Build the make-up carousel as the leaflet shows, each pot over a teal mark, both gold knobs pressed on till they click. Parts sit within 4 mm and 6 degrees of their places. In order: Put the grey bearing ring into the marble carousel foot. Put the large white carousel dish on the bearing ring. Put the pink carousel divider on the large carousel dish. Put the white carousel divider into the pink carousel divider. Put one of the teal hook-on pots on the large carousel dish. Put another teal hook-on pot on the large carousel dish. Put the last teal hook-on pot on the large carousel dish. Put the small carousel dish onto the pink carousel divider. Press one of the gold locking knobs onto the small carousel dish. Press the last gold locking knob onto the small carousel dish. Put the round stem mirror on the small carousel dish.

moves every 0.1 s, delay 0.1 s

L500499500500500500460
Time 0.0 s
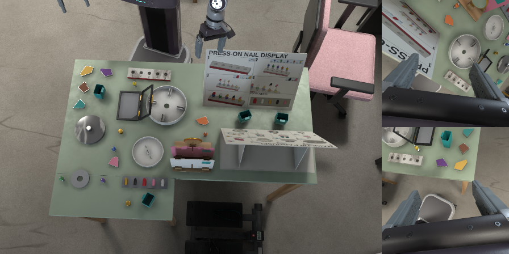C571 R377811494522577441404507472094e378698535 L519799432488592463413473459094e498694490

L496500500499504499460
L491502499498509497460
R499499501 L487502499497513496475
L486502499495516496500
L486502499494518496500
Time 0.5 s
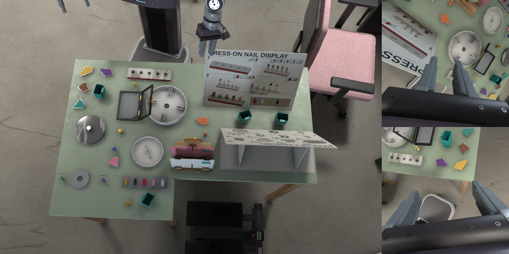C571 R377810494522578441404507472094e378698535 L515800431487592462407475473031e497694490

L487503500495519496500
L488503500495519496500
R500500500 L488504499494518496500
L487505499493518497500
L486506500493518498500
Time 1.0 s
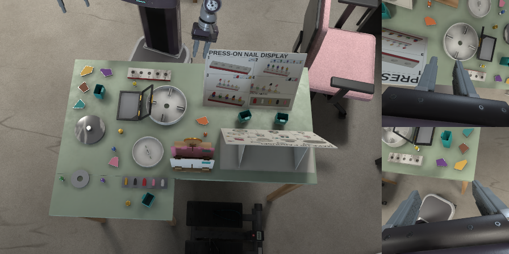C571 R377811494522578441404507472094e378698535 L510802431481589458402481504031e497696490

L485506501493518498500
L484507502493518498500
L482509502492518499500
L480510503492518500500
L479511505492518500500
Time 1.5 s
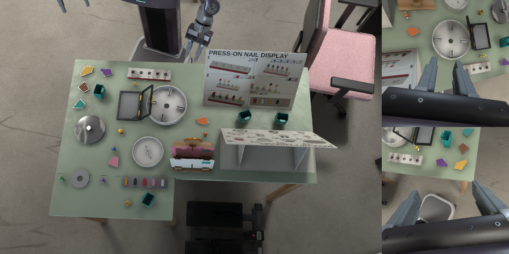C571 R377811494522578441404507472094e378698535 L501806431470584455408487538031e497700489

L478511506492517501500
L477512507492517502500e507511490
L476512508492518502500e508512488
L475513510492518503500
L473513511492518504500
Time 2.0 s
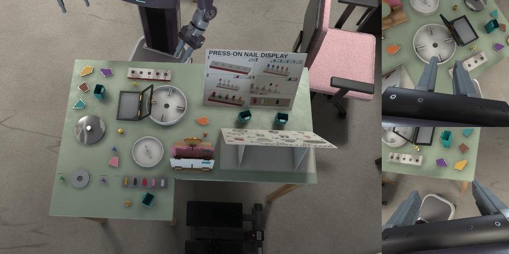C571 R377811494522577441404507472094e378698535 L488813434452576456428494569031e500706485

L471513513492517505500
L469514515493517505500
L469515516494515505500
L469515516496512504500
L477511512498508503500
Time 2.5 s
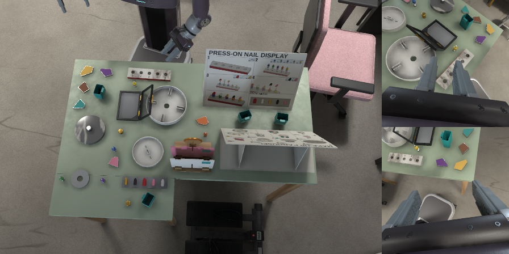C571 R377811494522578441404507472094e378698535 L472821441434566464451500587031e502715479

L490504506499504501500
L498500502
hold
hold
R500497500e499497500 L500497500e500498500
R500491500e499491500 L500491500e500492500
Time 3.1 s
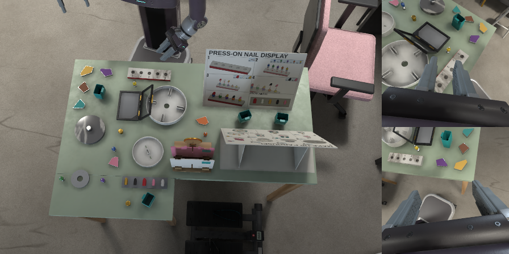C571 R377811494522577441404507472094e378698535 L468823444431564466456500590031e501718476

R500483501e501483500 L500482500e500483500
R500476501e503477502 L500475500e500477502
R500471501e505473502 L500472501e499473503
R500473500e502474501 L500474501e500475501
R500476500e499477500 L500476500e500477500
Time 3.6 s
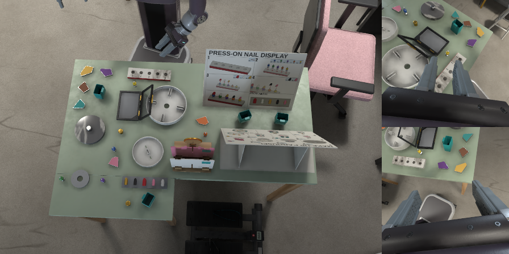C571 R377801494522578441404507472094e379689536 L468813443431564466456500590031e501709477

R500478500e499478500 L500477500e500478500
R499479500e498479500 L500479500e501479499
R499484500e494483498 L500484501e502484496
R500492501e494491498 L499492501e502492496
hold
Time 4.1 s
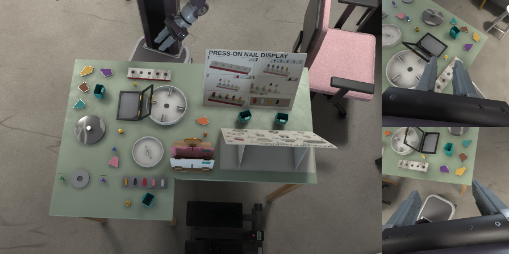C571 R377790494522577441404507472094e378678535 L468802443431564466456500590031e501697477

hold
hold
R500499500
hold
B506505507
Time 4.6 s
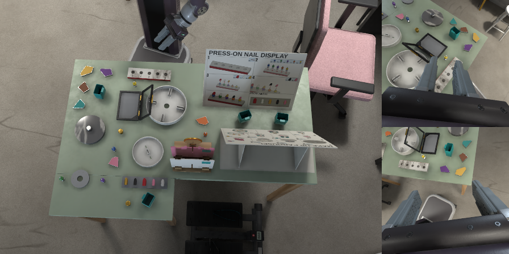C571 R377789494522577441404507472094e378677535 L468801443431564466456500590031e501697476

B517514519
B529524532
B537531541
B541535546
B541535546
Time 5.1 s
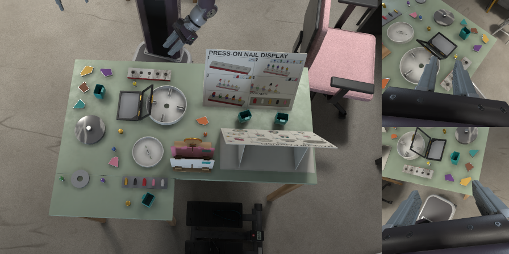C571 R386789477527577443407507464094e384677517 L480801434435564460449500586031e512697468

B536531540
B526522529
L498497506 B514512516
B508503507
B515497506
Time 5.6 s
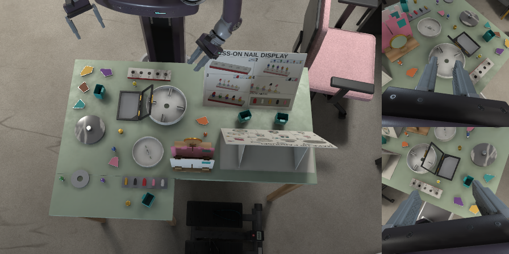C571 R404789449534578447412506453094e395677491 L503802418439564453439499579031e528697459

B529494511
B542493517
B552493521
B559492524
B561491525
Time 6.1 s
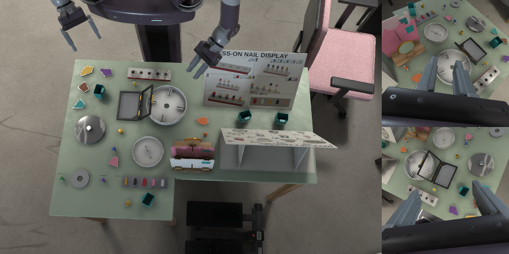C571 R401789436536577448414506450094e391677471 L502801409442564450435500576031e526697445

B557491523
B551493521
B541494517
B529496512
B515498506
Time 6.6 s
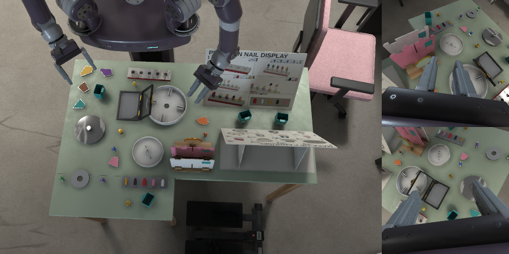C571 R401790399541578452419507442094e388677439 L503802381446565446429500570031e524697424

hold
hold
hold
hold
hold
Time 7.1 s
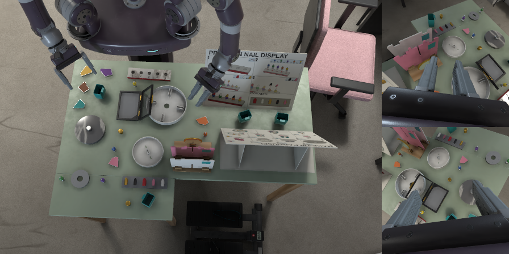C571 R401789396541577452419506442094e388677434 L504801380447564445428500570031e524697421

hold
hold
hold
R496509489500499500500
R493521475500498501500
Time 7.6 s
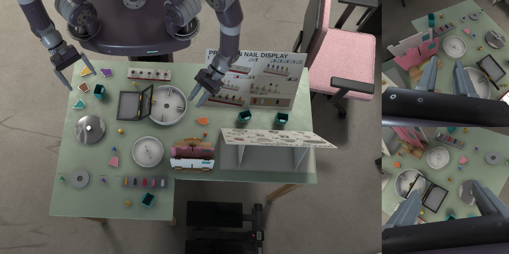C571 R401789395541578452419507442094e388677434 L504801379447564445428500570031e524697421

R491530465500496501500
R489532461500496501500
R488533460500495502500
R489533460500495502500
R489533461500495502500
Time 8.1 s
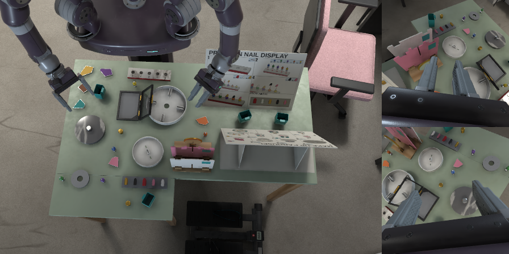C571 R397804378543578456424506436094e378691414 L504801379447564445428500570031e524697421

R489533461499495502500
R488533460499495503500
R488534460499495503500
R488534460499495502500
R489533460499495502500
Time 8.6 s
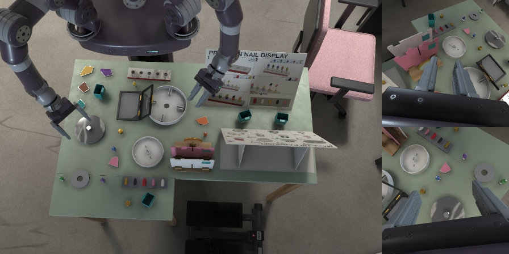C571 R392820359545580460430504429094e372709395 L504801379447564445428500570031e524697421

R489533460499496502500
R488533460499496502500
R488533461499496502500
R489534461499496502500
R491536463499496502500
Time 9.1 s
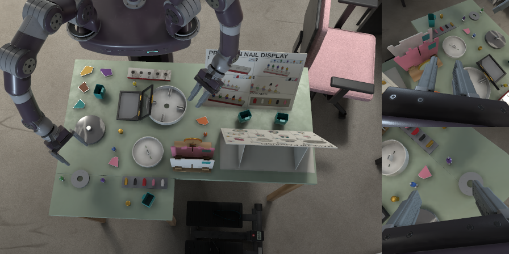C571 R387839338547581465437503422094e369730381 L504801379447564445428500570031e524697421

R492536467499496502500
R494534475498497502500
R497530484498498502500
R499518492
hold
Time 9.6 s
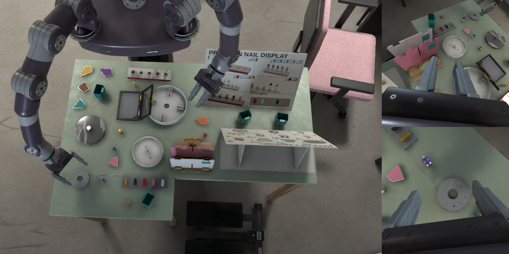C571 R383859321548582468444501417094e370754375 L504801378447565445428500570031e524697421

hold
hold
hold
hold
R500499501
hold
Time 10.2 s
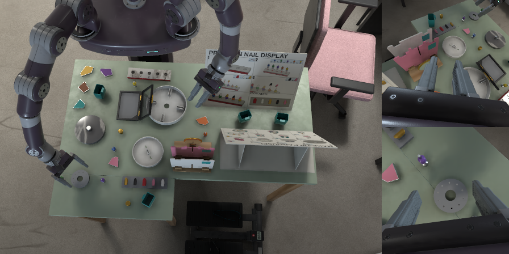C571 R383861320548582468444500417094e370756375 L504801379447564445428500570031e524697421

hold
R499509499
R499519496
R500522496
R501518498
R501514499
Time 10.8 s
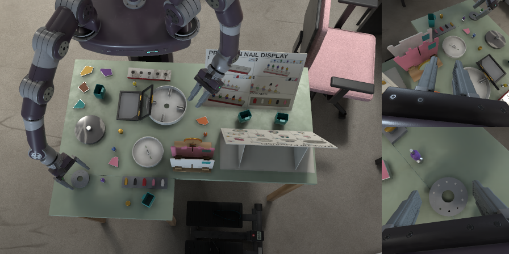C571 R383868318548582468444501417094e370764376 L504801379447564445428500570031e524697421

R502510500
R501505500
hold
hold
R500499501500501500460
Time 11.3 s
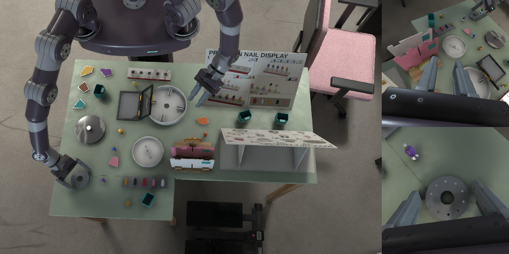C571 R383872318548582468444500417094e371770377 L504801379447564445428500570031e524697421

R500499501500500500460
R500499501500500500460
R500499501500500500490
R500499501500500500490
R500499501500500500490
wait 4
R501488501
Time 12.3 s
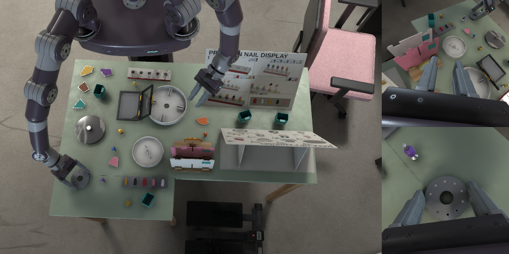C571 R383872318548582468443500418078e371770377 L504801379447564445428500570031e524697421

R501476501
R500466501
R500465502
R501476501
R501490501
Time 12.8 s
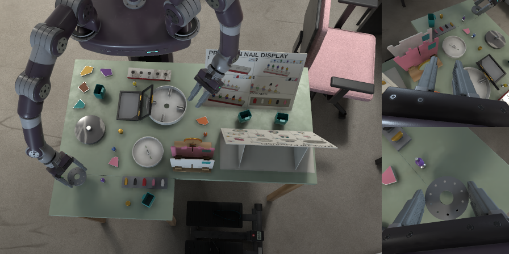C571 R383859318547582467443500418078e370757375 L504801379447564445428500570031e524697421

hold
hold
R500491513500502500500
R499484527500505500500
R499486540500506500500
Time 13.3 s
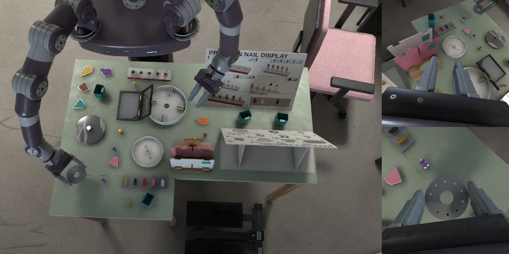C571 R383856321547582466441500419078e370752375 L503801378447564445428500570031e524697421

R500493549500506500500
R500498553500507500500
R500501554500507500500
R500502553501507500500
R499502554501507500500
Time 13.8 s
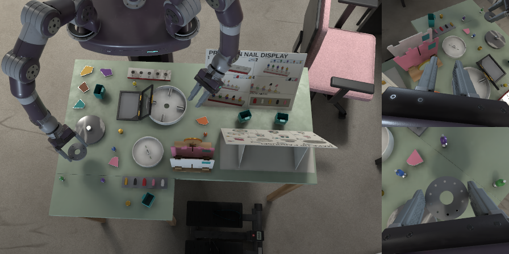C571 R382854346542582460432499427078e367740384 L504801379447564445428500570031e524697421

R499502554500507500500
R500503554500507500500
R500503553501507500500
R499505550501507500500e485504527
R499509542500506500500e485510523
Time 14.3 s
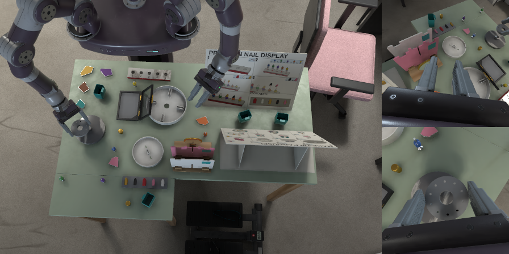C571 R382855373536582455423499437078e361738398 L504801379447564445428500570031e524697421

R500513531500505500500
R500509517
R500503507
hold
hold
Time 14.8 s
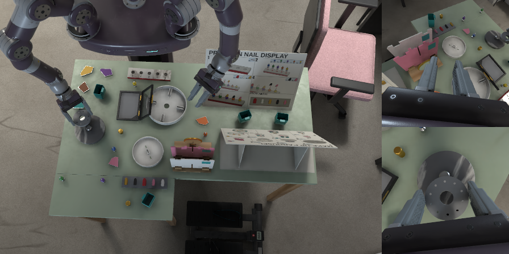C571 R381859384534582453419499441078e356743407 L503801379447564445428500570031e524697421

R508501490
R514503480
R517503477501500501500
R515502479
R509501488
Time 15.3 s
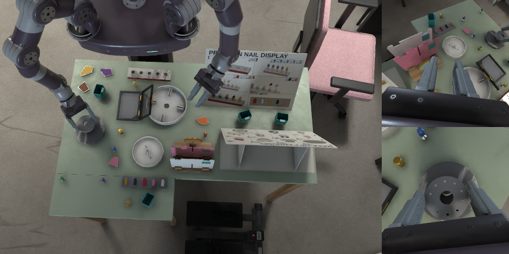C571 R387861376533583454419499441078e363744400 L504801379447564445428500570031e524697421

R503500496
hold
hold
hold
hold
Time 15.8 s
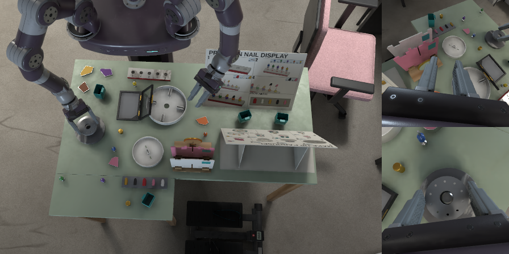C571 R388861374533582454419499441078e366744397 L504801379447564445428500570031e524697421

R500500501
R500503501
R500505501
R500505500499500500500
R499504500
R500505501
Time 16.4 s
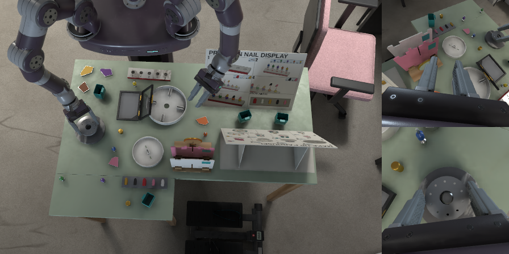C571 R388863374533582454419499441078e366746397 L504801379447564445428500570031e524697421

R500505501
R500505501
R500504501
R500504501
R500505501
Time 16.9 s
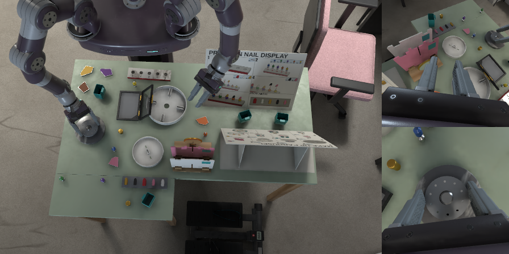C571 R388866374533582453419499441078e366749397 L504801379447564445428500570031e524697421

R500505501
R500504501
R500499501
hold
hold
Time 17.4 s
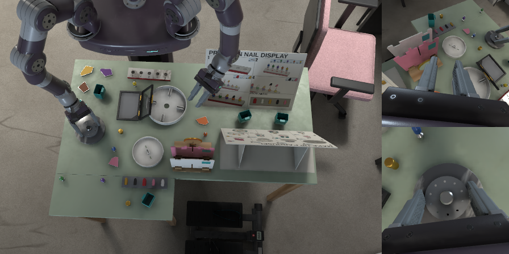C571 R388868374533582453419499441078e366751397 L504801379447564445428500570031e524697421

hold
hold
R500499501500500500516 L492514502500504500500
R500498501 L484530504500508500500
R500491501 L478542505500512500500
R500482501 L476546505500514499500
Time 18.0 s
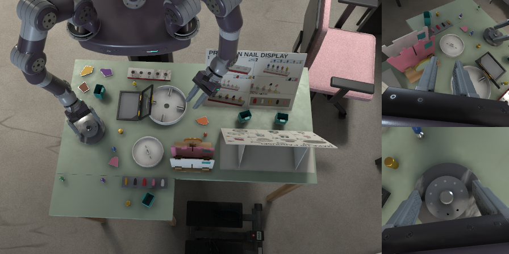C571 R388867374533582453419499441094e366751397 L500807379444564448432500574031e526702417

R503473496499498499500 L474548506500516499500
R509467489498496498466 L474549507500516499500
R516464479497495498500 L474549507500515499500
R523465470497494497500 L475548507500513499500
R527467464497493496500 L477548506500512499500
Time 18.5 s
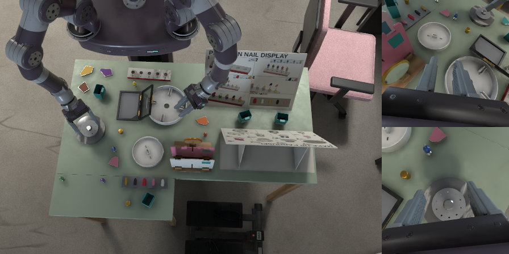C571 R391853370536581453422498438062e369738396 L487833382432564466455500589031e526726403

R528468463497493496500 L479547505500511498500
R528469463497494497500 L483542503500508498500
R528469463497494497500 L488533502500505499500
R528469463497493496500 L494519502
R528469463497493496500
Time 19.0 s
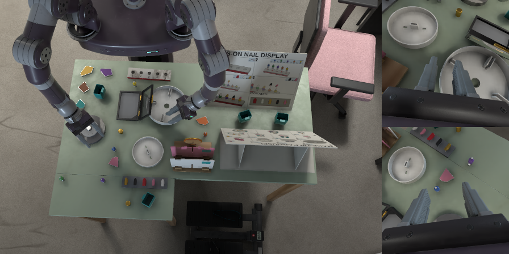C571 R405838350544577454429499430060e382725389 L477856383427565479472499596031e520749394

R528469463497493496500
R528469463497493496500
R528470463497493496500 L500500501
R527470463497492496500
R527469463497492495500
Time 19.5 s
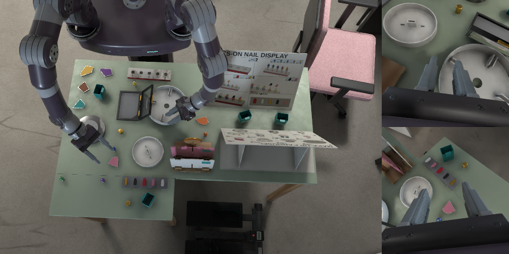C571 R419824333554572456437500422060e391717384 L476857383427566479472500596031e520750394

R527469464497492495500
R526470465497493496500
R525471466497494497500
R522474470498496497500
R517479476499497498500
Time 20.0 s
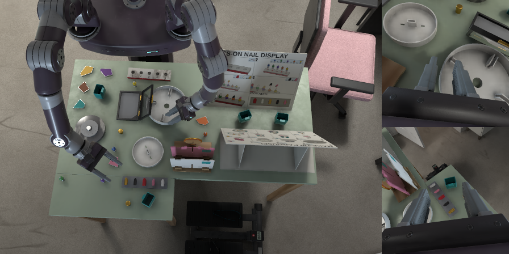C571 R434807311565566462449500414060e397716378 L476857383428566479472500596031e520750394

R510488487
R503495496499500499500
hold
hold
hold
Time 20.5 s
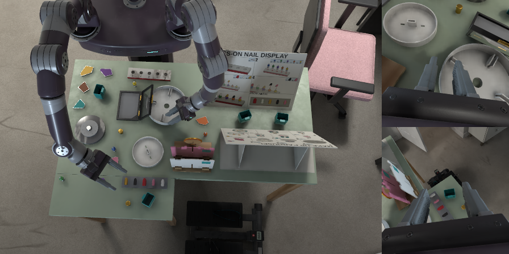C571 R439802304567564463451501413060e400717376 L476857383428566479472500596031e520750394

hold
hold
R499499502
L500498501
hold
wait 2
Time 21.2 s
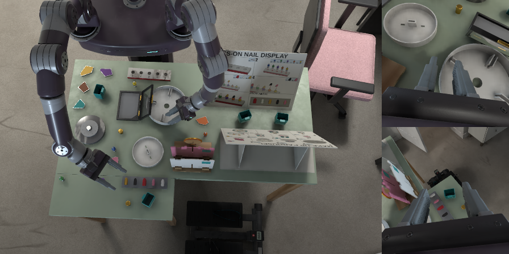C571 R439802305567564463451501413060e399717376 L476857383428566479472500596031e520750395

L499510499500502500500
L499520498500503500500
L498522498
L498517499500501500500
L497513500
L497510501
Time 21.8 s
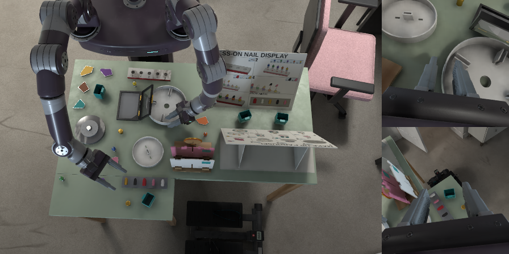C571 R439802304567564463451501413060e399717376 L476865382426565481475499597031e519759393

L498505501
L500501501
hold
L500499501500500500470
hold
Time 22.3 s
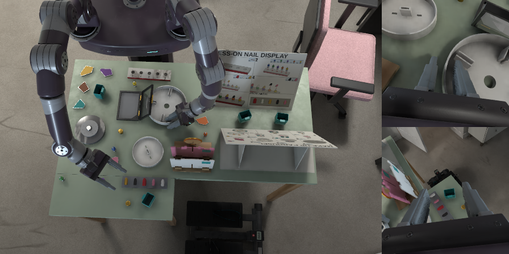C571 R439802305567564463451501413060e399717376 L475868382427565481475499597031e518762393

hold
hold
hold
hold
L507496500
L516492500
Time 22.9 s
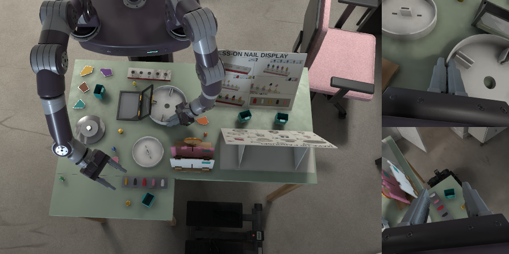C571 R439802305567564463451501413060e399717376 L475868382427565481475500597007e518761393

L523484498
L526478496
L526476495
L522479496
L512487498
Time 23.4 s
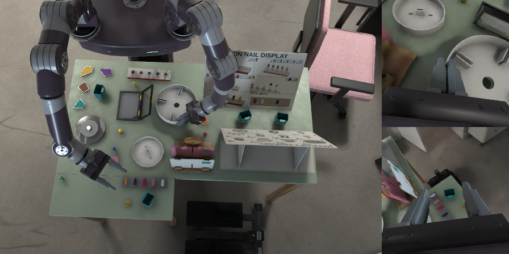C571 R439802305567564463451501413060e399717376 L488859380427565481475500597007e528753395

L504494500
hold
hold
L499498501501500500500
hold
L499489501
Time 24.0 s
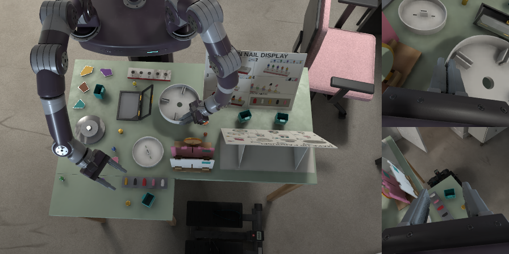C571 R439802305567564463451501413060e399717376 L490857380427565481475500597007e530750396

L499473501
L497458500501501500500
L493449500501502501500
L487446499501503501500
L481448497501505501500
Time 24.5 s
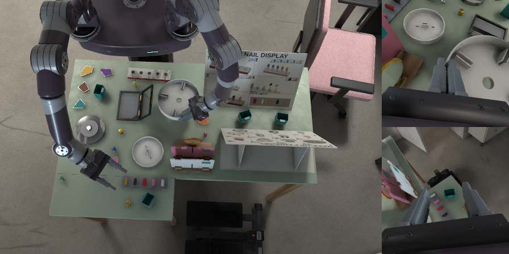C571 R439802305567564463451501413060e399717376 L489842379427566482475499597007e528735396

L471457495501508500500
L459471492501510500500
L451488489501510500500
L448504489502509500500
L448513489502507500500
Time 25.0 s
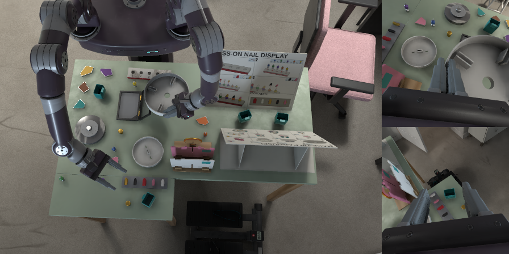C571 R439802305567564463451501413060e399717376 L473825375427568493489498599007e511718394

L449516488
L449515488501500501500
L448513488501498501500
L448511487501496501500
L447509486501495502500
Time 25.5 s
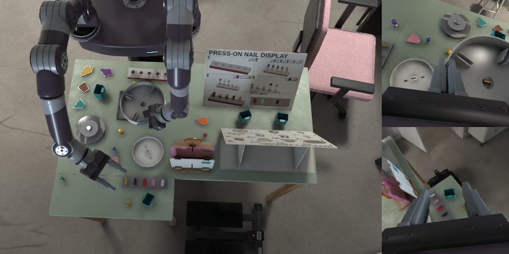C571 R439802305567564463451501413060e399716376 L449832369426568498494496600007e490727387

L447508486501495502500
L448507486
L448507486500498501500
L448508486
L448510487500500501500
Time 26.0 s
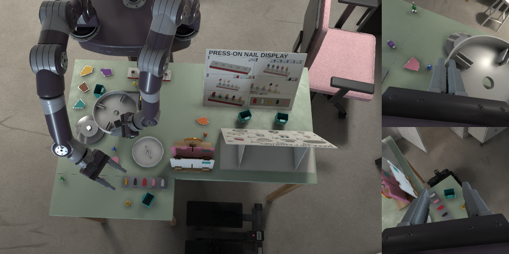C571 R439802305567564463451501413060e399716376 L418838360426566493486495599007e471735387

L449511487500501501500
L451515487500502501500
L455521488500502501500
L465526491500502501500
L478529495
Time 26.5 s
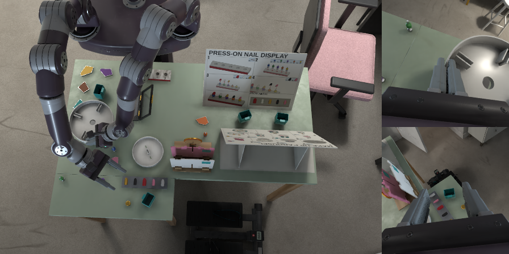C571 R439802305567564463451501413060e399716376 L394845353425566494488495599007e456750387

L489523498
hold
L501501501
hold
hold
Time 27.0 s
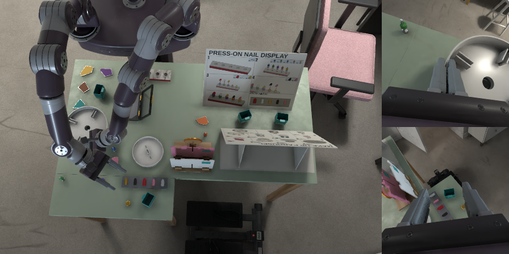C571 R439802305567564463451501413060e399716376 L385856350425565495490496599007e453763387

hold
hold
hold
L502498502
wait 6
L501499502
L500500503
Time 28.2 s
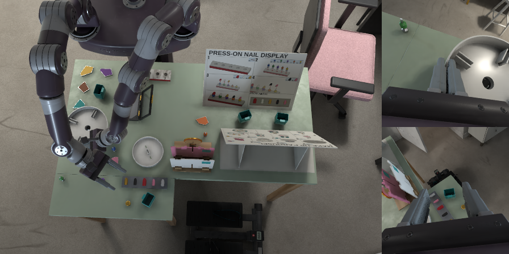C571 R439802305567564463451501413060e399716376 L386856350425565495490496599007e453763387

L499501504501501500500
L499502505
L500503505
L501503503
L501503502
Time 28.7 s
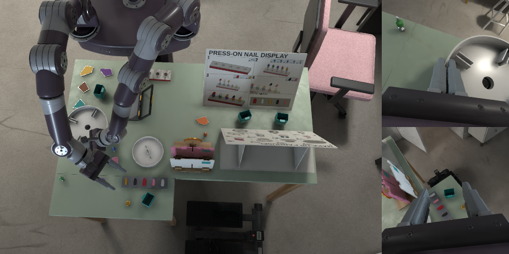C571 R439802305567564463451501413060e399716376 L385858351425566496490496599007e453764388

L501503502
L501503502
L501502502
L501503503
L501503503501500501500
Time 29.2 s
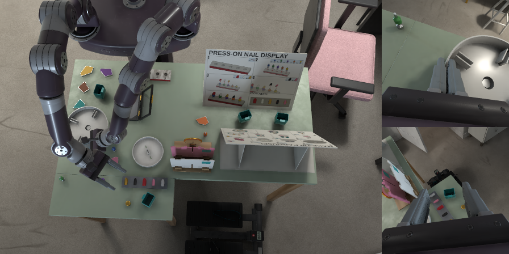C571 R439802305567564463451501413060e399716376 L385860352425566496491496599007e453767388

L502502502
hold
hold
L501499501
hold
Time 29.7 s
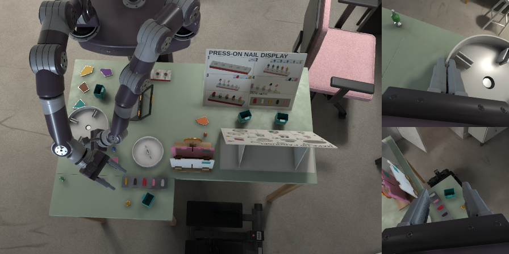C571 R439802305567564463451501413060e399717376 L385862352424565496490495599007e453769388

hold
L501499501499500500513
hold
hold
hold
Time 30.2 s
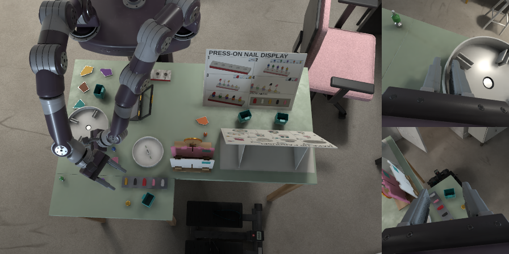C571 R439802305567564463451501413060e399717376 L385862352424565496490496599020e453769389

L502494502
L504486502
L510476499499498500500
L518469496499495500500
L529468492499492500500
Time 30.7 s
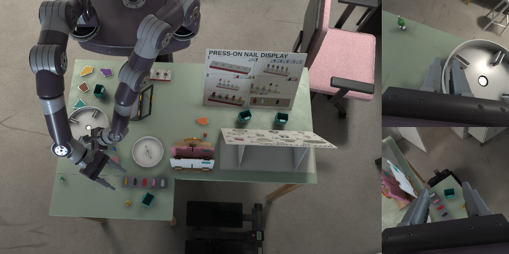C571 R439802305567564463451501413060e399717376 L387855352424565493488496599020e453763388

L541472486498489501500
L549476483497487501500
L553478481497486501500
L553479481497486500500
L553480481498486500500
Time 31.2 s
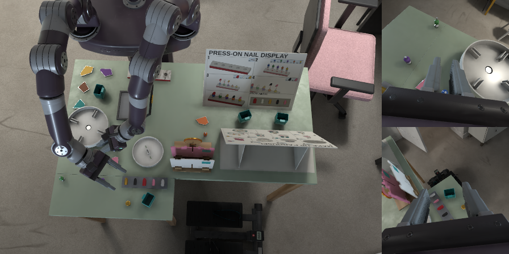C571 R439802305567564463451501413060e399717376 L410842343427563474467500594020e465745388

L553481481498486500500
L553481481497487500500
L553480481497487500500
L553478481498487499500
L553477481498487499500
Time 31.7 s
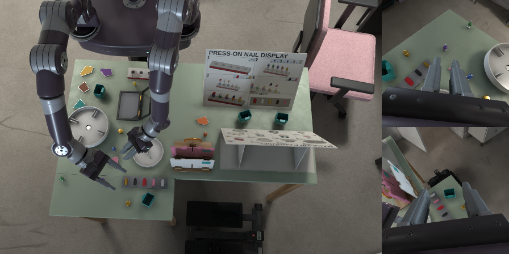C571 R439802305567564463451501413060e399717376 L438832334435561455445504584020e480734388

L552476482498487499500
L552475482499487499500
L551473482499488499500
R507501506500499500500 L550471483499489500500
R520504513500496500500 L549470483500489500500
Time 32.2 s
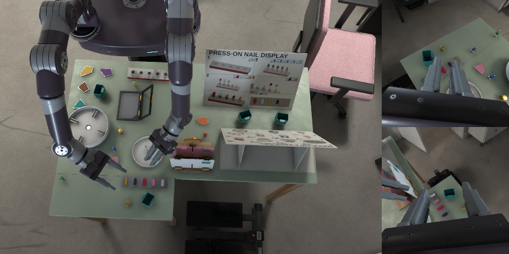C571 R439802305567564463451501413060e399717376 L464819324448561440429507570020e494723391

R533507521500493500500 L549470484501490500500
R542508526500490501500 L549469484501492500500
R545509528500488501500 L548468484502493500500
R546510529500488500500 L547468484502493500500
R545510530500488500500 L547468484502494501500
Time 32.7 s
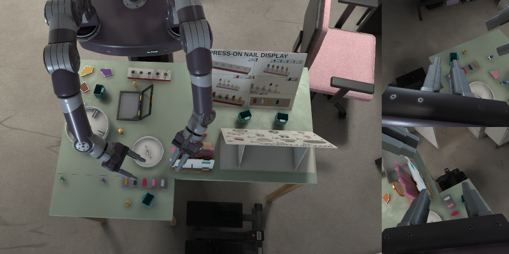C571 R458807316571565474466500406060e408717377 L490803316457562435419505558020e505712393

R544509529500488500500 L546468484502495501500
R544510529500489500500 L545469484503495501500
R544510529500489500500 L544469484502495501500
R543512528500490500500 L540472486501496501500
R540515526500490500500 L534475488501497500500
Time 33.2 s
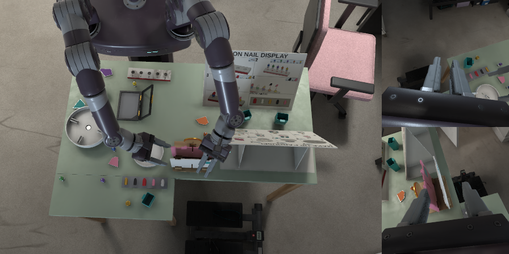C571 R482813331575566489486500401060e422721379 L514788307461564433414501551020e516704393

R533519522500491500500 L523483492501498500500
R524522515500494500500 L509491497
R513519508500496499500
R504509503
hold
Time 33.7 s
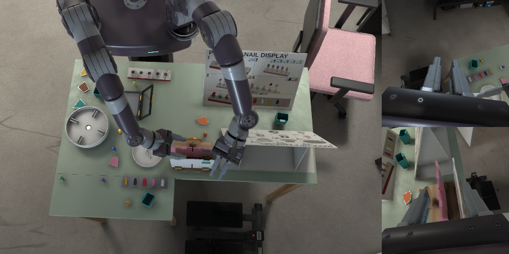C571 R496823339575566499498501400060e432730380 L522782304462564433413500549020e520703393

hold
hold
L500499501
R499501502500501500470
R501510509
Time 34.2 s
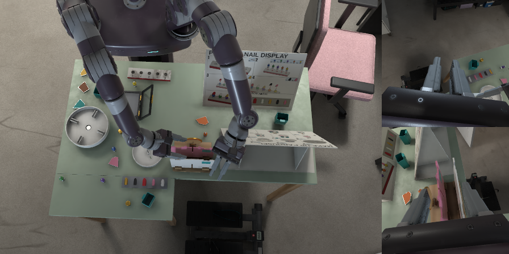C571 R496823339576565498498500400060e432731380 L522782304462564433413500549020e520703393

R503520517
R504529516
R505532509500501500500
R505531504
R504525501
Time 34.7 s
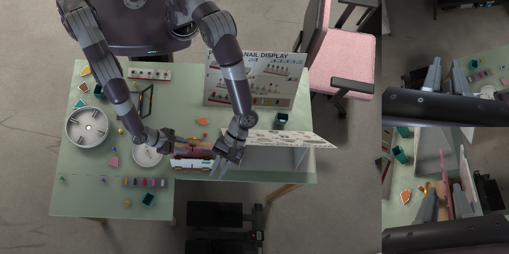C571 R498836345575566498496501400030e435739381 L522782304462564433413500549020e520703393

R503518501
R501512501
R500506501
hold
hold
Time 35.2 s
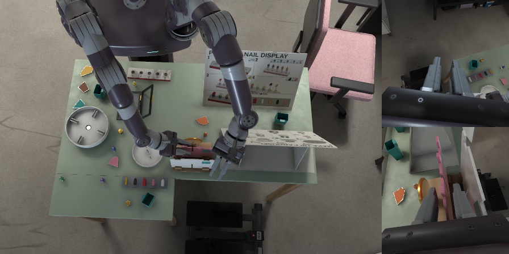C571 R500844345575566498496501400030e436748381 L522782304462564433413500549020e520703393

R499498501500500500470
hold
hold
R499499501
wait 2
R499493501
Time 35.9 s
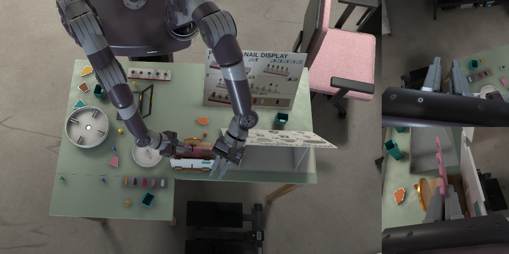C571 R500844345575566498496501400008e436748381 L522782304462564433413500549020e520703393

R499486501
R499482501
R499480501
R499477501
R499476501
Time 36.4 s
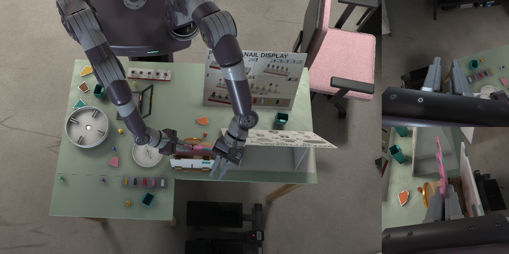C571 R500837345575566497496501400008e436742381 L522782304462564433413500549020e520703393

R499484501
R499493501
hold
hold
R483495505499501500500
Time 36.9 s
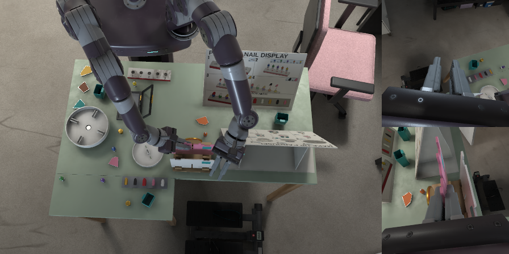C571 R500831345575566498496501400008e435737381 L522782304462564433413500549020e520703393

R465491509499502500500
R452487511499504500500
R447487512500505500500
R445488513500506500500
R445490513500506500500
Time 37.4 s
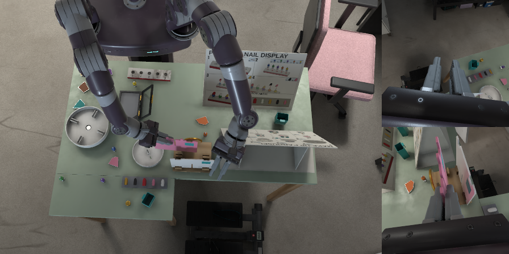C571 R479826349575566491489499401008e426727383 L522782304462564433413500549020e520703393

R446491514500505499500
R445491514500505499500
R445492515500506500500
R444494517500506500500
R445496518500505500500
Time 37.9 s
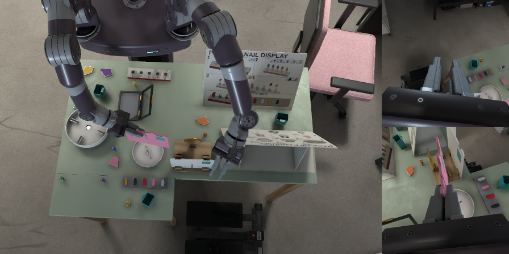C571 R451822355574565483478498402008e407718386 L522782304462564433413500549020e520703393

R445497518501505500500
R445498517501504500500e458495504 Le500502499
R445499518501504500500
R445501519501504500500
R445501519500504500500
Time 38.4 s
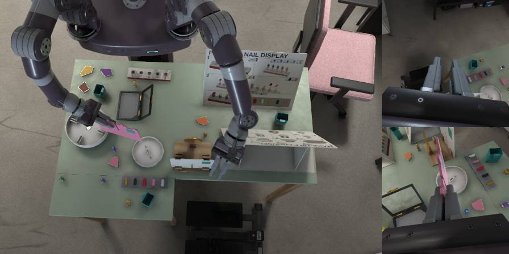C571 R422820364572565477470499405008e385715389 L522782304462564433413500549020e520703393

R445502519500504501500
R446504519501504501500
R447506519501504501500
R449507518500504501500
R457510515501504500500
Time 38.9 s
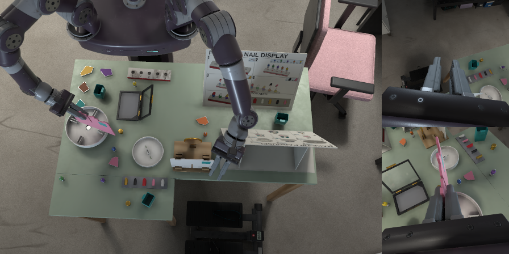C571 R394822373570565472463499407008e363716399 L522782304462564433413500549020e520703393

R466512512501503500500
R481509507
R493503503500501501500
L501499501
hold
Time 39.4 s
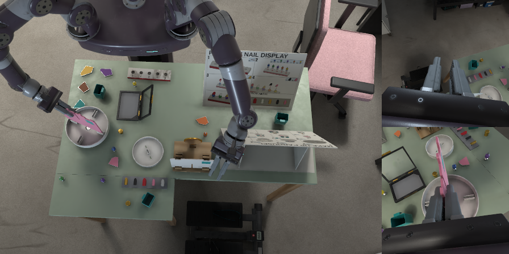C571 R382826377569566469459500409008e352721404 L521782304462564433413500549020e520703393

hold
hold
R500499501
hold
hold
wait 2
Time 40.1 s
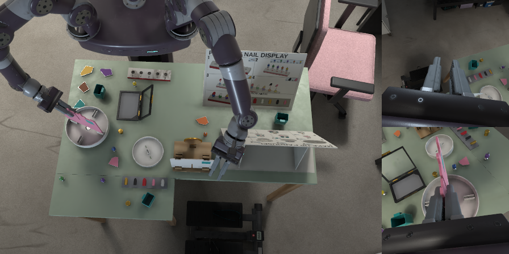C571 R383826377569566469459500409008e352720404 L522782304462564433413500549020e520703393

R501498501
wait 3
R501500501
R501503502
R501504503
R501504503
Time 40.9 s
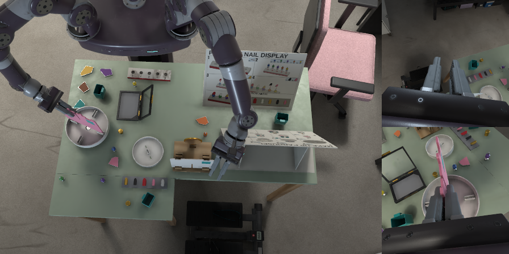C571 R383827377569566469459500409008e352721404 L522782304462564433413500549020e520703393

R501504502
R501505502
R501505502
R501505502
R501505501
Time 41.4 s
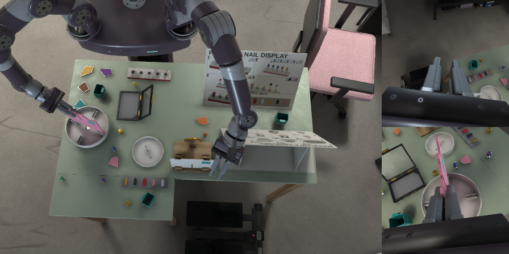C571 R383830378569566469459500409008e351724404 L522782304462564433413500549020e520703393

R500504501
R500504501
R500505501
R501505501
R500504501
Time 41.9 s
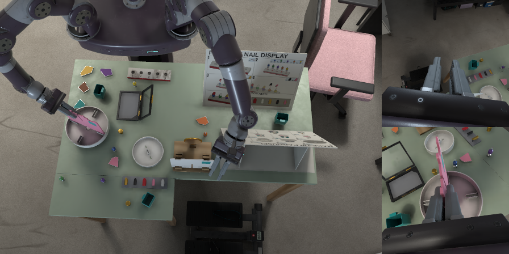C571 R383833378569566469459500409008e351727403 L522782304462564433413500549020e520703393

R500504501
R500505501
R500505501
R500505501
R500499501500500500500
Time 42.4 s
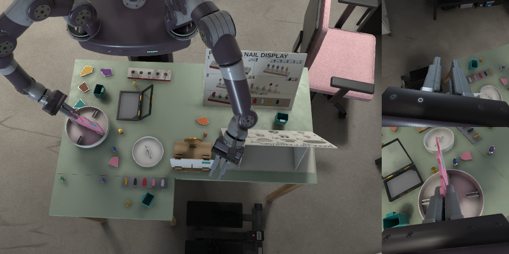C571 R384836378569565469459500409008e350730403 L522782304462564433413500549020e520703393

hold
hold
hold
hold
hold
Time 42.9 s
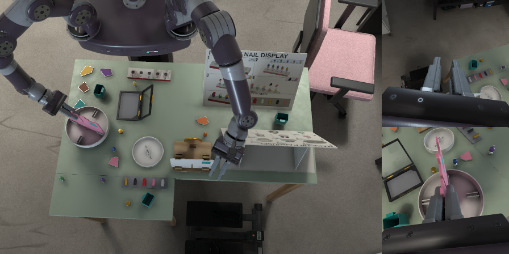C571 R383836378569565469459500409008e350730403 L522782304462564433413500549020e520703393

R500499501500500501514
hold
hold
hold
hold
R499494502
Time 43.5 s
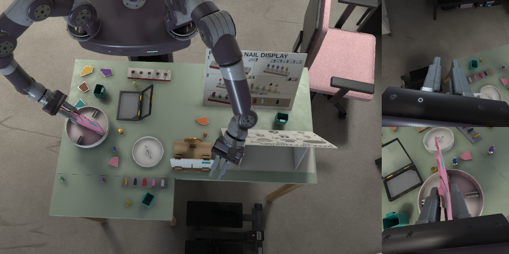C571 R383836378569566469459500409022e350729403 L522782304462564433413500549020e520703393

R498485503
R496473503500499500500
R496462503500499500538
R510463497500498499500
R531472487499495498500
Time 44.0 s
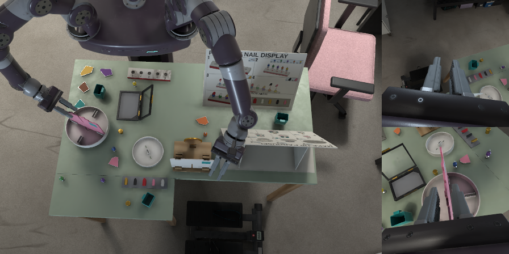C571 R382826378569566470460500408040e352720405 L521782304462564433413500549020e520703393

R547484480499494498500
R553491477500495498500
R554495476500495498500
R554497477499495498500
R553498478499495498500
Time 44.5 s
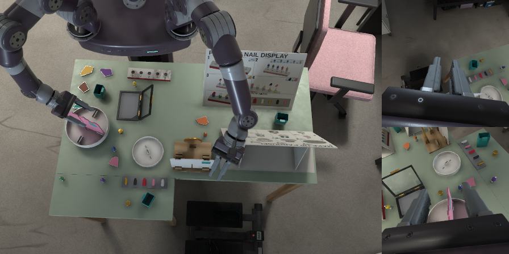C571 R404818368572565476468501405060e369713396 L522782304463564433413500549020e520703393

R553498478499496498500
R553498477499496498500
R553498477499495498500
R553499477499495498500
R553499477499496498500
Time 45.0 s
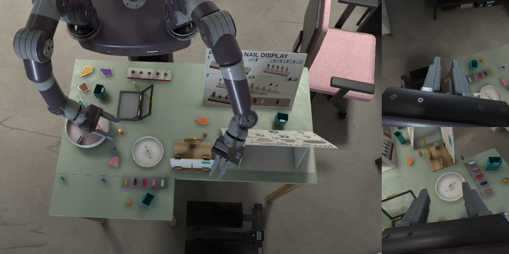C571 R431817356575563482477501403060e390714386 L522782304463564433413500549020e520703393

R553498478499496498500
R553498477499495498500
R553498477499495499500
R553499477499496499500
R552499477499496498500
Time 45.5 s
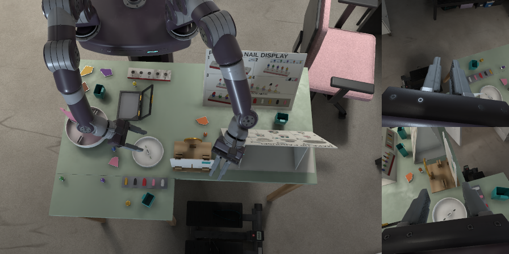C571 R459817344578562489485501401060e409719381 L522782304463564433413500549020e520703393

R552500478499496498500
R551502478499496498500
R551505479499496498500
R544511483499496499500
R534517488500497499500
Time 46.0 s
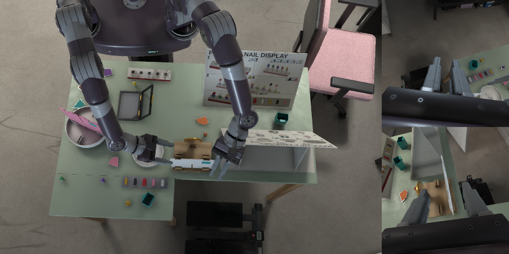C571 R484819333580560495493501400060e424731377 L522782304463564433413500549020e520703393

R520514494
R507507498499500499500
R501500501
hold
hold
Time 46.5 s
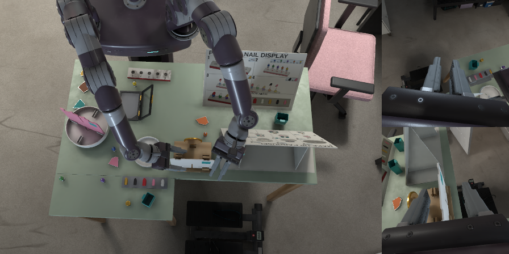C571 R496825328580560498497501400060e429742375 L522782304462564433413500549020e520703393

hold
hold
R498500500
hold
R498499501
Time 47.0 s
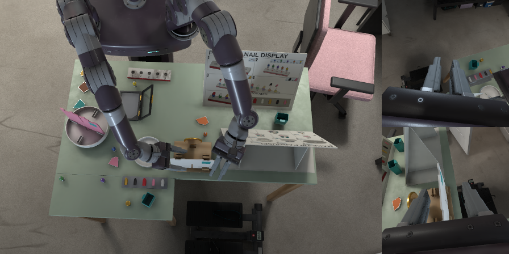C571 R496825328580559497497500400060e429742375 L522782304462564433413500549020e520703393

hold
hold
R502513510500500499470
R504527517
R506533514
R506530506
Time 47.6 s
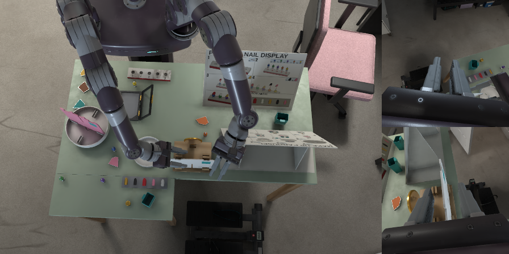C571 R497830331581559498497500400031e430746376 L522782304462564433413500549020e520703393

R505524502
R503517501
R500508501
hold
R499499501500500500500
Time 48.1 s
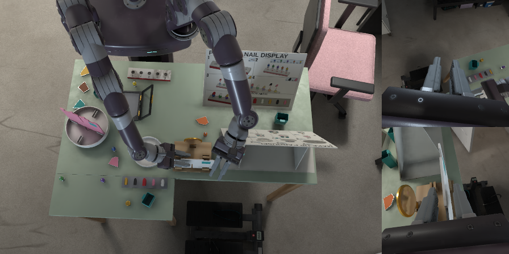C571 R500842332581559498497501400030e432757377 L522782304462564433413500549020e520703393

R499499501500500500470
hold
hold
hold
hold
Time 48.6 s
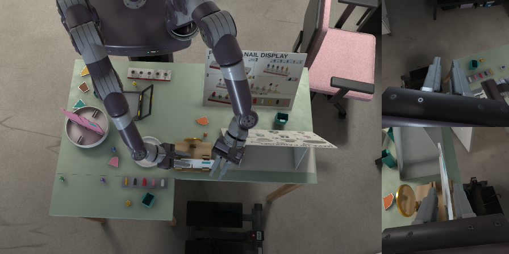C571 R500842332581559498497500400028e432757377 L522782304462564433413500549020e520703393

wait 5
R499498502
hold
hold
hold
R499491502
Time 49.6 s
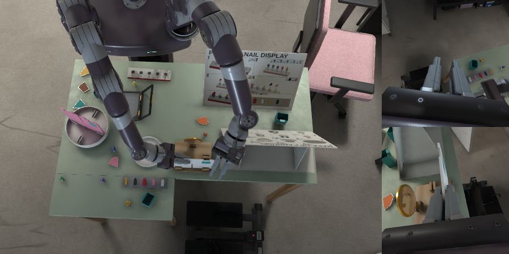C571 R500842332581559497497500400008e432757377 L522782304462564433413500549020e520703393

R499485502
R499481501
R499481501
R499477501
R499476502
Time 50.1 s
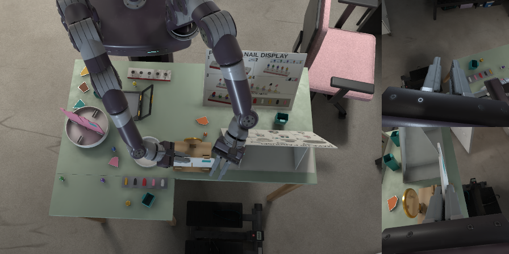C571 R499836332581559498497500400008e432750377 L522782304462564433413500549020e520703393

R499483502
R499493501
hold
hold
R482493503500503500500
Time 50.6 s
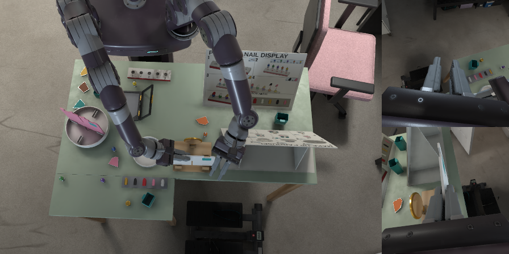C571 R499829332581559498497501400008e432745377 L522782304462564433413500549020e520703393

R464488504500506500500
R451485505500510500500
R446484505500512500500
R443483505501515500500
R444484505501516500500
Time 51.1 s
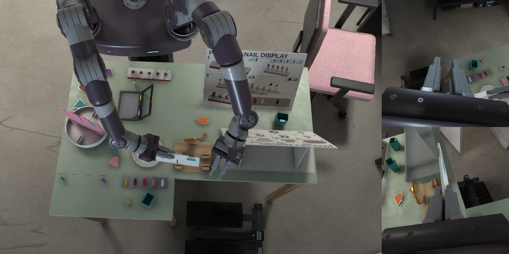C571 R481824333580559486483500401008e422732378 L522782304462564433413500549020e520703393

R444484504501517501500
R443484504501518501500
R442484504501519501500
R442484504500520501500
R442484504500519501500
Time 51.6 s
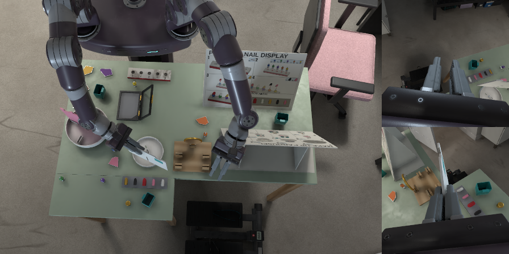C571 R452816335571560463453501412008e407717385 L522782304462564433413500549020e520703393

R442484505501519500500
R442484505501519500500
R441484504501519501500
R441484504501518501500
R441484505500518500500
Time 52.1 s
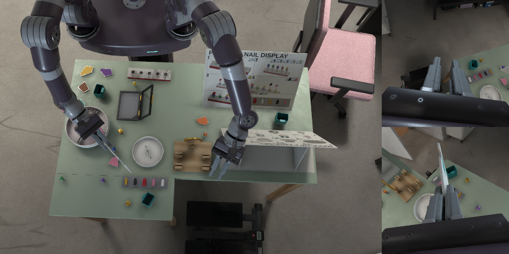C571 R425808337556561443428501431008e393707394 L522782304462564433413500549020e520703393

R441484506500519500500
R441484506501519501500
R441483506501519501500
R441483506501519501500
R441483506501520500500
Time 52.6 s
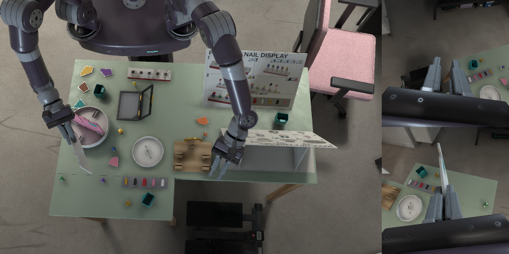C571 R395800339534562429409501458008e383699405 L522782304462564433413500549020e520703393

R440483506500520500500
R440483507500520500500
R440483507501520501500
R440483507501519501500
R441483508500518501500
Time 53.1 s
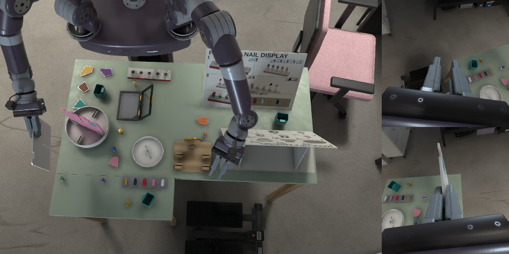C571 R361791342505563423400501494008e376693413 L522782304462564433413500549020e520703393

R442483508500516500500
R444483508501515500500
R451485507501512500500
R460487506500508501500
R477492504
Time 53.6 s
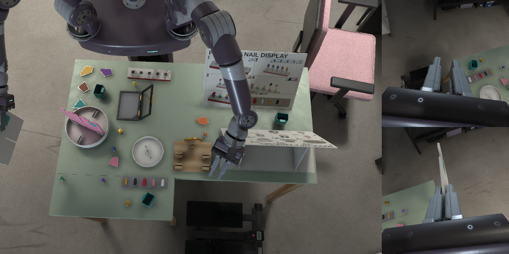C571 R332783345485564425402501521008e370690417 L522782304462564433413500549020e520703393

R491496503
hold
hold
R501499501
hold
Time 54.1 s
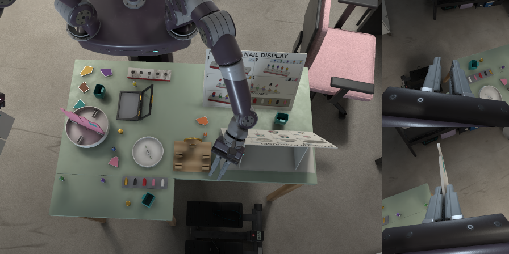C571 R326781345482564425403501524008e368689418 L522782304462564433413500549020e520703393

B499502501
B497510502
B494520505
B490531508
B486540510
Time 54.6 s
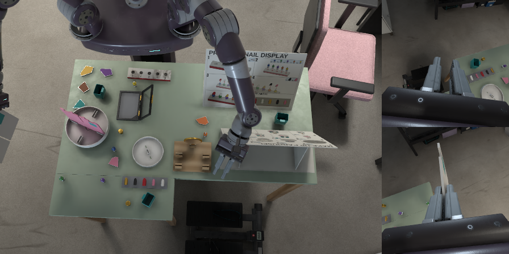C571 R332782346483564425403501523008e372689419 L527782306464565433412500548020e525703395

B484549512
B482556514
B480561515
B478564516
B478565516
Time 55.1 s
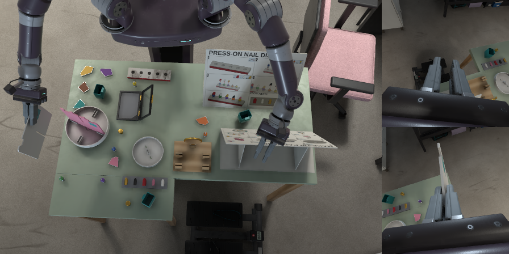C571 R366782351486564425402501518008e401689425 L564782321466564431410500544020e554703408

B478564516
B479562515
B481558515
B483552513
B485544511
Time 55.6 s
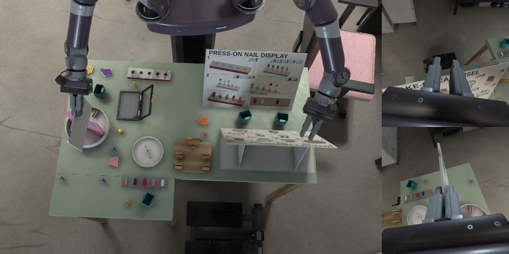C571 R406781358490564424401500513008e435690434 L604782340470564429408500539020e589703426

B488535509
B492525506
B496514503
hold
hold
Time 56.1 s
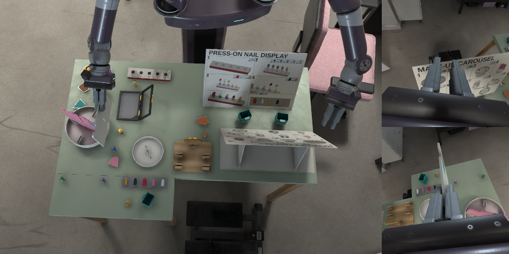C571 R422781362492564423401500510008e452690439 L621782348472564429407500536020e606703436

hold
hold
hold
hold
hold
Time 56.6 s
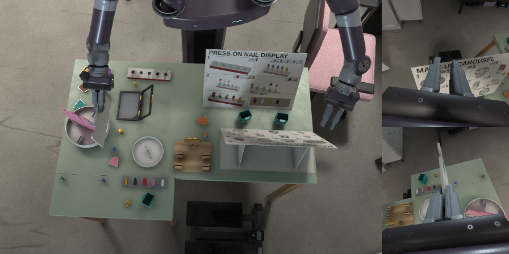C571 R421781362492564424401501510008e453689439 L620782348472564429407500536020e606703436

hold
hold
hold
R485502510499504500500
R470505519498508500500
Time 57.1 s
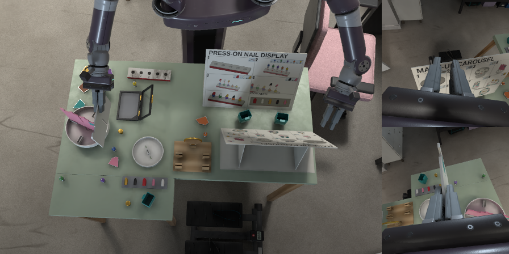C571 R421782362492564424401501511008e453690439 L620782348472564429407500536020e606703436

R458508526497511501500
R453509528497513501500
R451510529498514501500
R454511528498513501500
R463515523498511502500
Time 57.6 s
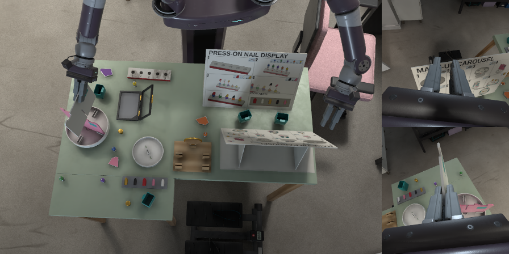C571 R398787375476561424405501531008e444694443 L620782348472564429407500537020e606703436

R474517517498508502500
R486511509499505501500
hold
hold
hold
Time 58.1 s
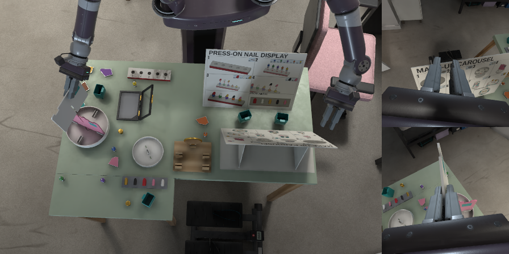C571 R388793380467559426408500540008e438700445 L620782348472564429407500536020e606703436

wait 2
R501499502
R502499502
hold
R501498501
hold
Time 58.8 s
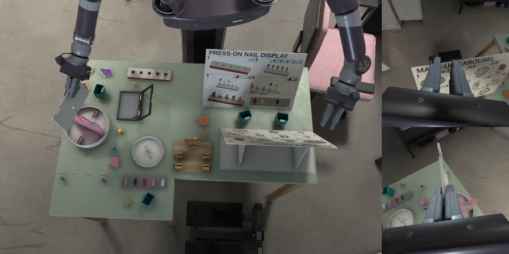C571 R389793380467559426409500540008e439700445 L620782348472564429407500536020e606703436

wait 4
R500503500
R500507498
R499509498
R499509499
R500509500
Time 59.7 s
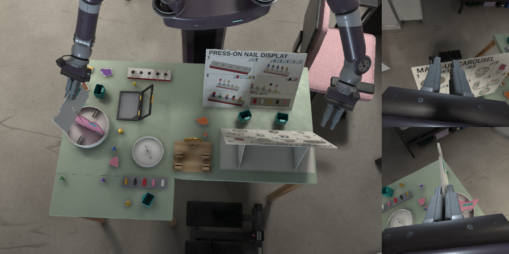C571 R388795379468559426408500540008e437702443 L620782348472564429407500536020e606703436

R501510501
R501515501
R500520501
R500524501
R501524502
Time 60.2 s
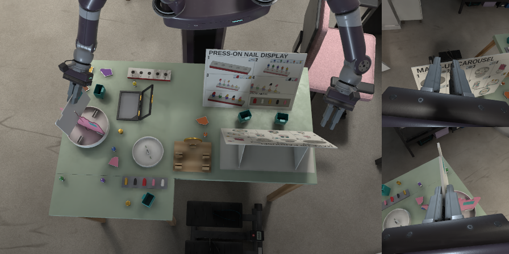C571 R388803379468559426408500540008e434709441 L620782348472564429407500536020e606703436

R501523502
R501520502
R500511501
hold
hold
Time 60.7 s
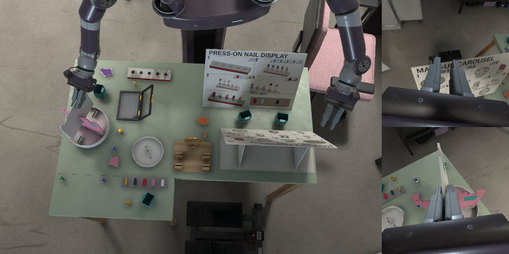C571 R388815379468559426408500540008e431718439 L620782348472564429407500536020e606703436

R501498502
hold
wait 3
R501500501
R501502501
R501504501
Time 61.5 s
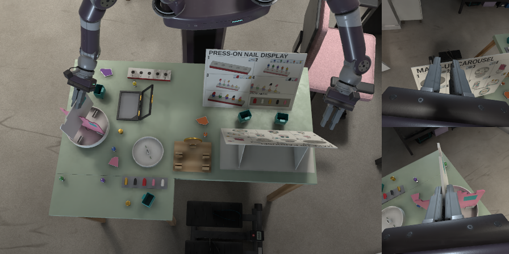C571 R388815379467559426408500540008e431718439 L620782348472564429407500536020e606703436

R501504501
R501504501
R500505501
R500505501
R501504501500500500500
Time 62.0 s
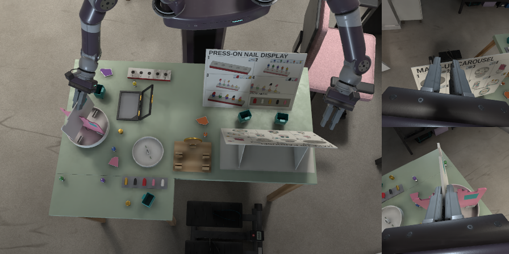C571 R388818379468559426408500540008e430720438 L620782348472564429407500536020e606703436

R501504502
R501505502
R501504501
R501504501
R501504501
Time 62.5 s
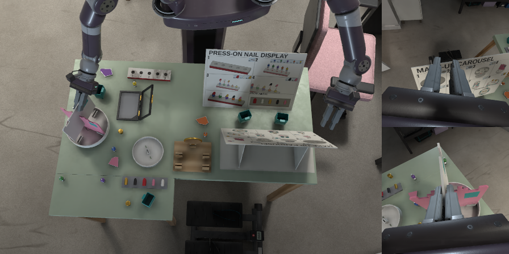C571 R388821379468559426408500540008e429723438 L620782348472564429407500536020e606703436

R501505501
R500505501
R500504501
R500504502
R501504502
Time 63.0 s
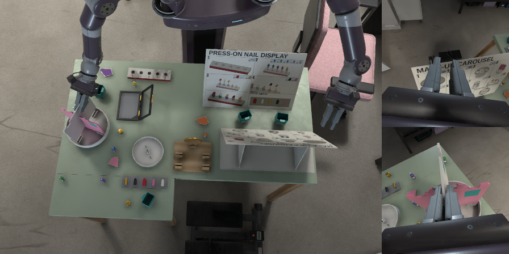C571 R388824379468559426408500540008e429726437 L620782348472564429407500536020e606703436

R501504501
R501504501
R500505501
R500504501
R500504501
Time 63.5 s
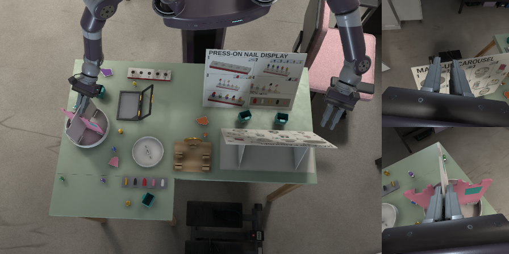C571 R389827379468559426408500540008e428729437 L620782348472564429407500536020e606703436

R501504502
R501504502
R501504501
R500504501
R501505501
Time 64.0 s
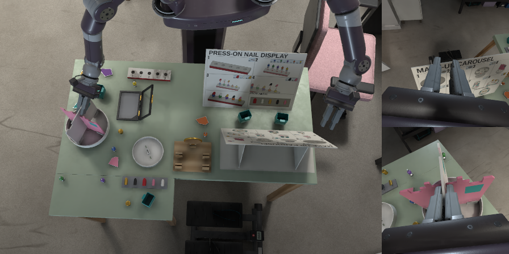C571 R388830379468559426408500540008e427731436 L620782348472564429407500536020e606703436

R501505501
R501504501500500500500
R501504501
R501505502
R501504501
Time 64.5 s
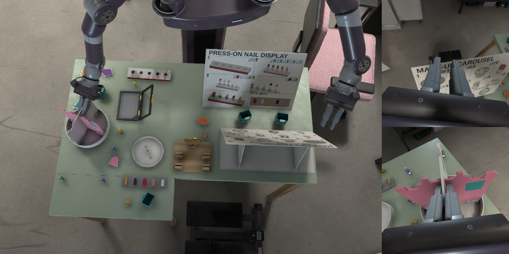C571 R388833379467559426409500540008e427734436 L620782348472564429407500536020e606703436

R501504501
R501503501
R501499501
hold
R500499501
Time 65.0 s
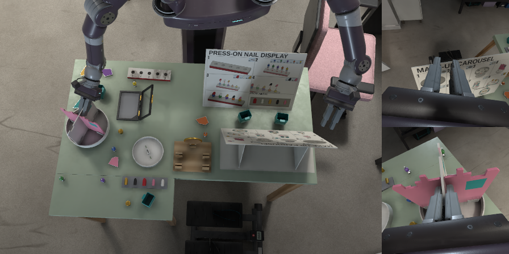C571 R389835379467559426409500540008e427736436 L620782348472564429407500536020e606703436

hold
hold
hold
R501499501500500500514
hold
hold
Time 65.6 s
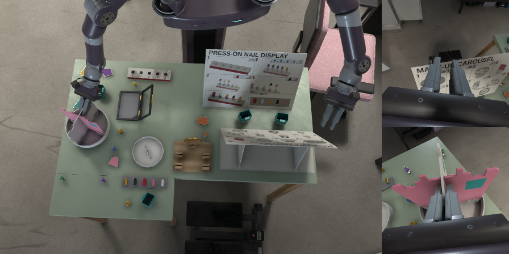C571 R388835379467559426409500540017e427736436 L620782348472564429407500536020e606703436

hold
hold
R501493503
R502484505
R506474506500498500500
R512468507500495500497
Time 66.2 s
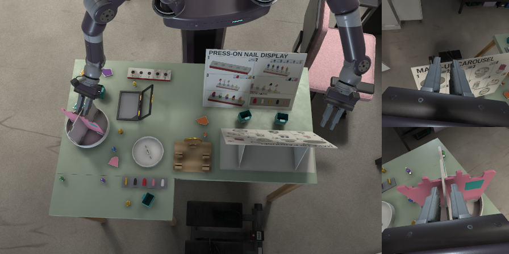C571 R389831380468559426408500540022e427733436 L620782348472564429407500536020e606703436

R526471506500489500500
R543481504500484499500
R554491503501481498500
R560496502501479498500
R563499501501479498500
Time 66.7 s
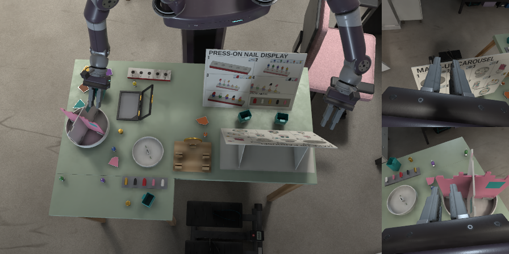C571 R408821382486560422402501518019e432720440 L620782348472564429407500536020e606703436

R563500501501479498500
R564501502500480498500
R564501503500480498500
R564502503501481498500
R563502503501481499500
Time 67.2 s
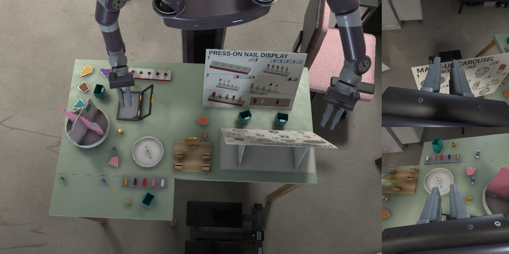C571 R437821383513562422401502486019e439717437 L620782348472564429407500536020e606703436

R564503503501481499500
R563502503500482499500
R563503504500483498500
R563503505500483499500
R562503505500483499500
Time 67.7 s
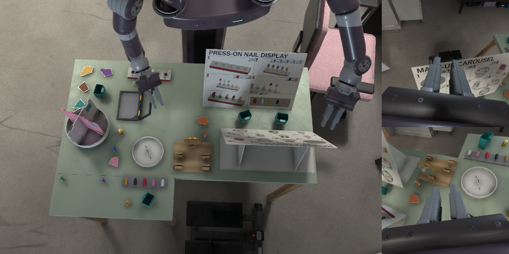C571 R473823385539563432412504453019e451717429 L620782348472564429407500536020e606703436

R562502505500484499500e538504491 Le500500500
R562503505500485499500e542505498 Le500499499
R562503506500486499500e542505498 Le501499499
R562503506500486499500e541506499 Le501499499
R561504506500486499500e541507502 Le501499499
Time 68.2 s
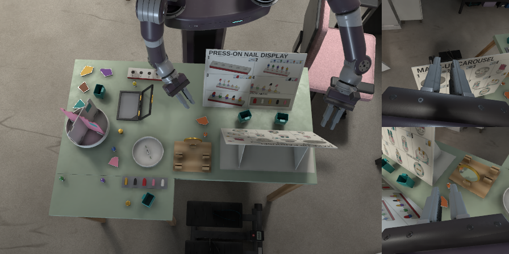C571 R505825387555563445427505432019e471719425 L620782348472564429407500536020e607703436

R560505506499487499500
R560505506499488499500
R560505506499489499500
R559506506499489499500
R559507507499489499500
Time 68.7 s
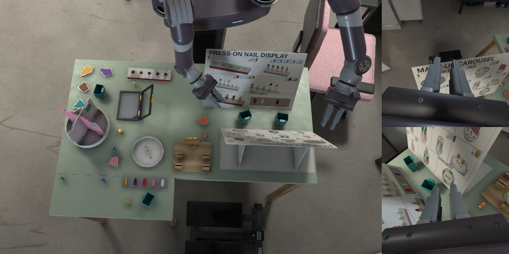C571 R536828389566562457443504418019e492724425 L620782348472564429407500536020e607702435

R559507507499490499500
R558507506499490499500
R557508506499491499500
R558509506499491499500
R558510507499491499500
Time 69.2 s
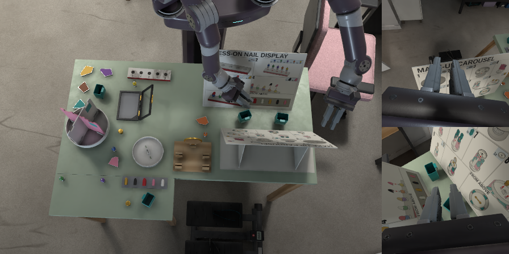C571 R567833392572561468458503409019e510731427 L621782348472564429407500536020e607702436

R557511507499491499500
R556512506499491499500
R555514506498491499500
R553516506498491499500
R545519506499491499500
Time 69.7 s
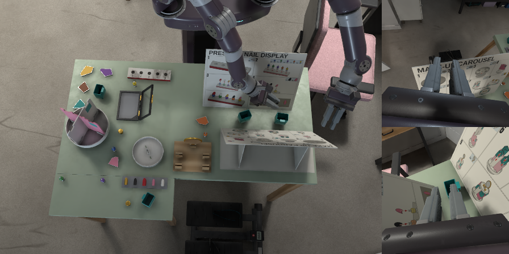C571 R597841394577560479473501404019e526743428 L621782348472564429407500536020e607702436

R535521505499491499500
R521516503499493499500
R508507502
hold
hold
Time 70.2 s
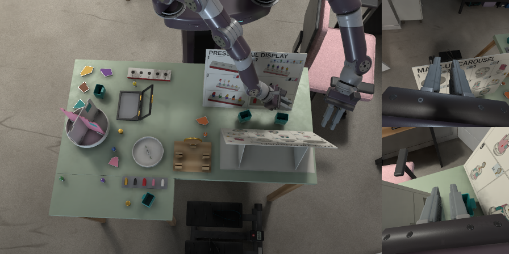C571 R610849395580559487484500401019e533757428 L621782348472564429407500536020e607702436

hold
hold
hold
hold
R498499501
hold
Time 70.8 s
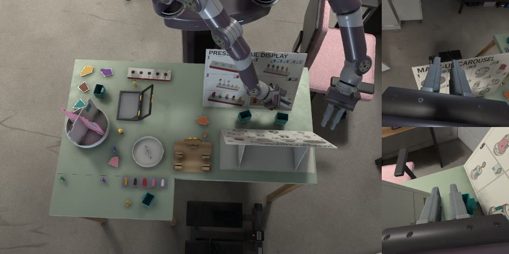C571 R610849395580559487484500401019e533757428 L621782348472564429407500536020e607702436

hold
R498501499
R494509494500499500500
R490518490501498500500
R493523492501498499500
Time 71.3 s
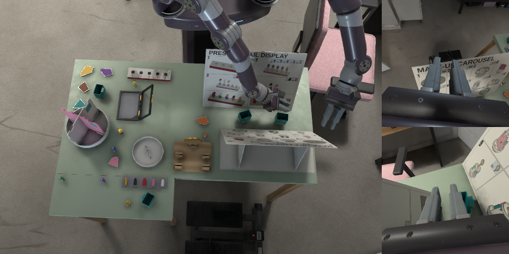C571 R609851394580559488485500401019e533759427 L621782348472564429407500536020e607702436

R498522496
R501518499499500500500
R502512501
R501505501
R499501501
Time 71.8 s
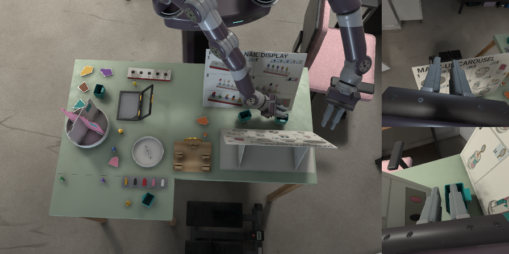C571 R609861392580559490487501401019e531771425 L621782348472564429407500536020e607702436

hold
R499499501500500500481
hold
hold
hold
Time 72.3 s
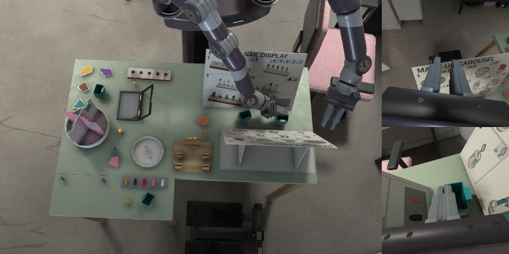C571 R609862392580559490487501401002e531771425 L621782348472564429407500536020e607702436

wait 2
R498493505
R496487509
R495480511
R496475512
R496472511
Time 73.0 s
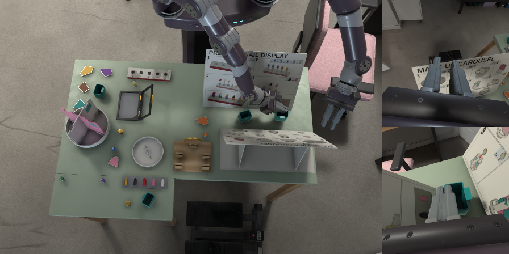C571 R607856395580559489486500401002e531765426 L621782348472564429407500537020e607702436

R496475509
R498484505
hold
hold
hold
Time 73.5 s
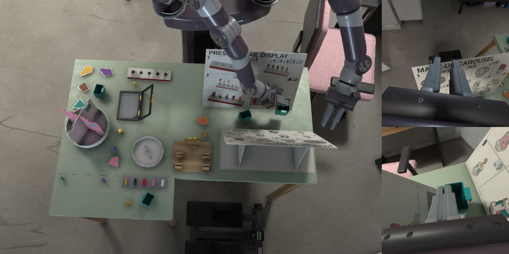C571 R607848398580559490487501401002e532755428 L621782348472564429407500536020e607702436

R484488498500505500500
R469479496501510501500
R455478494501512502500
R447483493502511502500
R443486492502511502500
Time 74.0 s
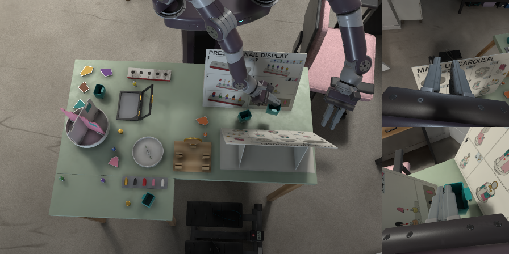C571 R593841395577561480473501404002e527745429 L621782348472564429407500537020e607702436

R442489492502511502500
R441491492502511503500
R441491492502511503500
R440492493502512502500
R440492493502512502500
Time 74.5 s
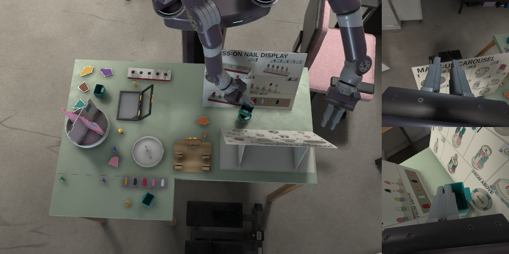C571 R563835391569565468455503411002e512733427 L621782348472564429407500537020e607702435

R440493493502512502500
R440493493502513502500
R439494494502514502500
R439494494501514502500
R438493495501514502500
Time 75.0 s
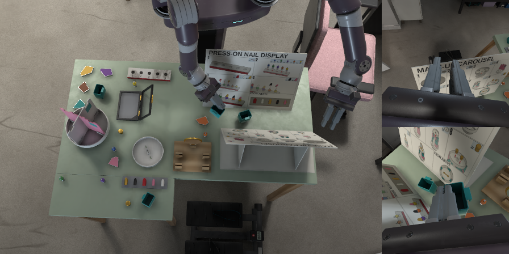C571 R532832387558568456436505423002e495725426 L621782348472564429407500537020e607702435

R438493495501515501500
R438494496501516501500
R438494497500517501500
R438494497500518502500
R437494497500518502500
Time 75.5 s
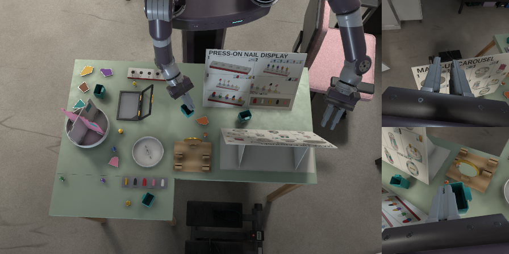C571 R500829385544569442417505444002e477720427 L620782348472564429407500537020e607703435

R437493497499518501500
R437492497498519501500
R437492498498520501500
R437492499498519501500
R437492499497519501500
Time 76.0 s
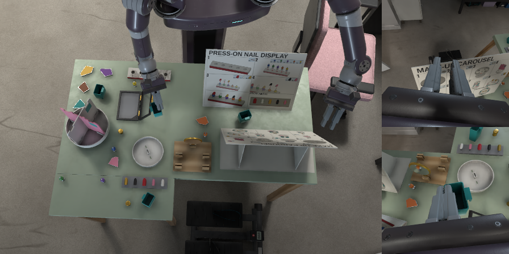C571 R468825383522568430404504473002e461718433 L620782348472564429407500537020e607703435

R437492498497519501500
R437492499497519501500
R437492500497519501500
R436492500496520502500
R437493501496520502500
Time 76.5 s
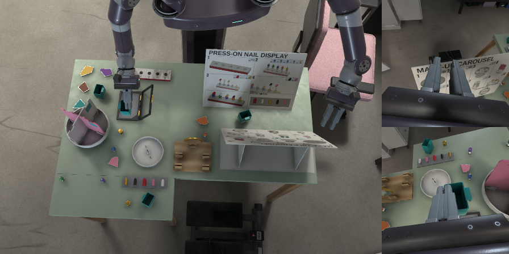C571 R439822382500564424400503502002e449717438 L620782348472564429407500537020e607703435

R437495502497519502500
R439499503497519502500
R448505505497517502500
R460508506498514502500
R477506505499509501500
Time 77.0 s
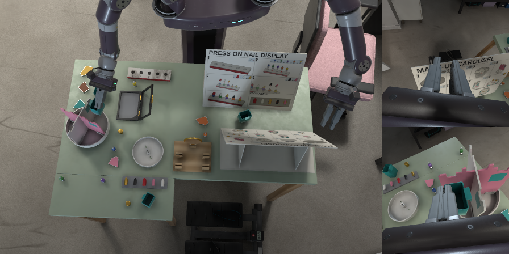C571 R407822382472559424407502536002e441722441 L620782348472564429407500536020e607703435

R491501503
hold
hold
hold
hold
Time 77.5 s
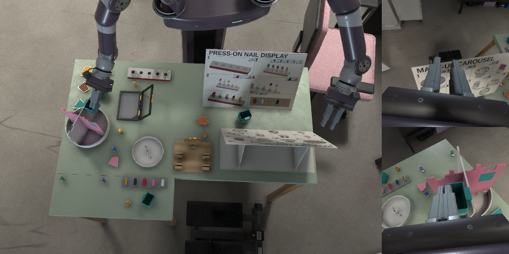C571 R403823383467559426409501541002e440724441 L620782348472564429407500536020e607703435

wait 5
R501499501
hold
hold
hold
R499500502
R497501502
R496502501500499500500
R496502501501499500500
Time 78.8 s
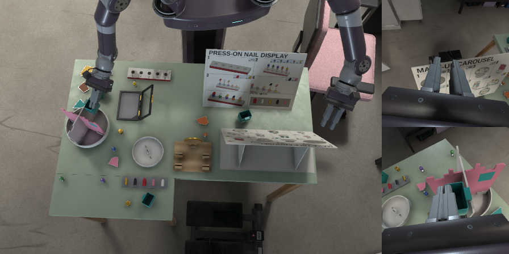C571 R402824383468559426409501541002e439725441 L620782348472564429407500536020e607703435

R496502501501499500500
R497503502
R498504502
R499504501
R499504501
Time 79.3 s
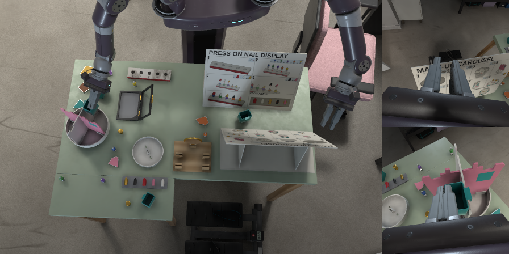C571 R400826383469559426408501540002e437726441 L620782348472564429407500536020e607703435

R500504501
R500504501
R500505501
R500505502
R500505502
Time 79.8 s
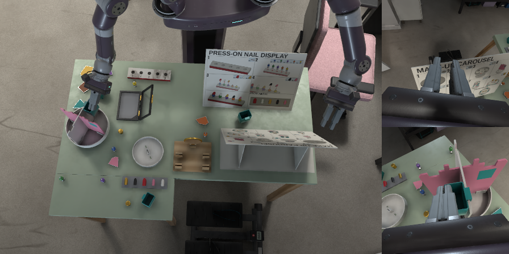C571 R400829383469559426408501540002e437729440 L620782348472564429407500536020e607703435

R501505501
R501504501
R500504501
R500505501
hold
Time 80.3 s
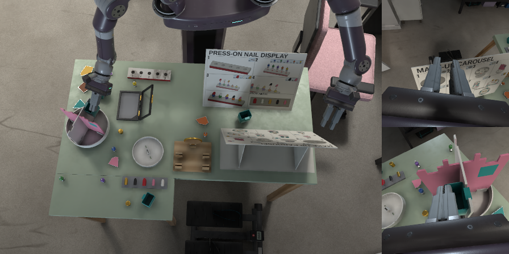C571 R400832383469559426408501540002e436732440 L620782348472564429407500536020e607703435

R501501501
R500499501
hold
hold
hold
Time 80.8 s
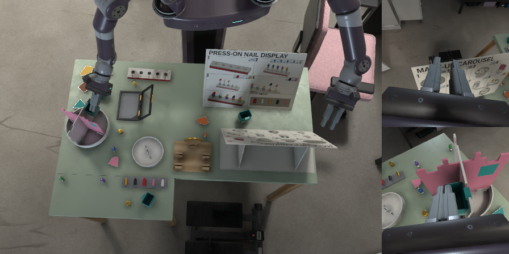C571 R400832383468559426408501540002e436732440 L620782348472564429407500536020e607703435

hold
hold
R501499501500500500512
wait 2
R500499501
R500496502
R501487504
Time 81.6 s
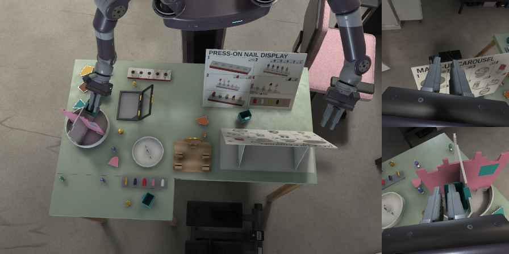C571 R400832383468559426408501540014e436732439 L620782348472564429407500536020e607703435

R504478506500498500500
R508471507500495500500
R516472506500491500506
R529481504500486500500
R540492501501482500500
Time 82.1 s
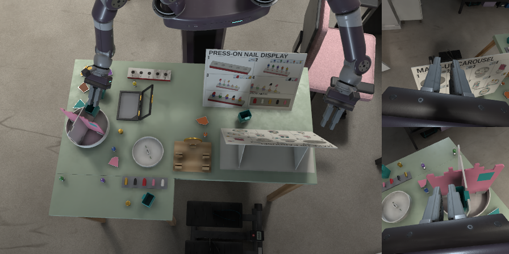C571 R404822385473559424406500534016e438722443 L620782348472564429407500536020e607703435

R546499500501480499500
R549503500501479499500
R552505500500479499500
R554506500500478500500
R554507500500478500500
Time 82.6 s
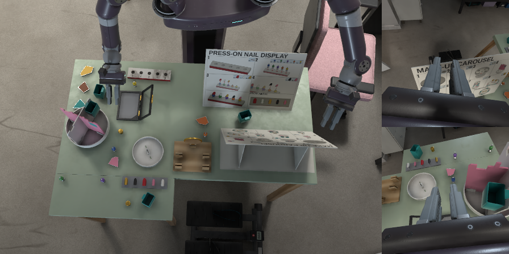C571 R427821385500561421400500501020e441719443 L620782348472564429407500536020e607703435

R554508500501479500500
R554508501501479499500
R554508502501479499500
R553507502500479500500
R552507502500479500500
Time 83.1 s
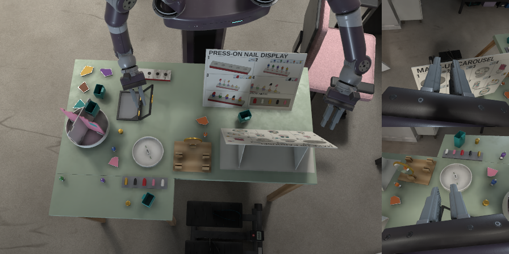C571 R454825385528562427406501465020e446721437 L620782348472564429407500536020e607703435

R551507502500479500500
R551508502501479500500
R551508503501479500500
R550507503500479500500
R550507503500479500500
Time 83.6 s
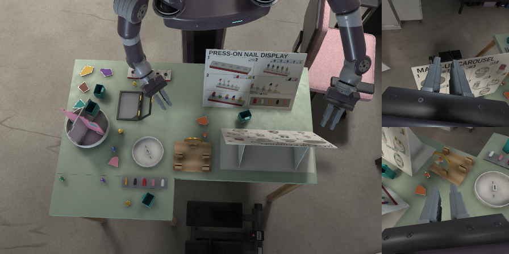C571 R481829386552563442425500433020e455724429 L620782348472564429407500536020e607702435

R550507503500479500500
R550507504501479500500
R550507504501479500500
R550507504500480500500
R550507504500480500500
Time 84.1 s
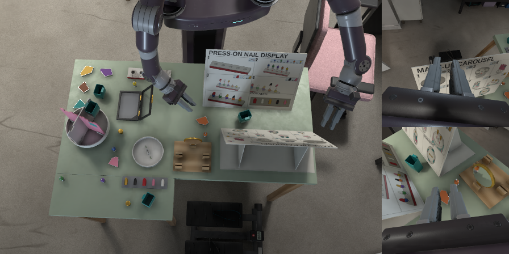C571 R507833387569564466455501411020e469728419 L620782348472564429407500536020e607702436

R550507505500479500500
R549508505500479500500
R549508505500480500500
R548509504500480500500
R547510504500479500500
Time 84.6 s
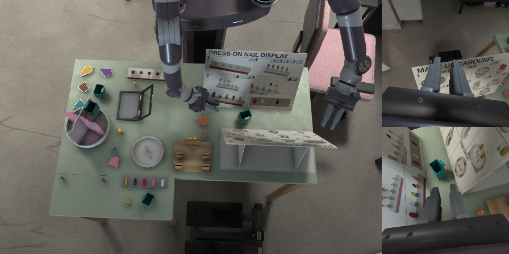C571 R532838389576565493489501401020e486734413 L620782348472564429407500536020e607702436

R546512505499480501500
R543514505499480501500
R538516505499481500500
R528518505500484500500
R518516504500488500500
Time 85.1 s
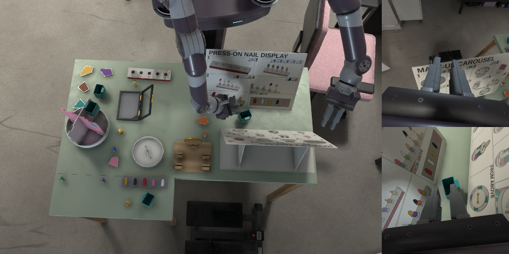C571 R556845391573566520525501403020e502745408 L621782348472564429407500536020e607702436

R508509503
hold
hold
hold
hold
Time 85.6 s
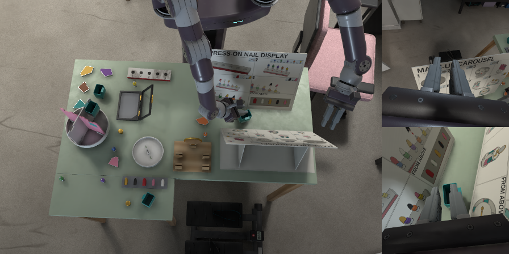C571 R560849392570566528535501407020e506751407 L621782348472564429407500536020e607702436

hold
R498500500
hold
hold
hold
R505507508499501500500
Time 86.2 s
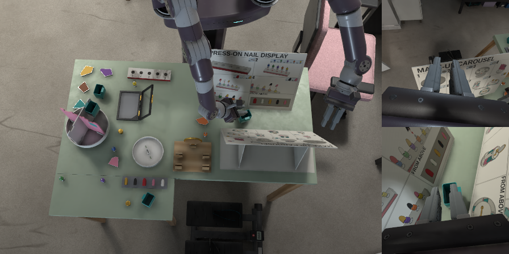C571 R560850392570566527535501406020e506751407 L621782348472564429407500536020e607702436

R511516514499502500500
R510521514
R506521508
R504517504
R502513503
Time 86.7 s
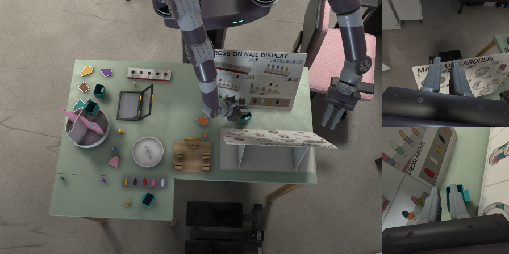C571 R565858396571566526534501406020e509758409 L621782348472564429407500536020e607702436

hold
R499501501
hold
R499500501500501500480
hold
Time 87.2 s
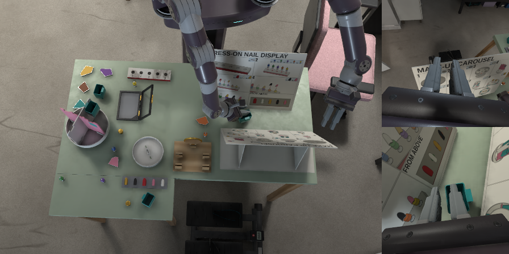C571 R565861396571566526534500406020e510761410 L621782348472564429407500536020e607702436

hold
hold
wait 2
R499488500
R499476500
R499467501
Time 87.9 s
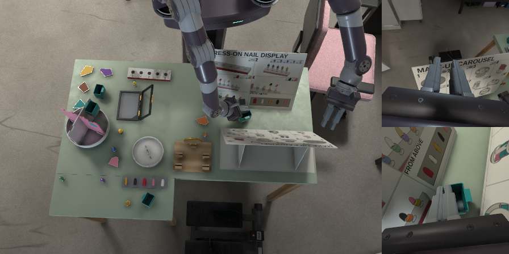C571 R565858396571566525533500405002e510760410 L621782348472564429407500536020e607702436

R499465502
R499476502
R499490501
hold
hold
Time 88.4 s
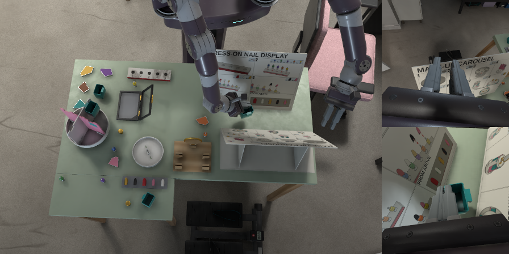C571 R565847396571566525533501406002e509747410 L621782348472564429407500536020e607702436

R493484504500501499500
R485468508499502499500
R475460513500503499500
R468460517501504500500
R464461518501504500500
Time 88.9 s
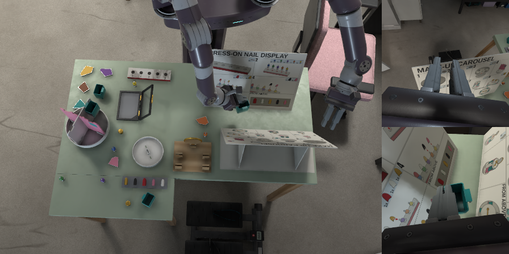C571 R558835400573565521529499404002e505736412 L621782348472564429407500537020e607702436

R463461518501504499500
R463462519501504499500
R463462519501504499500
R463462520501504499500
R465463519501504499500
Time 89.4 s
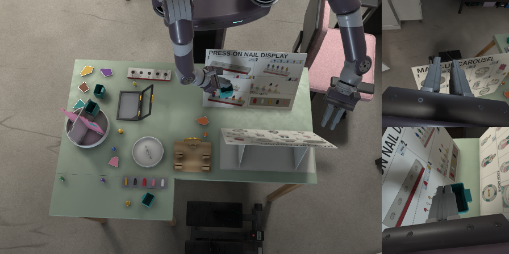C571 R539815408575564514519499402002e491714421 L621782348472564429407500537020e607702435

R469469517501503500500
R475475513501502500500
R486485508
hold
hold
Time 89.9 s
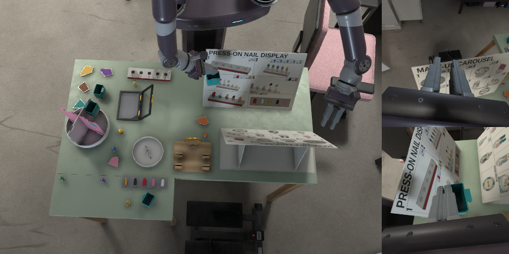C571 R526802414576564511515500401002e481701431 L620782348472564429407500537020e607703435

hold
R499499502
B502495496
B506486490
B511475483
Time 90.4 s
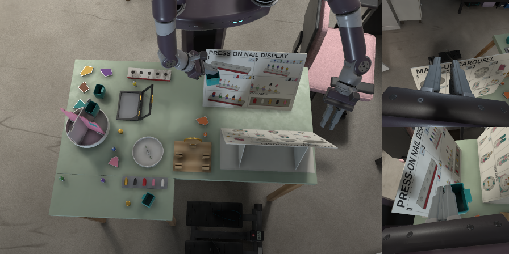C571 R526802414576564511514500401002e480700431 L619782347471564429407500537020e606702435

B515465476
B518456470
B521449464
B523444460
B525439457
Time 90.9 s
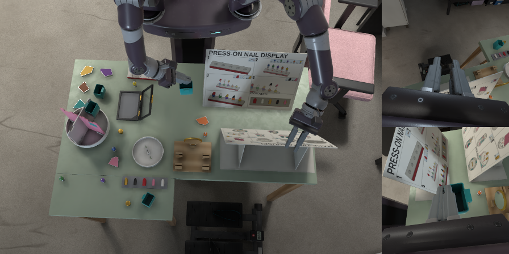C571 R496803402577564503504500400002e456701425 L582782326464564432412500547020e582702417

B526437456
B526436456
B525437456
B524441458
B522447462
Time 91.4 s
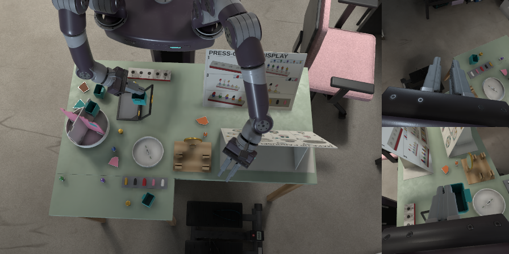C571 R450803391576564491488500401002e415700420 L523782302454564439420500560020e538702392

B520453467
B517460473
B513470479
B508480486
B504491493
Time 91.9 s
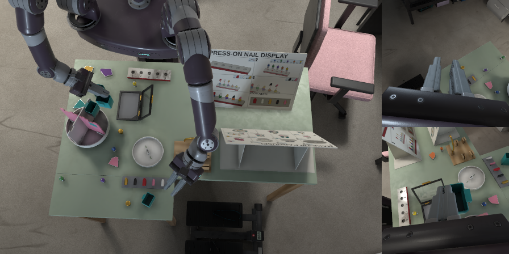C571 R420803388575564483478500403002e386700420 L482782291448565444427500568020e505702379

hold
hold
hold
hold
hold
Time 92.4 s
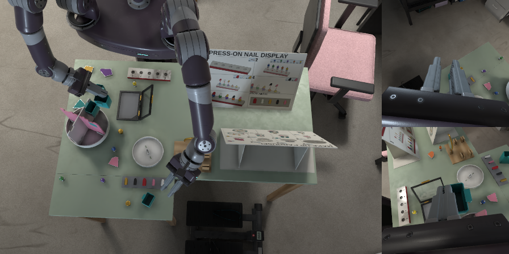C571 R420802388575564482477500403002e383700420 L482782291447564444427500569020e501702377

hold
hold
hold
hold
hold
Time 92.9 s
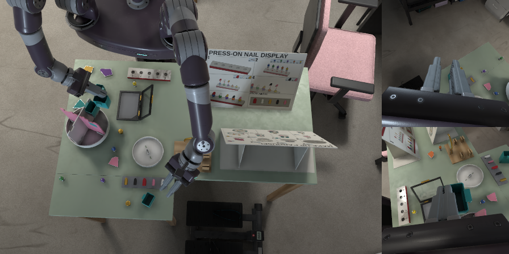C571 R419803388575564482477500403002e383700420 L481782291447564444427500569020e501702377

R483502507500504501500
R466505514501507502500
R455505521501509503500
R451504525502509503500
R450507525502506502500
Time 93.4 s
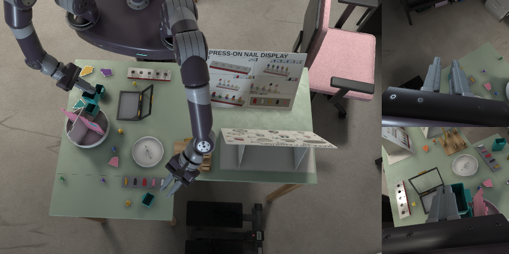C571 R405804393571566475467500406002e376700424 L481782291447564444427500569020e501702377

R452514522
R456525512500501500500e460523499
R462533502e460532491
R472534494e471533488 Le500499500
R482529490
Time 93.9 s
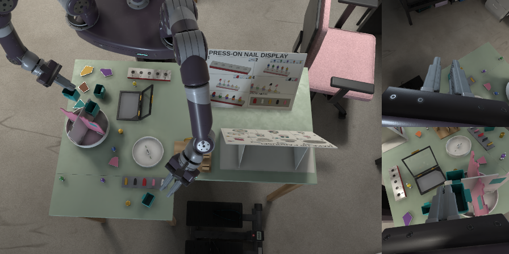C571 R384814400570565473463501407002e357709427 L481782291447564444427500569020e501703377

R493517492500501501500
hold
hold
R500499501
R499500500
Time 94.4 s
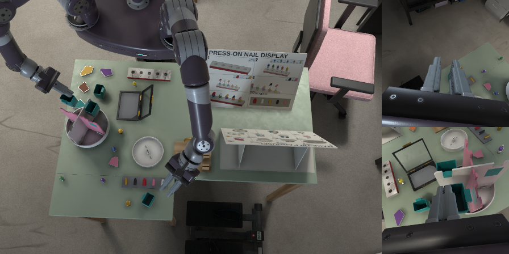C571 R380822396570566472462501407002e352716424 L481782291447564444427500569020e501702377

R500502493
R502504486499501499500
R504504484499502499500
R503504487
R502502493
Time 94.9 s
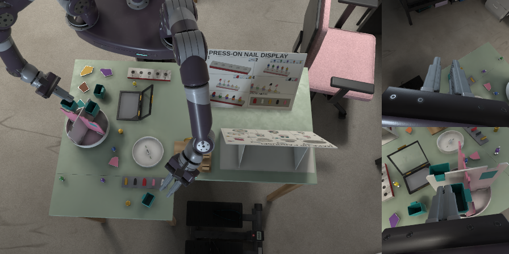C571 R380824391570565471461501408002e353719421 L481782291447564444427500569020e501702377

R501500498500501500500
hold
hold
R500499501
hold
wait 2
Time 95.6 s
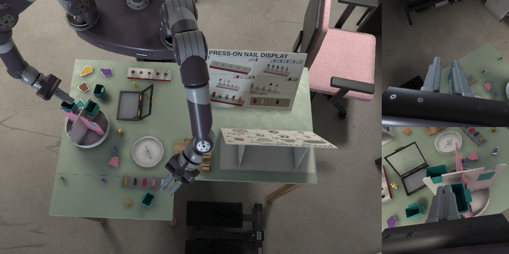C571 R381824389570565470460501408002e353720420 L481782291447564444427500569020e501702377

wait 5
R500500501
R500502500500501501500
R499504499
R499505499
R500505500
R500505501
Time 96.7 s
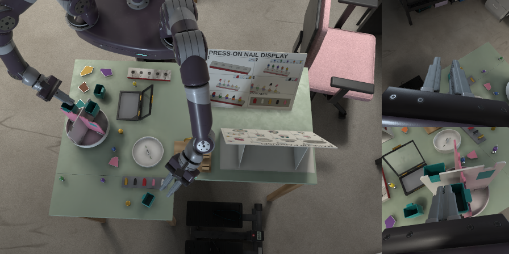C571 R380826389569566470459501409002e353721419 L481782291447564444427500569020e501702377

R500505501
R500505501
R500505501
R501505501
R501505501
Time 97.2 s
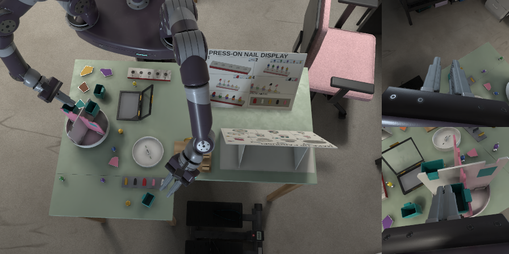C571 R380829389569566470459501409002e352724418 L481782291447564444427500569020e501702377

R500504501
R500504501
R500505501
R500504501
R500499501
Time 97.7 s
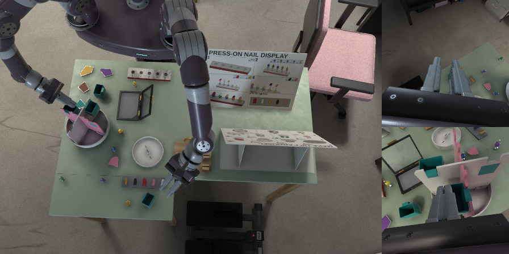C571 R380832389569566470459501409002e352726418 L481782291447564444427500569020e501702377

hold
hold
hold
hold
hold
R500499501500500500512
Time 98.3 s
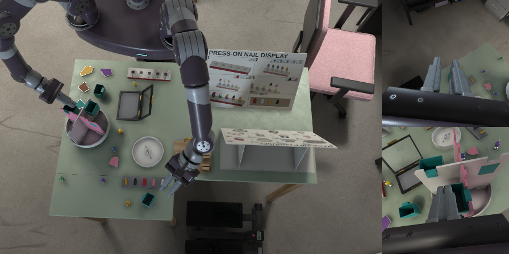C571 R380832389569566470459501409002e352726418 L481782291447564444427500569020e501702377

hold
hold
R500494502
R498486503
R496476505
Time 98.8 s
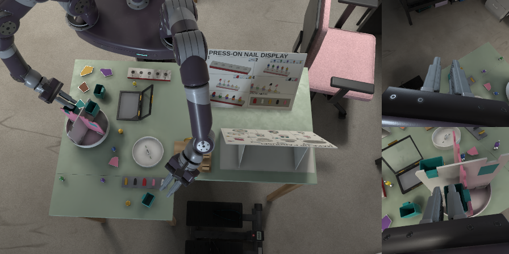C571 R380830389569566470459501409014e352725418 L481782291447564444427500569020e501702377

R495467506500499500540
R500473518500496501540
R508490535500493501540
R516509545501491501521
R521523544501491502500
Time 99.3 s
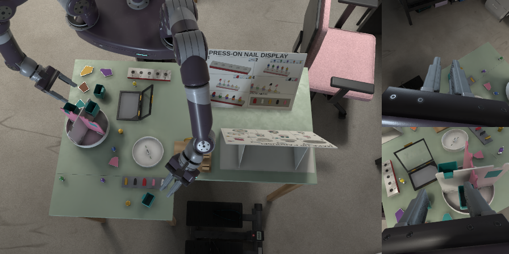C571 R381820399569567474465500406074e353714424 L481782291447564444427500569020e501702377

R522532540501492503500
R520537537502493503500
R517540533502494503500
R514543528501495503500
R511541520501496503500
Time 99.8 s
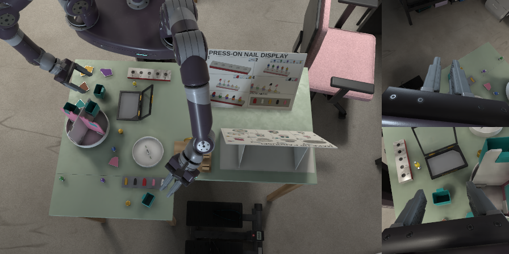C571 R391839418570570484477500403074e350727428 L481782291447564444427500569020e501702377

R509536512
R506524506501499502500
R503510502
R500502501
hold
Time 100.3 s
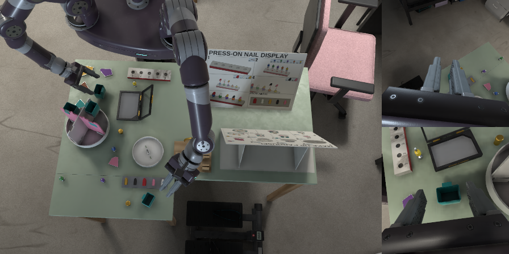C571 R394852422569572487480501402074e349742427 L481782291447564444427500569020e501702377

R500499501
R501506500
R503518499
R504523498499500501500
R504522499
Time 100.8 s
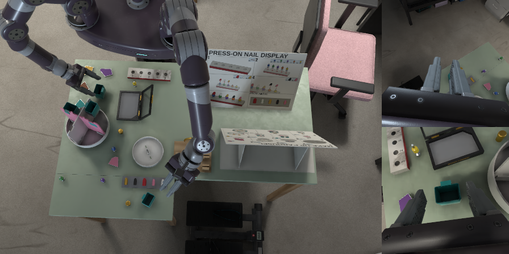C571 R395857422568572487480501402074e349745427 L481782291447564444427500569020e501702377

R503517500
R503513501
R502507501
R501503501
R500500500500500500500
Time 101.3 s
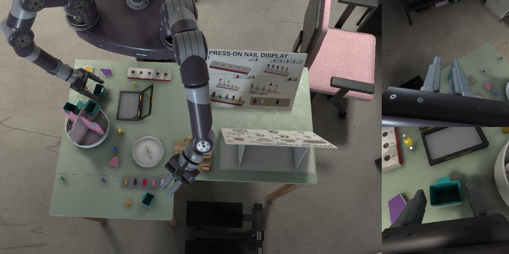C571 R396864422568572486480500402074e350754426 L481782291447564444427500569020e501702377

R500499500500500500460
R500499501500500500460
R500499501500500500460
R500500501500500500490
R500500501500500500490
R500500501500500500490
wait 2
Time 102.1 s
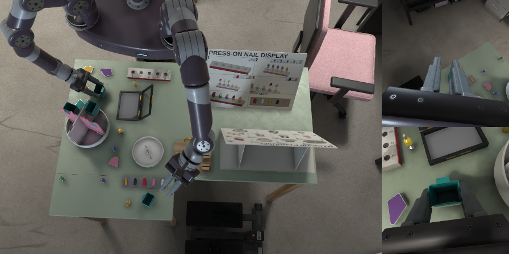C571 R396864421568572486480500402051e350754426 L481782291447564444427500569020e501702377

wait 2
R500489501
R500477501
R501467501
R501465501
R501477501
R501491501
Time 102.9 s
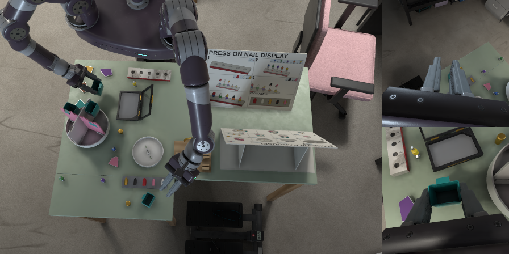C571 R396854422567573486480500402051e351742426 L481782291447564444427500569020e501702377

hold
hold
hold
hold
R500481500
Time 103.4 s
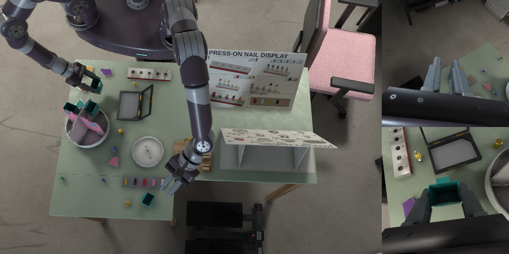C571 R396851422568572486480500402051e351740426 L481782291447564444427500569020e501702377

R499461498500501500500
R497449495499502500500
R495445492499503500500
R492444487499505500500
R488446480499507500500
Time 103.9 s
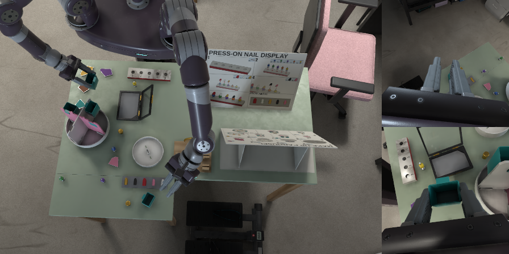C571 R394832419566573484477499403051e355720429 L481782291447564444427500569020e501702377

R483451473498509500500
R480456466498511501500
R478461460499512502500
R477465456500513502500
R477471453501512502500
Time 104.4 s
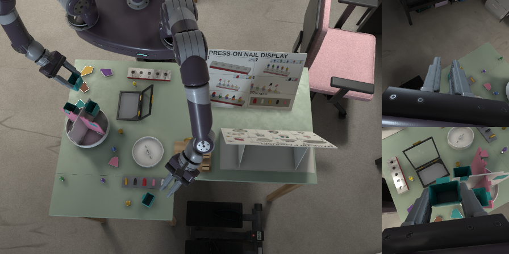C571 R385808404559575472461497408051e365697432 L481782291447564444427500569020e501702377

R476478451501509502500
R472490453501503500500
R467504457500498497500
R471522463499495495500
R481536468498493496500
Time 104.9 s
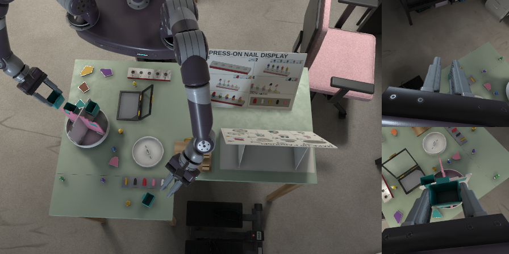C571 R372800379556577469452499412051e363697424 L481782291447564444427500569020e501702377

R498544474498494497500
R512546479498497498500
R519541485
R519533490
R512519495
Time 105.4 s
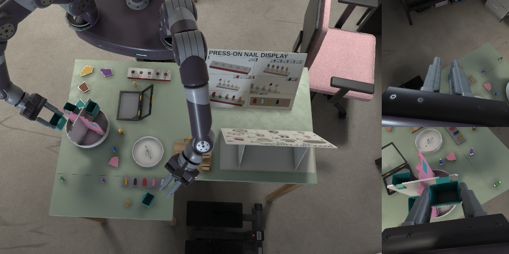C571 R371822366564572473460501408051e355719408 L481782291448564444427500569020e501702377

R505507499
hold
hold
hold
R500499501
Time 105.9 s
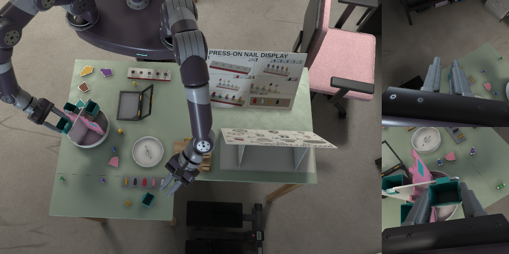C571 R374827365563573472460500408051e357723406 L481782291447564444427500569020e501702377

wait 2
R501500501
R503501501500499500500
R505502501
R505502501
R505502501
R505502500
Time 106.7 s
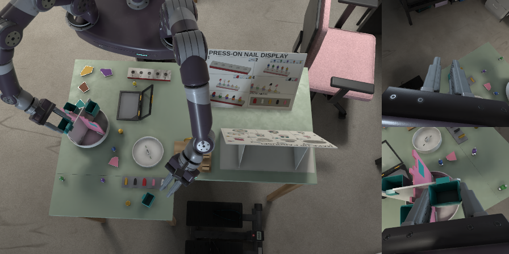C571 R376828365563573473461500408051e357723406 L481782291447564444427500569020e501702377

R503503500
R501504501
R501505501
R501505501
R501505501
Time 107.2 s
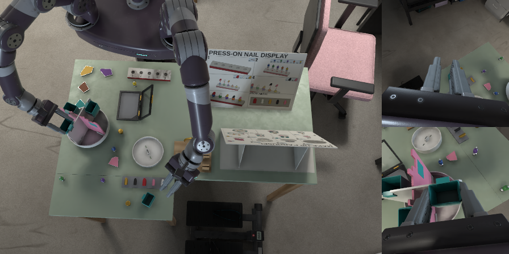C571 R377830364563573473461500408051e358725405 L481782291447564444427500569020e501702377

R500505501
R500505501
R500504501
R500504502
R500505502
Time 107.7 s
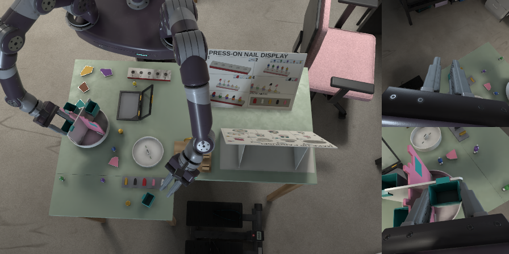C571 R377833364563573473461500408051e357728404 L481782291447564444427500569020e501702377

R500505501
R500505501
R500503501
R500501501
hold
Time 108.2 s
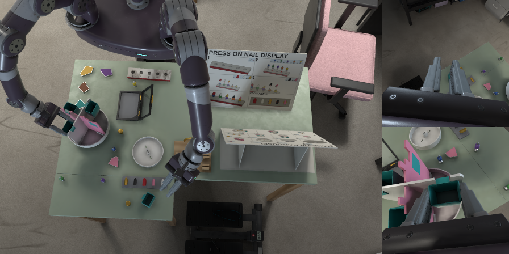C571 R377836364563573473461500408051e357730404 L481782291447564444427500569020e501702377

R500500501500500500500
hold
R500500501500500500511 L498507502500499500500
L496521503500498500500
R500495501 L493535505500497500500
R498486502 L491543506500495500500
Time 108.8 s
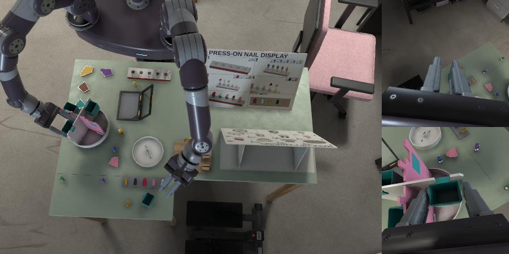C571 R377836365564572473460500408062e356731404 L480788292448564444426500567020e501704376

R496475502 L491547507500494500500
R495465501500501500500 L491548507500493500500
R494460492500503500497 L491549507500494500500
R494460476500506499500 L491549507500494499500
R495463463500508499500 L491549506500494499500
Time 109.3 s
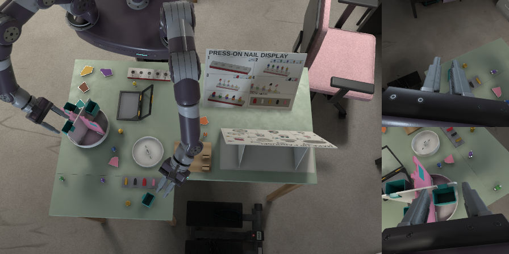C571 R374820362562573471457500410059e358719407 L475813294454565439420499559020e497719372

R495467455500509499500 L490549506500494500500
R495470452500510499500 L491548505500494500500
R496471452499511499500 L492547504500495500500
R496471453499511500500 L493542503500496500500
R496471454499511500500 L494536501499497500500
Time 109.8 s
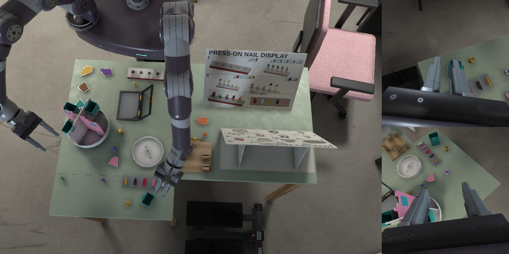C571 R372804338557572460442501419059e363713403 L470839296460566436414499552020e492739369

R496474458499510500500 L497524500
R497478464499508500500 L499511500
R498484476499506500500
R499492490
hold
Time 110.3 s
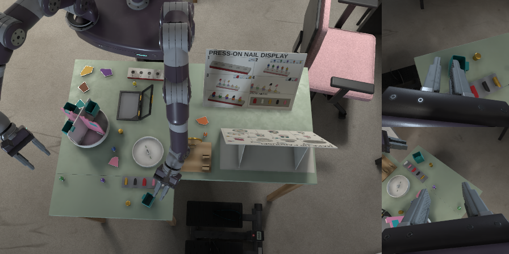C571 R371794319551572453431501427059e366712398 L469848296462565435413499550020e491750368

hold
hold
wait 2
L499499501
hold
hold
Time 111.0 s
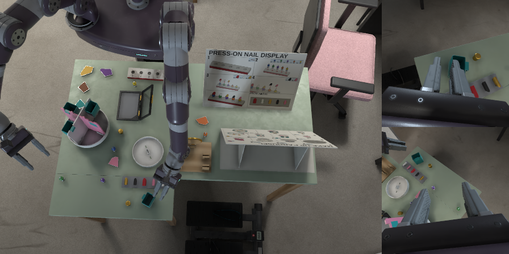C571 R370794319551572452431501428059e366712398 L469848296462565435413499550020e491750368

hold
L487506495500498500500
L475515491500497500500
L477523491
L487524493
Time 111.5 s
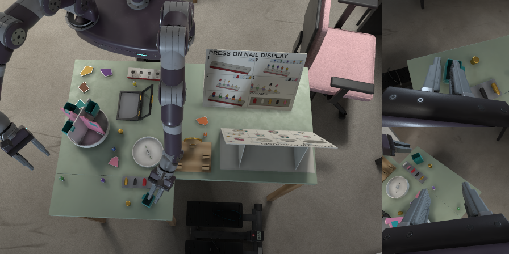C571 R370794319550572452431500428059e366712398 L462852293463565434412499548020e487754368

L495521496500499500500
L498515499
L499508501
L500502501
hold
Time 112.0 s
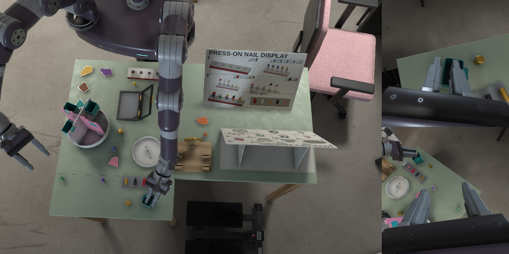C571 R370794319550572452431500428059e366712398 L460861291464566434412499547020e484765368

L500499501500500500480
L500499501
hold
hold
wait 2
L500492499
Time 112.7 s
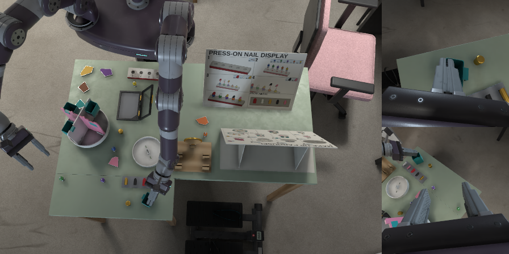C571 R370794319551572452431501428059e366712398 L460861291464566434412499547002e484765368

L499485496
L497478493
L496474491
L496474490
L497477491
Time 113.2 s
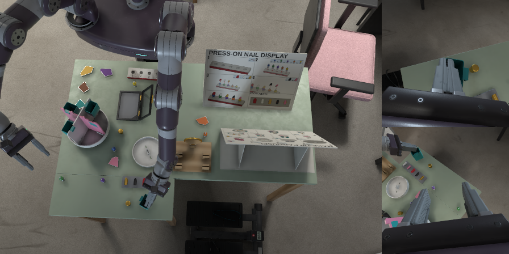C571 R370794319551572452431501428059e366712398 L459852287464566434412499547002e483759367

L498486495
L499494499
hold
hold
L493490507500506500500
L485480515500513500500
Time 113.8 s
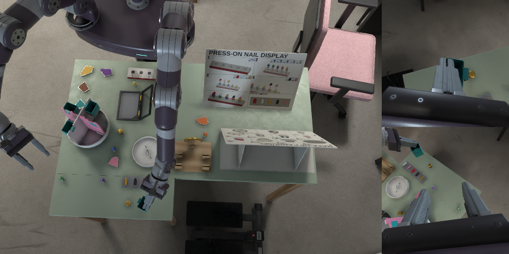C571 R370794319551572452431501428059e366712398 L458847285464566434412499547002e483754366

L477477523500517500500
L471480529500519500500
L467483533500521500500
L466484534500521501500
L466485534501521501500
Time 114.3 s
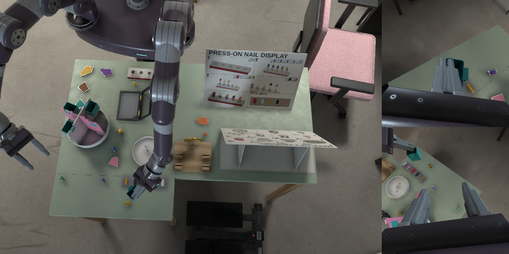C571 R370794319551572452431501428059e366712398 L445838297447566446429500570002e481742366

L466486534501521500500
L467486534500521500500
L468486535500521501500
L468486535501521501500
L468487535501520500500
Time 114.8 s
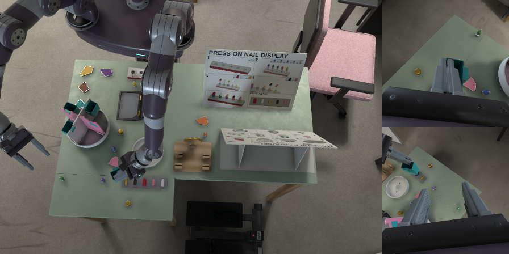C571 R370794319551572452431501428059e366712398 L428831313431566469458500591002e476734368

L469486534500520500500
L469486535500521501500
L469486535500521501500
L469486535501521500500
L470486536501520500500
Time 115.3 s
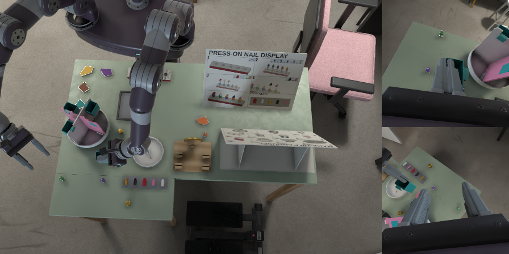C571 R370794319551572452431501428059e366712398 L412824331425566495493500600002e468729370

L471487536500520500500
L472489536500520501500
L476493536501520501500
L483500532501517500500
L491506526500514500500
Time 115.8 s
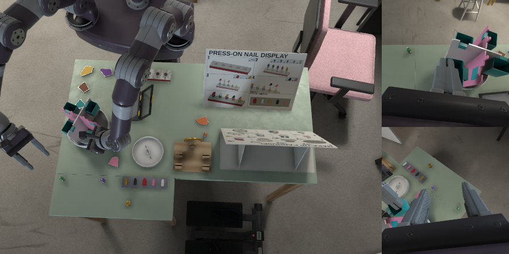C571 R370794319551572452431501428059e366712398 L398819347427566519525500597002e458726374

L497505516500508501500
L500501506
hold
hold
hold
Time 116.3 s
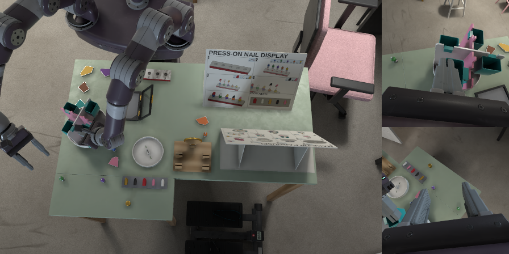C571 R370794319551572452431501428059e366712398 L394821355431565531540499591002e455728374

hold
L501502509500501500500
L500506517
L500507519499501499500
L500506516
L500503510
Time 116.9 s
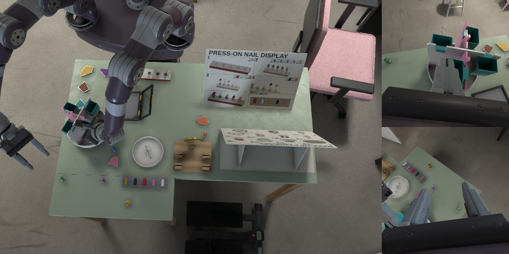C571 R370794319551572452431501428059e366712398 L393823361432566531542500591002e454728376

hold
hold
hold
hold
hold
L502498502
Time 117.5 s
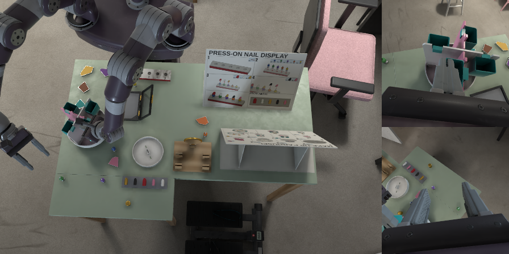C571 R370794319551572452431501428059e366712398 L393824363432566532542500591002e453728377

hold
hold
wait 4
L501500501
L501502502500499501500
L501504502
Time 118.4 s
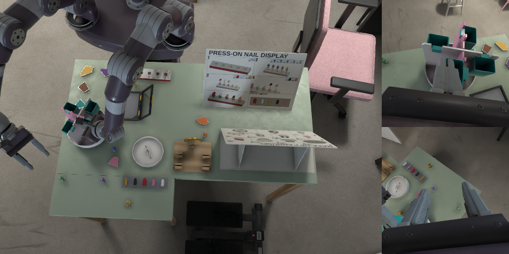C571 R370794319551572452431501428059e366712398 L393824363432566531542500591002e453728377

L502505502
L502504501
L501504501
L501504502
L501505502
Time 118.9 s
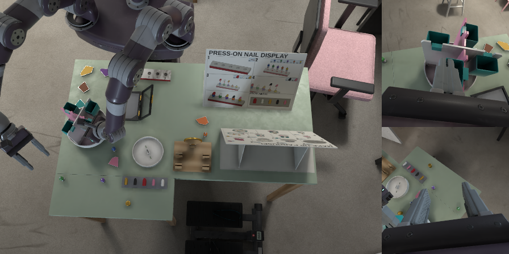C571 R370794319551572452431501428059e366712398 L394827363431566531541500591002e453730376

L501505502
L501504501
L502505501
L501499502
hold
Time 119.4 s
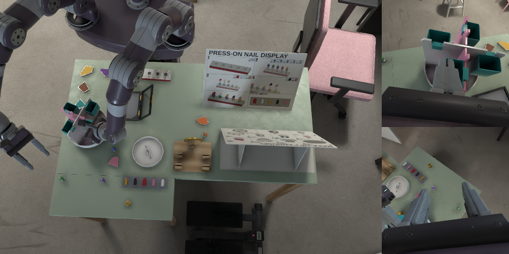C571 R370794319551572452431500428059e366712398 L394828363430565531541500591002e453732376

hold
hold
hold
hold
L502499501
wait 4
L501498502
L501497502
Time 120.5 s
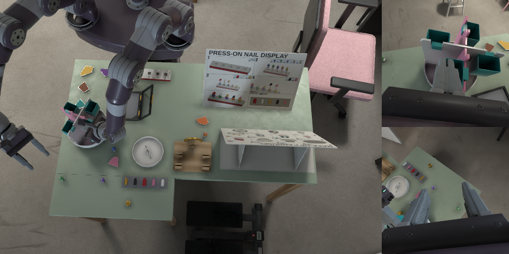C571 R370794319551572452431501428059e366712398 L394828363431566531541500591002e453731376

L502497501
L502498501
L502500501
L502502502
L501503502
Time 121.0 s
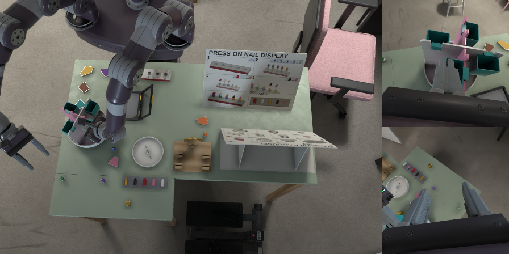C571 R370794319551572452431501428059e366712398 L394828363431566531541500591002e453731376

L501503502
L501503501
L502504501
L502504501
L501503501
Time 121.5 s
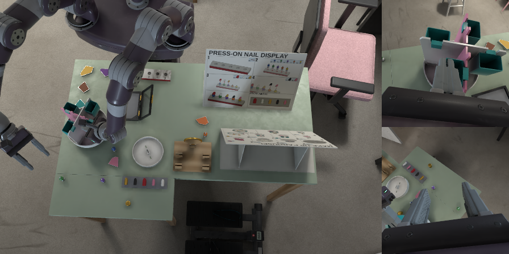C571 R370794319551572452431501428059e366712398 L394830363431566531541500591002e453733376

L501503502
L501503502
L501503501
L501499501
hold
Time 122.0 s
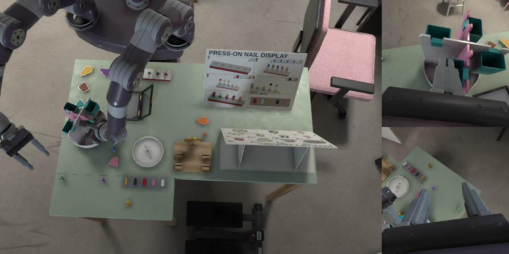C571 R370794319551572452431501428059e366712398 L394832363431565531541500591002e452734376

hold
hold
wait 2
L501499502500500500512
hold
hold
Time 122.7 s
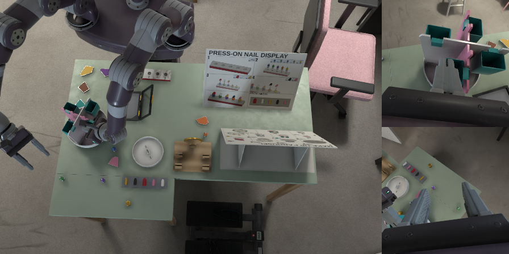C571 R370794319551572452431501428059e366712398 L394832363431566531541500591002e452734376

hold
L502498500
L503492500
L505483499
L510472499
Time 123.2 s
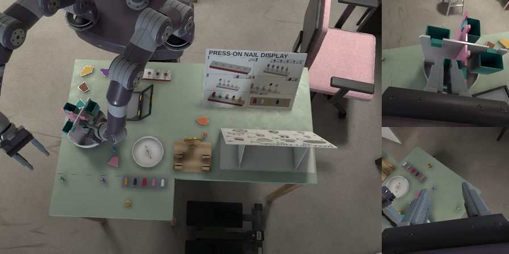C571 R370794319551572452431501428059e366712398 L394830363431566531541500591014e453733376

L517465499500501500516
L531476501
L546497504499502499500
L554514505499503499500
L555522504499504499500
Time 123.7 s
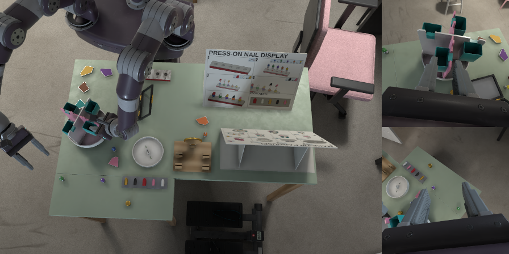C571 R370794319551572452431501428059e366712398 L407820364432566531542501591030e461721376

L554526502500505498500
L553528500500505498500
L553529499500505498500
L552530498499506497500
L552531498499506497500
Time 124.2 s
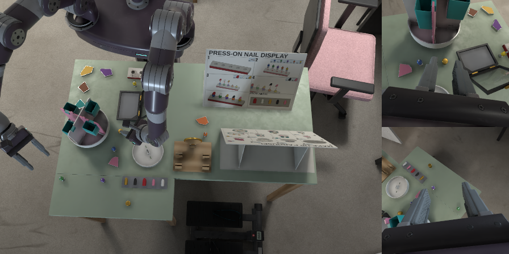C571 R370794319551572452431501428059e366712398 L437835364436568536549500587030e477730369

L552531498499505497500
L550533499499504497500
L546535501498504497500
L535536502498503497500
L522534503499503497500
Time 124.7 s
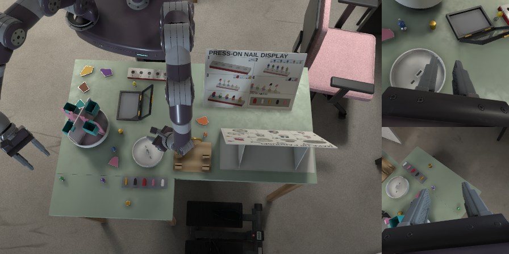C571 R370794319550572452431500428059e366712398 L462852363441570540556500583030e493745365

L510523503499502498500
L503510502
hold
hold
hold
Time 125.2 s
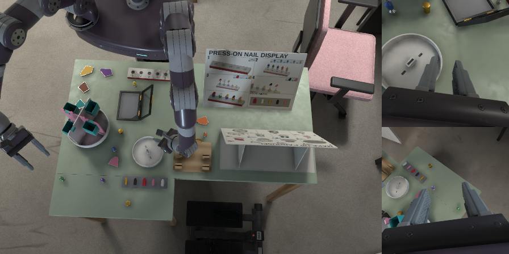C571 R370794319550572452431501428059e366712398 L465860364443572541558500581030e496753365

hold
hold
L500500500
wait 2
L495508503
L490517504
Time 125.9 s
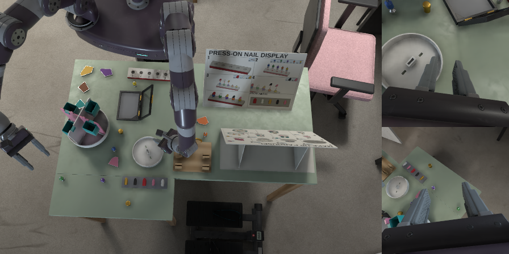C571 R370794319550572452431501428059e366712398 L465860364443572541558500581030e496754365

L491520504
L495517503
L498513502
L499510502
L499505502
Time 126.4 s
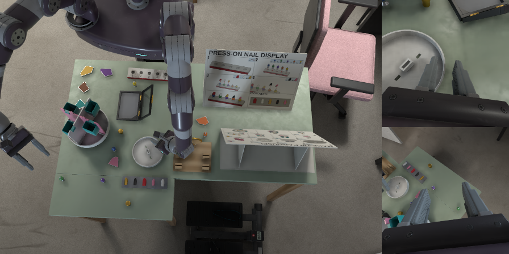C571 R370794319550572452431501428059e366712398 L462869365443572541558500581030e494762365

hold
hold
L500499501500500500470
hold
hold
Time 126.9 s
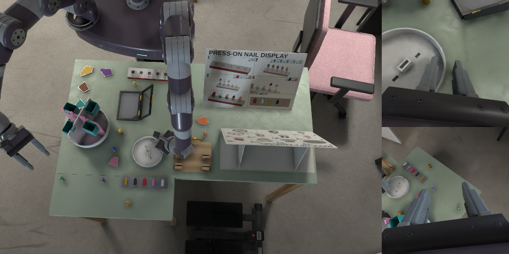C571 R370794319550572452431501428059e366712398 L462870365443572541558500581015e493764365

hold
hold
hold
L501488500
L501477500
L500467501
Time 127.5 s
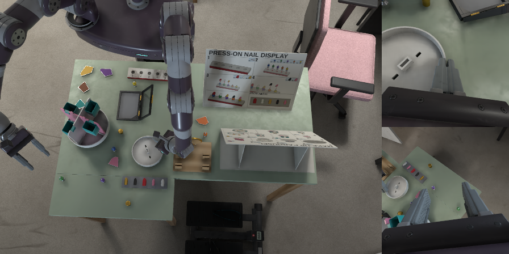C571 R370794319551572452431501428059e366712398 L462867365443572540558500582003e493762365

L500465502
L500476501
L500490501
hold
hold
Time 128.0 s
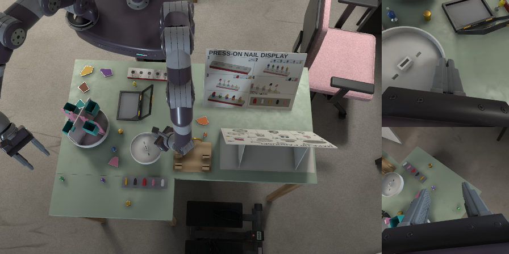C571 R370794319551572452431501428059e366712398 L462856365444572541558499581003e494750365

L494484502500496500500
L486468505500492501500
L476458508501489502500
L469457511502487502500
L464458512501486503500
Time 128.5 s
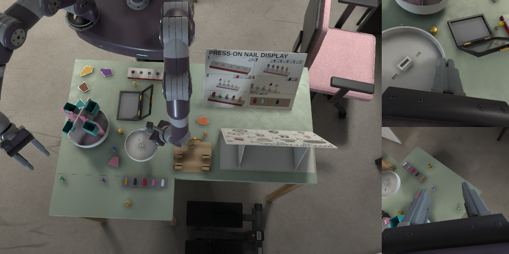C571 R370794319551572452431501428059e366712398 L455844367438571534547499588003e491739367

L462459512501485503500
L461460513501485503500
L461461514501485503500
L460463515501485503500
L458466515500485502500
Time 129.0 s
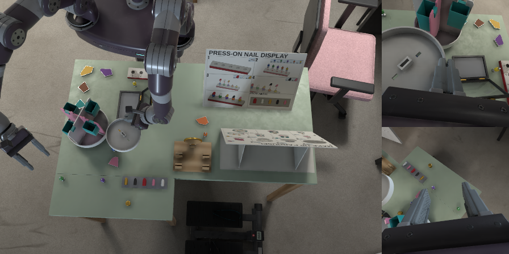C571 R370794319551572453431501428059e366713398 L435824373430569516522499598003e480718378

L455472516500485500500
L453479516500486499500
L451488516500487499500
L452496515500488499500
L460506512501489499500
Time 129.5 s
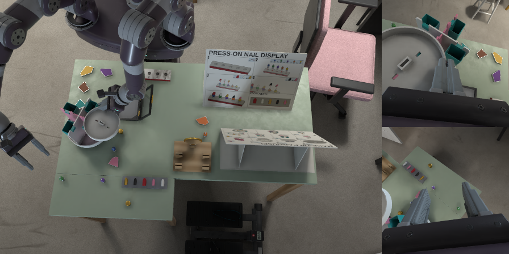C571 R370794319551572452431501428059e366713398 L410814381430571498496499600003e464706396

L471511508500491499500
L485509505500494500500
hold
hold
hold
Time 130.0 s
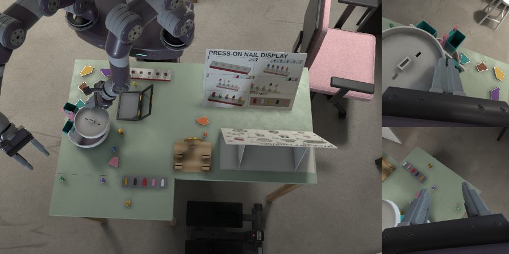C571 R370794319551572452431501428059e366713398 L400818383431572491485498599003e454709403

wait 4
L501499501
hold
hold
L489500507
L477501514
L472501517
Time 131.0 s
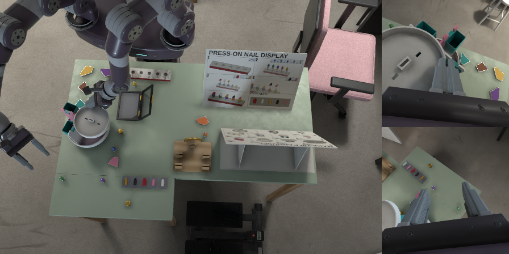C571 R370794319551572452431501428059e366713398 L398818384431572491485498599003e453710403

L472500517
L474500516
L477500514
L487499509
L496499504
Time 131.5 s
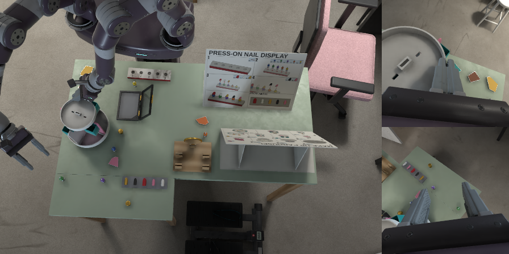C571 R370794319551572452431501428059e366713398 L383819392431572491485498599003e445713410

hold
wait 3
L502499501
hold
hold
hold
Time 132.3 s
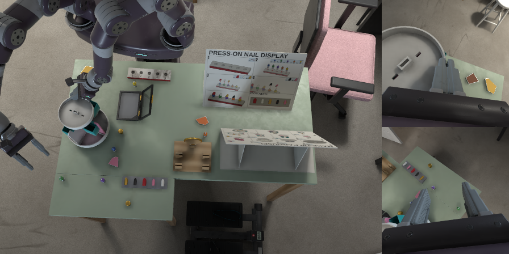C571 R370794319551572452431501428059e366713398 L382819393431572491485498599003e444713411

L502500500
L502502500
L501503501
L501504501
L501504501
L501504500499499501500
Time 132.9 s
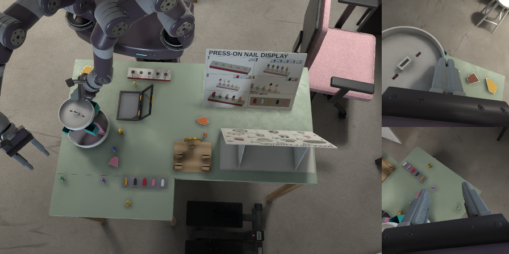C571 R370794319551572452431501428059e366713398 L382821393431572491485498599003e444714410

L501499501500500500500
hold
L502497500500500500500
hold
L501499501
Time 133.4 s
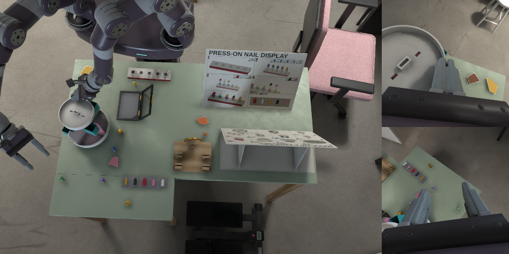C571 R370794319551572452431501428059e366713398 L382821392431572491485499599003e444715410

hold
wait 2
L502499501
L502500502
hold
L502500502
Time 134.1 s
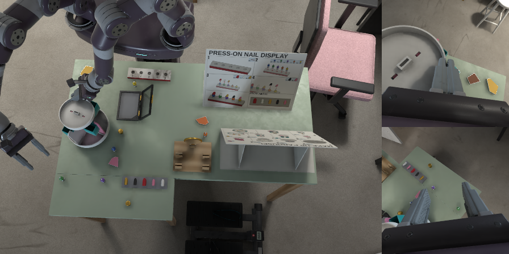C571 R370794319551572452431501428059e366713398 L382821393431572491485499599003e444715411

L502500502
L502500502
L502500502
hold
hold
hold
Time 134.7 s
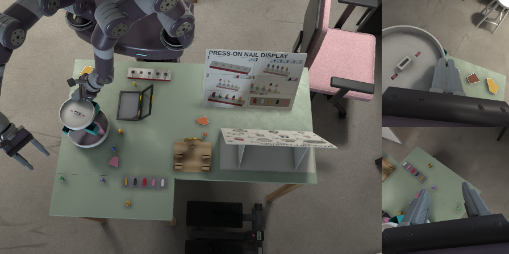C571 R370794319551572452431501428059e366713398 L383822393431572490485499599003e444715411

L501501501
L501503500
L501503500
L502503501501500500500
L502503501
L501503500
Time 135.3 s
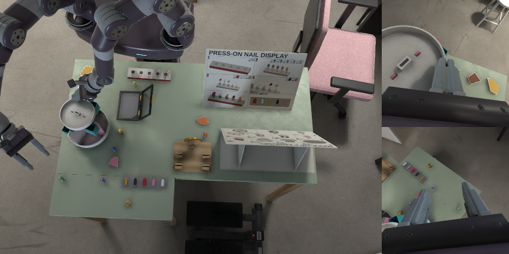C571 R370794319551572452431501428059e366713398 L382823393431572491485499599003e443717410

hold
L501499501
hold
hold
hold
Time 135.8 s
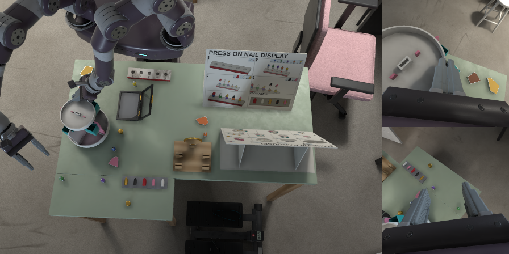C571 R370794319551572452431501428059e366713398 L382824393431572491485498599003e443717410

hold
hold
L501499501500499500517
hold
hold
hold
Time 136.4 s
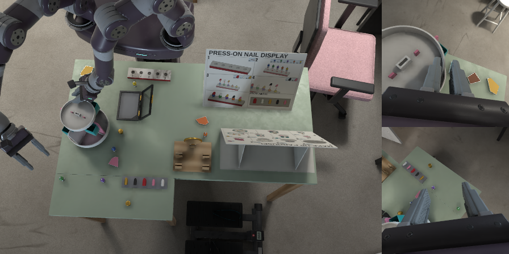C571 R370794319551572452431501428059e366713398 L382824393431572491485498599020e443717410

L502495501
L504487501
L507476500500501500500
L512466498500502501500
L520466492500505501524
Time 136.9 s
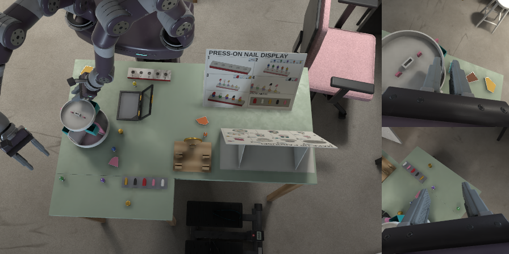C571 R370794319551572452431501428059e366713398 L384817393431572491485498599020e445713411

L532475481500508501500
L540491474500510501500
L542510472500509501500
L542524474500507502500
L541532479499505502500
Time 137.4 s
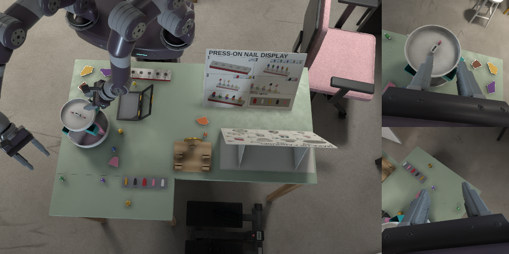C571 R370794319551572452431501428059e366713398 L402812382429570501499498600044e457705401

L541536484499503502500
L540538488499502502500
L536542491499502502500
L528547493499502502500
L518552496
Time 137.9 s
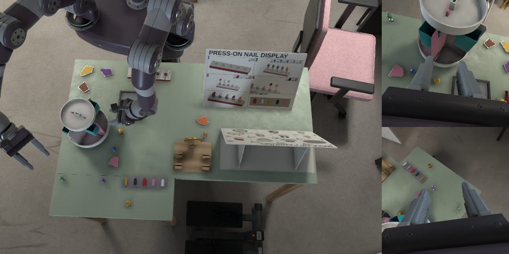C571 R370793319550572452431500428059e366712398 L421832375425566505505499600044e468723384

L508553498499500501500
L501550500
L497543501499500500500
L497531502
L498515501
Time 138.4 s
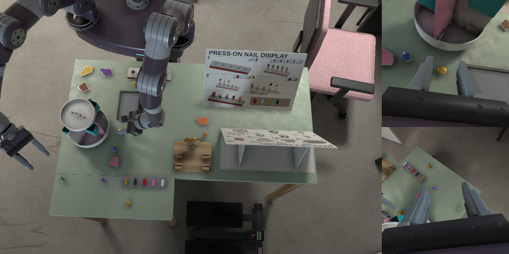C571 R370794319550572452431500428059e366712398 L423856374424565506507499600044e470750377

hold
hold
hold
hold
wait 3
L496510501
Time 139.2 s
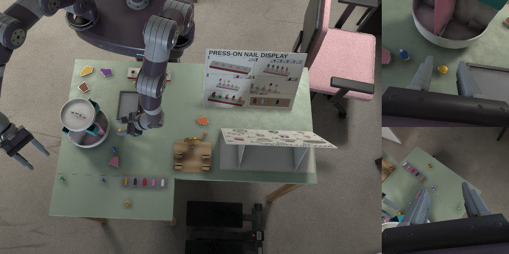C571 R370794319551572452431501428059e366713398 L423860374424565505507500600044e469753377

L492519501500501499500
L493522501
L496518500
L498514501
L499510501
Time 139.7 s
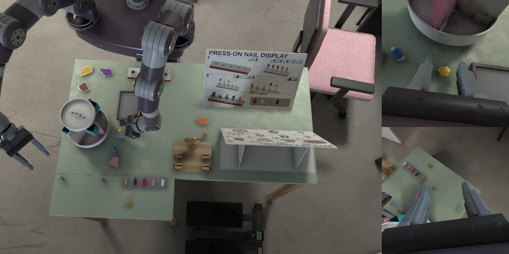C571 R370794319551572452431501428059e366712398 L420868373425566507508499600044e467761378

L500505502
hold
hold
L500500501500500500460
L500500501500500500460
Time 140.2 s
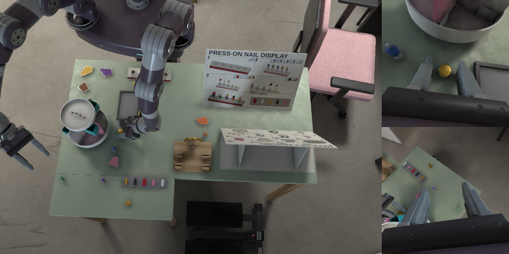C571 R370794319551572452431501428059e366712398 L419871374425566506508499600044e466764378

L501499501500500500477
hold
hold
hold
L500488500
L500476500
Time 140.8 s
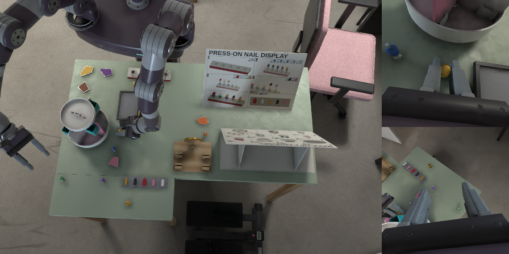C571 R370794319551572452431501428059e366712398 L419871374425566506508499600021e466764378

L500467501
L500466502500500501500
L500477501
hold
hold
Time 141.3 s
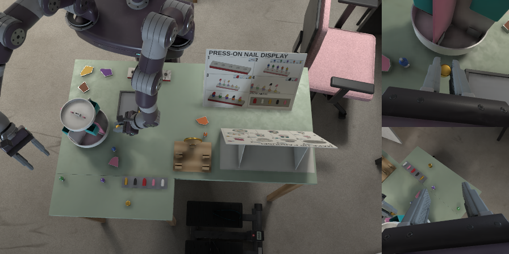C571 R370794319551572452431501428059e366713398 L419857374425566505507500600021e466751378

hold
L501483501
L500466501
L498454501500501500500
L496449501501502500500
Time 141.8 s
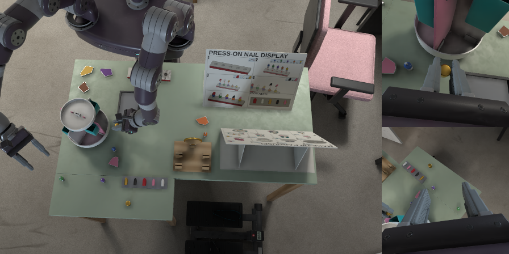C571 R370794319551572452431501428059e366712398 L419849373425566505507500600021e466744379

L494447499501503500500
L492447498502503500500
L488449498502503500500
L483450498502503500500
L475455498502503500500
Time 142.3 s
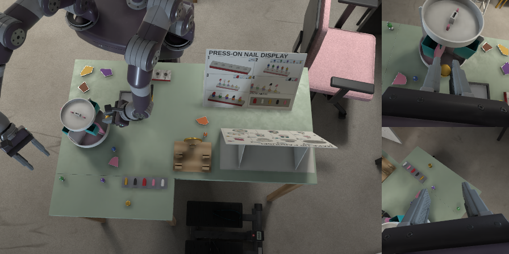C571 R370794319551572452431501428059e366713398 L414822372426567509510498599021e466719384

L467464499
L459482502499502501500
L456499506498501502500
L464513506498501502500
L477518505498501501500
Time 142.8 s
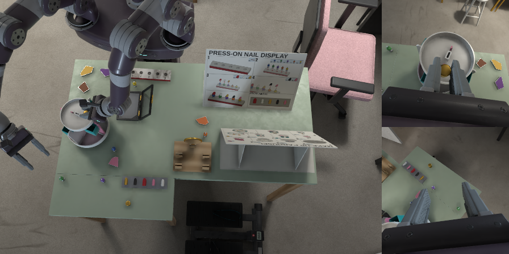C571 R370794319551572452431501428059e366713398 L395812373426566512514498599021e457711390

L490513503
L498504502
hold
hold
hold
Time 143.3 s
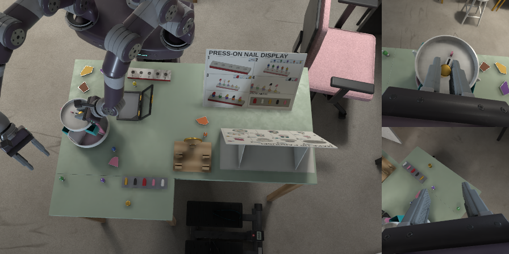C571 R370794319551572452431501428059e366712398 L391817374426566511515500599021e453716390

L501500500
hold
hold
hold
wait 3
L502499501
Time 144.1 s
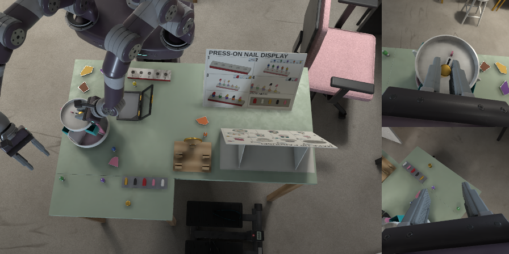C571 R370794319551572452431501428059e366713398 L391817373426566511515500599021e453716390

hold
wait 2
L501500502
L501502502
L501504501
L501504501
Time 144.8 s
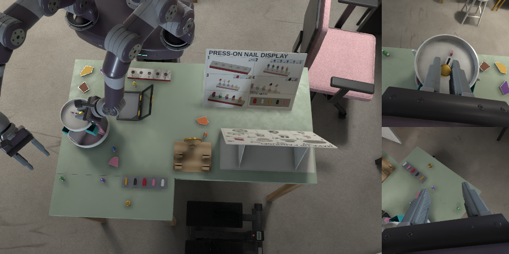C571 R370794319551572452431501428059e366713398 L391817374426566511515500599021e452716390

L501504501
L501504502
L501504502
L501504501
L501504501501500500500
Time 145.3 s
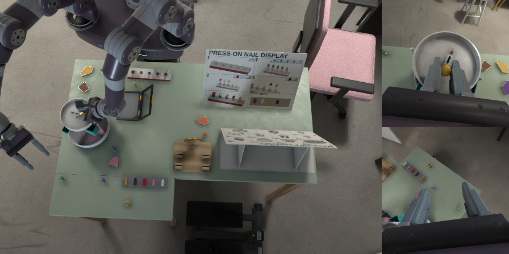C571 R370794319551572452431501428059e366713398 L391820374426566511515500599021e452719390

L502504500
L501504500
L501504501
L502504502
hold
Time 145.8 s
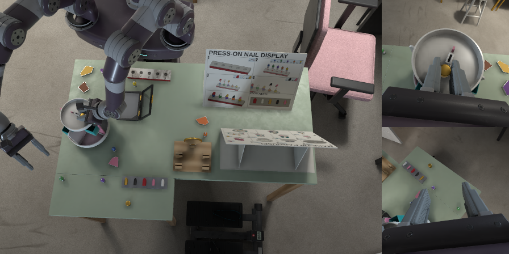C571 R370794319551572452431501428059e366713398 L391823374426566512515499599021e451721389

hold
hold
L501500501
L501502501
L501504500
L502506501
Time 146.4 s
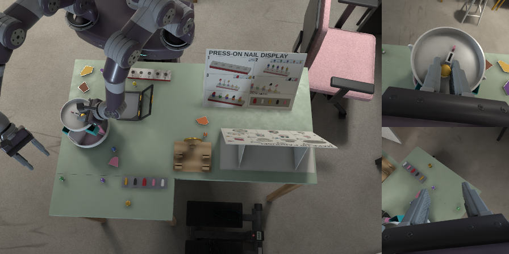C571 R370794319551572452431501428059e366712398 L391824374426566512515499599021e451722389

L502509502
L502511502
L500500500500500500500
L501500501500500499500
hold
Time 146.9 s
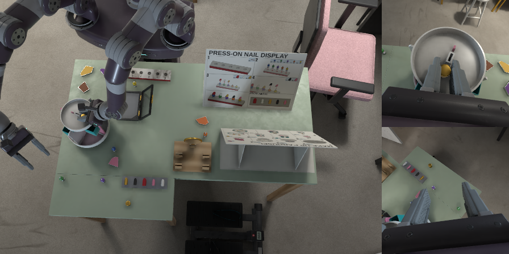C571 R370794319551572452431501428059e366713398 L391824373425565511515499599021e451723388

L502500502
hold
hold
L502500502500500499500
L502498502
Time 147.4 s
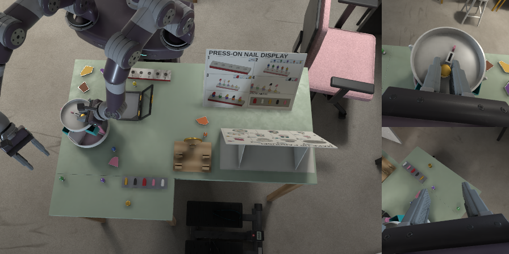C571 R370794319551572452431501428059e366713398 L391824374425565512515499599021e451723388

L502497502
hold
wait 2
L502499501
L502500501501500500512
hold
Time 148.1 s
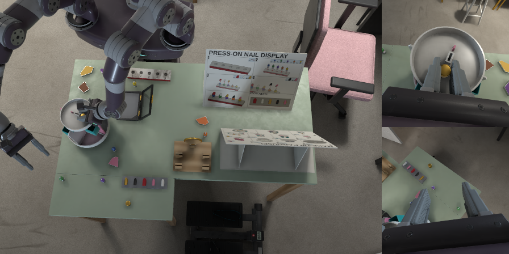C571 R370794319551572452431501428059e366712398 L391824374426566511515500599021e451722389

hold
hold
L501498501
L503491501
L505482499
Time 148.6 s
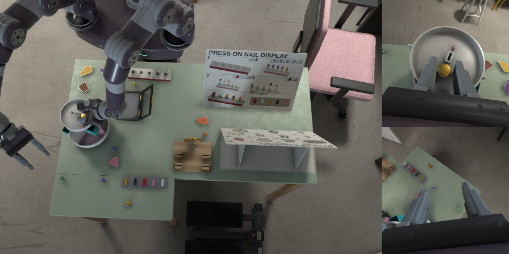C571 R370794319551572452431501428059e366713398 L391824374426566512515499599033e451722389

L510475494500496500500
L516474487499492500512
L523484474499487500500
L528497461500483500500
L531507454500482500500
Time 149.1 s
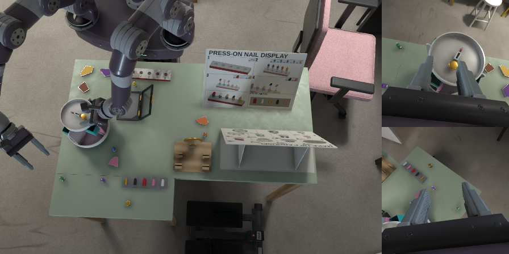C571 R370793319551572452431501428059e366713398 L399814366425566501500500600045e458713390

L531514453500482500500
L531518453499482500500
L530520454499482500500
L529522455499482500500
L528525455499482500500
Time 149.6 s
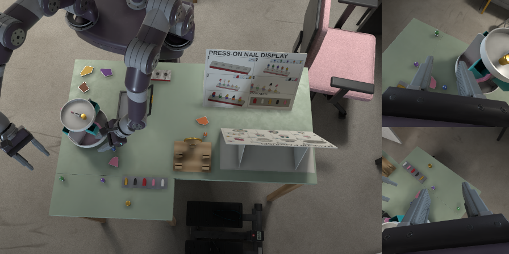C571 R370794319551572452431501428059e366712398 L412821343427566480472499596045e466720382

L526526455500482500500
L525527455500482500500
L524527455499482500500
L524528455499482500500
L523529455499482499500
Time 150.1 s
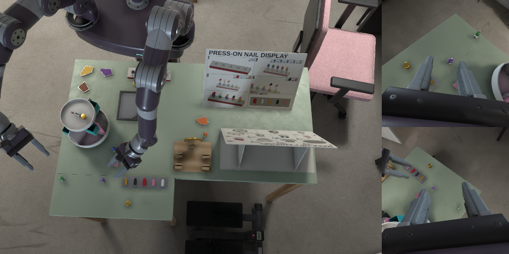C571 R370794319550572452431500428059e366712398 L426836317438565457442499582045e471735374

L521530456500482499500
L519532459500483500500
L516534463499484500500
L511534472499487500500
L506529483499490500500
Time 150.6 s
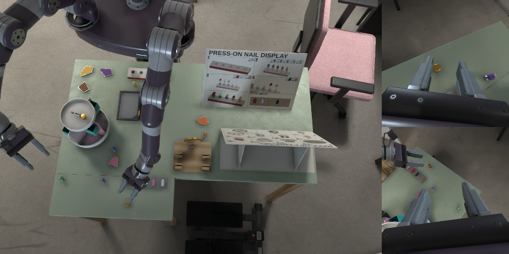C571 R370794319550572452431500428059e366712398 L436854295452566441422498562045e473756368

L503518492
hold
hold
hold
L501499501500499500500
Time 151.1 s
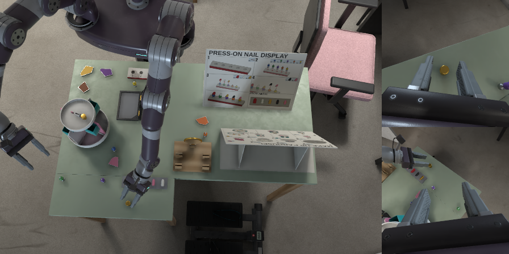C571 R370794319551572452431500428059e366712398 L437860292456565438418499557045e472767369

hold
L498504500
L495514499499500499500
L494519498
L496519498500499500500
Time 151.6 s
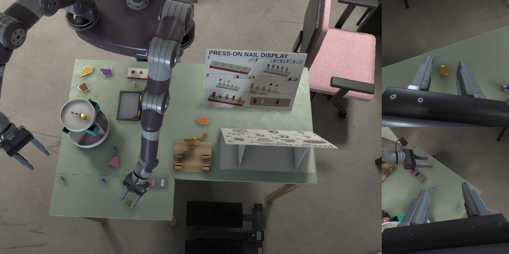C571 R370794319550572452431500428059e366712398 L435864291457565438417500556045e471770369

L498515498500499500500
L499512500
L500507500
hold
hold
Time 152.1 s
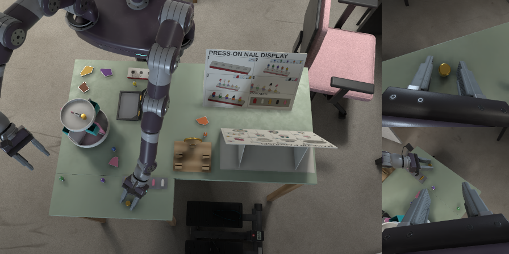C571 R370794319550572452431501428059e366712398 L434871290458566437417500556045e471780370

hold
L500499501500500500460
L500499501500500500460
L501499502500500500471
hold
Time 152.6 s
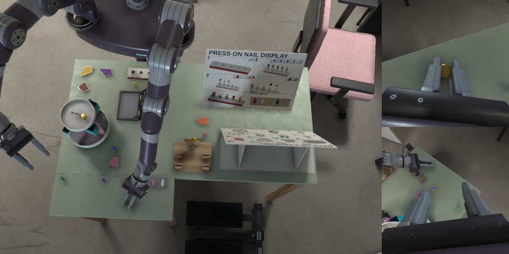C571 R370794319551572452431501428059e366712398 L434871290458566437417500556021e471781370

hold
hold
L500488501
L500476501
L500466501
L500465502
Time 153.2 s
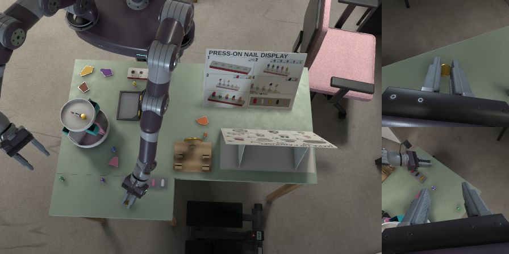C571 R370794319551572452431501428059e366712398 L434865290458566437417500555021e471776370

L500476502
hold
hold
L501499501
L500496502500501500500
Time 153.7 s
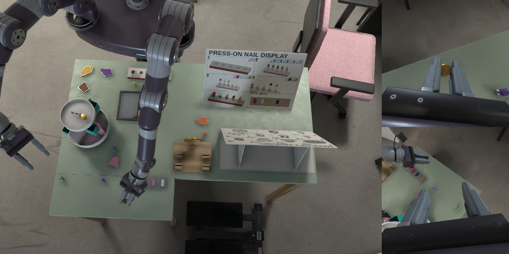C571 R370794319551572452431501428059e366712398 L434858290458566437417500556021e470766369

L497483506500505500500
L492468513500510501500
L486460523500514501500
L481458531500518501500
L477460536501520501500
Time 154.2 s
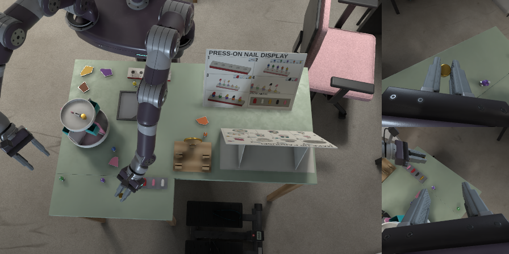C571 R370794319551572452431501428059e366712398 L430845297449565444426500567021e471753368

L476463538501520501500
L475466540501520501500
L474467542501520501500
L472469544501521501500
L472471545501521501500
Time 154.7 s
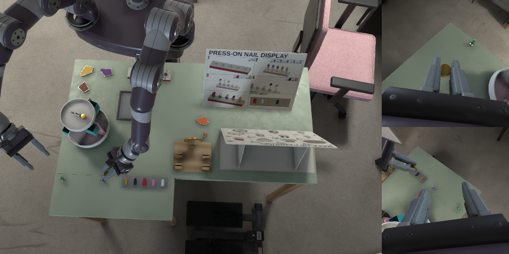C571 R370794319551572452431501428059e366712398 L417827316432565465453499588021e469732372

L471474546501520501500
L470478547501519500500
L470482549500519500500
L470485550500519500500
L470488550500519500500
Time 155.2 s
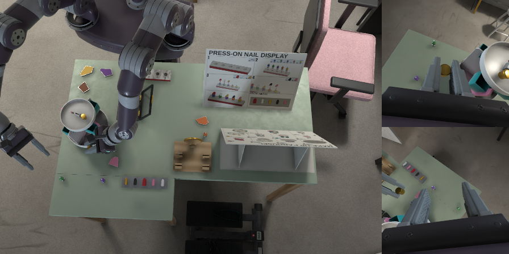C571 R370794319551572452431501428059e366712398 L403816338425565487482499598021e462720379

L470490551500519500500
L470492551500519500500
L471495552500519500500
L472499550500519500500
L475503547500518500500
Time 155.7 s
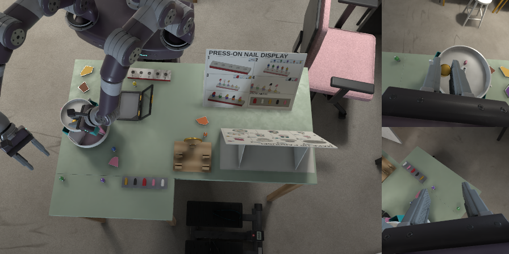C571 R370794319551572452431501428059e366712398 L386812366426566514518499598021e453715386

L481510538500516501500
L487513527500513501500
L494510515500508501500
hold
hold
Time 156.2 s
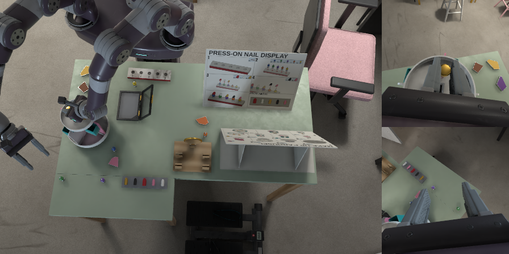C571 R370794319551572452431501428059e366713398 L378817380431565530539500592021e444720389

hold
hold
hold
hold
L502500500
L502502500
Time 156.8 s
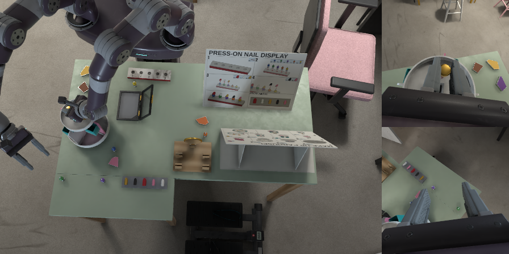C571 R370794319551572452431501428059e366713398 L378817380430565530539500592021e444721389

L502504501
L502504501500500499500
L502504500
L502504500
L502504500
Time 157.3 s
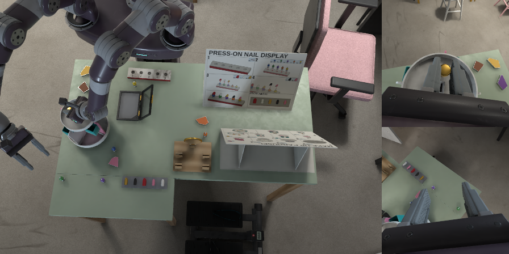C571 R370794319551572452431501428059e366712398 L378819379431566530539499592021e444722389

L502504501
L501504501
L501504501499500500500
L501504501
L502504501
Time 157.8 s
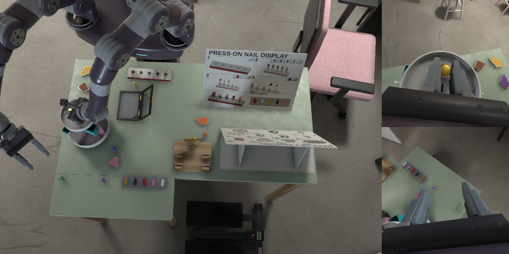C571 R370794319551572452431501428059e366712398 L378822379431566530539500592021e443724388

L502503500
hold
hold
hold
L501502501
L501504501
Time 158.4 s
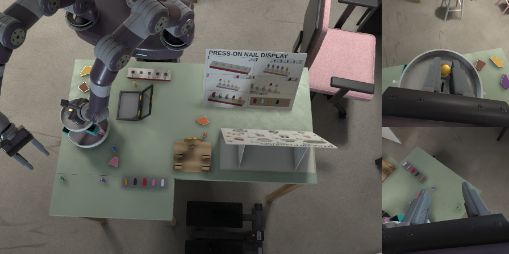C571 R370794319551572452431501428059e366713398 L378823379431566530539500592021e443725388

L502506501
L502509501
L502511501
L501500500500500500500
L502499501500500499500
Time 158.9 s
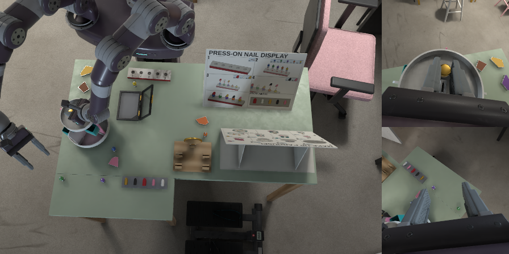C571 R370793320551572452431500428059e366713398 L378823379430565530540500592021e443727387

hold
hold
hold
hold
hold
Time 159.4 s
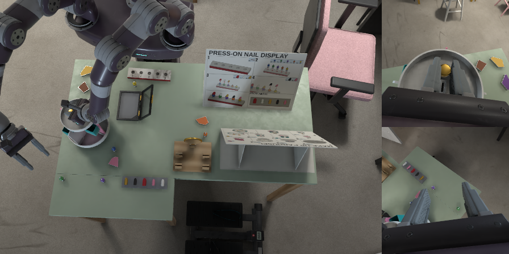C571 R370794319551572452431501428059e366712398 L378823379430565530540500592021e443726388

L502498501500499499500
hold
hold
hold
L502496501
hold
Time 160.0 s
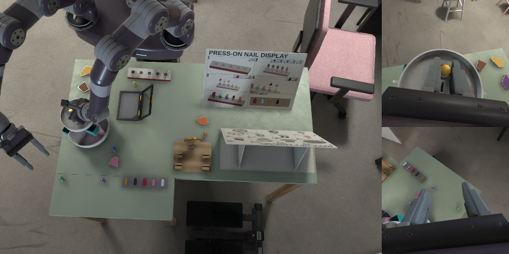C571 R370794319551572452431501428059e366712398 L378823379431566529539500592021e443726388

hold
L501497501
hold
hold
L501499501
L502500501500501500512
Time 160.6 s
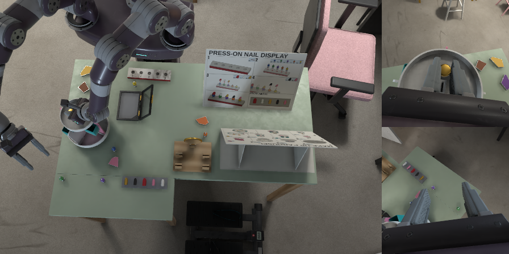C571 R370794319551572452431501428059e366712398 L378823379431566529539500592021e443725388

L502500501
hold
hold
R504500501 L502498501
R519503505500498500500 L503490501
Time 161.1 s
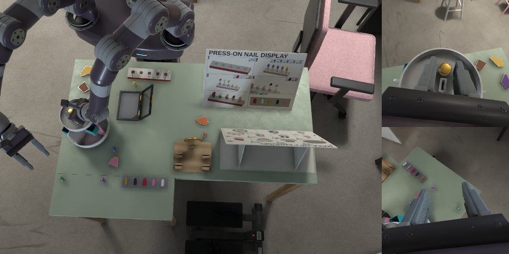C571 R370794319551572452431501428059e366712398 L378823379431566530540500592033e443725388

R535507509500496500500 L506481500
R549509511500494500500 L516474501500499500500
R555511513500493500500 L528473504500498500538
R557512514500491500500 L541482509501498500500
R557513515500490500500 L551494514501498500500
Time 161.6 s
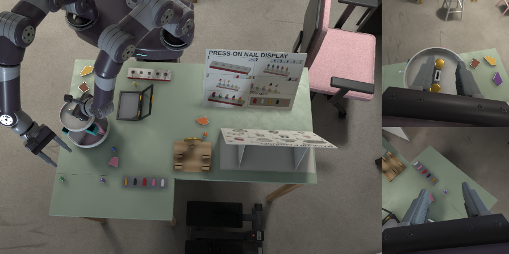C571 R391799324555572457438501422059e375710398 L386812380430566528538500593056e448716390

R557513514500490500500 L555503516500498500500
R556512514500490500500 L556507516500498500500
R556512514500490500500 L556508517501498500500
R556512514500490499500 L556509517501498500500
R556512514500490499500 L557509517501498500500
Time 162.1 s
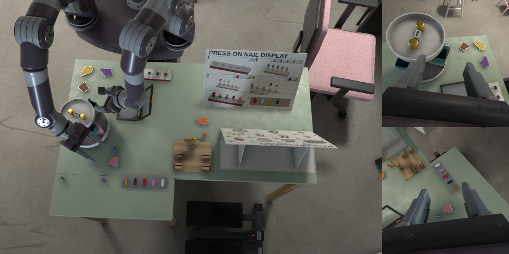C571 R417805331560572467452500413059e388711396 L412814387429565525534500594071e464710390

R556512514500490500500 L556509517500498500500
R556512514500491500500 L556509518500498499500
R555512515500491499500 L556509518501497499500
R554512515500491499500 L556509518501497499500
R555512514500491499500 L555509518501498499500
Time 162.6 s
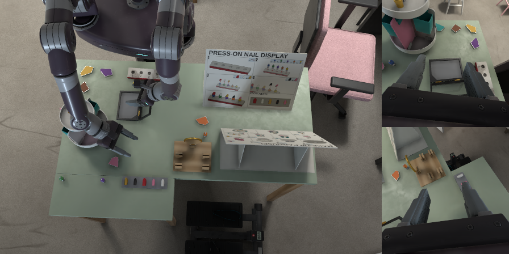C571 R450813339566572479469501405059e404716394 L444818397426564521528500596071e485712388

R555512514500492499500 L554509518500498499500
R555512514499492499500 L553509517500498499500
R554513514499492500500 L546508515501499499500
R553514514500492500500 L537506513501500499500
R552517513500492499500 L521504508
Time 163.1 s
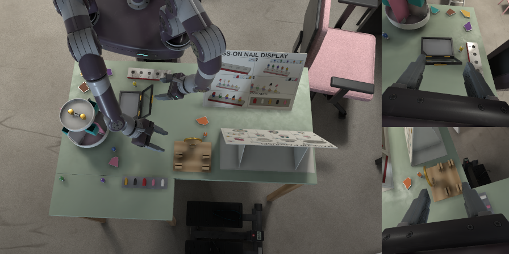C571 R476820345568573488482500402059e421724393 L468822404425563518524500597071e514716390

R548519512500492499500 L507502504
R538522509500493499500
R526522506499494499500
R514514504
hold
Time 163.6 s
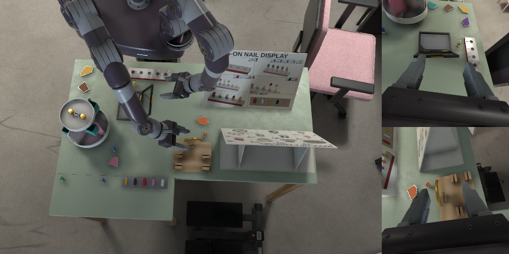C571 R499832351569573499497501400059e434739393 L474823406425564519524499597071e519717392

hold
hold
hold
hold
R499499500 L498499501
L497499501
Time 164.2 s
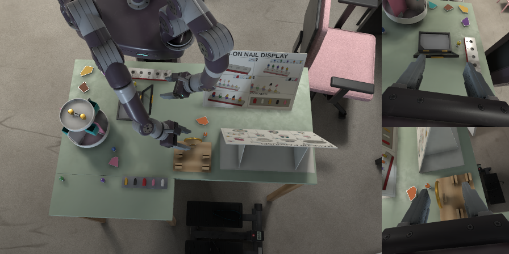C571 R499832351569572498497501400059e435740393 L474823406425564519524499597071e519717392

R498499501
hold
hold
hold
R498507511500500500473
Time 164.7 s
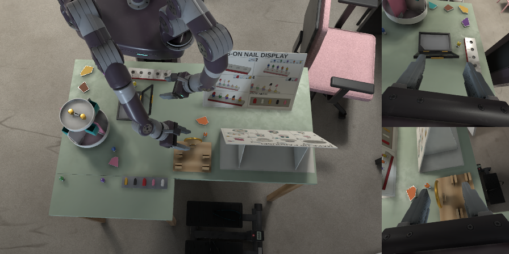C571 R499832351569572498497501400059e434740393 L473823406426564519524499597071e519717392

R497517520500499500500
R499524518
R502527511
R503526506
R503521502
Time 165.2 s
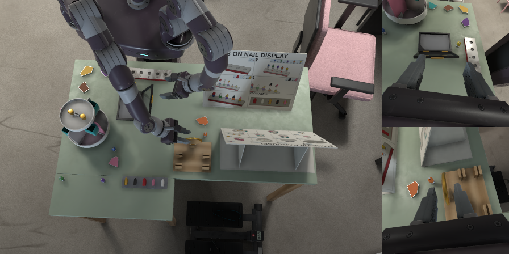C571 R499843357569572499498501400032e436746395 L473823406426564519524499597071e519717392

R502516501
R501511501
R501505501
hold
hold
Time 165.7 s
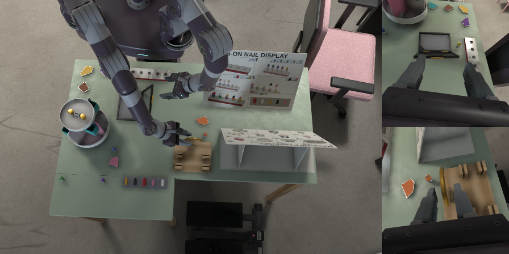C571 R501850357569572499498501400032e437754395 L473823406426564519524499597071e519717392

R499499501500500500468
hold
hold
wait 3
R499492501
R499485501
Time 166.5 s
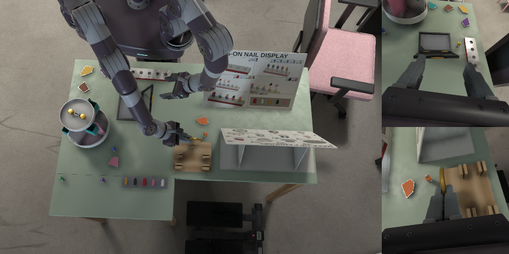C571 R501850357569572499498501400007e437754395 L473823406425564519524499597071e519717392

R499482501
R500482502
R500478502
R499476502
R499483501
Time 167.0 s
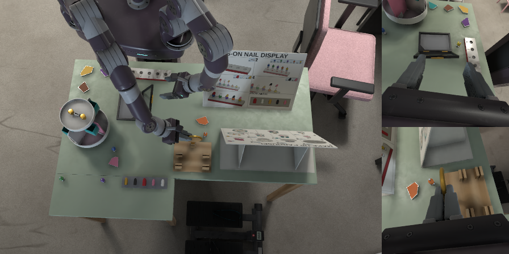C571 R501841357569572499497501400007e436746395 L473823406425564519524499597071e519717392

hold
hold
R500499501500500499500
hold
hold
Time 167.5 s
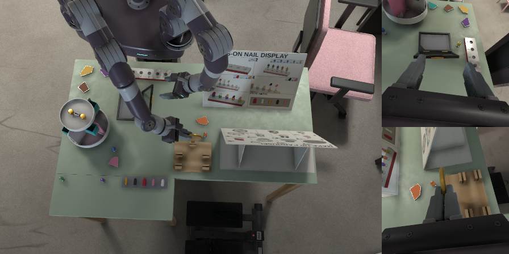C571 R501837357569572499498501400007e436742395 L473823406425564519524499597071e519717392

R499498501
hold
hold
R499498501
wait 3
R486489504500501500500
R471480507500502500500
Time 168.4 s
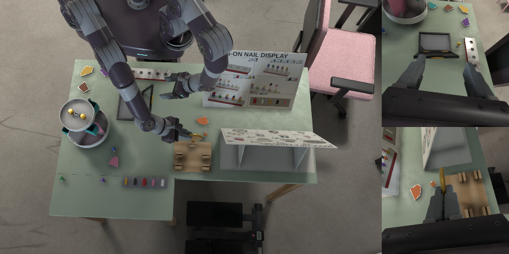C571 R500837357569572499498501400007e436742395 L473823406425564519524499597071e519717392

R460473509500502500500
R455471509500503500500
R453470509500504500500
R453471510501504500500
R453472511501504500500
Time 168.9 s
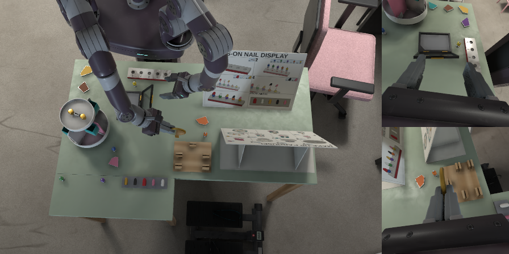C571 R483825360570571495492500400007e424724398 L473823406425564519524499597071e519717392

R452474511501504500500
R451476511501505500500
R450477512501505500500
R449478512500505500500
R448480513500505501500
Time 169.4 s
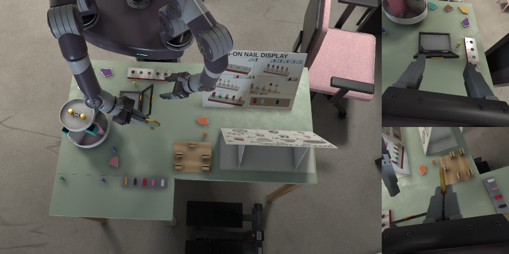C571 R456810365569571488482500402007e408709405 L473823406425564519524499597071e519717392

R448482512501505501500
R448483512501505501500
R447484512501505500500
R447484512500504501500
R447484511500504501500
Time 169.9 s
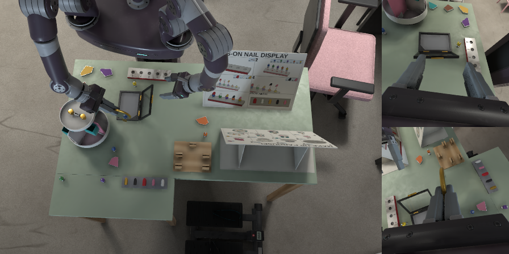C571 R429801370568571481473500404007e392698413 L473823406425564519524499597071e519717392

R447485510501504501500
R447485510501504501500
R446487510500504501500
R446491510500504501500
R449497509500504501500
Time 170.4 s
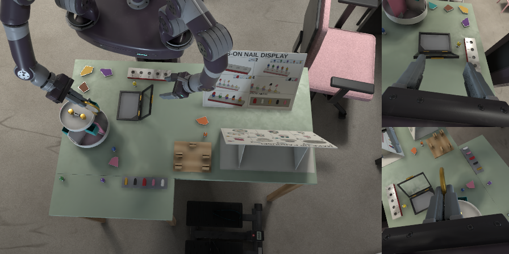C571 R401793375565572475465500406007e379692421 L473823406425564519524499597071e519717392

R460508507501503501500
R473516504501503501500
R486514502
hold
hold
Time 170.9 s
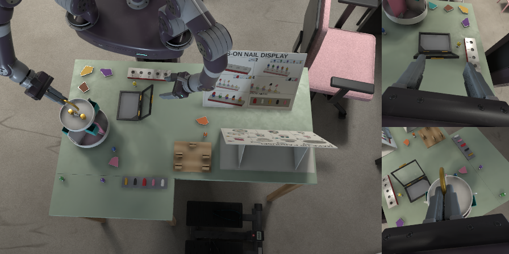C571 R383796377564572472460500408007e368696422 L473823406426564519524499597071e519717392

hold
R500499502
hold
R500500502
hold
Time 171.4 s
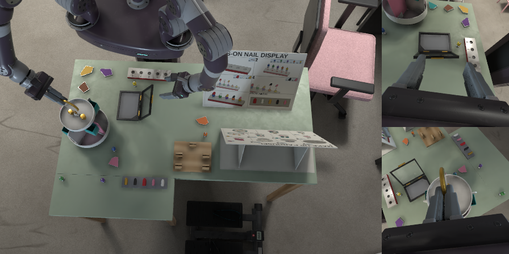C571 R383797377563573472460500408007e368696422 L473823406426564519524499597071e519717392

hold
hold
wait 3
R500501501499500500500
R501503501
R501504502
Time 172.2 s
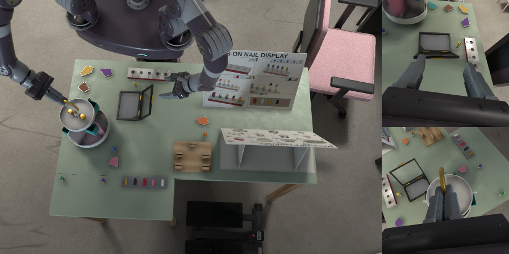C571 R383797377563572472460500408007e368696422 L473823406426564519524499597071e519717392

R501505502
R501505501
R500505501
R500504501
R500504501
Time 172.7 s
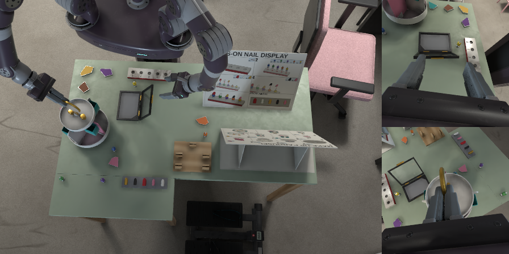C571 R384800377563572472460499408007e367698421 L473823406426564519524499597071e519717392

R500505501
R500505501
R500505501499500500500
R500505501
R500505502
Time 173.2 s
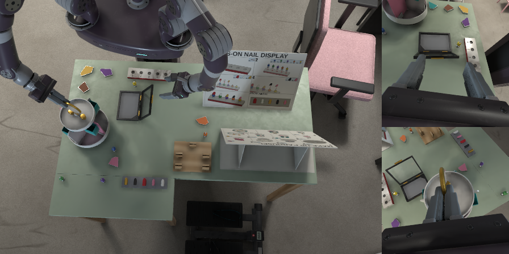C571 R384803377563572472460499408007e366700419 L473823406426564519524499597071e519717392

R500504501
R500499501
hold
hold
hold
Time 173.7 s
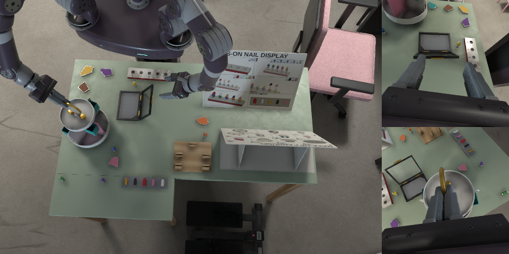C571 R384804377563572471460499408007e366701419 L473823406426564519524499597071e519717392

hold
hold
R501499501500500500517
hold
hold
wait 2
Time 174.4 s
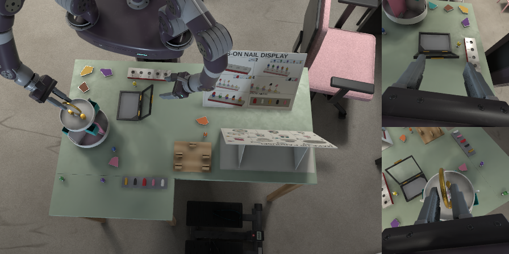C571 R384804377563572472460499408024e366701419 L473823406426564519524499597071e519717392

R499493502
R497485503
R496476504
R495469505500501500540
R495472514500505501540
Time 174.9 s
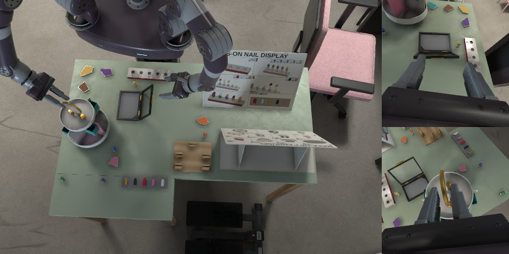C571 R383798378563572471460499408024e367697422 L473823406426564519524499597071e519717392

R495481527499511501528
R497493537499515501500
R499503542499517500500
R499506545498515498500
R497504546498513495500
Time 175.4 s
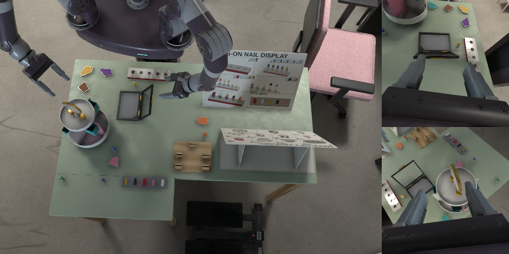C571 R381791392555572458442496419070e372688437 L473823406426564519524499597071e519717392

R494503540498509493500
R491504532499504492500
R492504520500501494500
hold
hold
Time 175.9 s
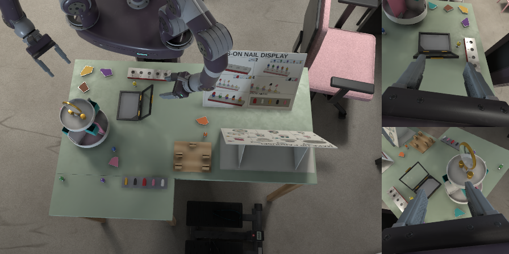C571 R377792410555564447431500428070e366690448 L473823406425564519524499597071e519717392

hold
hold
hold
hold
R500500500
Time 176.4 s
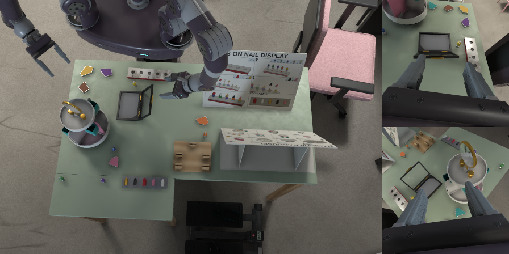C571 R377793410556565448431501428070e366690448 L473823406426564519524499597071e519717392

hold
hold
hold
hold
hold
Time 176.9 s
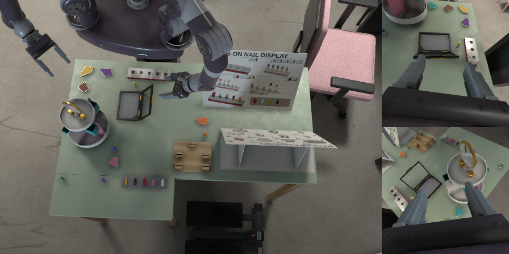C571 R377793410556565448431501428070e366690448 L473823406426564519524499597071e519717392

hold
hold
hold
hold
hold
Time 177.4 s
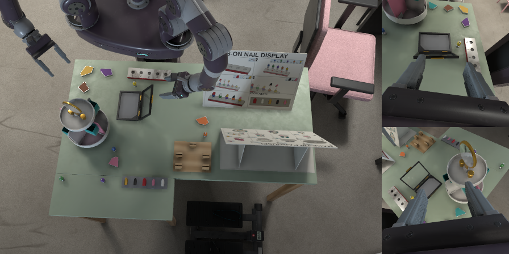C571 R377793410556565448431501428070e366690448 L473823406426564519524499597071e519717392

done
